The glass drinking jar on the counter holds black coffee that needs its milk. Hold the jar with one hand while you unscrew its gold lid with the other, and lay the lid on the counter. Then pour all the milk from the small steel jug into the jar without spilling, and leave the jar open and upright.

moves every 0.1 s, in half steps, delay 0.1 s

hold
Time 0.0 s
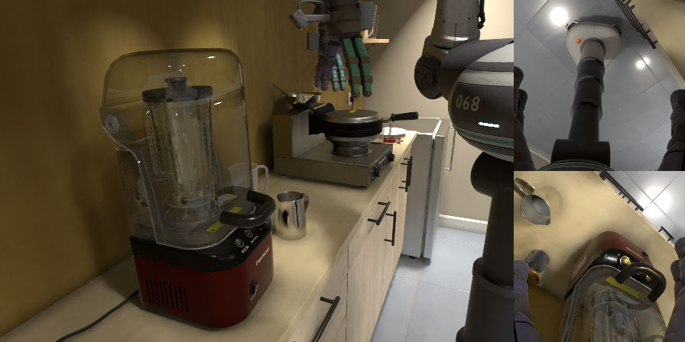C518 R534515433500600500525500403083t500450596i508549597m492549597e579457404 L526510367500600500475500597083t500550596i508451597m492451597e565476329

Lt500502499i500498499m500498499
Lt500509496i500491496m500491496
Lt500517489i500483489m500483489
Lt500519485i500480485m500480485
Lt500515487i500484487m500484487
hold
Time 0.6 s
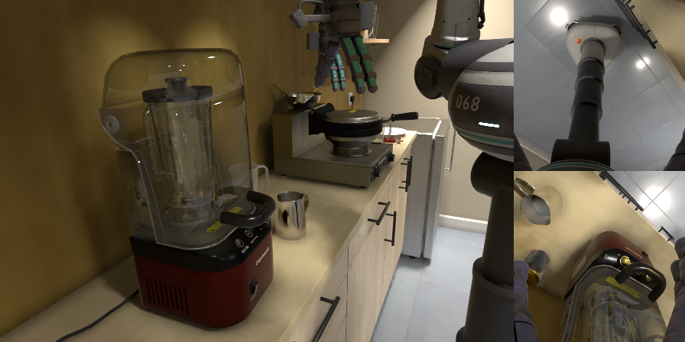C518 R534515433500600500525500403083t500450596i508549597m492549597e579457404 L526510367500600500475500597083t500567585i508433586m492433586e565476329

hold
hold
hold
R500504500 L500504500
R500518500e500518500 L500518500e500518500
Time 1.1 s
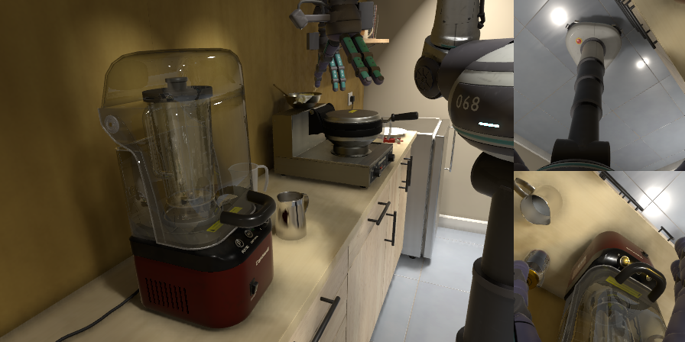C518 R534515433500600500525500403083t500450596i508549597m492549597e579457404 L526510367500600500475500597083t500573579i508428581m492428581e565476329

R500536500e500536500 L500536500e500536500
R502546499e500544500 L500546500e499544498
R502548499e497542499 L502548499e499544496
R500544500e498540501 L502544499e499542498
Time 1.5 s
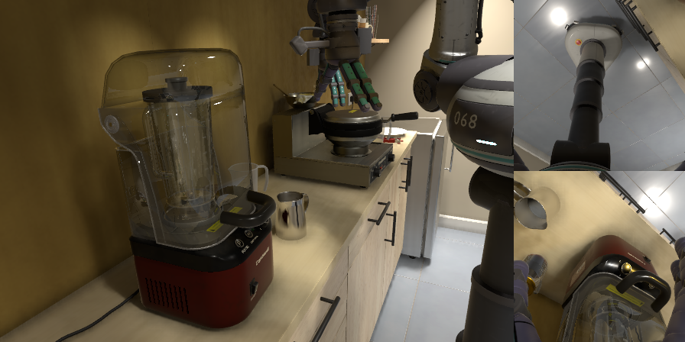C518 R534525432500600500525500403083t500450596i508549597m492549597e579466403 L526520367500600500474500597083t500573579i508428581m492428581e565485328

R500534500e503540501 L500534500e501538502
R501520502e504534500 L501520502e502530506
hold
hold
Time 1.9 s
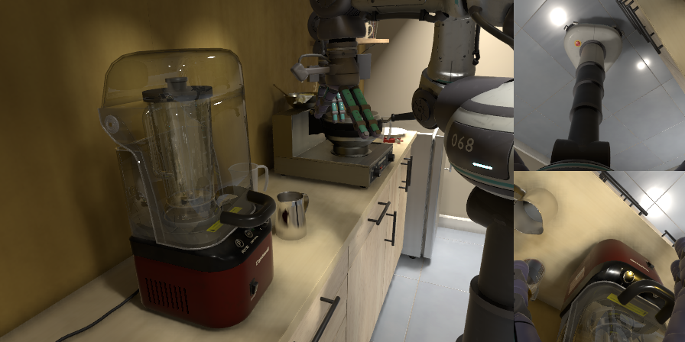C518 R534530433500600500525500403083t500450596i508549597m492549597e579473404 L526525367500600500474500597083t500573579i508428581m492428581e565492329

hold
hold
hold
R493506505501512502500 L494512502505506502500t500497503i500502502m500502502
R485514510500528506500 L485526506510512505500t500494506i500506505m500506505
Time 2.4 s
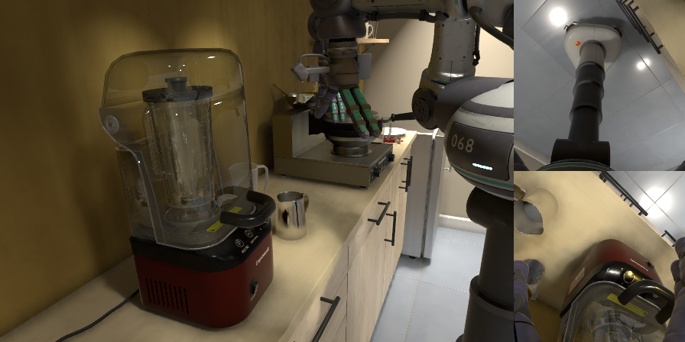C518 R534530433500600500524500403083t500450596i508549597m492549597e578473403 L526525368500600501475499597083t500573579i508428581m492428581e565492328

R472526517500550513500 L473548508519520506500t500491508i500509507m500509507
R462536523502568516500 L466568513527530509500t500490508i500508505m500508505
R454542530499582520500 L461582517533536515500i500504502m500504502
R449546534496592523500e444520504 L463592520536538521500t500495503i500501499m500501499
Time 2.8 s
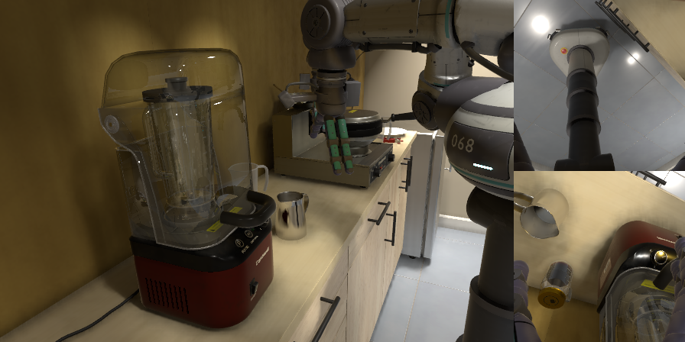C518 R527537437490599503482501402083t500450596i508549597m492549597e569476402 L520538370496598518494482598083t500563588i508439591m492439591e560502323

R449548534492594524500e445520512 L468598523538538526500t500501499i500490492m500490492
R449546534488594526500e450516521 L475600524540538532500t500487507i500501500m500501500
R449544534485594527500e452518525 L483600523542538538500t500498502i500490492m500490492
R448544532483592528500e453524522 L492600524540534545500t500499501i500496496m500496496
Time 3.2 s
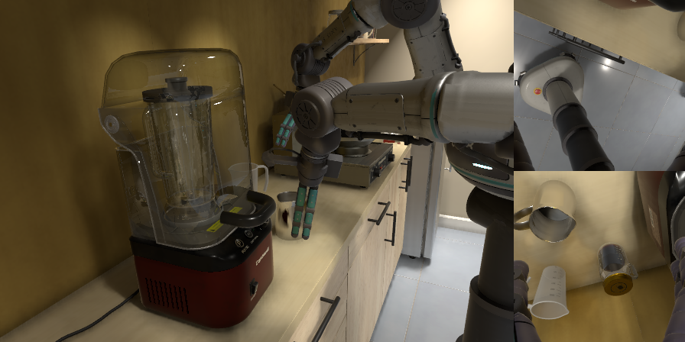C518 R515547445476597508422486439083t500450596i508549597m492549597e557480406 L513560376486586548529457586083t500556592i508438590m492438590e558521314

R450542532479590529500 L504598522539528554500i500499497m500499497
R451540533476588533500 L516594520539522558500i500503501m500503501
R451538533472588534500 L529584515535514564500i500504502m500504502
R452538531470582533500 L540572509531506565500i500501500m500501500
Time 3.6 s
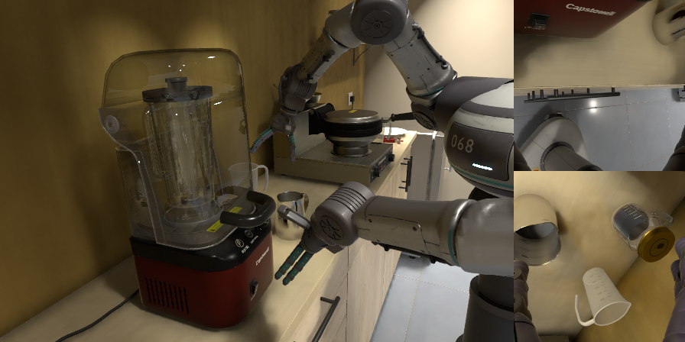C518 R503557453461591514408460506083t500450596i508549597m492549597e547487412 L514581381468558575563454563083t500558591i508438589m492438589e564543307

R462530525472566528500 L544550503523500555500i500504503m500504503e570608480
R472520521479550523500 L540530498514494544500t500488506i500509505m500509505e588616489
R477518517480542520500 L535524491510490537500t500474508i500519508m500519508
R472520517478544521500 L539524490508488538500t500502499i500501501m500501501
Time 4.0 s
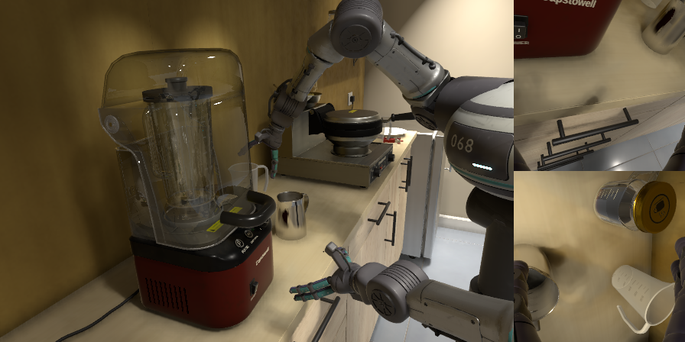C518 R495563458451585518432450554083t500450596i508549597m492549597e542490418 L523590381449530581577473558083t500552594i508444593m492444593e580565304

R462526523468558529500 L550524485508484544500
R457530529458572535500 L559522480507480547500
R456532531453574539500 L549514484503480537500
R454532532451572540500e473546525 L534508489500486523500
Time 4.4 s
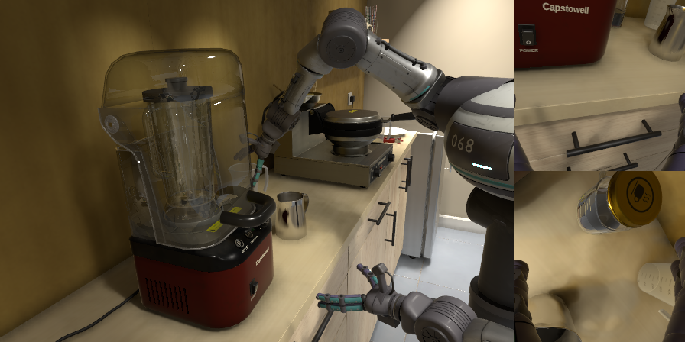C518 R487569464442578521478460589083t500450596i508549597m492549597e537497426 L533594377433506574574495567083t500557592i508444593m492444593e602578308

R457528529455564538500e477546524 L515504494500494511500i500499499m500499499
R464524524460554534500e483538523 L504500499
R475516518469538525500e490528519
R485510510480524516500e493518511
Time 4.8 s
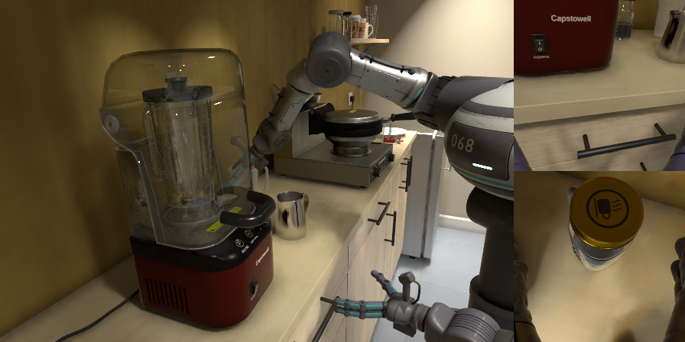C518 R478575470432569526529492595083t500450596i508549597m492549597e533505431 L536595376430501571571501570083t500558591i508443592m492443592e605579309

R493504505490512508500e498508505
hold
hold
R500500500
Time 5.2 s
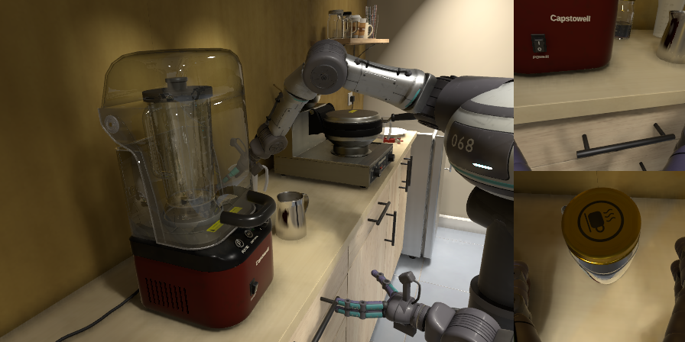C518 R476576471431567527537500593083t500450596i508549597m492549597e533506432 L536595376430501571571500570083t500558591i508443592m492443592e605579309

R493508505
R482516509
R471526513 L500500500
R464534518
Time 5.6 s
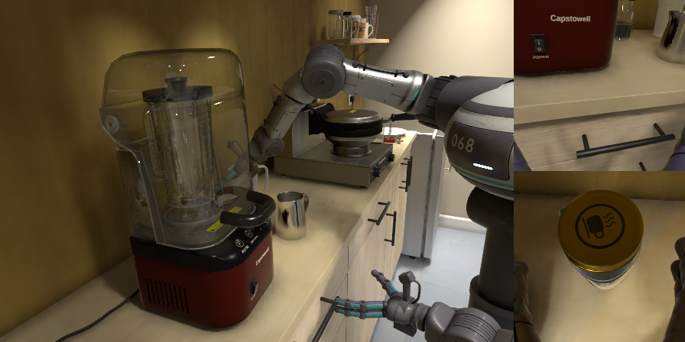C518 R472579472431567527536500593083t500450596i508549597m492549597e532511435 L536595376430501571571500570083t500558591i508443592m492443592e605579309

R466532517
R473526512
R483516506
R493508503
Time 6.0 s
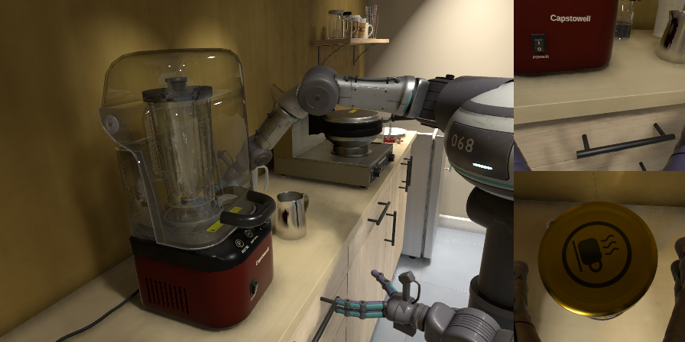C518 R466585475431567527536500593083t500450596i508549597m492549597e532520442 L536595376430501571571500570083t500558591i508443592m492443592e605579309

hold
R500500500
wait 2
Rt500503500i500497500m500497500
Rt500505500i500495500m500495500
Rt500505500
Rt500504500i500496500m500496500
Rt500504500i500496500m500496500
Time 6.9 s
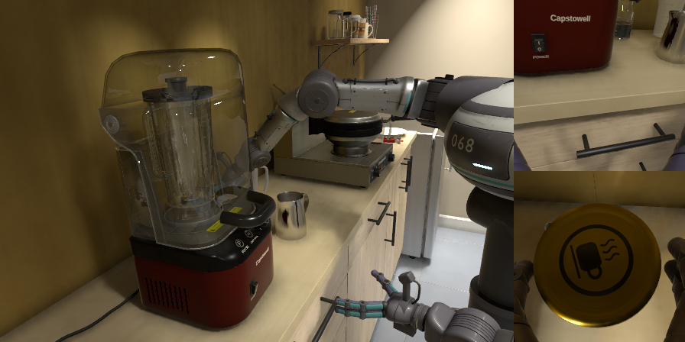C518 R466586475431567527536500593074t500457596i508542597m492542597e532520442 L536595376430501571571500570083t500558591i508443592m492443592e605579309

Ri500496500m500496500
Rt500503500i500496500m500496500
Rt500499500i500496500m500496500
Rt500498500i500496500m500496500
Ri500501500m500496500
Rm500496500
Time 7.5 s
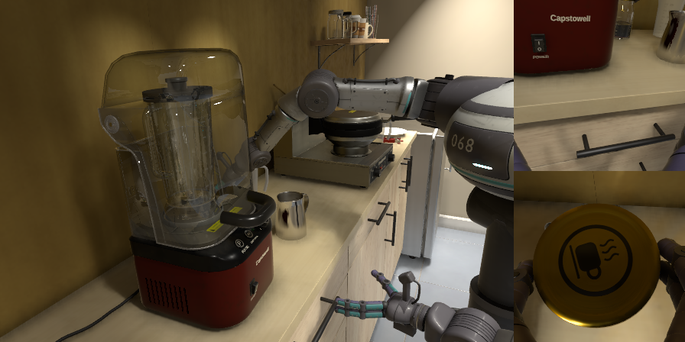C518 R466586476431567527536500593070t500456596i508538597m492537597e532520442 L536595376430501571571500570083t500558591i508443592m492443592e605579309

Rt500509501i500495500m500495500
Rt500528499i500479499m500481499
Rt500543491i500467495m500468495
Rt500546487i500464493m500463492
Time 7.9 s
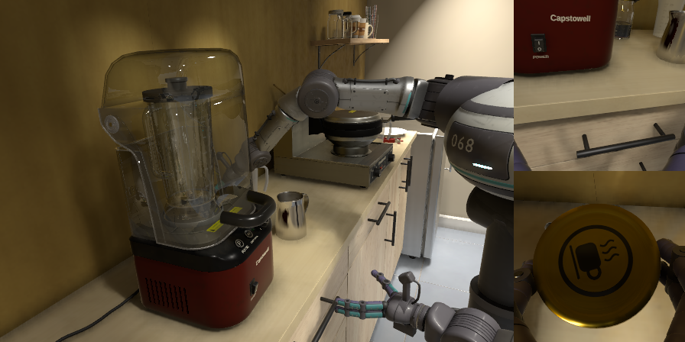C518 R466586475431567527536500593065t500460596i508537597m492536597e532520442 L536595376430501571571500570083t500558591i508443592m492443592e605579309

Rt500546486i500462492m500461491
Ri500462491m500461490
hold
hold
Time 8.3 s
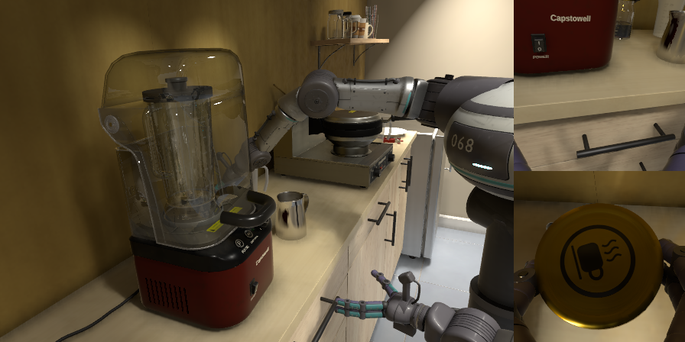C518 R466586475431567527536500593064t500461596i508537597m492536597e532520442 L536595376430501571571500570083t500558591i508443592m492443592e605579309

hold
hold
hold
hold
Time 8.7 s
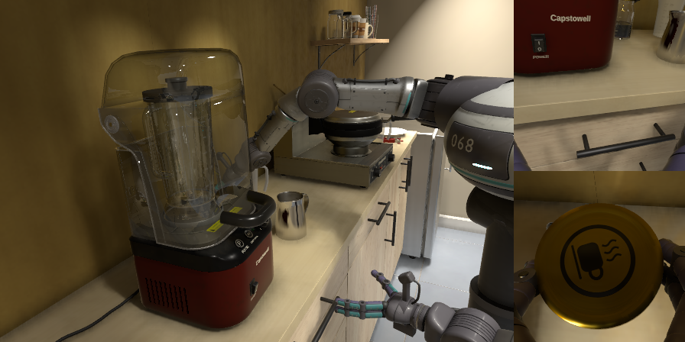C518 R466586475431567527536500593064t500461596i508537597m492536597e532520442 L536595376430501571571500570083t500558591i508443592m492443592e605579309

R502490499
R504482499
R511476489500502500500
R521470477500506500500
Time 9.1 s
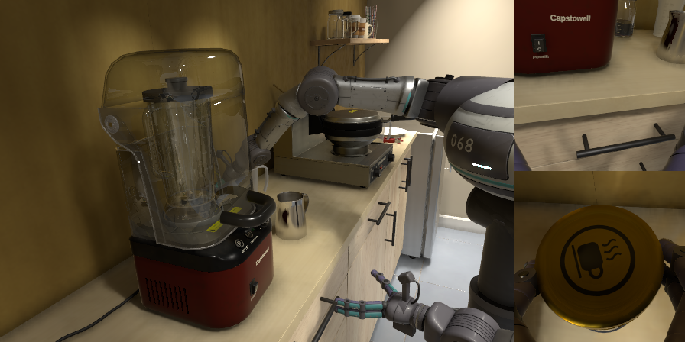C518 R467583475431567527537500593064t500461596i508537597m492536597e532517441 L536595376430501571571500570083t500558591i508443592m492443592e605579309

R540468464500514500500
R555468454500520500500
R564472448502522499500
R570476446502524499500
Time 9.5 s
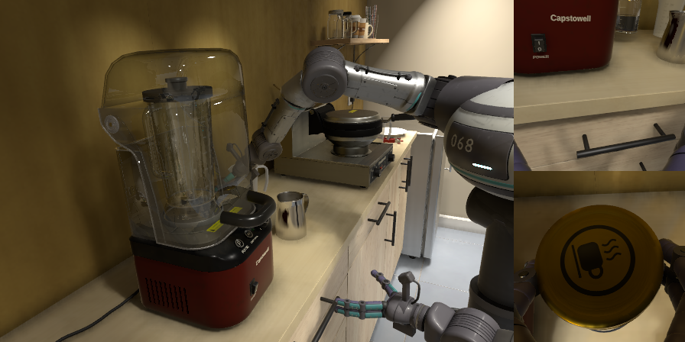C518 R478577465435567536549500587064t500461596i508537597m492535597e532508422 L536595376430501571571500570083t500558591i508443592m492443592e605579309

R573478445500526500500
R576480446500528500500e536474418
R578484445500528500500e541476427
R574488447500528500500e544484430
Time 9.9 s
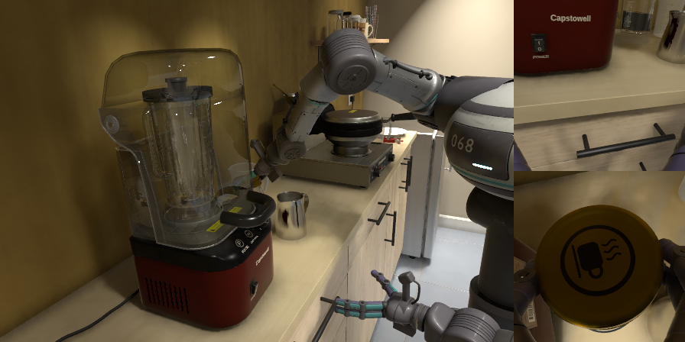C518 R494573454444567549566500576064t500461596i508537597m492535597e540503403 L536595376430501571571500570083t500558591i508443592m492443592e605579309

R562492455500524500500e540490442
R548494463499520498500e533486464
R540496466498518501500e525476486
R543496460498518501500e525470497
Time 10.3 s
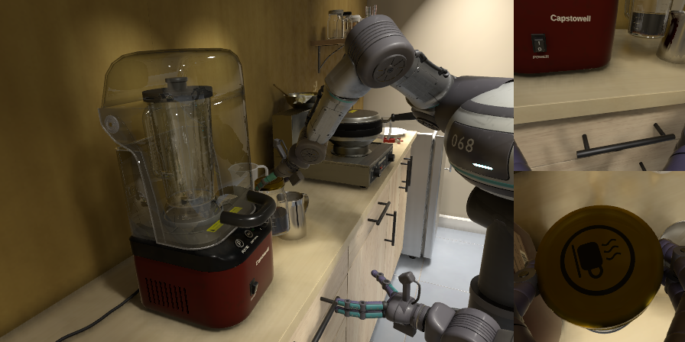C518 R506572445452567557577500564064t500461596i508537597m492535597e547499394 L536595376430501571571500570083t500558591i508443592m492443592e605579309

R545496455500520500500e523470500
R548498452500522500500e523474500
R551500442499526498500e516474509
R551502432499530498500e504476522
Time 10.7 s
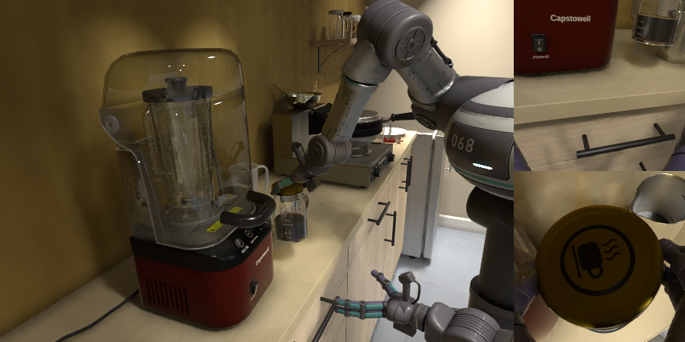C518 R516572434462567564586500550064t500461596i508537597m492535597e552493394 L536595376430501571571500570083t500558591i508443592m492443592e605579309

R548504424499532498500e489486532
R542504418500530500500e477502530
R530504414500528500500e471518519
R520506411500528500500e464534511
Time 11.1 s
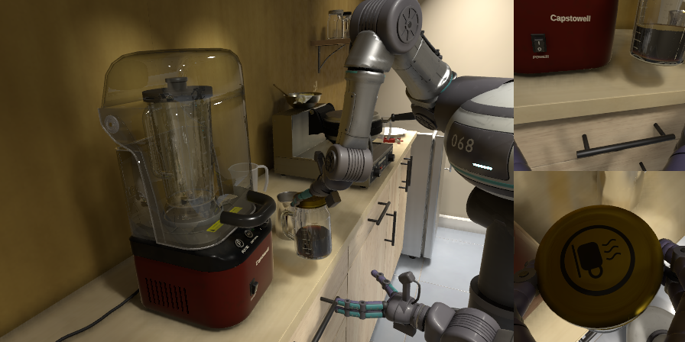C518 R525573416478567571595500530064t500461596i508537597m492535597e548492400 L536595376430501571571500570083t500558591i508443592m492443592e605579309

R511508408500528500500e466546500
R502508409498526501500e471556490
R496506416498522501500e476558488
R492504426500518500500e484556480
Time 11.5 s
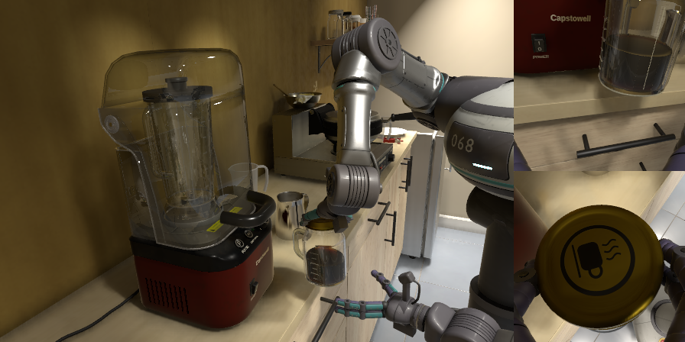C518 R526575396492567574599500511064t500461596i508537597m492535597e542504399 L536595376430501571571500570083t500558591i508443592m492443592e605579309

R492502445500514500500e492544479 L494500507
R495502463501510502500e494534489 L487500516
R497500480 L476500526
L465498537
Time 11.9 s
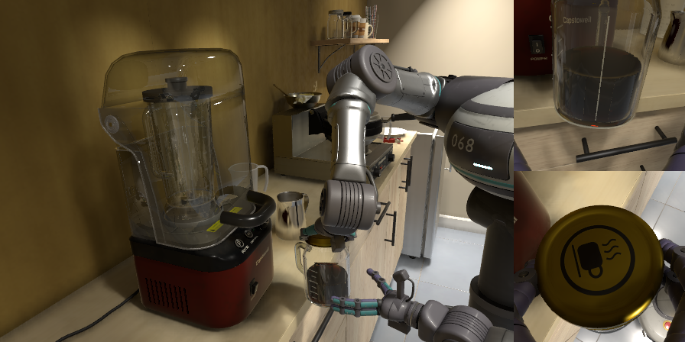C518 R525576387498567574600500503064t500461596i508537597m492535596e540512396 L533595379430501571571500570083t500558591i508443592m492443592e602580312

R500498500500500500500 L462498540
L463500539
L471500530
L480500520
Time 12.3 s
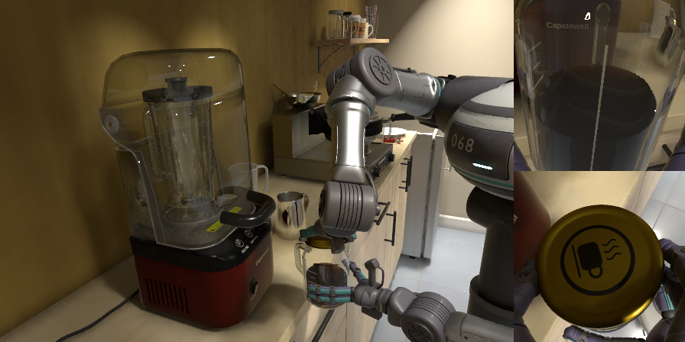C518 R525576387498567575600500503064t500461596i508537597m492535596e540512395 L525595387430501571571500570083t500558591i508443592m492443592e595581320

L488500513
L492498507
L497500503
hold
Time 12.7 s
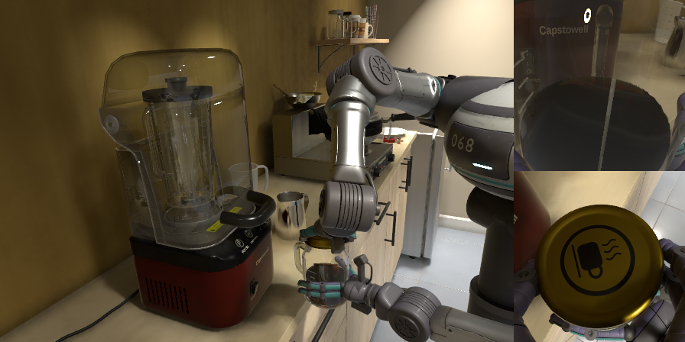C518 R525576387498567575600500503064t500461596i508537597m492535597e540512396 L523595389430501571571500570083t500558591i508443592m492442592e593581322

hold
hold
hold
Lt500499501i500503502m500503502
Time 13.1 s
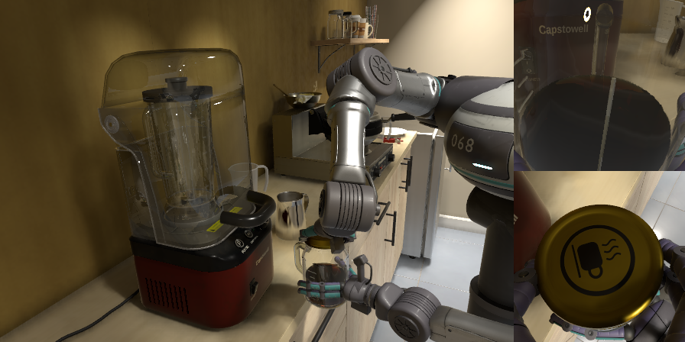C518 R525576387498567575600500503064t500461596i508537597m492535597e540512396 L523595389430501571571500570083t500558591i508443592m492442592e593581322

Li500505503m500505503
Li500505503m500505503
Lt500499500i500505503m500500499
Lt500496502i500501500m500501500
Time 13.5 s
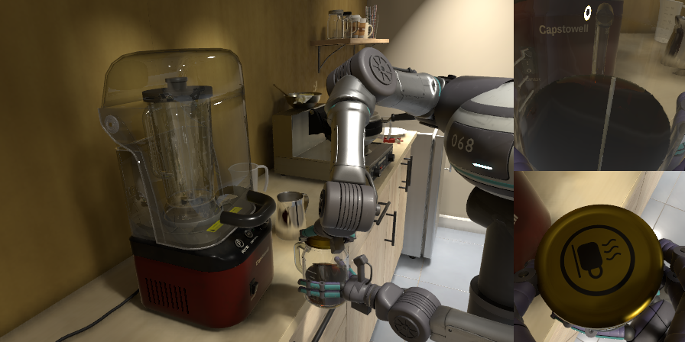C518 R525576387498567575600500503064t500461596i508537597m492535597e540512396 L523595389430501571571500570083t500558592i508447595m492446594e593581322

Lt500489505i500505502m500506503
hold
Li500505502
Lt500495502i500506502m500505502
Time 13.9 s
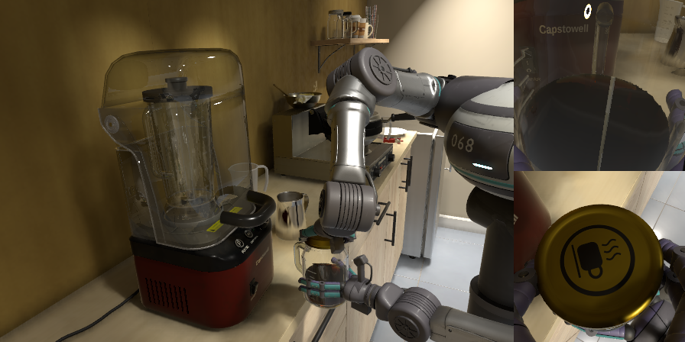C518 R525576387498567575600500503064t500461596i508537597m492535597e540512396 L523595389430501571571500570083t500549596i508451596m492450596e593581322

Lm500505502
Lm500505502
L501498502
hold
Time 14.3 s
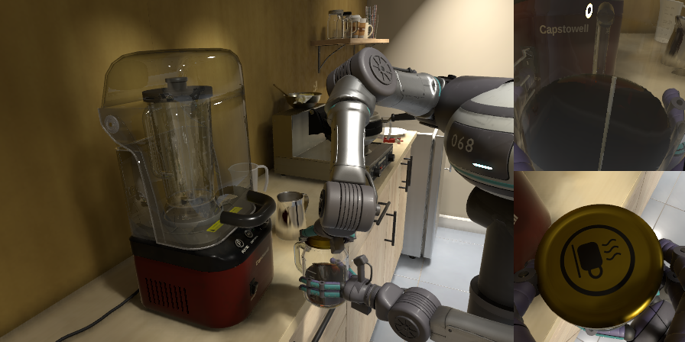C518 R525576387498567575600500503064t500461596i508537597m492535597e540512396 L523595389430501571571500570083t500548596i508454597m492452597e593581322

hold
hold
hold
hold
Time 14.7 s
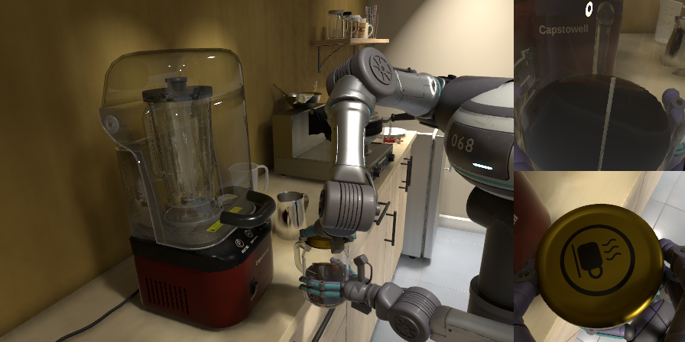C518 R525576387498567575600500503064t500461596i508537597m492535597e540512396 L523595389430501571571500570083t500548596i508454597m492452597e593582322

L502500499t500499501i500501501m500502501
L505500496t500499500i500501500m500501500
Lt500501500i500499500m500499500
hold
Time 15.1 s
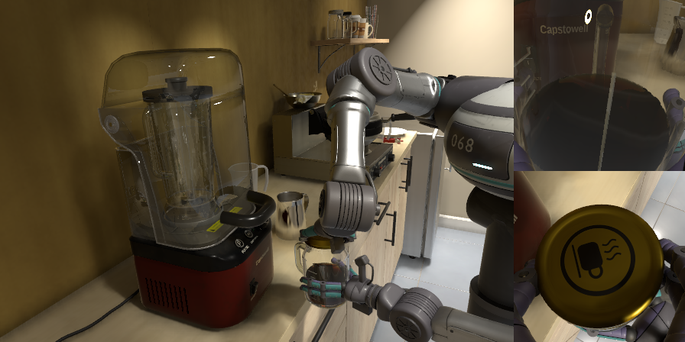C518 R525576387498567575600500503064t500461596i508537597m492535596e540512396 L524595389430501571571500570083t500548596i508453597m492451596e593581321

Lt500501500i500499500m500499500
Lt500501500i500499500m500499500
Lt500503498i500496498m500497498
Lt500504498i500496498m500496498
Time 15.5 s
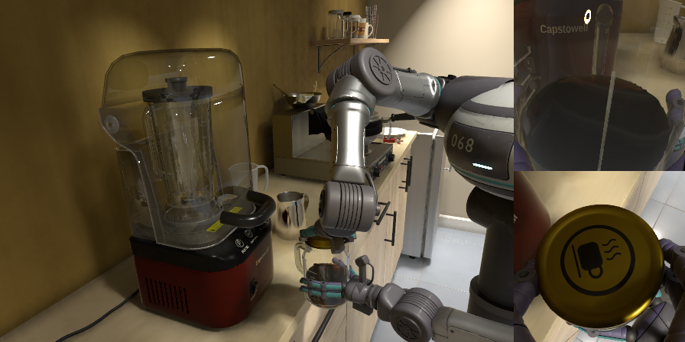C518 R525576387498567575600500503064t500461596i508537597m492535596e540512396 L524595389430501571571500570083t500552595i508450596m492448595e593581321

Lt500503498i500496498m500497498
L500498500t500496502i500500501m500501501
Lt500491502i500503502m500505503
Lt500491502i500505502
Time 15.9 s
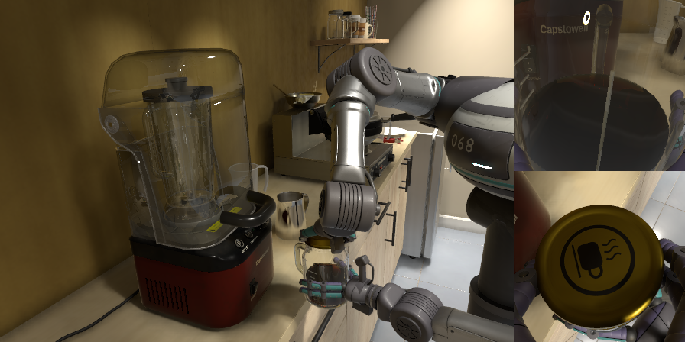C518 R525576387498567575600500503064t500461596i508537597m492535596e540512396 L524595389430501571571500570083t500550595i508448595m492447595e593581321

Lt500496501i500506501m500502501
Lt500494503i500507503m500507503
Li500505502m500507502
Lt500493502i500505502m500508503
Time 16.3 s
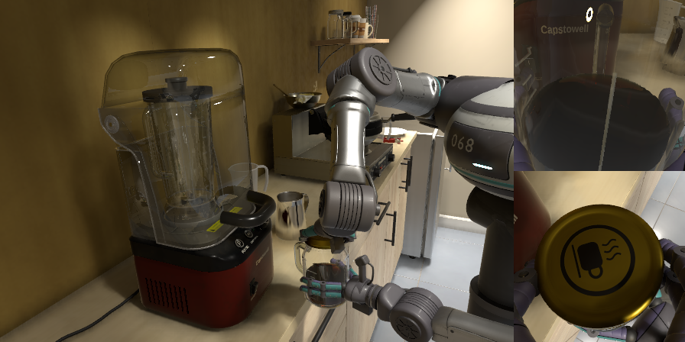C518 R525576387498567575600500503064t500461596i508537597m492535597e540512396 L524595389430501571571500570081t500545597i508453598m492451597e593581321

Li500506502m500505502
Lt500492501i500507502
Lt500495501i500505501
L504500499t500499500i500501500m500502500
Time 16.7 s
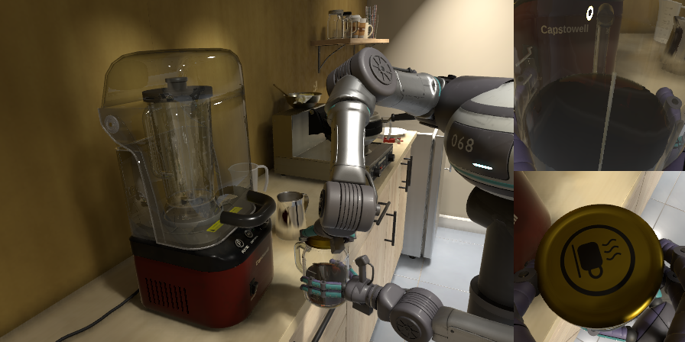C518 R525576387498567575600500503064t500461596i508537597m492535597e540512396 L524595389430501571571500570077t500543597i508456598m492452597e593581321

L505500496t500501500i500498500m500501500
Lt500502501m500499500
Li500498500
Lt500501501i500499500m500498500
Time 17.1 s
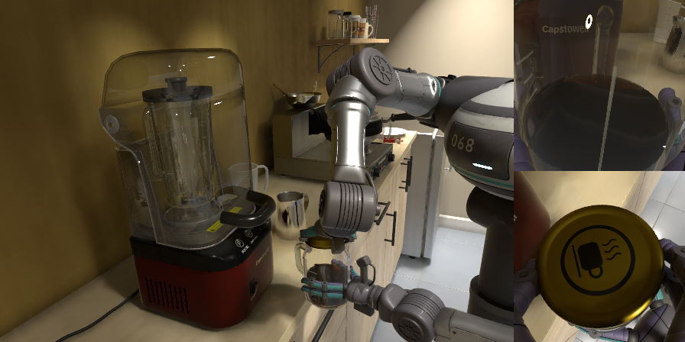C518 R525576387498567575600500503064t500461596i508537597m492535596e540512396 L524595388430501571571500570083t500547597i508452597m492450597e594581321

Lt500501500i500498499m500498499
Lt500502499i500496498m500497498
Lt500502499m500497498
Lm500498498
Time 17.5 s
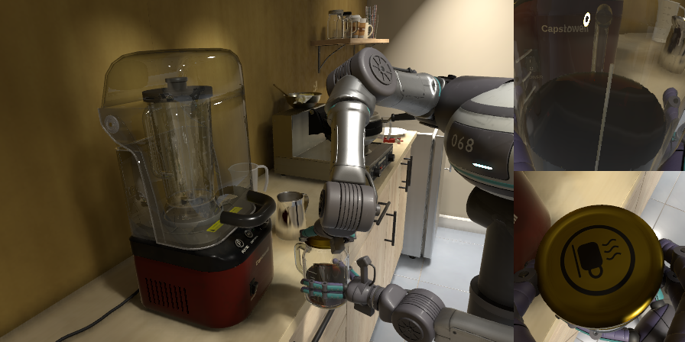C518 R525576387498567575600500503064t500461596i508537597m492535596e540512396 L524595388430501571571500570083t500550596i508448596m492447595e594581321

Li500501501m500502501
Lt500496500i500505501m500505502
Lt500495500i500507501
Lt500495500m500504502
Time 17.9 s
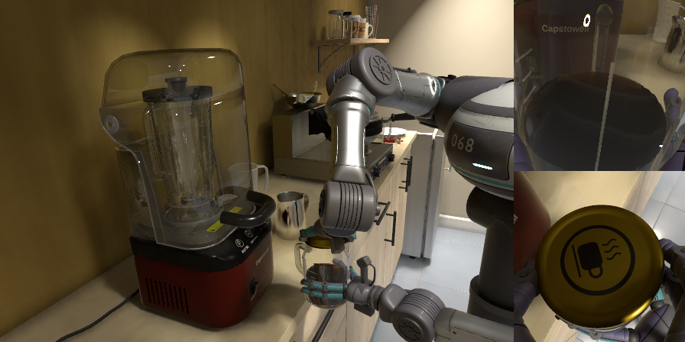C518 R525576387498567575600500503064t500461596i508537597m492535596e540512396 L524595388430501571571500570083t500547596i508452597m492450596e594581321

Lt500496500i500505500m500504501
Lt500496500i500505500m500506500
Li500506500m500505500
Lt500498500i500505500m500505500
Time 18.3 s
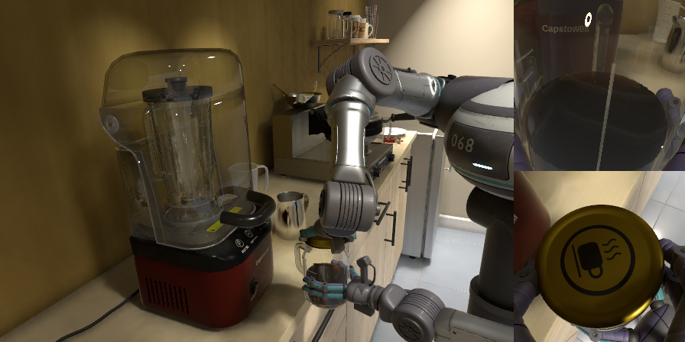C518 R525576387498567575600500503064t500461596i508537597m492535596e540512396 L524595388430501571571500570073t500542596i508459597m492456597e594581321

Rt500544486i500460491m500462491 Lt500498500i500501500m500505500
Lt500499500m500505500
Li500503501m500501501
Lt500480501i500519501m500515502
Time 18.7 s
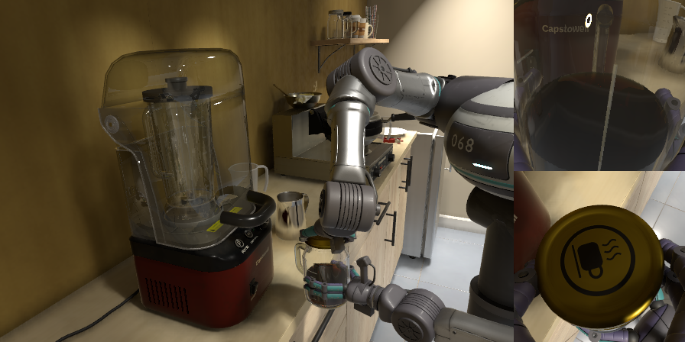C518 R525576387498567575600500503064t500461596i508537597m492535596e540512396 L524595388430501571571500570071t500542596i508459596m492459597e594581321

Lt500463495i500532497m500529499
Lt500455489i500539494m500538495
Li500539493
hold
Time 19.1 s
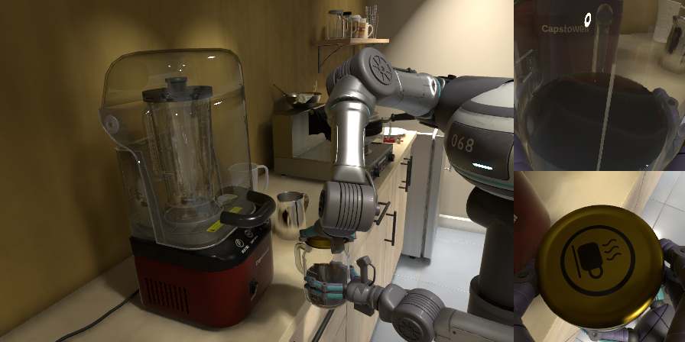C518 R525576387498567575600500503064t500461596i508537597m492535596e540512396 L524595388430501571571500570066t500538596i508461597m492461597e594581321

hold
R500500500t500542489i500464493m500466493 L502498499502500499500
Rt500520500i500483500m500484500
Rt500499500i500500501m500500501
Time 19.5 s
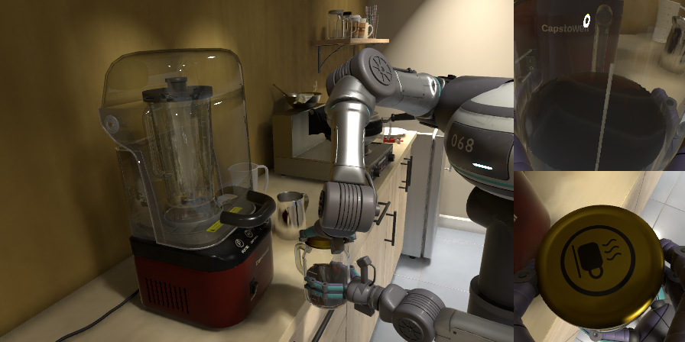C518 R525576387498567575600500503064t500461596i508538597m492536596e540512395 L524595388430501571571500570066t500538596i508461596m492461597e594582321

Ri500500501
Ri500501500m500499500
Rt500499500m500499500
Rt500499500i500501500m500501500
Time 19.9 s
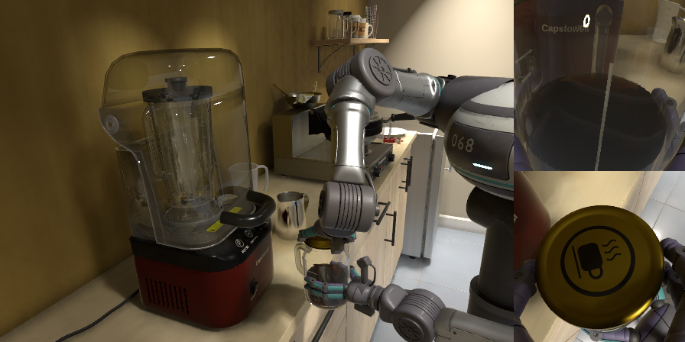C518 R525576387498567575600500503069t500459596i508540597m492538597e540512395 L524595388430501571571500570066t500538596i508461596m492461597e594582321

Rt500495499i500505500m500504500 L501498502
Rt500493500i500508500m500509500
Ri500508500m500510500
Ri500504500m500505500
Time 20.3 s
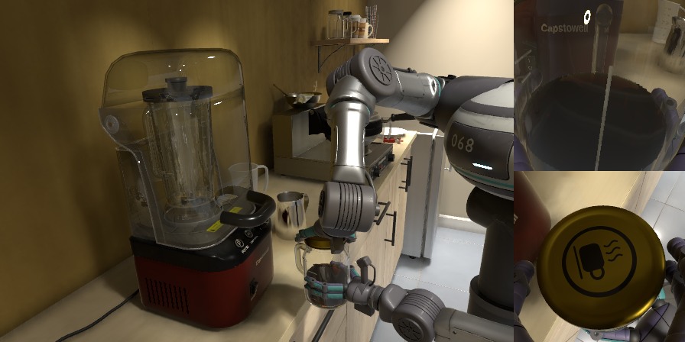C518 R525576387498567575600500503083t500452595i508548597m492546597e540512395 L524595389430501571571500570066t500538596i508461596m492461597e594582321

hold
Rt500501500i500498500
hold
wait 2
R502494495
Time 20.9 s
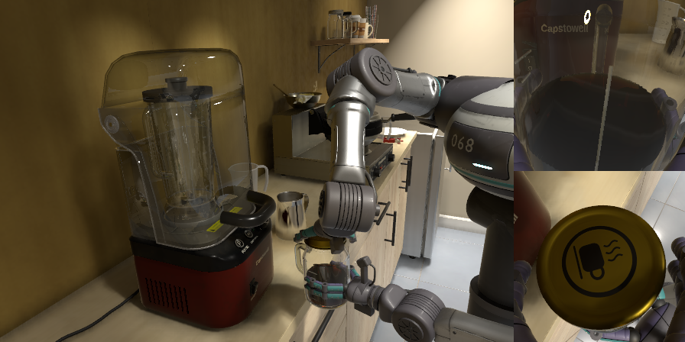C518 R525576387498567575600500503083t500452596i508547597m492547597e540512395 L524595389430501571571500570066t500538596i508461596m492461597e594582321

R503486490
R499472485497502503500
R496460484494508507500
R493454494484520515500
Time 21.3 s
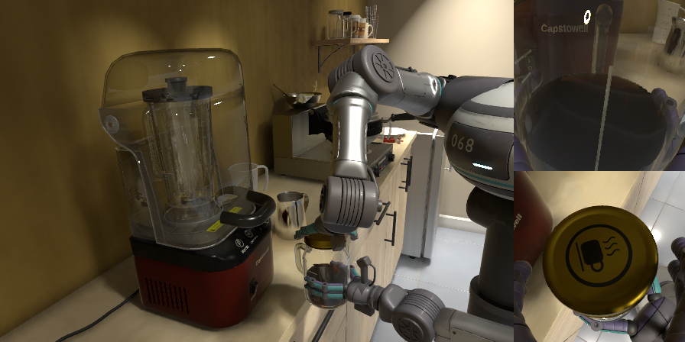C518 R524572385498568573600502501083t500452596i508547597m492547597e541509395 L524595389430501571571500570066t500538596i508461596m492461597e594582321

R491452505473532525500
R490462514460548534500 L500498500
R493476520450562538500
R497492516444568534500
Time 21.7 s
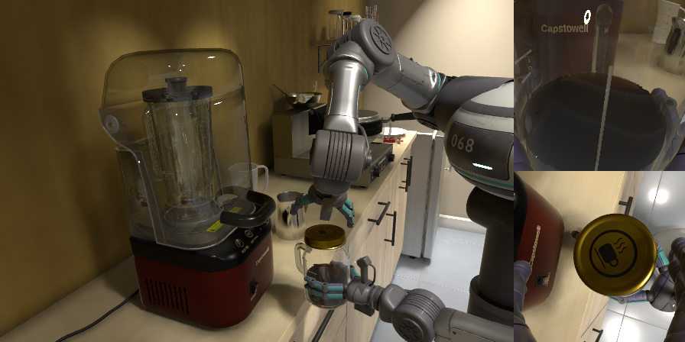C518 R522563386501584555593519469083t500452595i508547597m492547597e541496408 L524595388430501571571500570066t500538596i508461596m492461597e594581321

R506504511445570529500
R512514508448568522500
R513518506452560514500
R511516507464544507500
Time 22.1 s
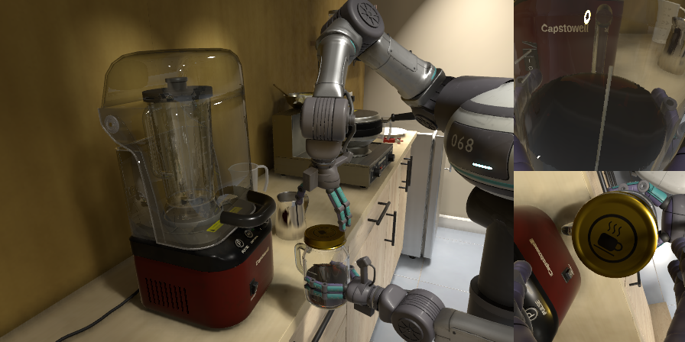C518 R524565388501599516560512421083t500452595i508547597m492547597e542489423 L524595388430501571571500570066t500538596i508461596m492461597e594581321

R507512506477526502500
R503506503488512502500
R503502501496504501500
hold
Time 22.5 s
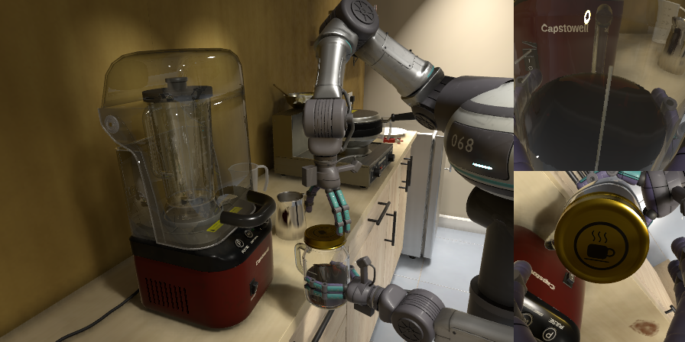C518 R525567388500600500545500411083t500452595i508547597m492547597e543489427 L524595388430501571571500570066t500538596i508461596m492461597e594581321

hold
hold
hold
R500500500
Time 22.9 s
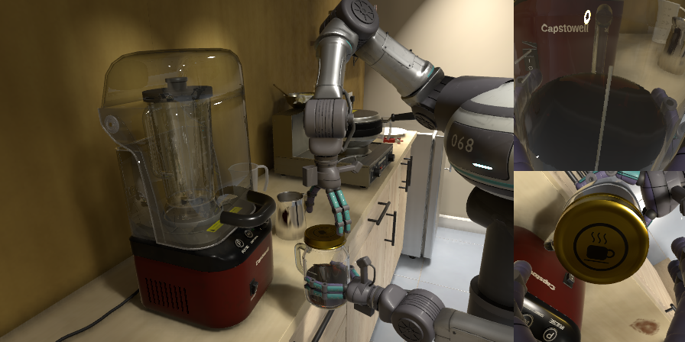C518 R525567388500600500545500411083t500452595i508547597m492547597e543489427 L524595388430501571571500570066t500538596i508461596m492461597e594581321

hold
R500500500
hold
hold
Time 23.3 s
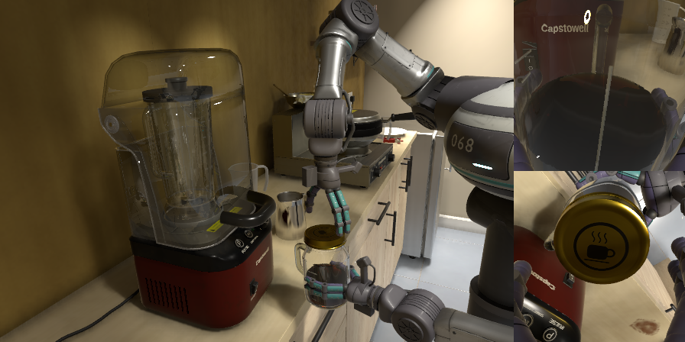C518 R525567388500600500545500411083t500452595i508547597m492547597e543489427 L524595388430501571571500570066t500538596i508461596m492461597e594581321

R502502499499512498500t500503501i500499500m500499500
R500506500497524499500t500508502i500495501m500495501
R500512500497538497500t500501500i500499500m500499500
R500516500496550495500
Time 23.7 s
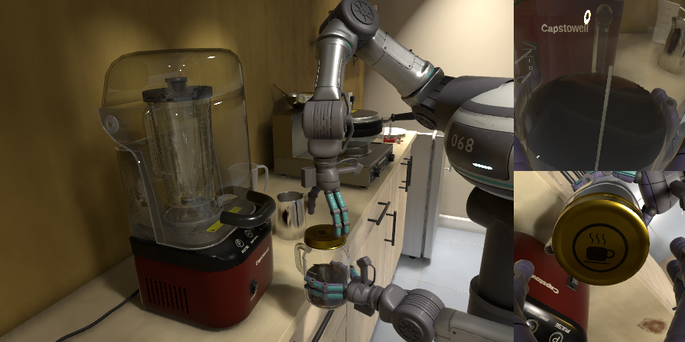C518 R525568388501600499533499406077t500456597i508545597m492545597e542489426 L524595388430501571571500570066t500538596i508461596m492461597e594581321

R502520499496548495500m500501499
R502522499497540497500t500499500
R502522499497524499500
R502520499
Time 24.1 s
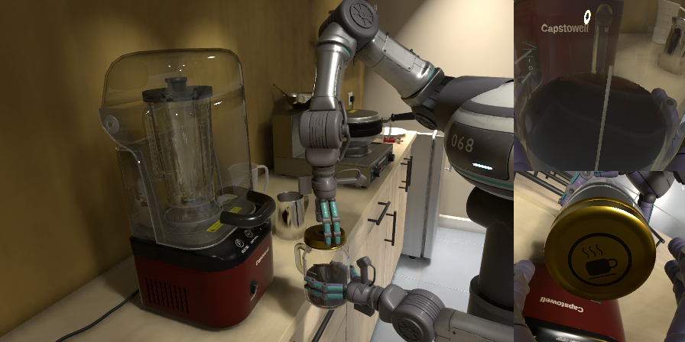C518 R525573388503600495501495400080t500454596i508545597m492545597e541491424 L524595388430501571571500570066t500538596i508461596m492461597e594581321

R502514499500502500500
R500508500
hold
hold
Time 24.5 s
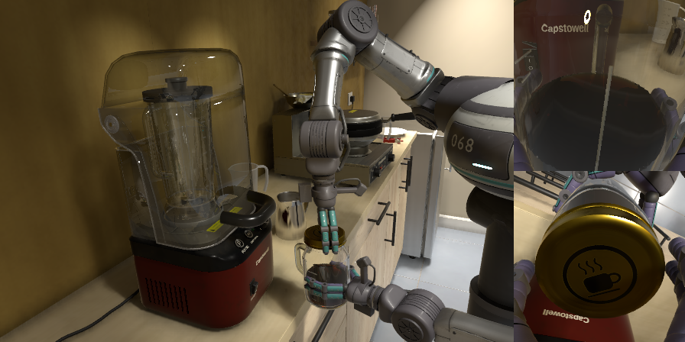C518 R525576388503600495499495400080t500454596i508545597m492545596e541492423 L524595388430501571571500570066t500538596i508461596m492461597e594581321

hold
R502500499t500504500i500497500m500496500
Rt500505500i500495500m500494500
Rm500494500
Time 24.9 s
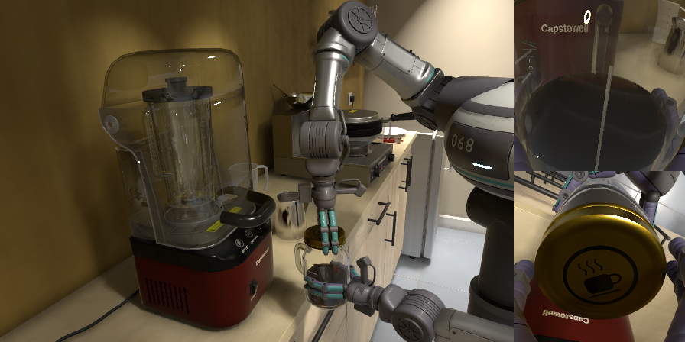C518 R525576388503600495499495400076t500456596i508544597m492543597e541492423 L524595388430501571571500570066t500538596i508461596m492461597e594581321

Rt500503500i500496500m500494500
Rt500502500i500496500m500498501
Rt500499500i500496500m500499501
Rt500497500i500495500
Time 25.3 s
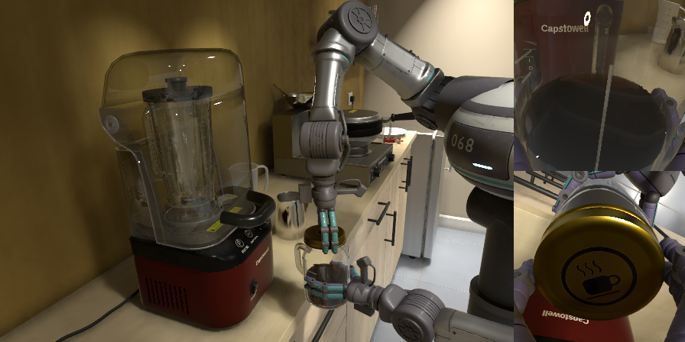C518 R525576388503600495499495400069t500459596i508539597m492540597e541492423 L524595388430501571571500570066t500538596i508461596m492461597e594582321

Rt500509501i500494501m500492501
Rt500529499i500480500m500477500
Rt500544490i500467495m500465494
Rt500545487i500462492m500462492
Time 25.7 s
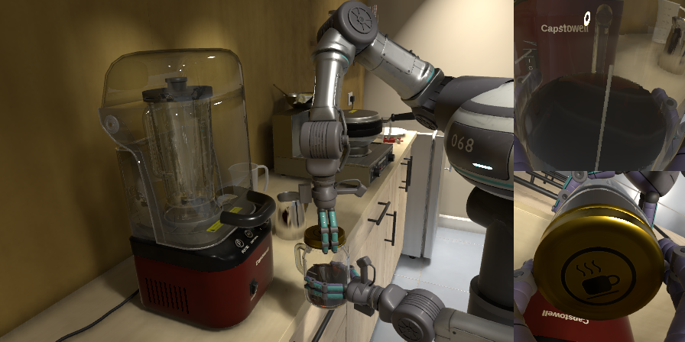C518 R525576388503600495499495400065t500461597i508537597m492538597e541492423 L524595388430501571571500570066t500538596i508461596m492461597e594582321

Rt500544486i500461491m500461491
R500498500500496500500
R500498500500488500500m500460491
R500500500500482500500
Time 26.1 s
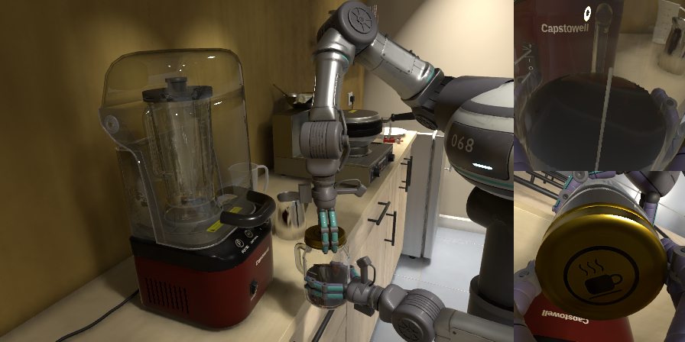C518 R525576388503600495501495400064t500463596i508538597m492538597e541492423 L524595388430501571571500570066t500538596i508461596m492460597e594582321

R501500502500478500500
R503498501501478502500
R503498501501476502500
R502498499498474501500
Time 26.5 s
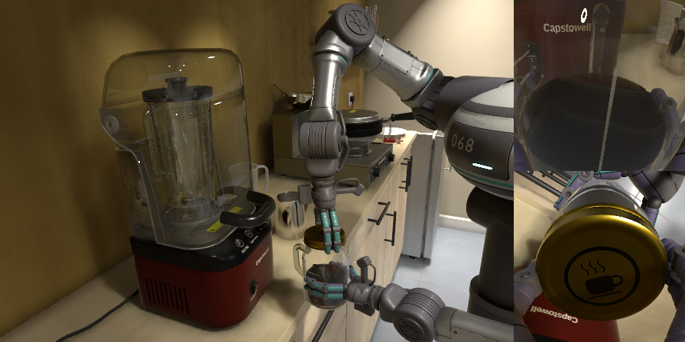C518 R525576388503600495513495401064t500463596i508538597m492539597e540493424 L524595388428501569569500572066t500537596i508460596m492460597e595582323

R500498500498474501500
R500498500501474502500 Li500541493m500539495
R500498500501474502500
R501498502500474500500
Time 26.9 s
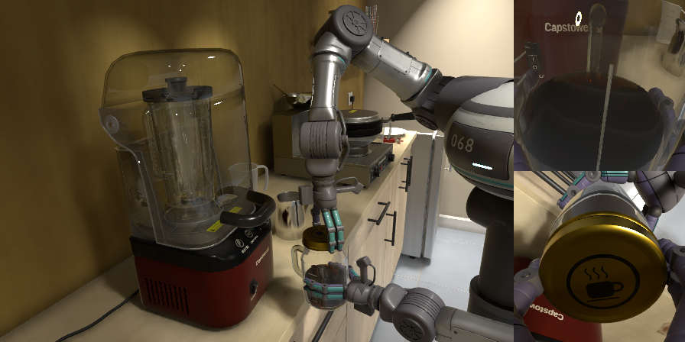C518 R525576388503600495528494404063t500464596i508536597m492539597e539493426 L524595388427501569569499573066t500536596i508458596m492458596e595583323

R501498502501474502500
R500498500501472502500
R502498499501472502500
R502498499501472502500
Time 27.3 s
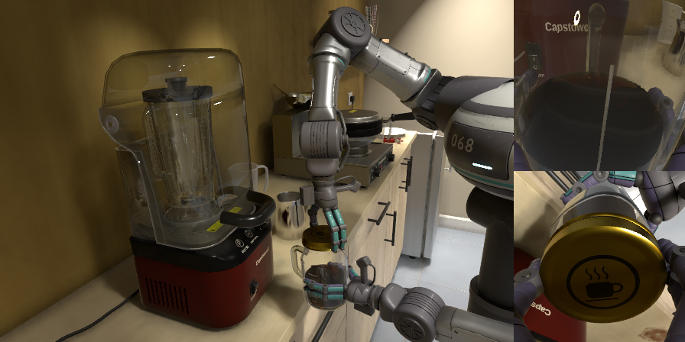C518 R525576388503600495541494409063t500464596i508537597m492539597e539494427 L524595388427501568568499573066t500536597i508458596m492458596e596583323

R501498502500472500500
R501498502500478500500
hold
hold
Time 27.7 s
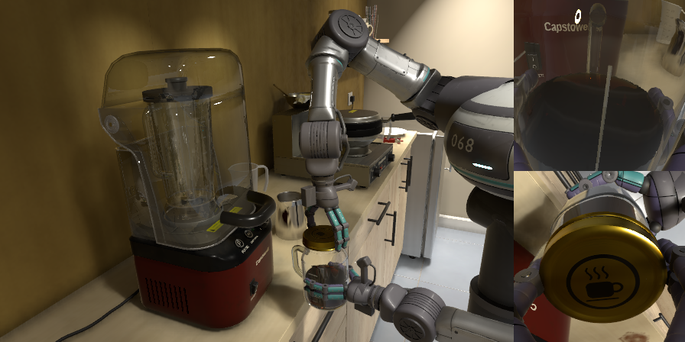C518 R525576388503600495552494415063t500464596i508537597m492539597e538495428 L524595388428501569569499572066t500536596i508459596m492459596e595582322

Rt500532494i500470496m500467496
Rt500512500i500490501m500489501
Rt500499500i500501500m500501500
Lt500461489i500543493m500541495
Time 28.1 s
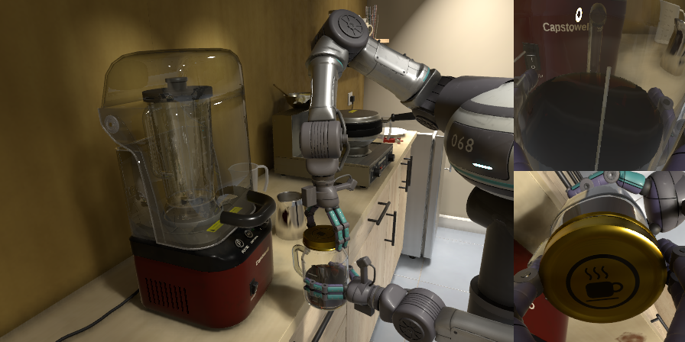C518 R525576388503600495553494415064t500463596i508538597m492540597e539495428 L524595388428501570570499572066t500536596i508459596m492459596e595582322

hold
R500500500500496500500t500500501i500500501m500501500
Rt500498500i500502500m500503500
R502500499t500493500i500506500m500507500
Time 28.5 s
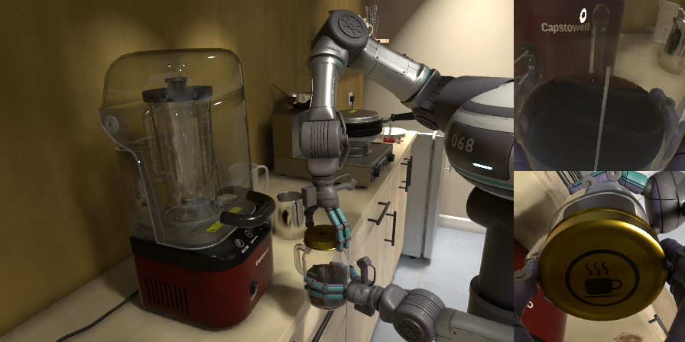C518 R525576388503600495555494417069t500461596i508540597m492542597e538495428 L524595388430501571571499570066t500537596i508460596m492460596e594582321

Rt500492499i500507499 Lt500459489i500540493m500539495
Rt500495500i500504500m500503500
Ri500501500m500499500
Rm500498500
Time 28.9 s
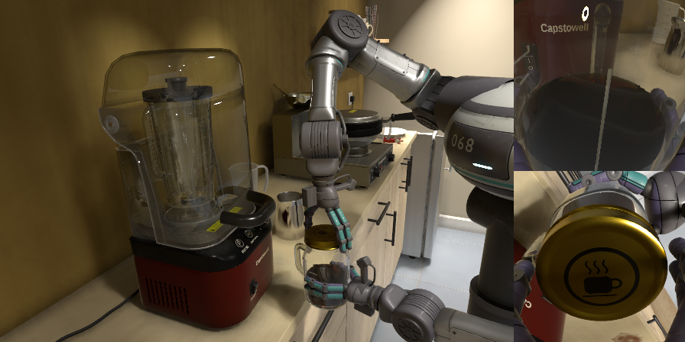C518 R525576388503600495555494417082t500453596i508546596m492548597e538495428 L524595388430501571571500570066t500537596i508460596m492460596e594581321

Rm500498500
hold
hold
R500498500500510500500
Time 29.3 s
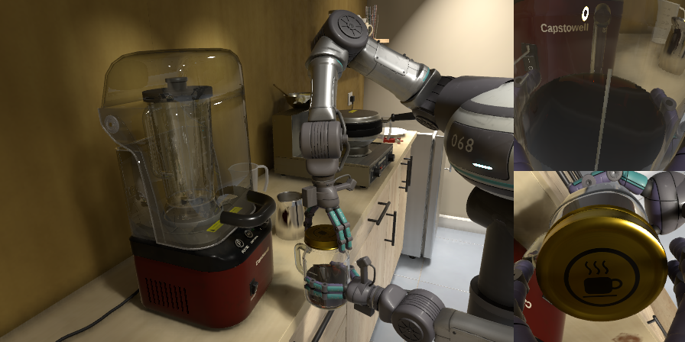C518 R525576388503600495555494417081t500453596i508546597m492545597e538495428 L524595388430501571571500570066t500537596i508460596m492460596e594581321

R500498500502520499500
R502500499502534499500
R501500497501548497500
R501498497503554497500
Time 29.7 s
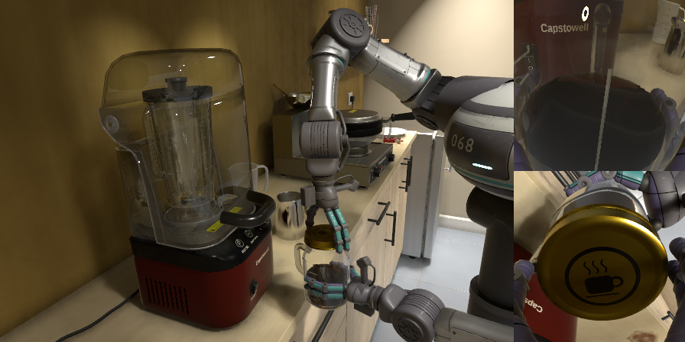C518 R525576388503600495537495407081t500453596i508546597m492545597e539494426 L524595388430501571571500570066t500537596i508460596m492460596e594581321

R501498497504552499500
R502500499502538499500
R502500499500524500500
R500498500500512500500
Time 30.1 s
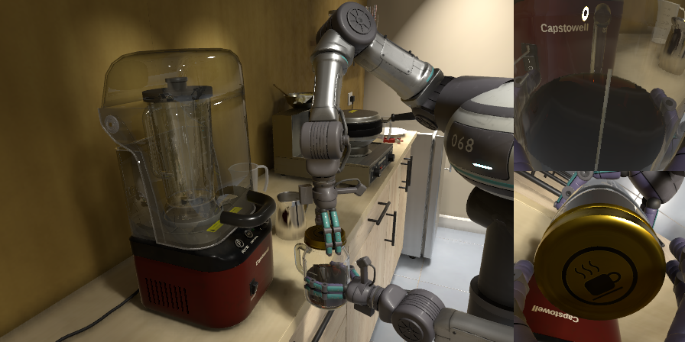C518 R525576388503600496504496400081t500453596i508546597m492545597e541492423 L524595388430501571571500570066t500537596i508460596m492460596e594581321

R501498502500504500500
hold
hold
Rt500502500i500498500m500498500
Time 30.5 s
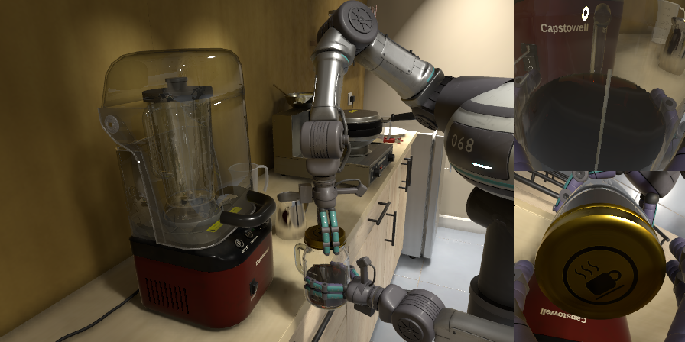C518 R525576388503600496501496400081t500453596i508546597m492545597e541492423 L524595388430501571571500570066t500537596i508460596m492460596e594581321

Rt500505500i500495500m500495500
Rt500505500i500495500m500495500
Rt500504500i500495500m500495500
Rt500503500i500495500m500495500
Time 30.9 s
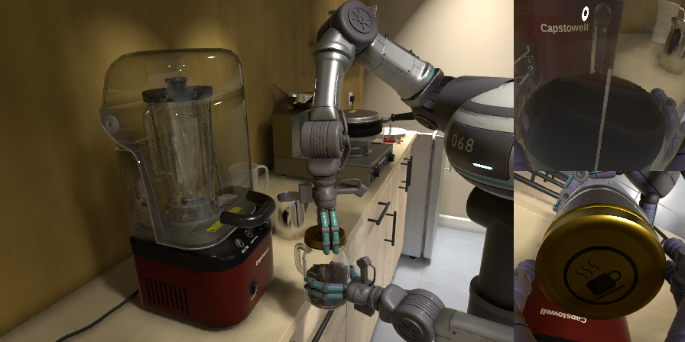C518 R525576388503600496501496400071t500458596i508541597m492540597e541492423 L524595388430501571571500570066t500537596i508460596m492460596e594581321

Ri500495500m500495500
Rt500501500i500495500m500501500
Rt500508501i500493501m500493501
Rt500527499i500480500m500479500
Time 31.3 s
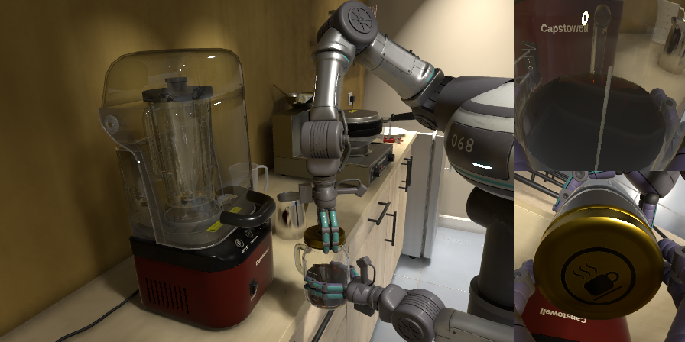C518 R525576388503600496501496400068t500459596i508538596m492539597e541492423 L524595388430501571571500570066t500537596i508460596m492460596e594582321

Rt500542491i500467496m500465495
Rt500544487i500463493m500462493
Rt500544485i500462491m500461491
Rt500544486
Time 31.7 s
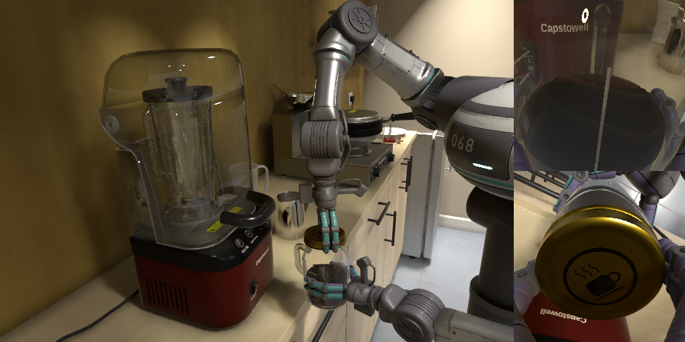C518 R525576388503600496501496400064t500463596i508537597m492538597e541492423 L524595388430501571571500570066t500537596i508460596m492460596e594581321

R500500500500492500500
R500500500500484500500t500543486
R502500499500482500500
R502500499498480501500
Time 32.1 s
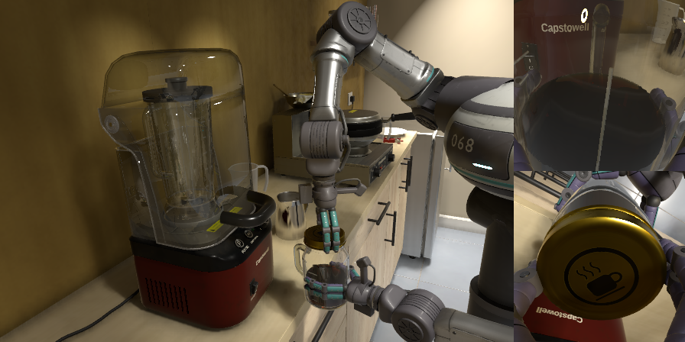C518 R525576388503600496508496400063t500463596i508537597m492538597e540492423 L524595388429501571571500571066t500537596i508460596m492460596e594582321

R502500499498478501500
R500500500501476502500
R500498500501476502500
R502498499500478500500
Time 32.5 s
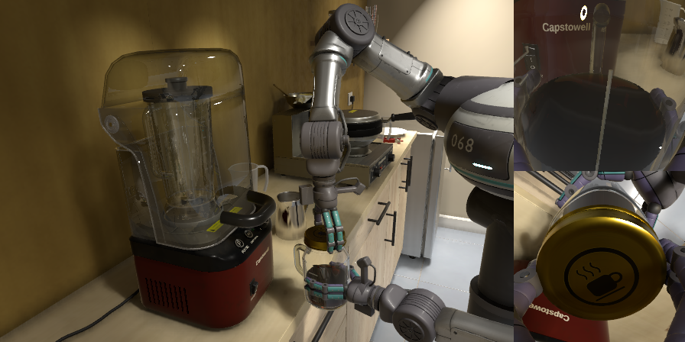C518 R525576388503600496523495403063t500463596i508537597m492538597e540493424 L524595388429501570570499571066t500537596i508460596m492460596e594582322

R502500499498480501500
R500500500498480501500
R500500500500480500500
R500500500500480500500
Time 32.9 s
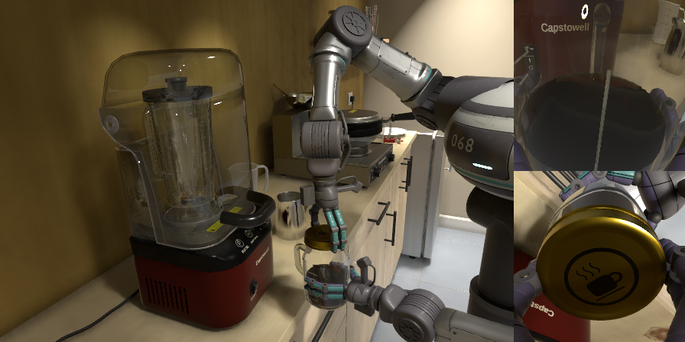C518 R525576388503600496537495407063t500463596i508537597m492538597e539494426 L524595388430501571571499570066t500537596i508460596m492460596e594582321

R500500500498480501500
R500500500499480503500
R502500499501480502500
R502500499500482500500
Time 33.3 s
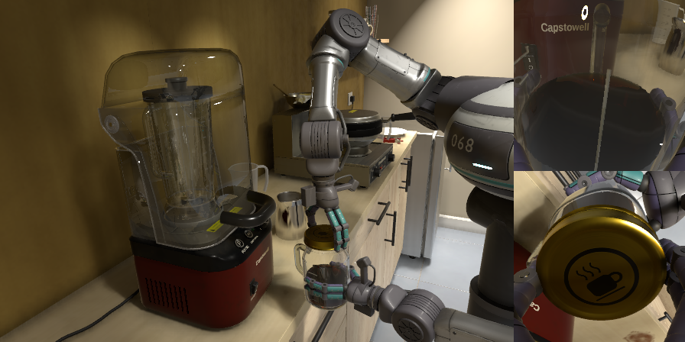C518 R525576388503600496551495414063t500463596i508537597m492538597e539495427 L524595388430501571571499570066t500537596i508460596m492460596e594582321

hold
R500500500500496500500
hold
hold
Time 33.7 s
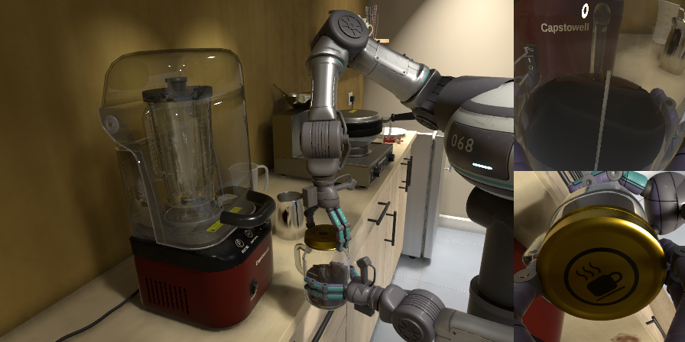C518 R525576388503600496557495418063t500463596i508537597m492538597e538495427 L524595388430501571571499570066t500537596i508460596m492460596e594582321

R500500500498478501500
R500500500499450503500
R500500500497424503500
R498500501497406503500
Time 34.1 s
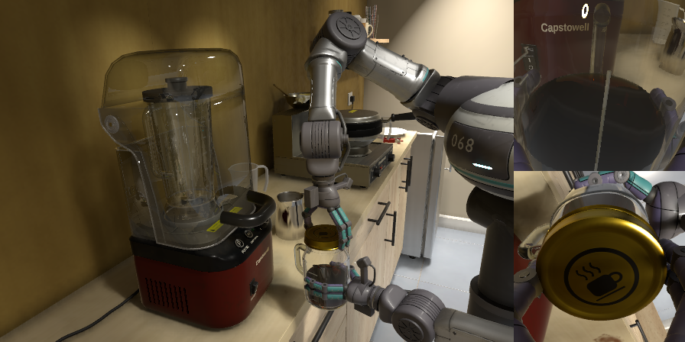C518 R525576388503600496576495435063t500463596i508537597m492538597e537497430 L524595388430501571571499570066t500537596i508460596m492460596e594582321

R498500501497400503500
R497500499498398505500
R499500498496396506500
R499500498495396504500
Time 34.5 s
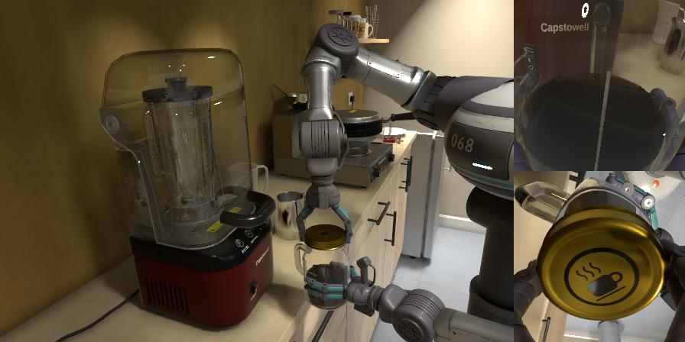C518 R524576388503600496600497506063t500463596i508537597m492538597e535501434 L524595388430501571571499570066t500537596i508460596m492460596e594582321

R499500498497396503500
R499500498498396505500
R501500497498396505500
R501500497497396503500
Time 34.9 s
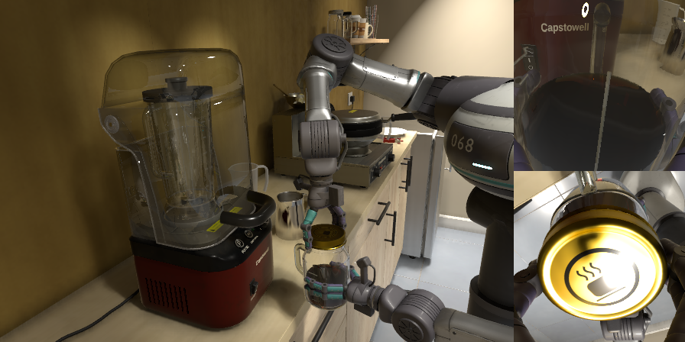C518 R524576387503600496566501575063t500463596i508537597m492538597e534505436 L524595388430501571571499570066t500537596i508460596m492460596e594582321

R501500497495396504500
R501500497496396506500
R503500497498396505500
R503500497497396503500
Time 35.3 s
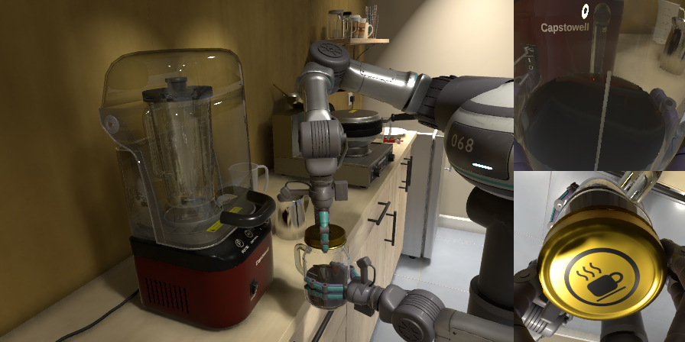C518 R524576387503600496492504600063t500463596i508537597m492538597e533508437 L524595388430501571571499570066t500537596i508460596m492460596e594582321

R503500497495396504500
R502500499495396504500
R504500499497396503500
R504500499498396505500
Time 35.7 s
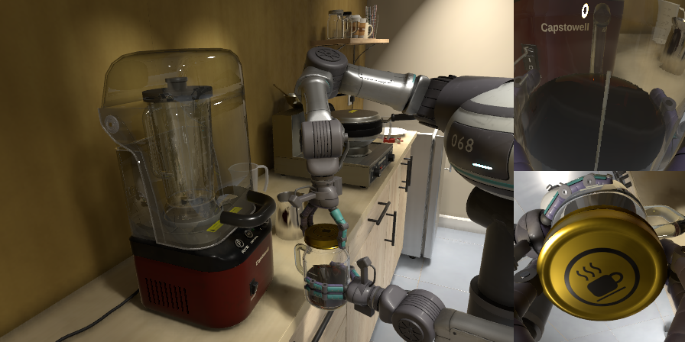C518 R524575387503600496424505565063t500463596i508537597m492538597e533510438 L524595388430501571571499570066t500537596i508460596m492460596e594582321

R504500499495394504500
R504500500495396504500
R503500501497396503500
R503502501497396503500
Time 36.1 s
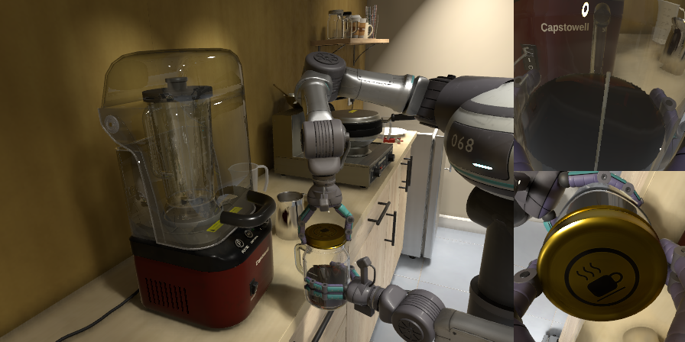C518 R525575387503600496400503491063t500463596i508537597m492538597e532512439 L524595388430501571571499570066t500537596i508460596m492460596e594582321

R503500501497396503500
R503500503497400503500
R503500501497418503500
R501500502497438503500
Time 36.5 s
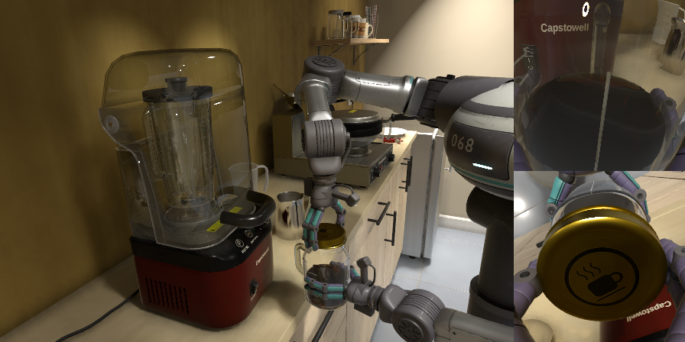C518 R525575387503600496434499425063t500463596i508537597m492538597e532514441 L524595388430501571571499570066t500537596i508460596m492460596e594581321

R501498502498466501500
R500496500500490500500
R500494500
R502494499
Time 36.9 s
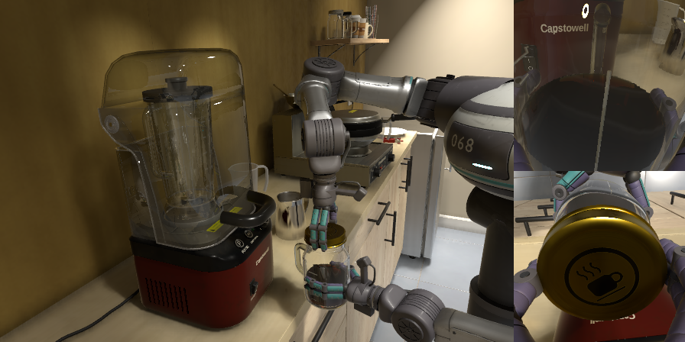C518 R525575387503600496452498412063t500463596i508537597m492538597e532514441 L524595388430501571571500570066t500537596i508460596m492460596e594581321

R502496499
hold
hold
R501492502500502500500
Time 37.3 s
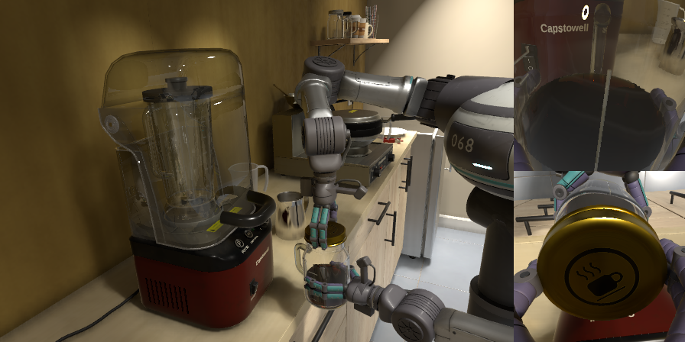C518 R525574387503600496452498412063t500463596i508537597m492538597e532514441 L524595388430501571571500570066t500537596i508460596m492460596e594581321

R500484506500506500500
R501476519502520499500
R503472535502536499500
R503476554502558499500
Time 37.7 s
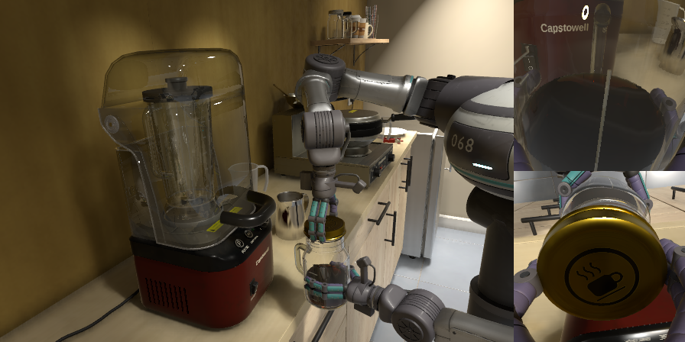C518 R525570390503600496442499418063t500463596i508537597m492538597e534511446 L524595388430501571571500570066t500537596i508460596m492460596e594581321

R505486571504576499500
R505502577504586499500
R507518576504592499500
R507532574504592499500
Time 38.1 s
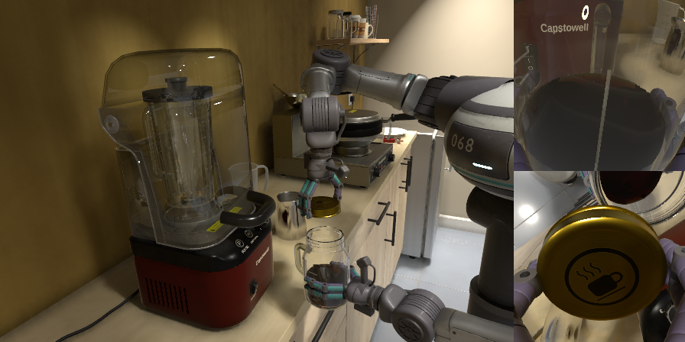C518 R526569406502600497407501464063t500463596i508537597m492538597e542511460 L524595388430501571571500570066t500537596i508460596m492460596e594581321

R505544571504592499500
R506552566504594499500
R505558564504594499500e534542545
R499564560502592499500
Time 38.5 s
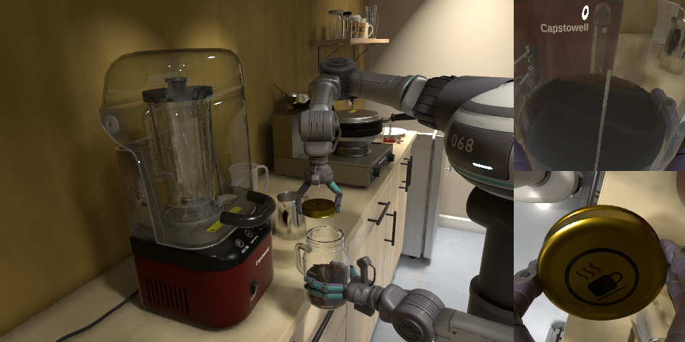C518 R528579421502600498406502535063t500463596i508537597m492538597e549519471 L524595388430501571571500570066t500537596i508460596m492460596e594582321

R493568554503592501500
R485568544504592500500
R475568535503592501500
R464566524503588501500
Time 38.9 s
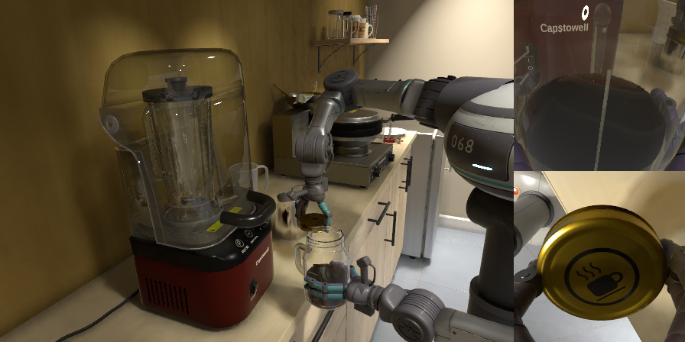C518 R525595432501600499451501587063t500463596i508537597m492538597e551525473 L524595388430501571571500570066t500537596i508460596m492460596e594582321

R458562514503578501500
R461556504501560502500
R470550499500542500500
R484540497500522500500
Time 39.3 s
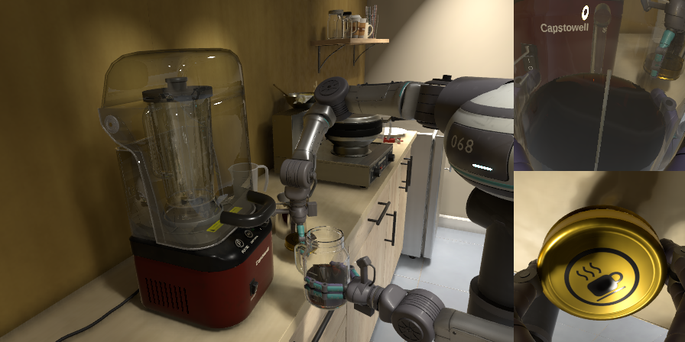C518 R517608435500600500503500600063t500463596i508537597m492538597e543529466 L524595388430501571571500570066t500537596i508460596m492460596e594582321

R496528500501508502500
R500516500
R500508500
hold
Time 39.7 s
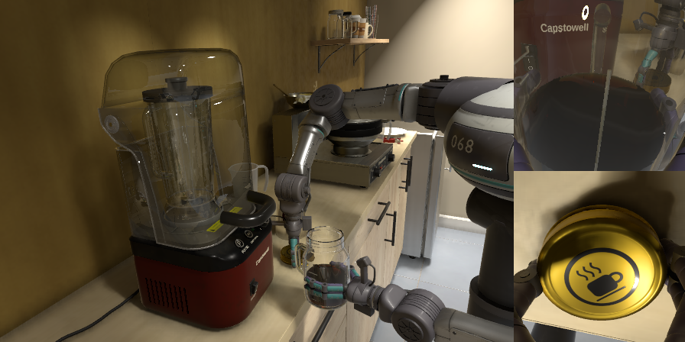C518 R515614435500600500510500600063t500463596i508537597m492538597e542532463 L524595388430501571571500570066t500537596i508460596m492460596e594582321

hold
hold
Rt500524498i500479499m500479499
Rt500499500i500500501m500500501
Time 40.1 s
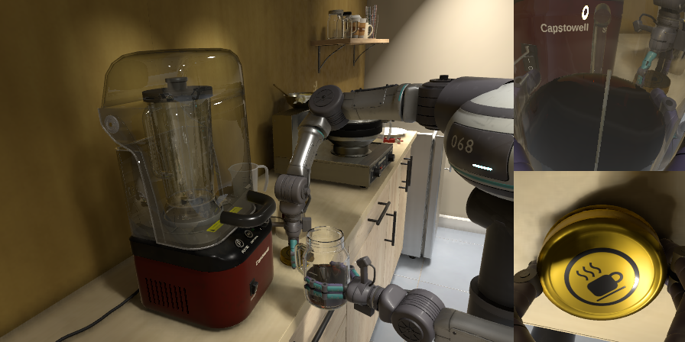C518 R515614435500600500509500600063t500463596i508537597m492538597e542532463 L524595388430501571571500570066t500537596i508460596m492460596e594582321

Ri500501500m500501500
hold
Rt500501500i500499500m500499500
Rt500499500i500501500m500501500
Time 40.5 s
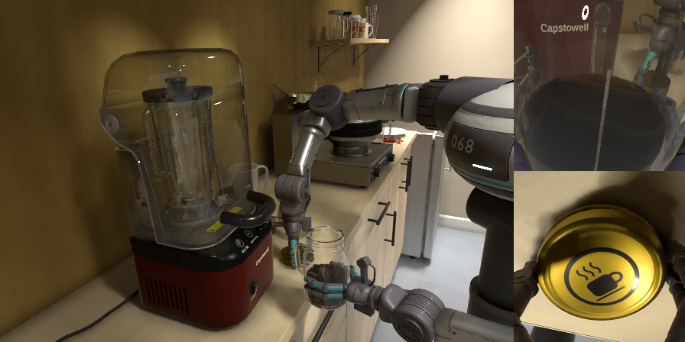C518 R515614435500600500509500600068t500461595i508540596m492541597e542532463 L524595388430501571571500570066t500537596i508460596m492460596e594582321

Rt500496500i500504500m500504500
Rt500490500i500508500m500508500
Rt500492500
Rt500496500i500502500m500503500
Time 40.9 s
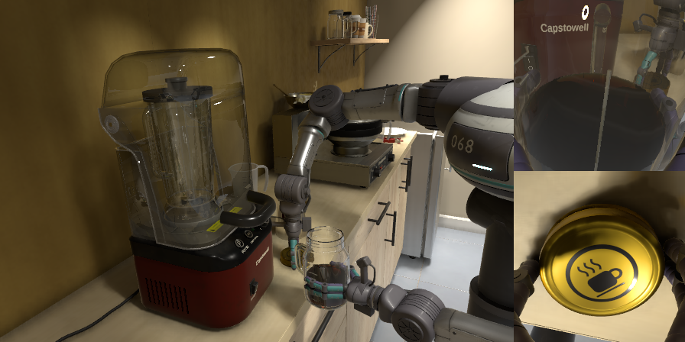C518 R515614435500600500509500600081t500454596i508546597m492547597e542532463 L524595388430501571571500570066t500537596i508460596m492460596e594582321

Rm500499500
Rm500498500
Rt500501500
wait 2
R502492499t500497500i500503500m500503500
R502482499
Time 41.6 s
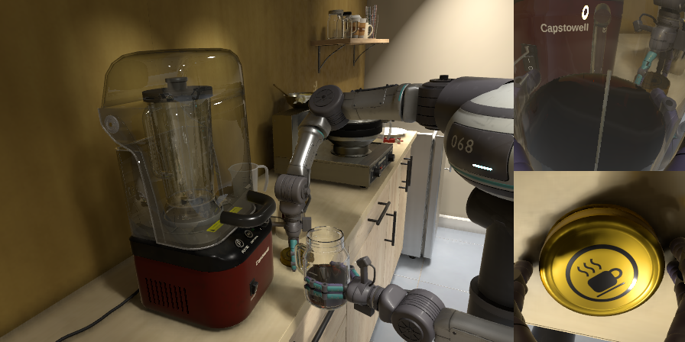C518 R515614435500600500509500600082t500453596i508546597m492547597e542531464 L524595388430501571571500570066t500537596i508460596m492460596e594582321

R504466499500504500500
R508452493498510501500
R517442483497522499500
R526434473496536500500
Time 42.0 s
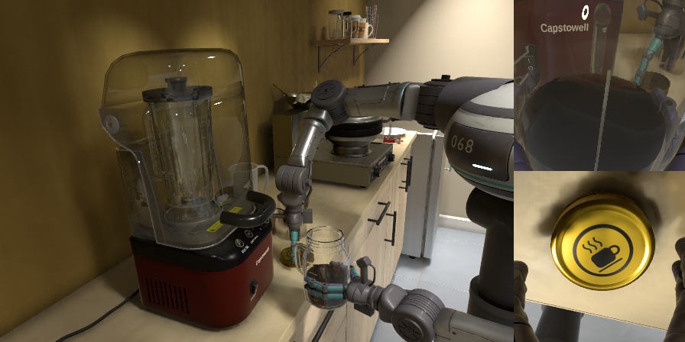C518 R516605434500600499515501599083t500450596i508549597m492550597e545527467 L524595388430501571571500570066t500537596i508460596m492460596e594582321

R531432458494552500500e517482517
R533432445493564498500e507482506
R528432438493570498500e495478493
R522432434493572498500e487476483
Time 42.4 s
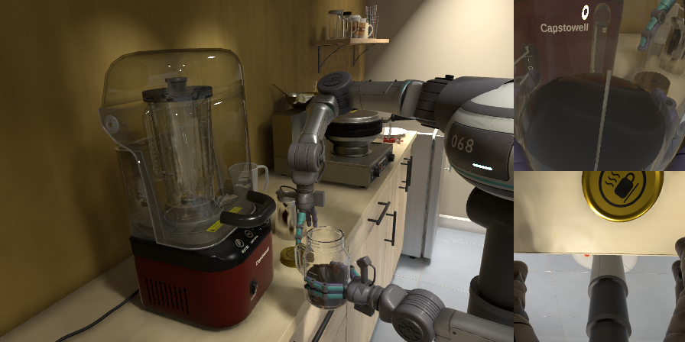C518 R523590423499600495554505584083t500450596i508549597m492550597e547522469 L524595388430501571571500570066t500537596i508460596m492460596e594581321

R514432430492572496500e479474474
R509434428492574495500
R506438425491578493500
R503444424488580492500
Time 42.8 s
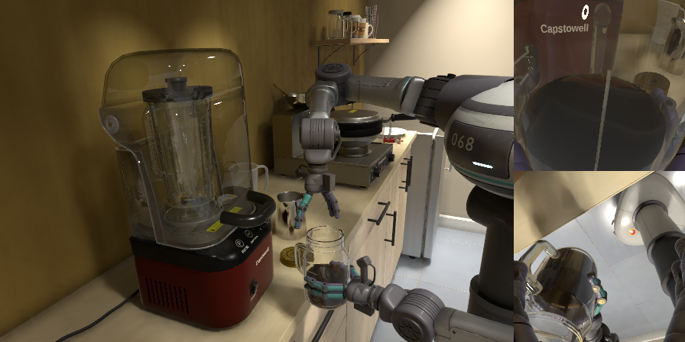C518 R526576408497599490591506542083t500450596i508549597m492550597e541515461 L524595388430501571571500570066t500537596i508460596m492460596e594581321

R500456425488578492500
R500468432491570493500
R500480449493552494500
R501490468496534495500
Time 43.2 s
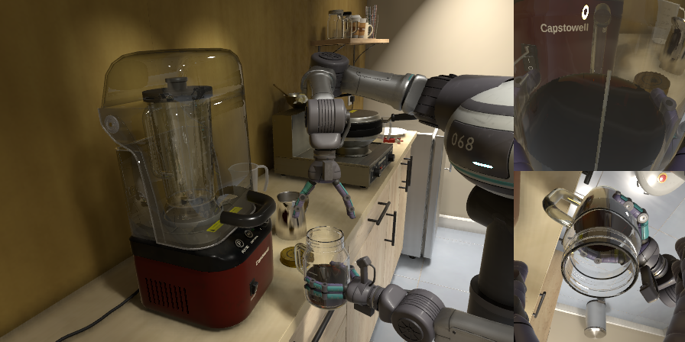C518 R526567392496599485599502488083t500450596i508549597m492550597e537510451 L524595388430501571571500570066t500537596i508460596m492460596e594581321

R501496485497518497500
hold
hold
R500508500
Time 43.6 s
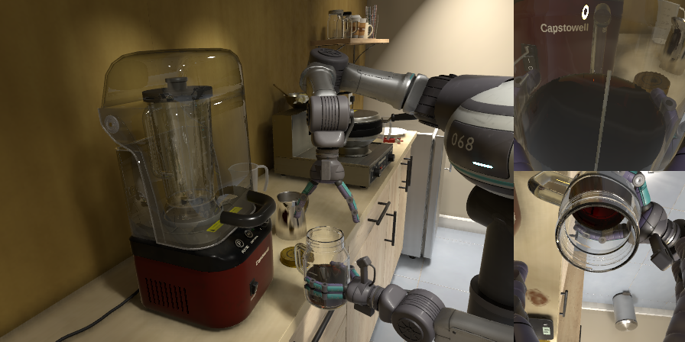C518 R525566389496598483597500476083t500450596i508549597m492550597e536509449 L524595388430501571571500570066t500537596i508460596m492460596e594581321

R499518498
R499528496
R498532494
R498530494
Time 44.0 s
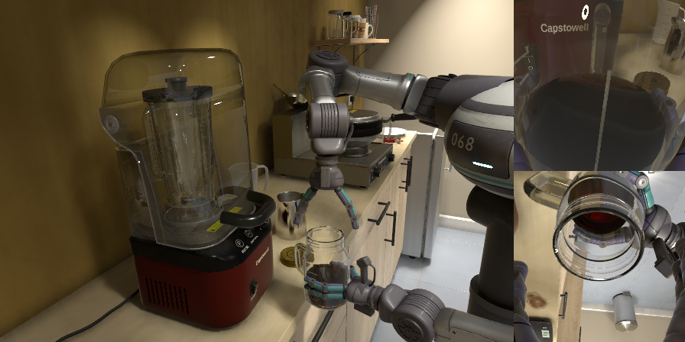C518 R525571389496598483597500476083t500450596i508549597m492550597e535512448 L524595388430501571571500570066t500537596i508460596m492460596e594581321

R499524496
R499516498
R502508499
R502504499
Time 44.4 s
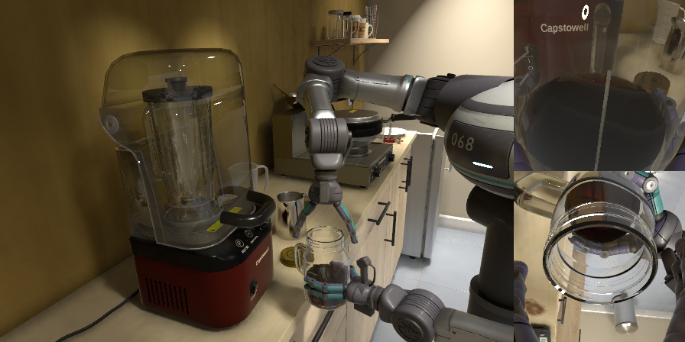C518 R525576388496598483597500477083t500450596i508549597m492550597e534514446 L524595388430501571571500570066t500537596i508460596m492460596e594581321

hold
hold
hold
Rt500505500i500496500m500496500
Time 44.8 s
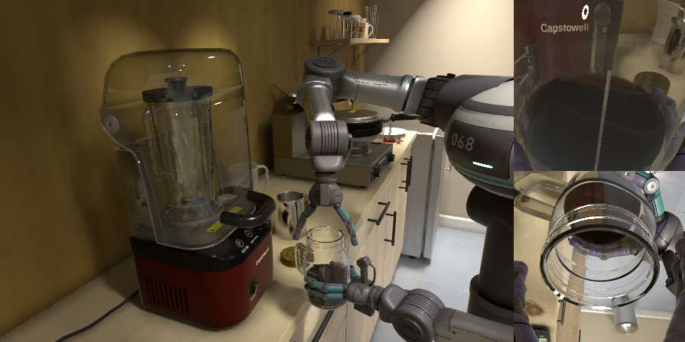C518 R525576388496598483597500477083t500450596i508549597m492550597e534514446 L524595388430501571571500570066t500537596i508460596m492460596e594581321

Rt500506500i500494500m500495500
Rt500506500m500495500
Rt500505500i500495500m500495500
Ri500495500m500495500
Rt500503500i500495500m500495500
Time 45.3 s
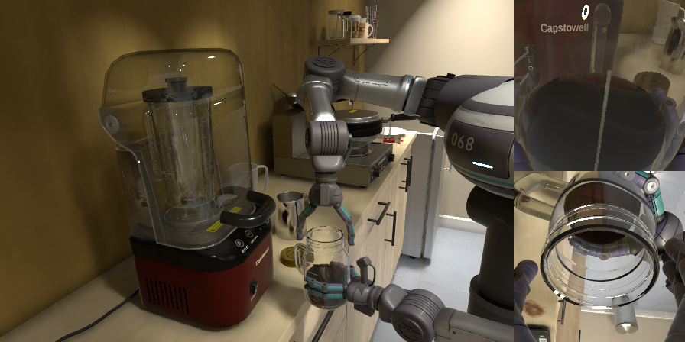C518 R525576388496598483597500477073t500458596i508542597m492542597e534514446 L524595388430501571571500570066t500537596i508460596m492460596e594581321

Rt500503500i500495500m500496500
Ri500495500m500495500
Rt500503500i500495500m500495500
Rt500503500i500495500m500495500
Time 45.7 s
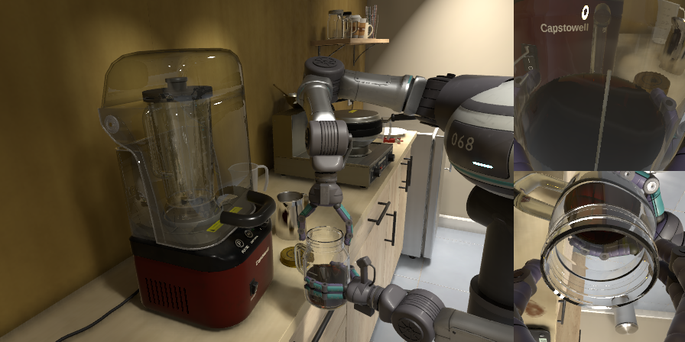C518 R525576388496598483597500477063t500461596i508536597m492536597e534514446 L524595388430501571571500570066t500537596i508460596m492460596e594581321

Rt500503500i500499500m500495500
Rt500501500i500499500m500499500
Rt500516500i500486500m500487500
Rt500533494i500473496m500474496
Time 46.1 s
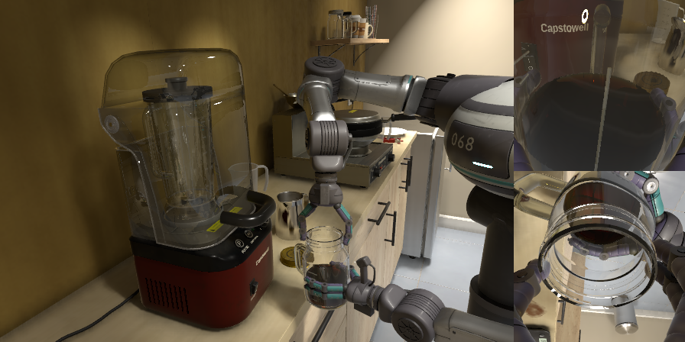C518 R525576388496598483597500477060t500463596i508534597m492534597e534514446 L524595388430501571571500570066t500537596i508460596m492460596e594581321

Rt500543485i500464491m500464491
hold
Rt500543482i500462488m500464489
Rm500463489
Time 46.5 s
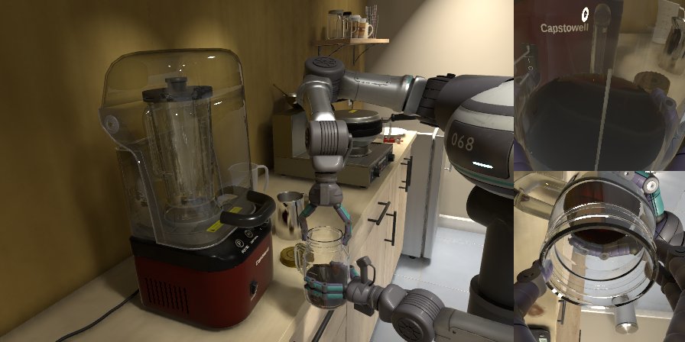C518 R525576388496598483597500476056t500466596i508534597m492533597e534514446 L524595389430501571571500570066t500537596i508460596m492460596e594581321

Rt500542483
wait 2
Lt500478499i500521500m500521501
Lt500499500i500500501m500500501
Lt500501500i500499500
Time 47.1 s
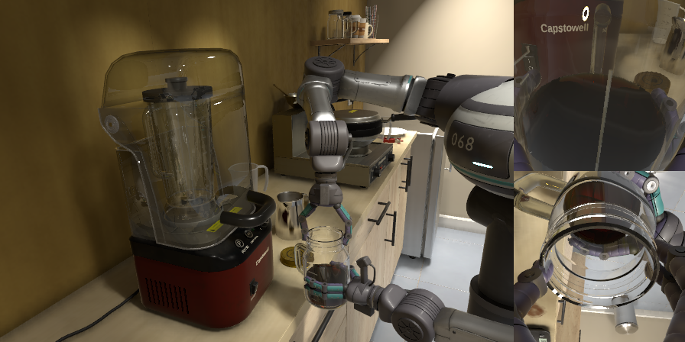C518 R525576388496598483597500476056t500466596i508534597m492533597e534514446 L524595388430501571571500570068t500539595i508459596m492459597e594581321

Lm500499500
R500498500 Li500499500
Lt500500501m500500501
Lt500504500i500496500m500496500
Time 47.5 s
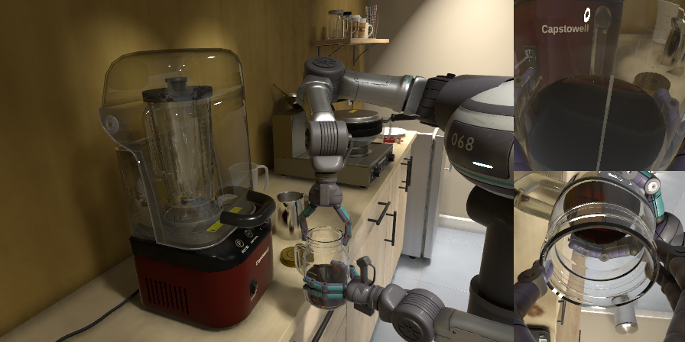C518 R525576388496598483597500477056t500466596i508534597m492533597e534514446 L524595388430501571571500570072t500540596i508457596m492457596e594581321

Lt500509500i500493500m500492500
Lt500513498i500491499m500489497
Lt500512497i500491497m500490496
Lt500509496i500492496m500493495
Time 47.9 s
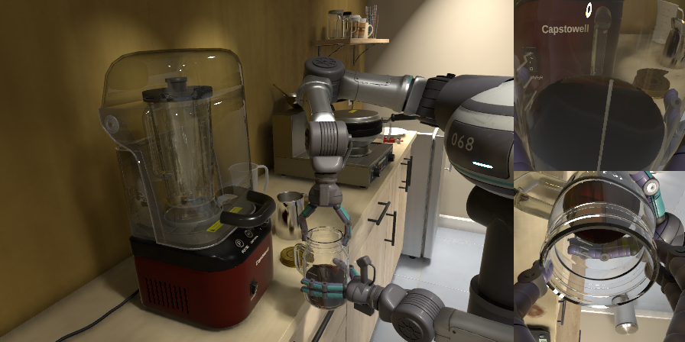C518 R525576388496598483597500477056t500466596i508534597m492533597e534514446 L524595388430501571571500570083t500553594i508448595m492446595e594581321

Li500495497m500496497
Lm500499499
hold
hold
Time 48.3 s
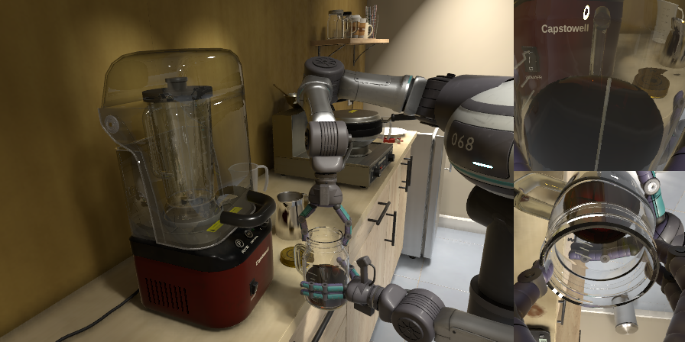C518 R525576388496598483597500477056t500466596i508534597m492533597e534514446 L524595388430501571571500570083t500558591i508443592m492443592e594581321

hold
hold
hold
L508500493
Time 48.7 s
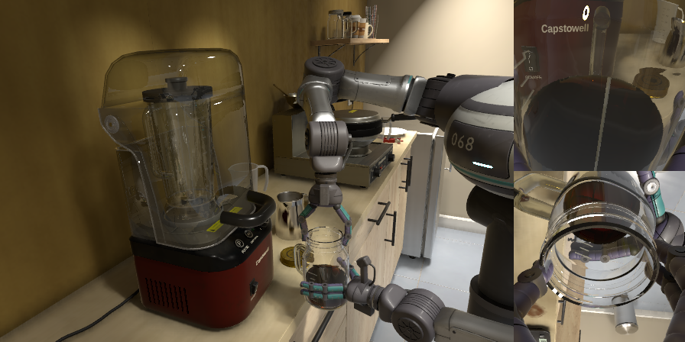C518 R525576388496598483597500477056t500466596i508534597m492533597e534514446 L524595388430501571571500570083t500558591i508443592m492443592e594581321

L519498482
L531498469
R501496502 L542498459
R501488508500504500500 L547498455
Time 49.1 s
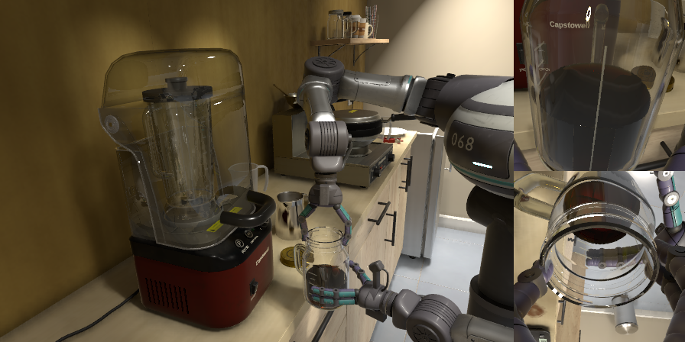C518 R525576388496598483597500477056t500466596i508534597m492533597e534514446 L530595382430501571571500570083t500558591i508443592m492443592e600580315

R500478517500508500500 L544500458
R497466531500514500500 L535500468
R496452546500520500500 L522498479
R496444557500526500500 L511498489
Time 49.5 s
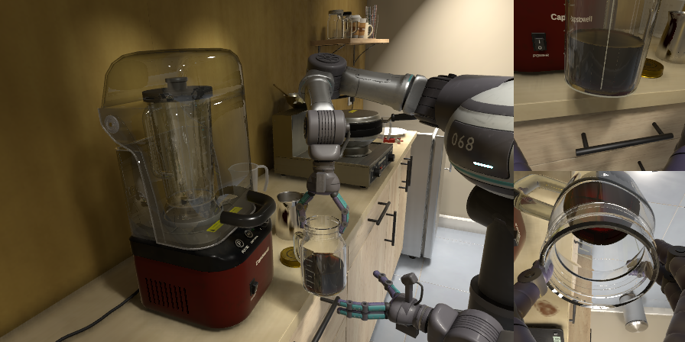C518 R524569395494598483594500466056t500466596i508533597m492533597e538511454 L538595375430501571571500570083t500558591i508443592m492443592e607578308

R498444563500530500500
R497446567500530500500e546500560
R497450572502532499500e548510559
R494456575502536499500
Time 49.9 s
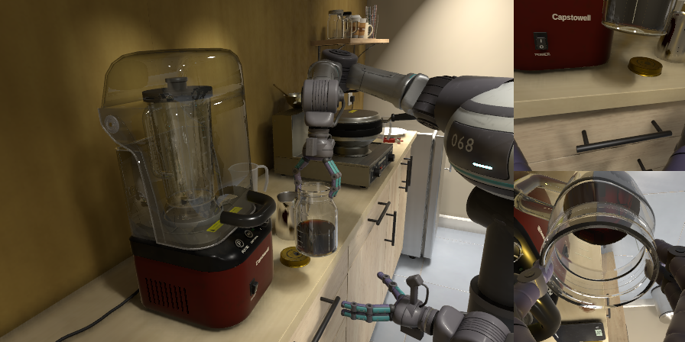C518 R523558409491599485584500445056t500466596i508533597m492533597e548511467 L538595374430501571571500570083t500558591i508443592m492443592e607579307

R489462574501538502500
R483474575501538502500
R475486576500540500500
R465500571500542500500
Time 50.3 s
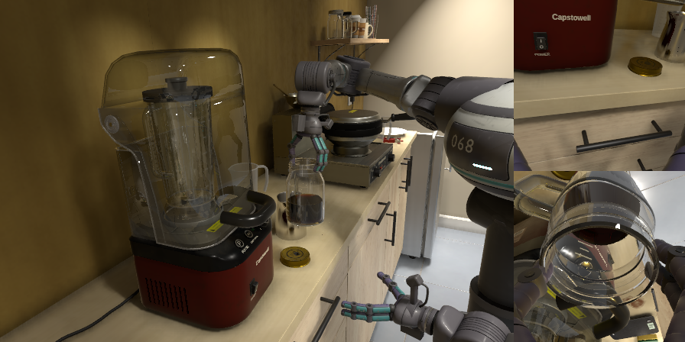C518 R519553426487598489564500423056t500466596i508534597m492533597e557515476 L538595374430501571571500570083t500558591i508443592m492443592e607579307

R456512566500542500500
R449522558502540499500
R446532550502538499500
R444538544501534502500
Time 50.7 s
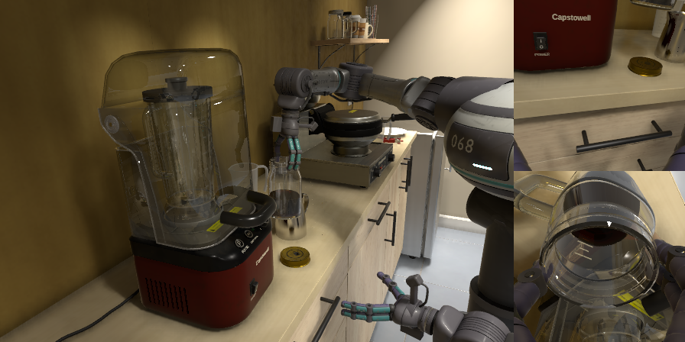C518 R508558440485599494537500407056t500466596i508534597m492533597e558518477 L538595374430501571571500570083t500558591i508443592m492443592e607579307

R442542539501532502500
R442546534500530500500
R444548532500530500500
R445552531501528502500
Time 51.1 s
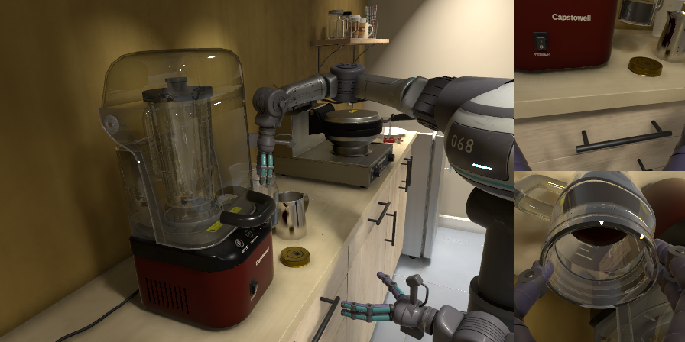C518 R495569448483599498514500401056t500466596i508534597m492533597e552518473 L538595374430501571571500570083t500558591i508443592m492443592e607579307

R447552530501526502500
R457550527500522500500
R467546521500518500500
R481536511501512502500
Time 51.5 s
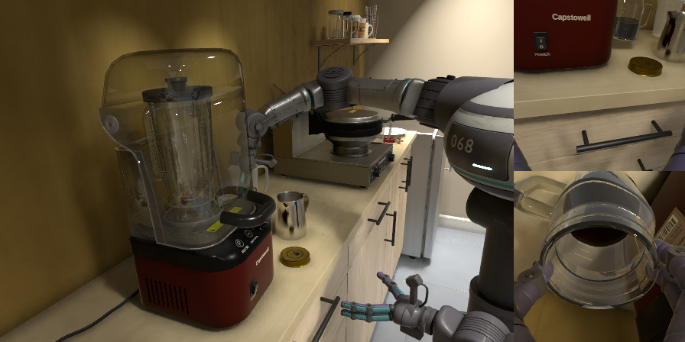C518 R485581454483599501496500400056t500466596i508534597m492533597e544522466 L538595374430501571571500570083t500558591i508443592m492443592e607579307

R491526505
R498514501
R500506500500500500500
hold
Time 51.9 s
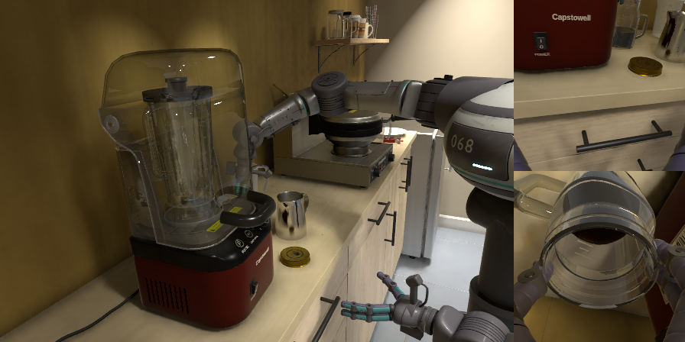C518 R484586455482598501494500400056t500466596i508534597m492533597e543524465 L538595374430501571571500570083t500558591i508443592m492443592e607579307

hold
R502500499
hold
R500502500t500534491i500470494m500471494
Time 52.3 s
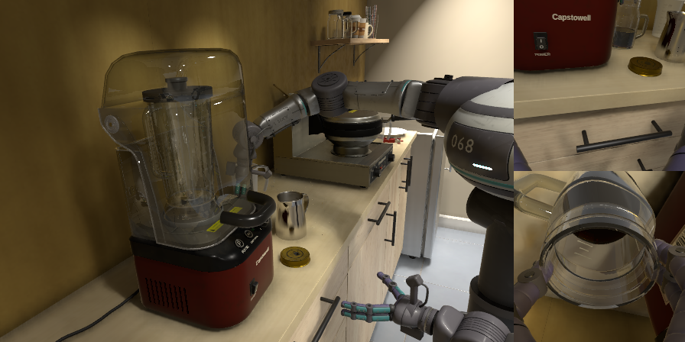C518 R484586455483598502494500400056t500466596i508534597m492533597e543524465 L538595374430501571571500570083t500558591i508443592m492443592e607579307

Rt500512500i500489500m500490500
Rt500499500i500501500m500501500
R503502501
hold
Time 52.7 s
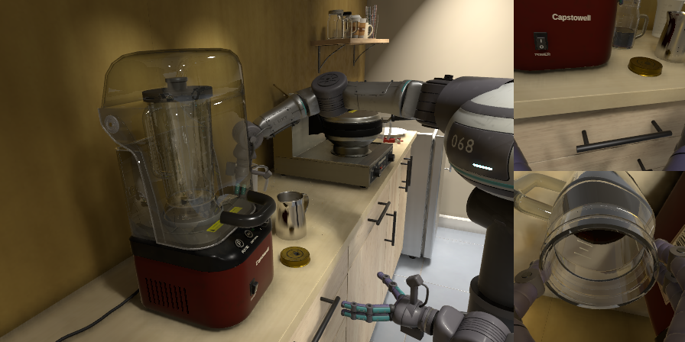C518 R484586455483598501494500400061t500464595i508536597m492535597e542524464 L538595374430501571571500570083t500558591i508443592m492443592e607579307

Rt500500501i500500501m500500501
Rt500498500i500502500m500502500
Rt500493500i500506500m500506500
Rt500491500i500509500m500509500
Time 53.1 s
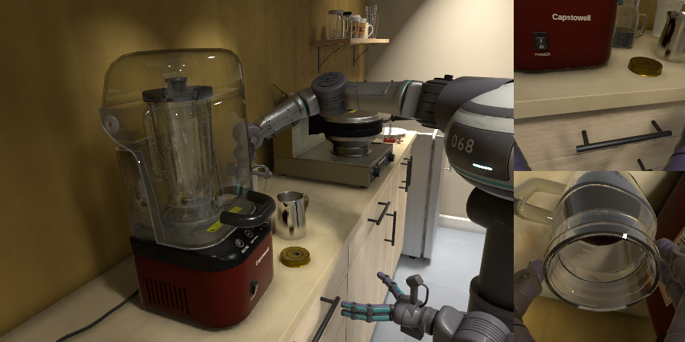C518 R484586455483598501494500400066t500461596i508539597m492539597e543524465 L538595374430501571571500570083t500558591i508443592m492443592e607579307

Rt500490500i500510500m500513499
Rt500493500i500507500m500508500
Ri500503500m500502500
hold
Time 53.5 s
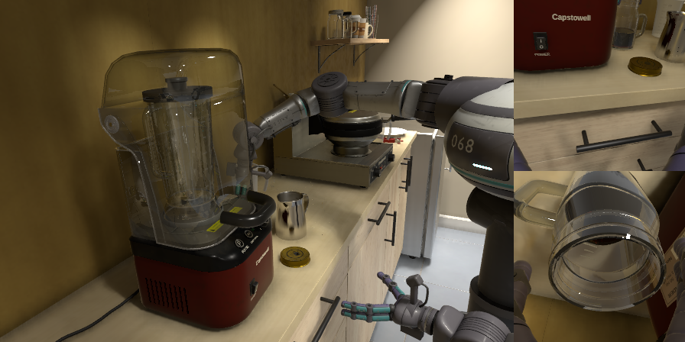C518 R484586455483598501494500400083t500451596i508549597m492550596e543524465 L538595374430501571571500570083t500558591i508443592m492443592e607579307

hold
Rm500499500
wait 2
R502492499t500499500i500501500m500501500
R502484499
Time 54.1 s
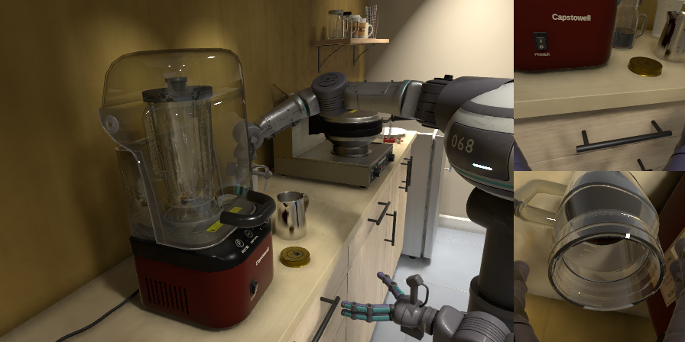C518 R484586455483598501494500400083t500451596i508549597m492548597e543524465 L538595374430501571571500570083t500558591i508443592m492443592e607579307

R506472500
R510462498503496501500
R516462498514484503500
R524468495526470505500
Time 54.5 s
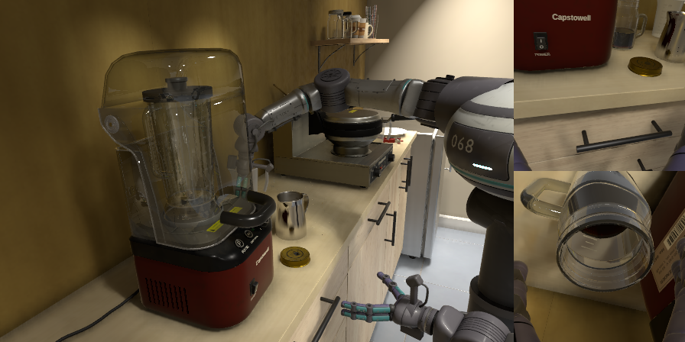C518 R486579455482598503497503400083t500450596i508550597m492549597e546520467 L538595374430501571571500570083t500558591i508443592m492443592e607579307

R534486494537454507500
R542504493550442507500
R547518489557436504500e511504511
R550528485561436498500e497508499
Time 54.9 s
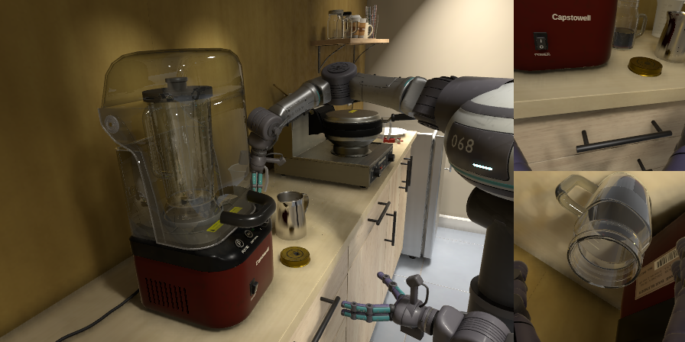C518 R494578454472592525533534412083t500450596i508550597m492549597e550519471 L538595374430501571571500570083t500558591i508443592m492443592e607579307

R550532485566438492500
R550532485569442489500
R550532485571446484500
R548532486573452479500
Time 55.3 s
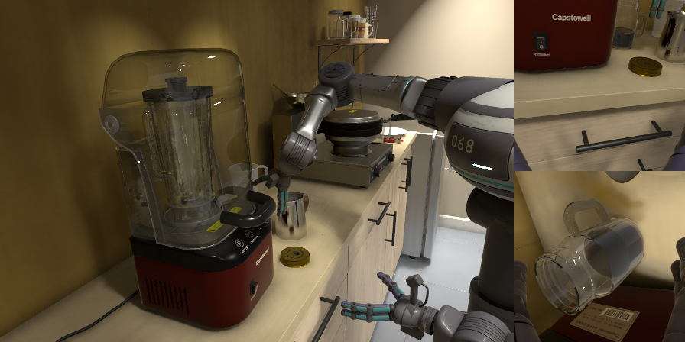C518 R505584451459574553567564462083t500450596i508550597m492549597e543519465 L538595374430501571571500570083t500558591i508443592m492443592e607579307

R546532487574456474500
R548532491576462469500
R550530496577468465500
R549528501576474463500e467550390
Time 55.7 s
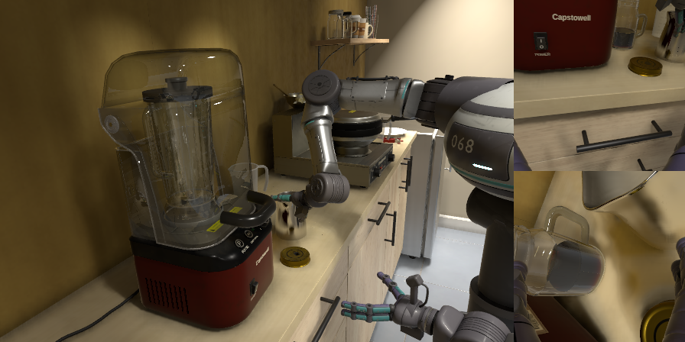C518 R515591449451547574583551522083t500450596i508550597m492549597e532526446 L538595374430501571571500570083t500558591i508443592m492443592e607579307

R547526506572480464500e478548380
R541522508563486468500e495552395
R531516510547492476500e504544426
R520510507529496485500e508532452
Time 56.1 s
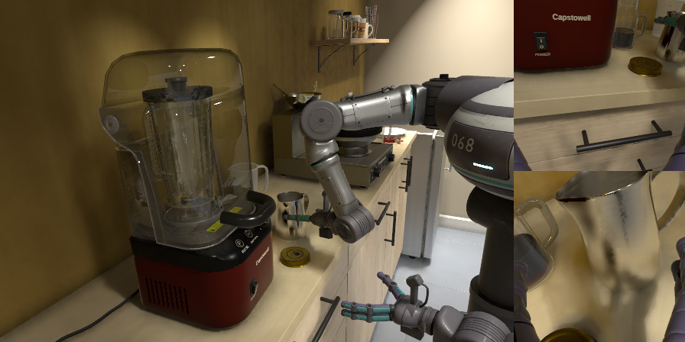C518 R525596450448519583586509551083t500450596i508550597m492549597e530537424 L538595374430501571571500570083t500558591i508443592m492443592e607579307

R510506505514500491500e504514477
hold
hold
hold
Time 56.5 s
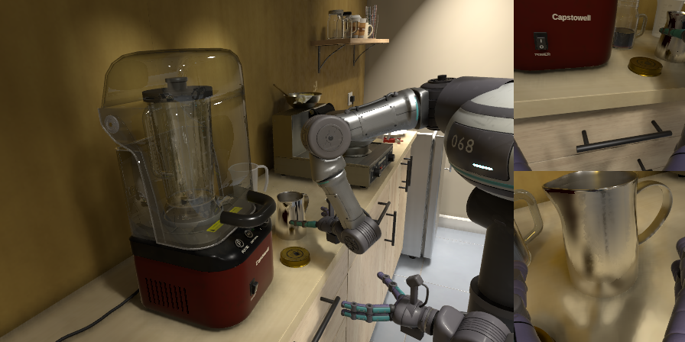C518 R527597451449514585586500552083t500450596i508550597m492549597e531539421 L538595374430501571571500570083t500558591i508443592m492443592e607579307

R495502510
R488502524
R478506538
R470508550
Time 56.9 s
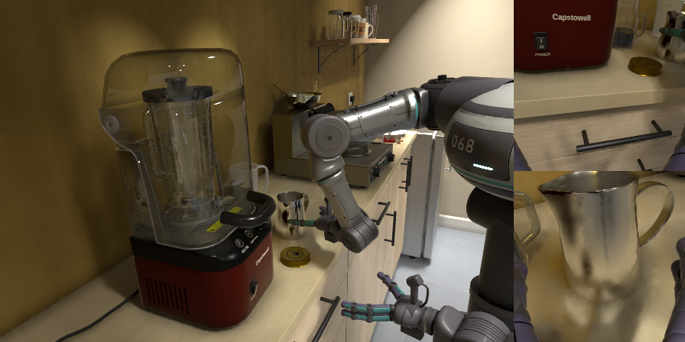C518 R525598455449514585586500552083t500450596i508550597m492549597e530539424 L538595374430501571571500570083t500558591i508443592m492443592e607579307

R468508552
R471506547
R479504536
R486504525
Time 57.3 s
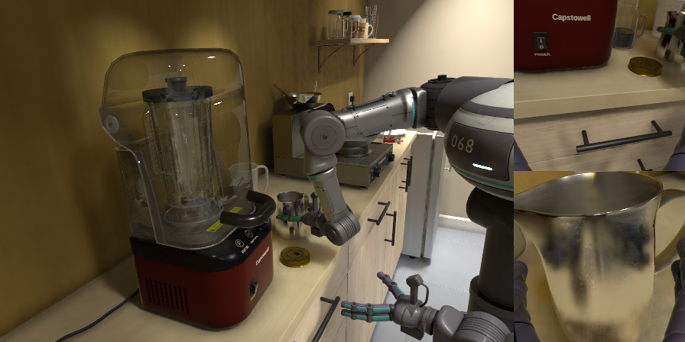C518 R518599466449514585586500552083t500450596i508550597m492549597e530538429 L538595374430501571571500570083t500558591i508443592m492443592e607579307

R493502515
R497500510t500501501
R498500505
Rt500502501
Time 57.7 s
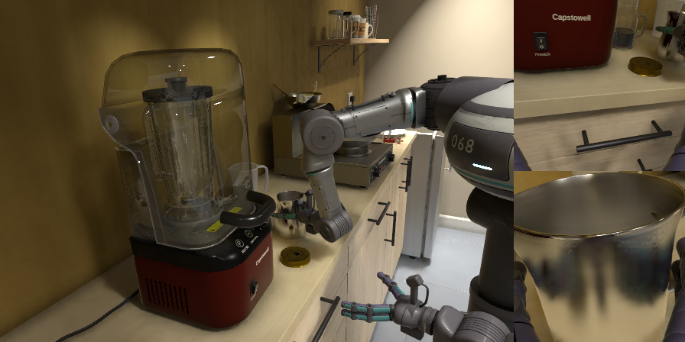C518 R516600469449514585586500552083t500449596i508550597m492549597e530539431 L538595374430501571571500570083t500558591i508443592m492443592e607579307

hold
hold
Ri500496500m500497500
Ri500495500m500495500
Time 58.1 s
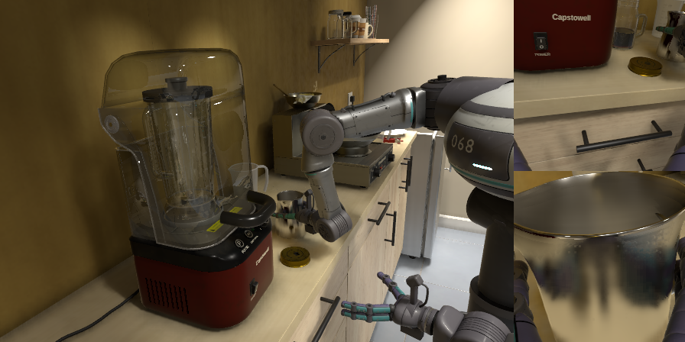C518 R516600469449514585586500552083t500450596i508550597m492549597e530539431 L538595374430501571571500570083t500558591i508443592m492443592e607579307

Rt500500499i500495500
Rt500500499i500496500m500496500
Ri500496500m500501500
Rt500500501i500495500m500501500
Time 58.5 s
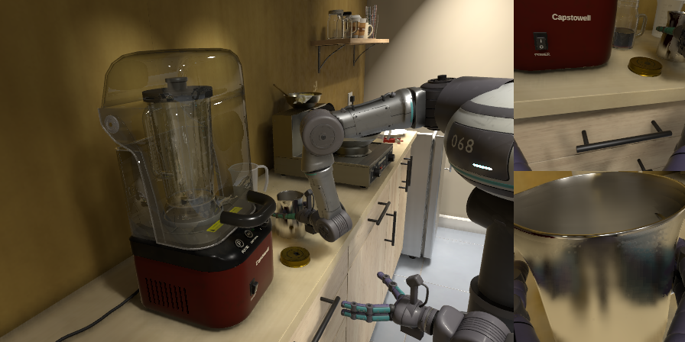C518 R516600469449514585586500552083t500450596i508544597m492544597e530539431 L538595374430501571571500570083t500558591i508443592m492443592e607579307

Rt500503501i500499500m500499500
Rt500521504i500486502m500484502
Rt500540501i500472501m500470501
Rt500549494i500460496m500460497
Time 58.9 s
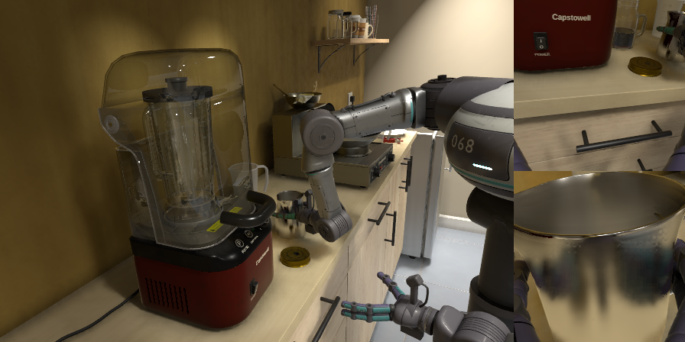C518 R516600469449514585586500552076t500455597i508542597m492543597e530539431 L538595374430501571571500570083t500558591i508443592m492443592e607579307

Rt500545494i500458495m500459496
Rt500544493i500457494m500457495
hold
hold
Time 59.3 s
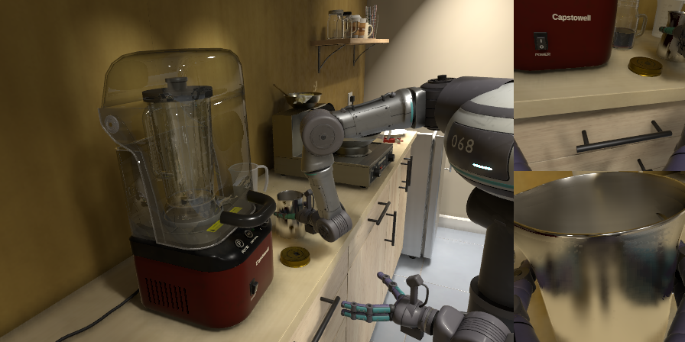C518 R516600469449514585586500552074t500458597i508542597m492543597e530539431 L538595374430501571571500570083t500558591i508443592m492443592e607579307

hold
R500494500
R499484503501498502500
R492472512501494502500
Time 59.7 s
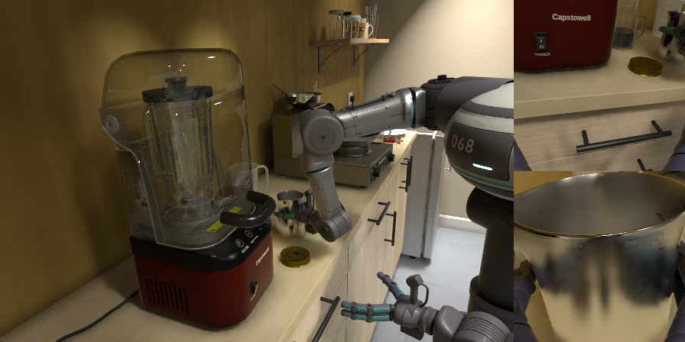C518 R516599469449514585585500552074t500458597i508542597m492543597e530537431 L538595374430501571571500570083t500558591i508443592m492443592e607579307

R482464522502488499500
R470456535503480497500
R457452544509472495500
R446454544516468492500
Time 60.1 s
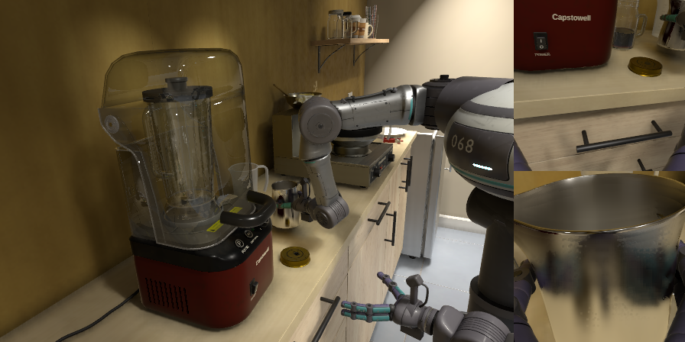C518 R511591475439513578579497562074t500458597i508542597m492543597e530530434 L538595374430501571571500570083t500558591i508443592m492443592e607579307

R441458537524468489500
R438464523533470485500
R441470509541474485500
R452476497544482486500
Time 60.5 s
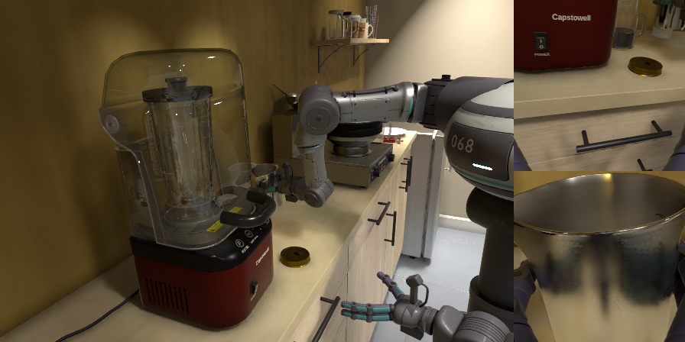C518 R497582482423505564561476576074t500458597i508542597m492543597e530529434 L538595374430501571571500570083t500558591i508443592m492443592e607579307

R464478490544488486500e499518468
R479480489540494487500
R490482491535498491500
R496486495526498495500t500543493i500456493
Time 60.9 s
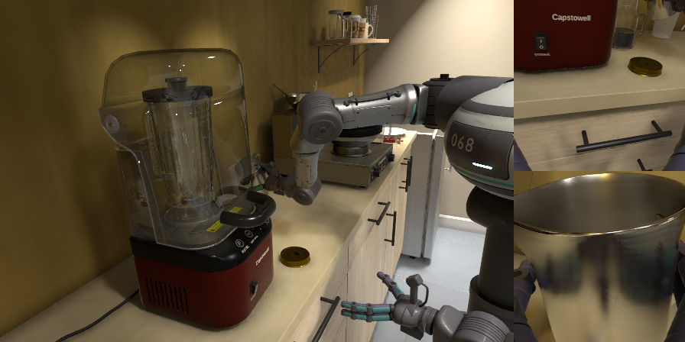C518 R490578480418495557551447568074t500458597i508542597m492543597e529532428 L538595374430501571571500570083t500558591i508443592m492443592e607578307

R499490498516500496500
hold
R502498499502500499500
hold
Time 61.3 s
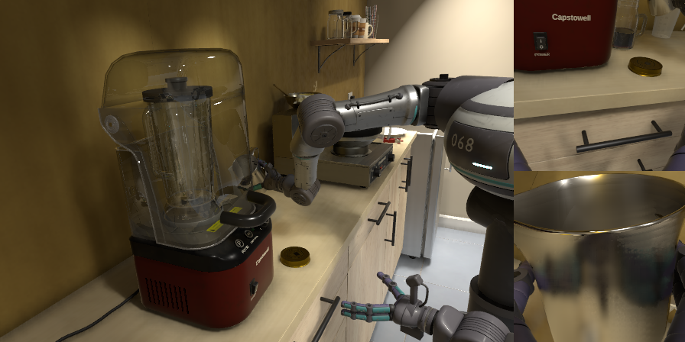C518 R490576479418491556549439562074t500457596i508542597m492543597e529532427 L538595374430501571571500570083t500558591i508443592m492443592e607578307

hold
R500496496503498497500
R500494489507498495500
R499486479515498494500
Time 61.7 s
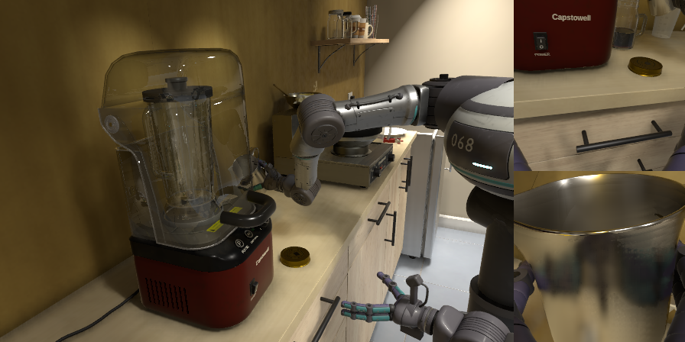C518 R490576479417491555548437561074t500457596i508542597m492543597e529532426 L538595374430501571571500570083t500558591i508443592m492443592e607578307

R496480474522498492500
R497478475528498489500
R497478480531500491500
R497484486528500494500
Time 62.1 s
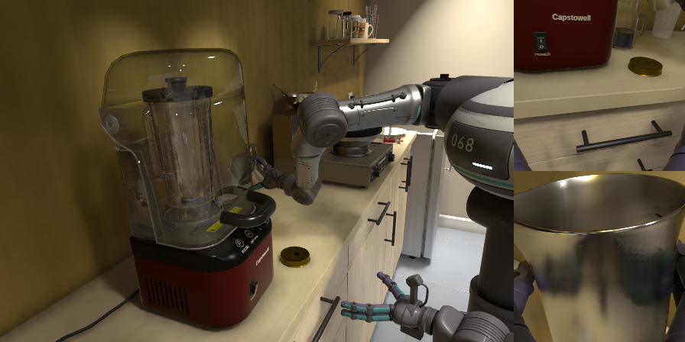C518 R489572473416487552542424550074t500457596i508541597m492542597e530531420 L538595374430501571571500570083t500558591i508443592m492443592e607578307

R497490493526500495500
R499496496521500494500
R501500497519500495500
R501502497518500496500
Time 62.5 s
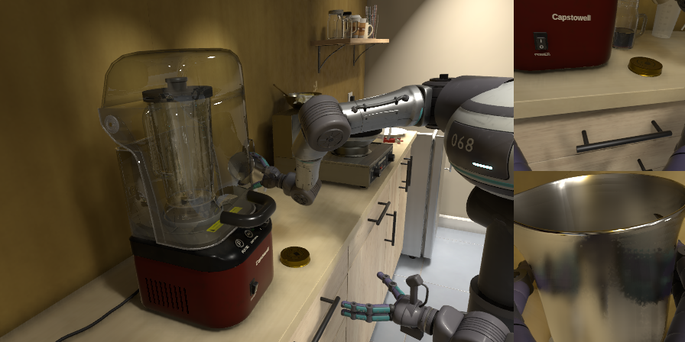C518 R489571472415482550539415535074t500457596i508541597m492542597e530533419 L538595374430501571571500570083t500558591i508443592m492443592e607578307

R501502497514500497500
R499502498513500495500
R499502498513500495500
R501502497512500498500
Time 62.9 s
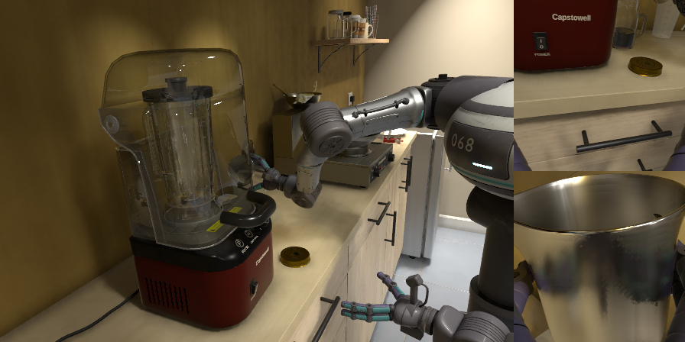C518 R488571471414479547535410525074t500457596i508541597m492542597e530536418 L538595374430501571571500570083t500558591i508443592m492443592e607578307

R501502497512500498500
R499500498514500497500i500458494
R499500496514500497500
R499500496511500496500
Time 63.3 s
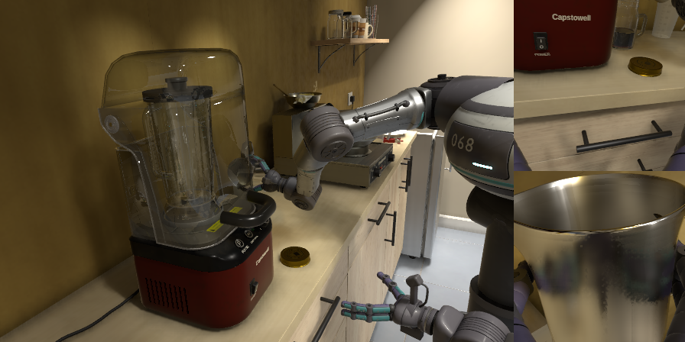C518 R488572471414477545533407516074t500457596i508541597m492542597e531538418 L538595374430501571571500570083t500558591i508443592m492443592e607578307

R501498497511500496500
R501498497512500498500
R499500498512500498500
R499500496511500496500
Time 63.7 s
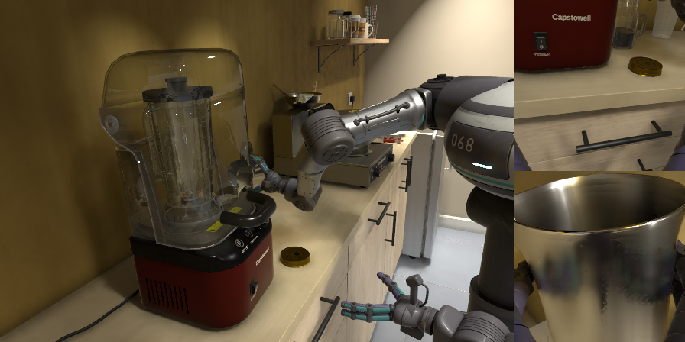C518 R488572470413475543531405508074t500457596i508541597m492542597e531540417 L538595374430501571571500570083t500558591i508443592m492443592e607578307

R500498496511500496500
R501496497512500498500
R499496498512500498500
R499496496512500498500
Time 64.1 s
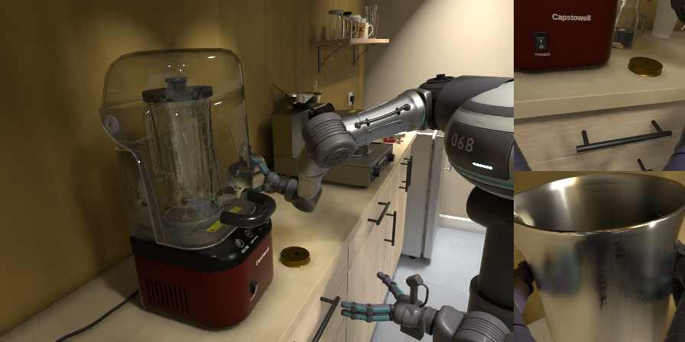C518 R488572469413474541529404500074t500457596i508541597m492542597e532541417 L538595374430501571571500570083t500558591i508443592m492443592e607578307

R500494496512500498500
R500494496514500497500
R499494496513500495500
R498494494511500496500
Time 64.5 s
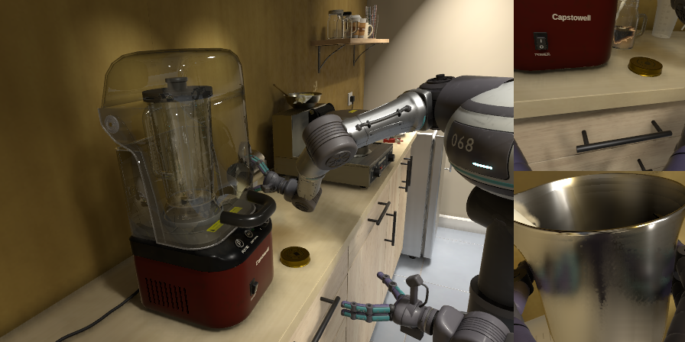C518 R488571468412472538526404490074t500457596i508541597m492542597e532541416 L538595374430501571571500570083t500558591i508443592m492443592e607578307

R500492494512500498500
R500494496514500497500
R499494496516500496500
R498494494516500496500e505508490
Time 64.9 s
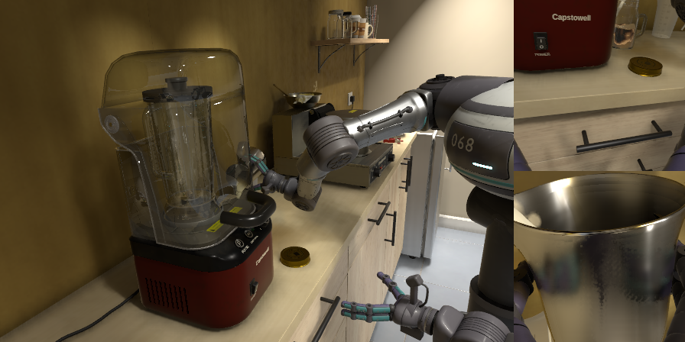C518 R487570467411471536524405481074t500457596i508541597m492542597e532542415 L538595374430501571571500570083t500558591i508443592m492443592e607578307

R500492494516500496500
R500492494518500496500
R500494494518500496500
R497494493518500496500
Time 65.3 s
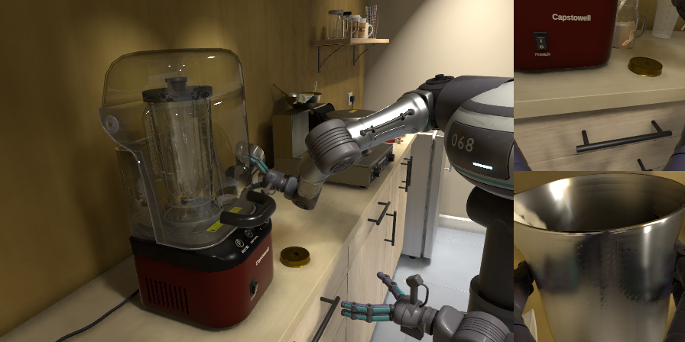C518 R487569466410469532521407469074t500457596i508541597m492542597e533543413 L538595374430501571571500570083t500558591i508443592m492443592e607578307

R497494493518500496500
R500496494513500495500
R500496496509500496500
R499496498506500500500
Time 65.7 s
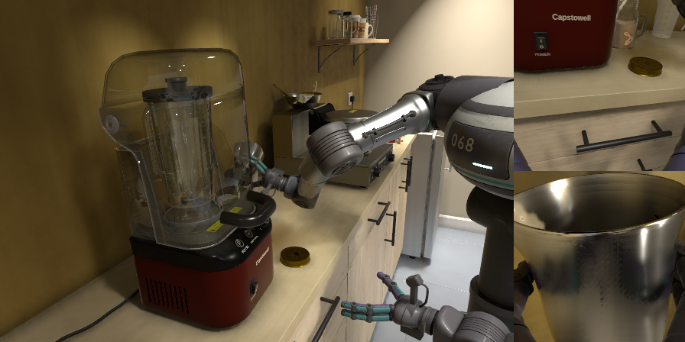C518 R487568464409469528517411459074t500457596i508541597m492542597e534544412 L538595374430501571571500570083t500558591i508443592m492443592e607578307

hold
R500498500502500499500
hold
hold
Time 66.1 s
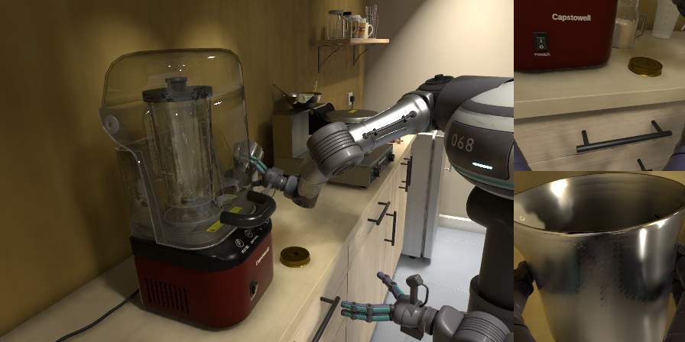C518 R486568464409469527517412456074t500457596i508541597m492542597e534544412 L538595374430501571571500570083t500558591i508443592m492443592e607578307

hold
hold
hold
hold
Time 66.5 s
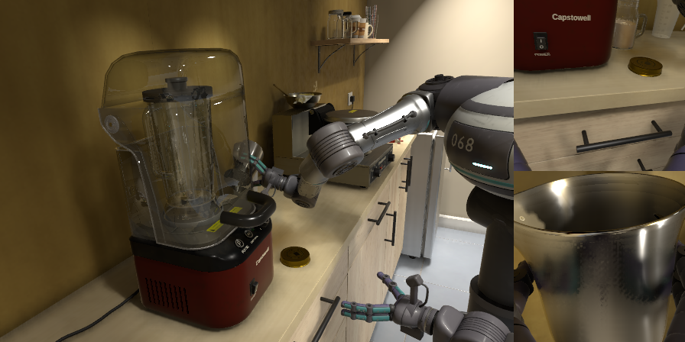C518 R486568464409469527517412457074t500457596i508541597m492542597e534544412 L538595374430501571571500570083t500558591i508443592m492443592e607578307

hold
hold
hold
hold
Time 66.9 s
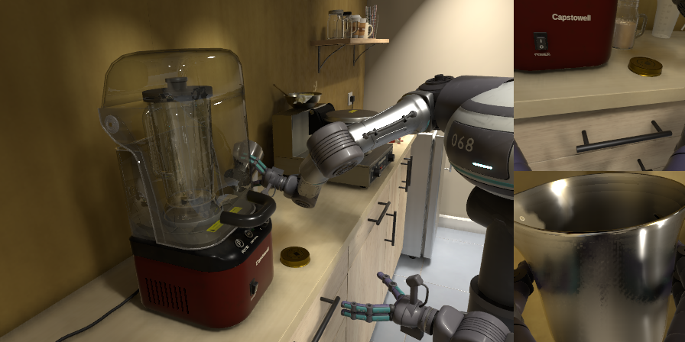C518 R486568464409469527517412457074t500457596i508541597m492542597e534544412 L538595374430501571571500570083t500558591i508443592m492443592e607578307

hold
hold
hold
hold
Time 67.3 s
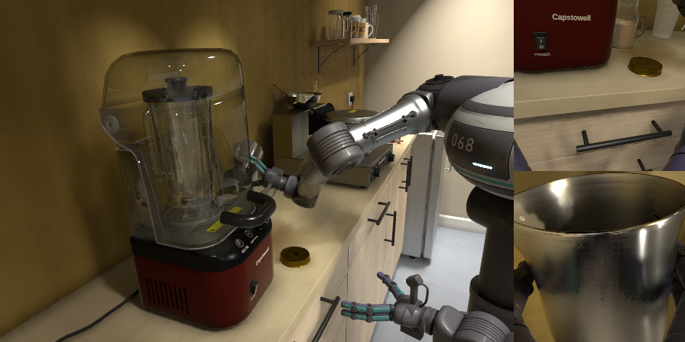C518 R486568464409469527517412457074t500457596i508541597m492542597e534544412 L538595374430501571571500570083t500558591i508443592m492443592e607578307

hold
hold
R501502504493500503500
R503504507482500504500
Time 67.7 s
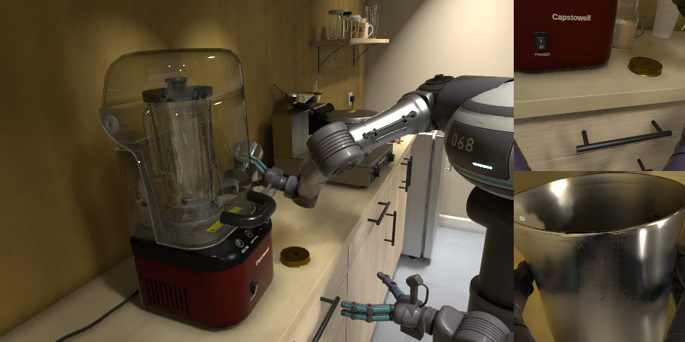C518 R486568464409469528517411457074t500457596i508541597m492542597e534544412 L538595374430501571571500570083t500558591i508443592m492443592e607578307

R505508513469500508500
R506512517457500512500
R504512518447500513500
R505510519442500515500
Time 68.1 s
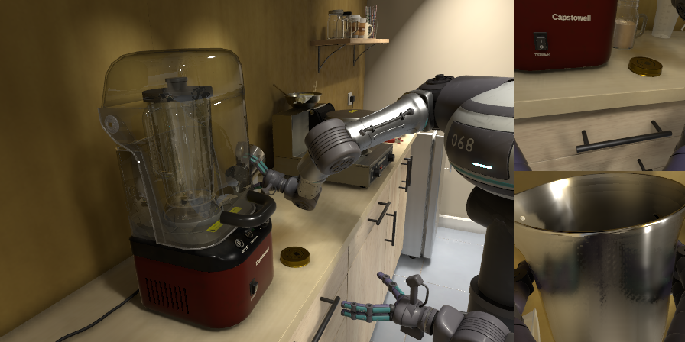C518 R487570467411471536524405483074t500457596i508541597m492542597e532541415 L538595374430501571571500570083t500558591i508443592m492443592e607578307

R506504517440500516500
R506500515440500516500
R504500516440500516500e492468514
R504502516442500515500e494470513
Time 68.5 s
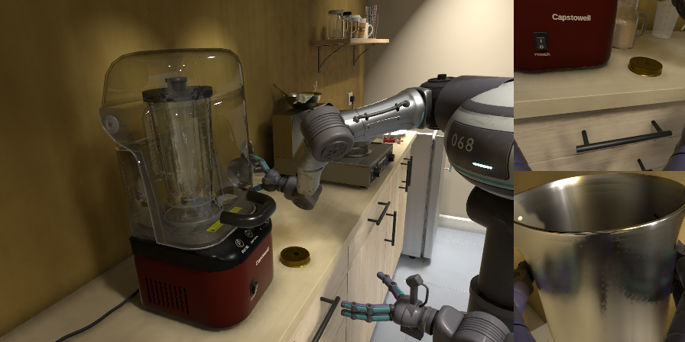C518 R488571471415480548536411527074t500457596i508541597m492542597e530535419 L538595374430501571571500570083t500558591i508443592m492443592e607578307

R506514521442500515500
R509526529440500516500
R512532532441502518500
R518532530442506517500
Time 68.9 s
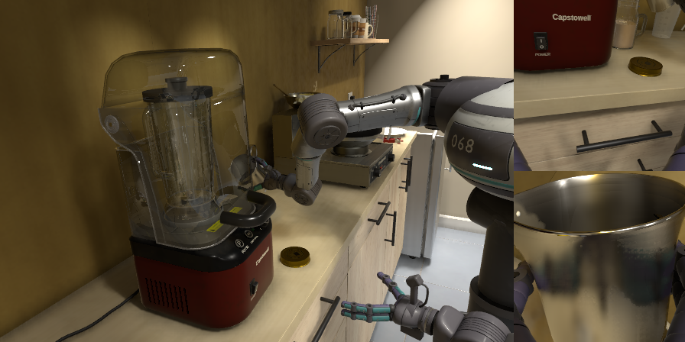C518 R490576477417493555546437562074t500457596i508541597m492542597e529531426 L538595374430501571571500570083t500558591i508443592m492443592e607579307

R527526522445510519500
R540522515448516520500
R553524504454524519500
R564530489460530517500
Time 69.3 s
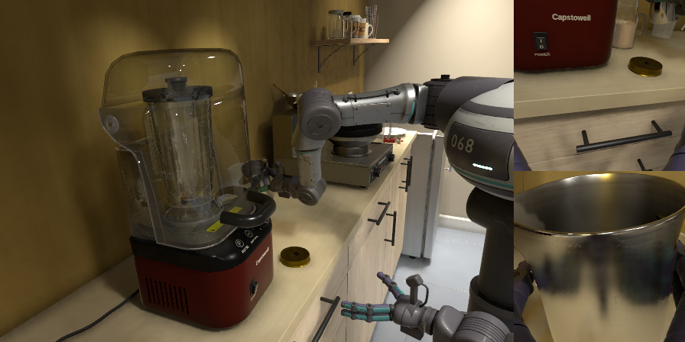C518 R497582481423505563560475576074t500457596i508541597m492542597e530528434 L538595374430501571571500570083t500558591i508443592m492443592e607579307

R566536471469534514500
R562540455479534512500e500520487
R553544452486530507500e500532477
R540544459493526503500e502536482
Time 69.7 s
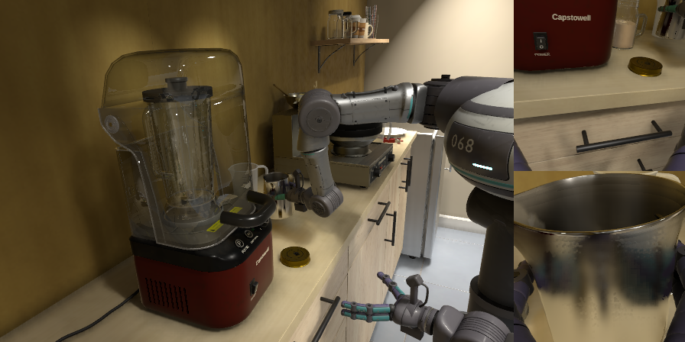C518 R512591474440513579579498561074t500457596i508541597m492542597e530532432 L538595374430501571571500570083t500558591i508443592m492443592e607578307

R524538472498516501500
R513530484500508500500
R506520493
R502510499
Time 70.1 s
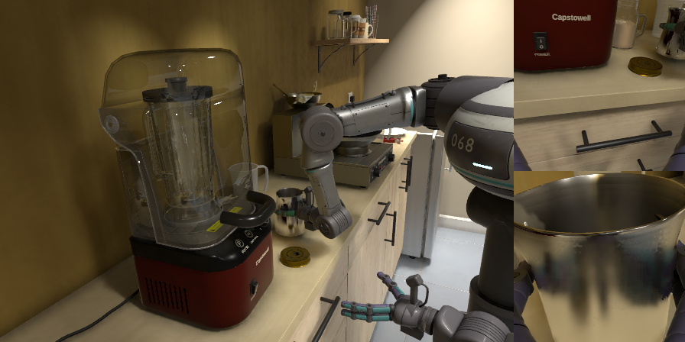C518 R516599469449514585585499552074t500457596i508541597m492542597e530539430 L538595374430501571571500570083t500558591i508443592m492443592e607578307

R500502500
hold
hold
R500500500t500523501i500478501m500477501
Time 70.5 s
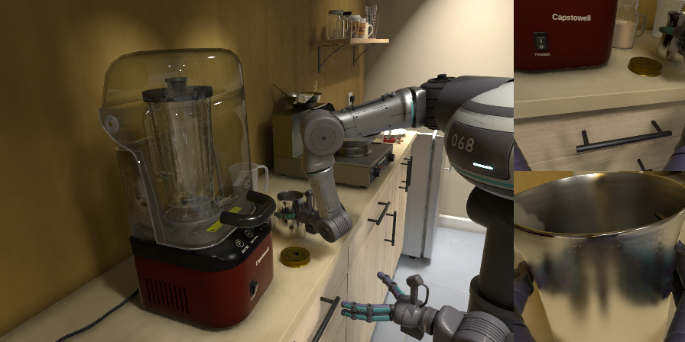C518 R516600469448514585585499552074t500457596i508541597m492542597e530539430 L538595374430501571571500570083t500558591i508443592m492443592e607578307

Rt500501500i500500501m500500501
Rt500499500i500501500m500501500
hold
Ri500499500m500499500
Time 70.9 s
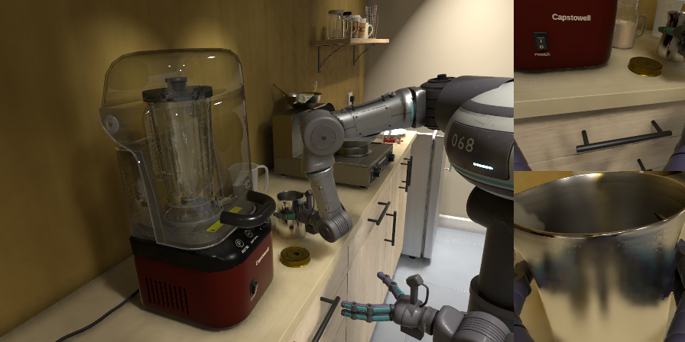C518 R516600469448514585585499552079t500454595i508544597m492545597e530539430 L538595374430501571571500570083t500558591i508443592m492443592e607578307

Rt500500501i500500501m500500501
Rt500496501i500504501m500503501
Rt500495500i500505500m500504500
hold
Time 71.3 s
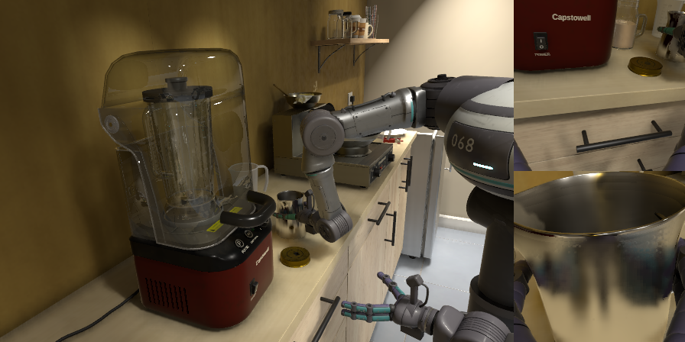C518 R516600469448514584585499552083t500451596i508547598m492548597e530539430 L538595374430501571571500570083t500558591i508443592m492443592e607578307

Rt500498499
R503500497t500501500
R505498492
R513496478
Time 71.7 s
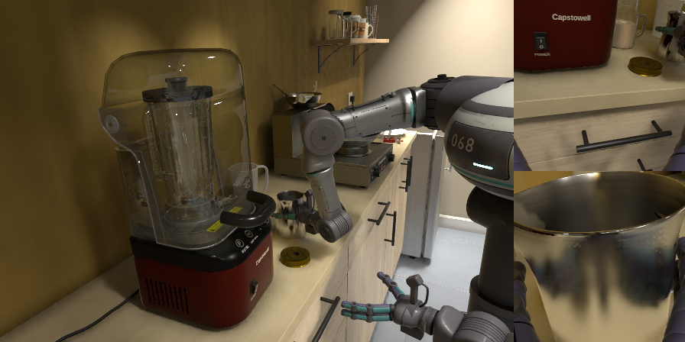C518 R517600468448514585585499552083t500449596i508549597m492549597e530539430 L538595374430501571571500570083t500558591i508443592m492443592e607578307

R524492461
R533490447
R539490438
R535490444e502502461
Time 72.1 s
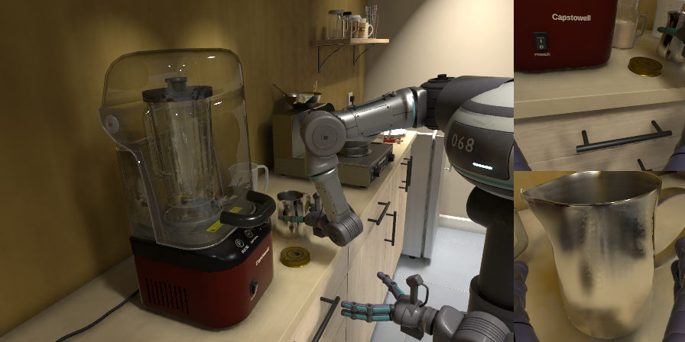C518 R522598459448514584585500552083t500450596i508549597m492549597e530539424 L538595374430501571571500570083t500558591i508443592m492443592e607578307

R525492459e503500458
R514494475e503498469
R507498491e503500484
R502500499
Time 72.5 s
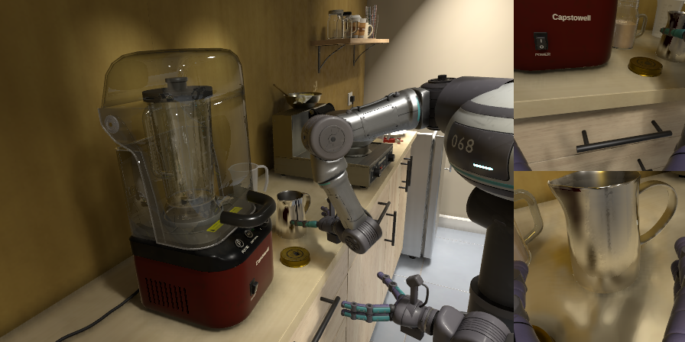C518 R527597451448514584585499552083t500450596i508549597m492549597e531539418 L538595374430501571571500570083t500558591i508443592m492443592e607579307

hold
hold
hold
hold
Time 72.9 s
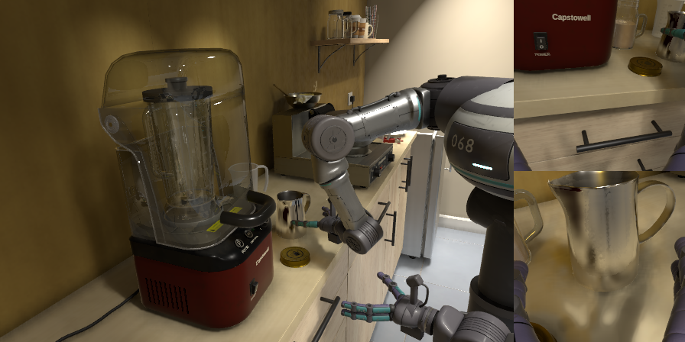C518 R527597451448514585585499552083t500450596i508549597m492549597e531539418 L538595374430501571571500570083t500558591i508443592m492443592e607579307

hold
hold
hold
hold
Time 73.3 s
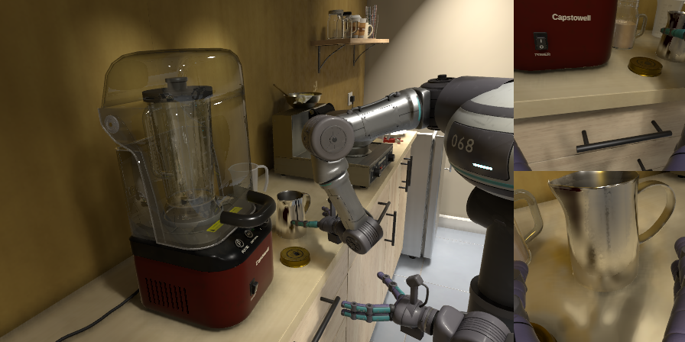C518 R527597451448514585585499552083t500450596i508549597m492549597e531539418 L538595374430501571571500570083t500558591i508443592m492443592e607579307

hold
hold
hold
hold
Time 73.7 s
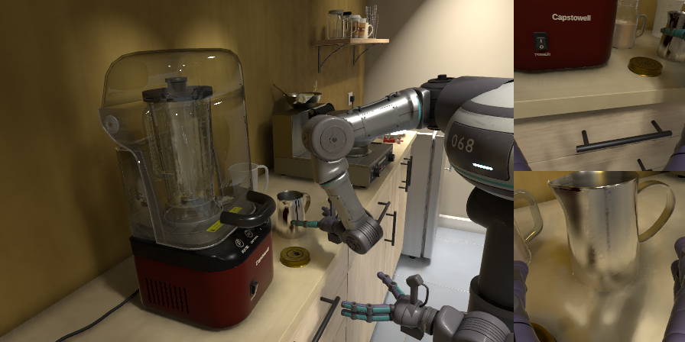C518 R527597451448514585585499552083t500450596i508549597m492549597e531539418 L538595374430501571571500570083t500558591i508443592m492443592e607579307

hold
hold
hold
hold
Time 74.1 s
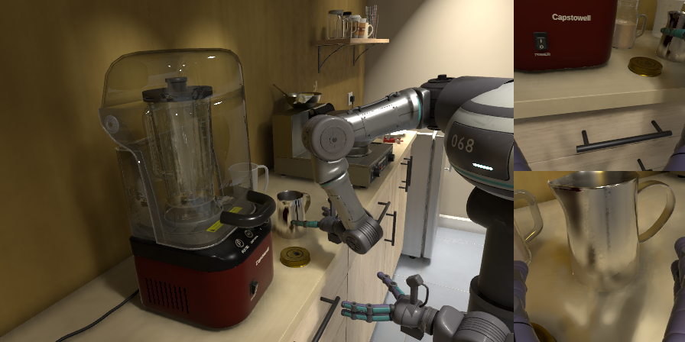C518 R527597451448514585585499552083t500450596i508549597m492549597e531539418 L538595374430501571571500570083t500558591i508443592m492443592e607579307

done
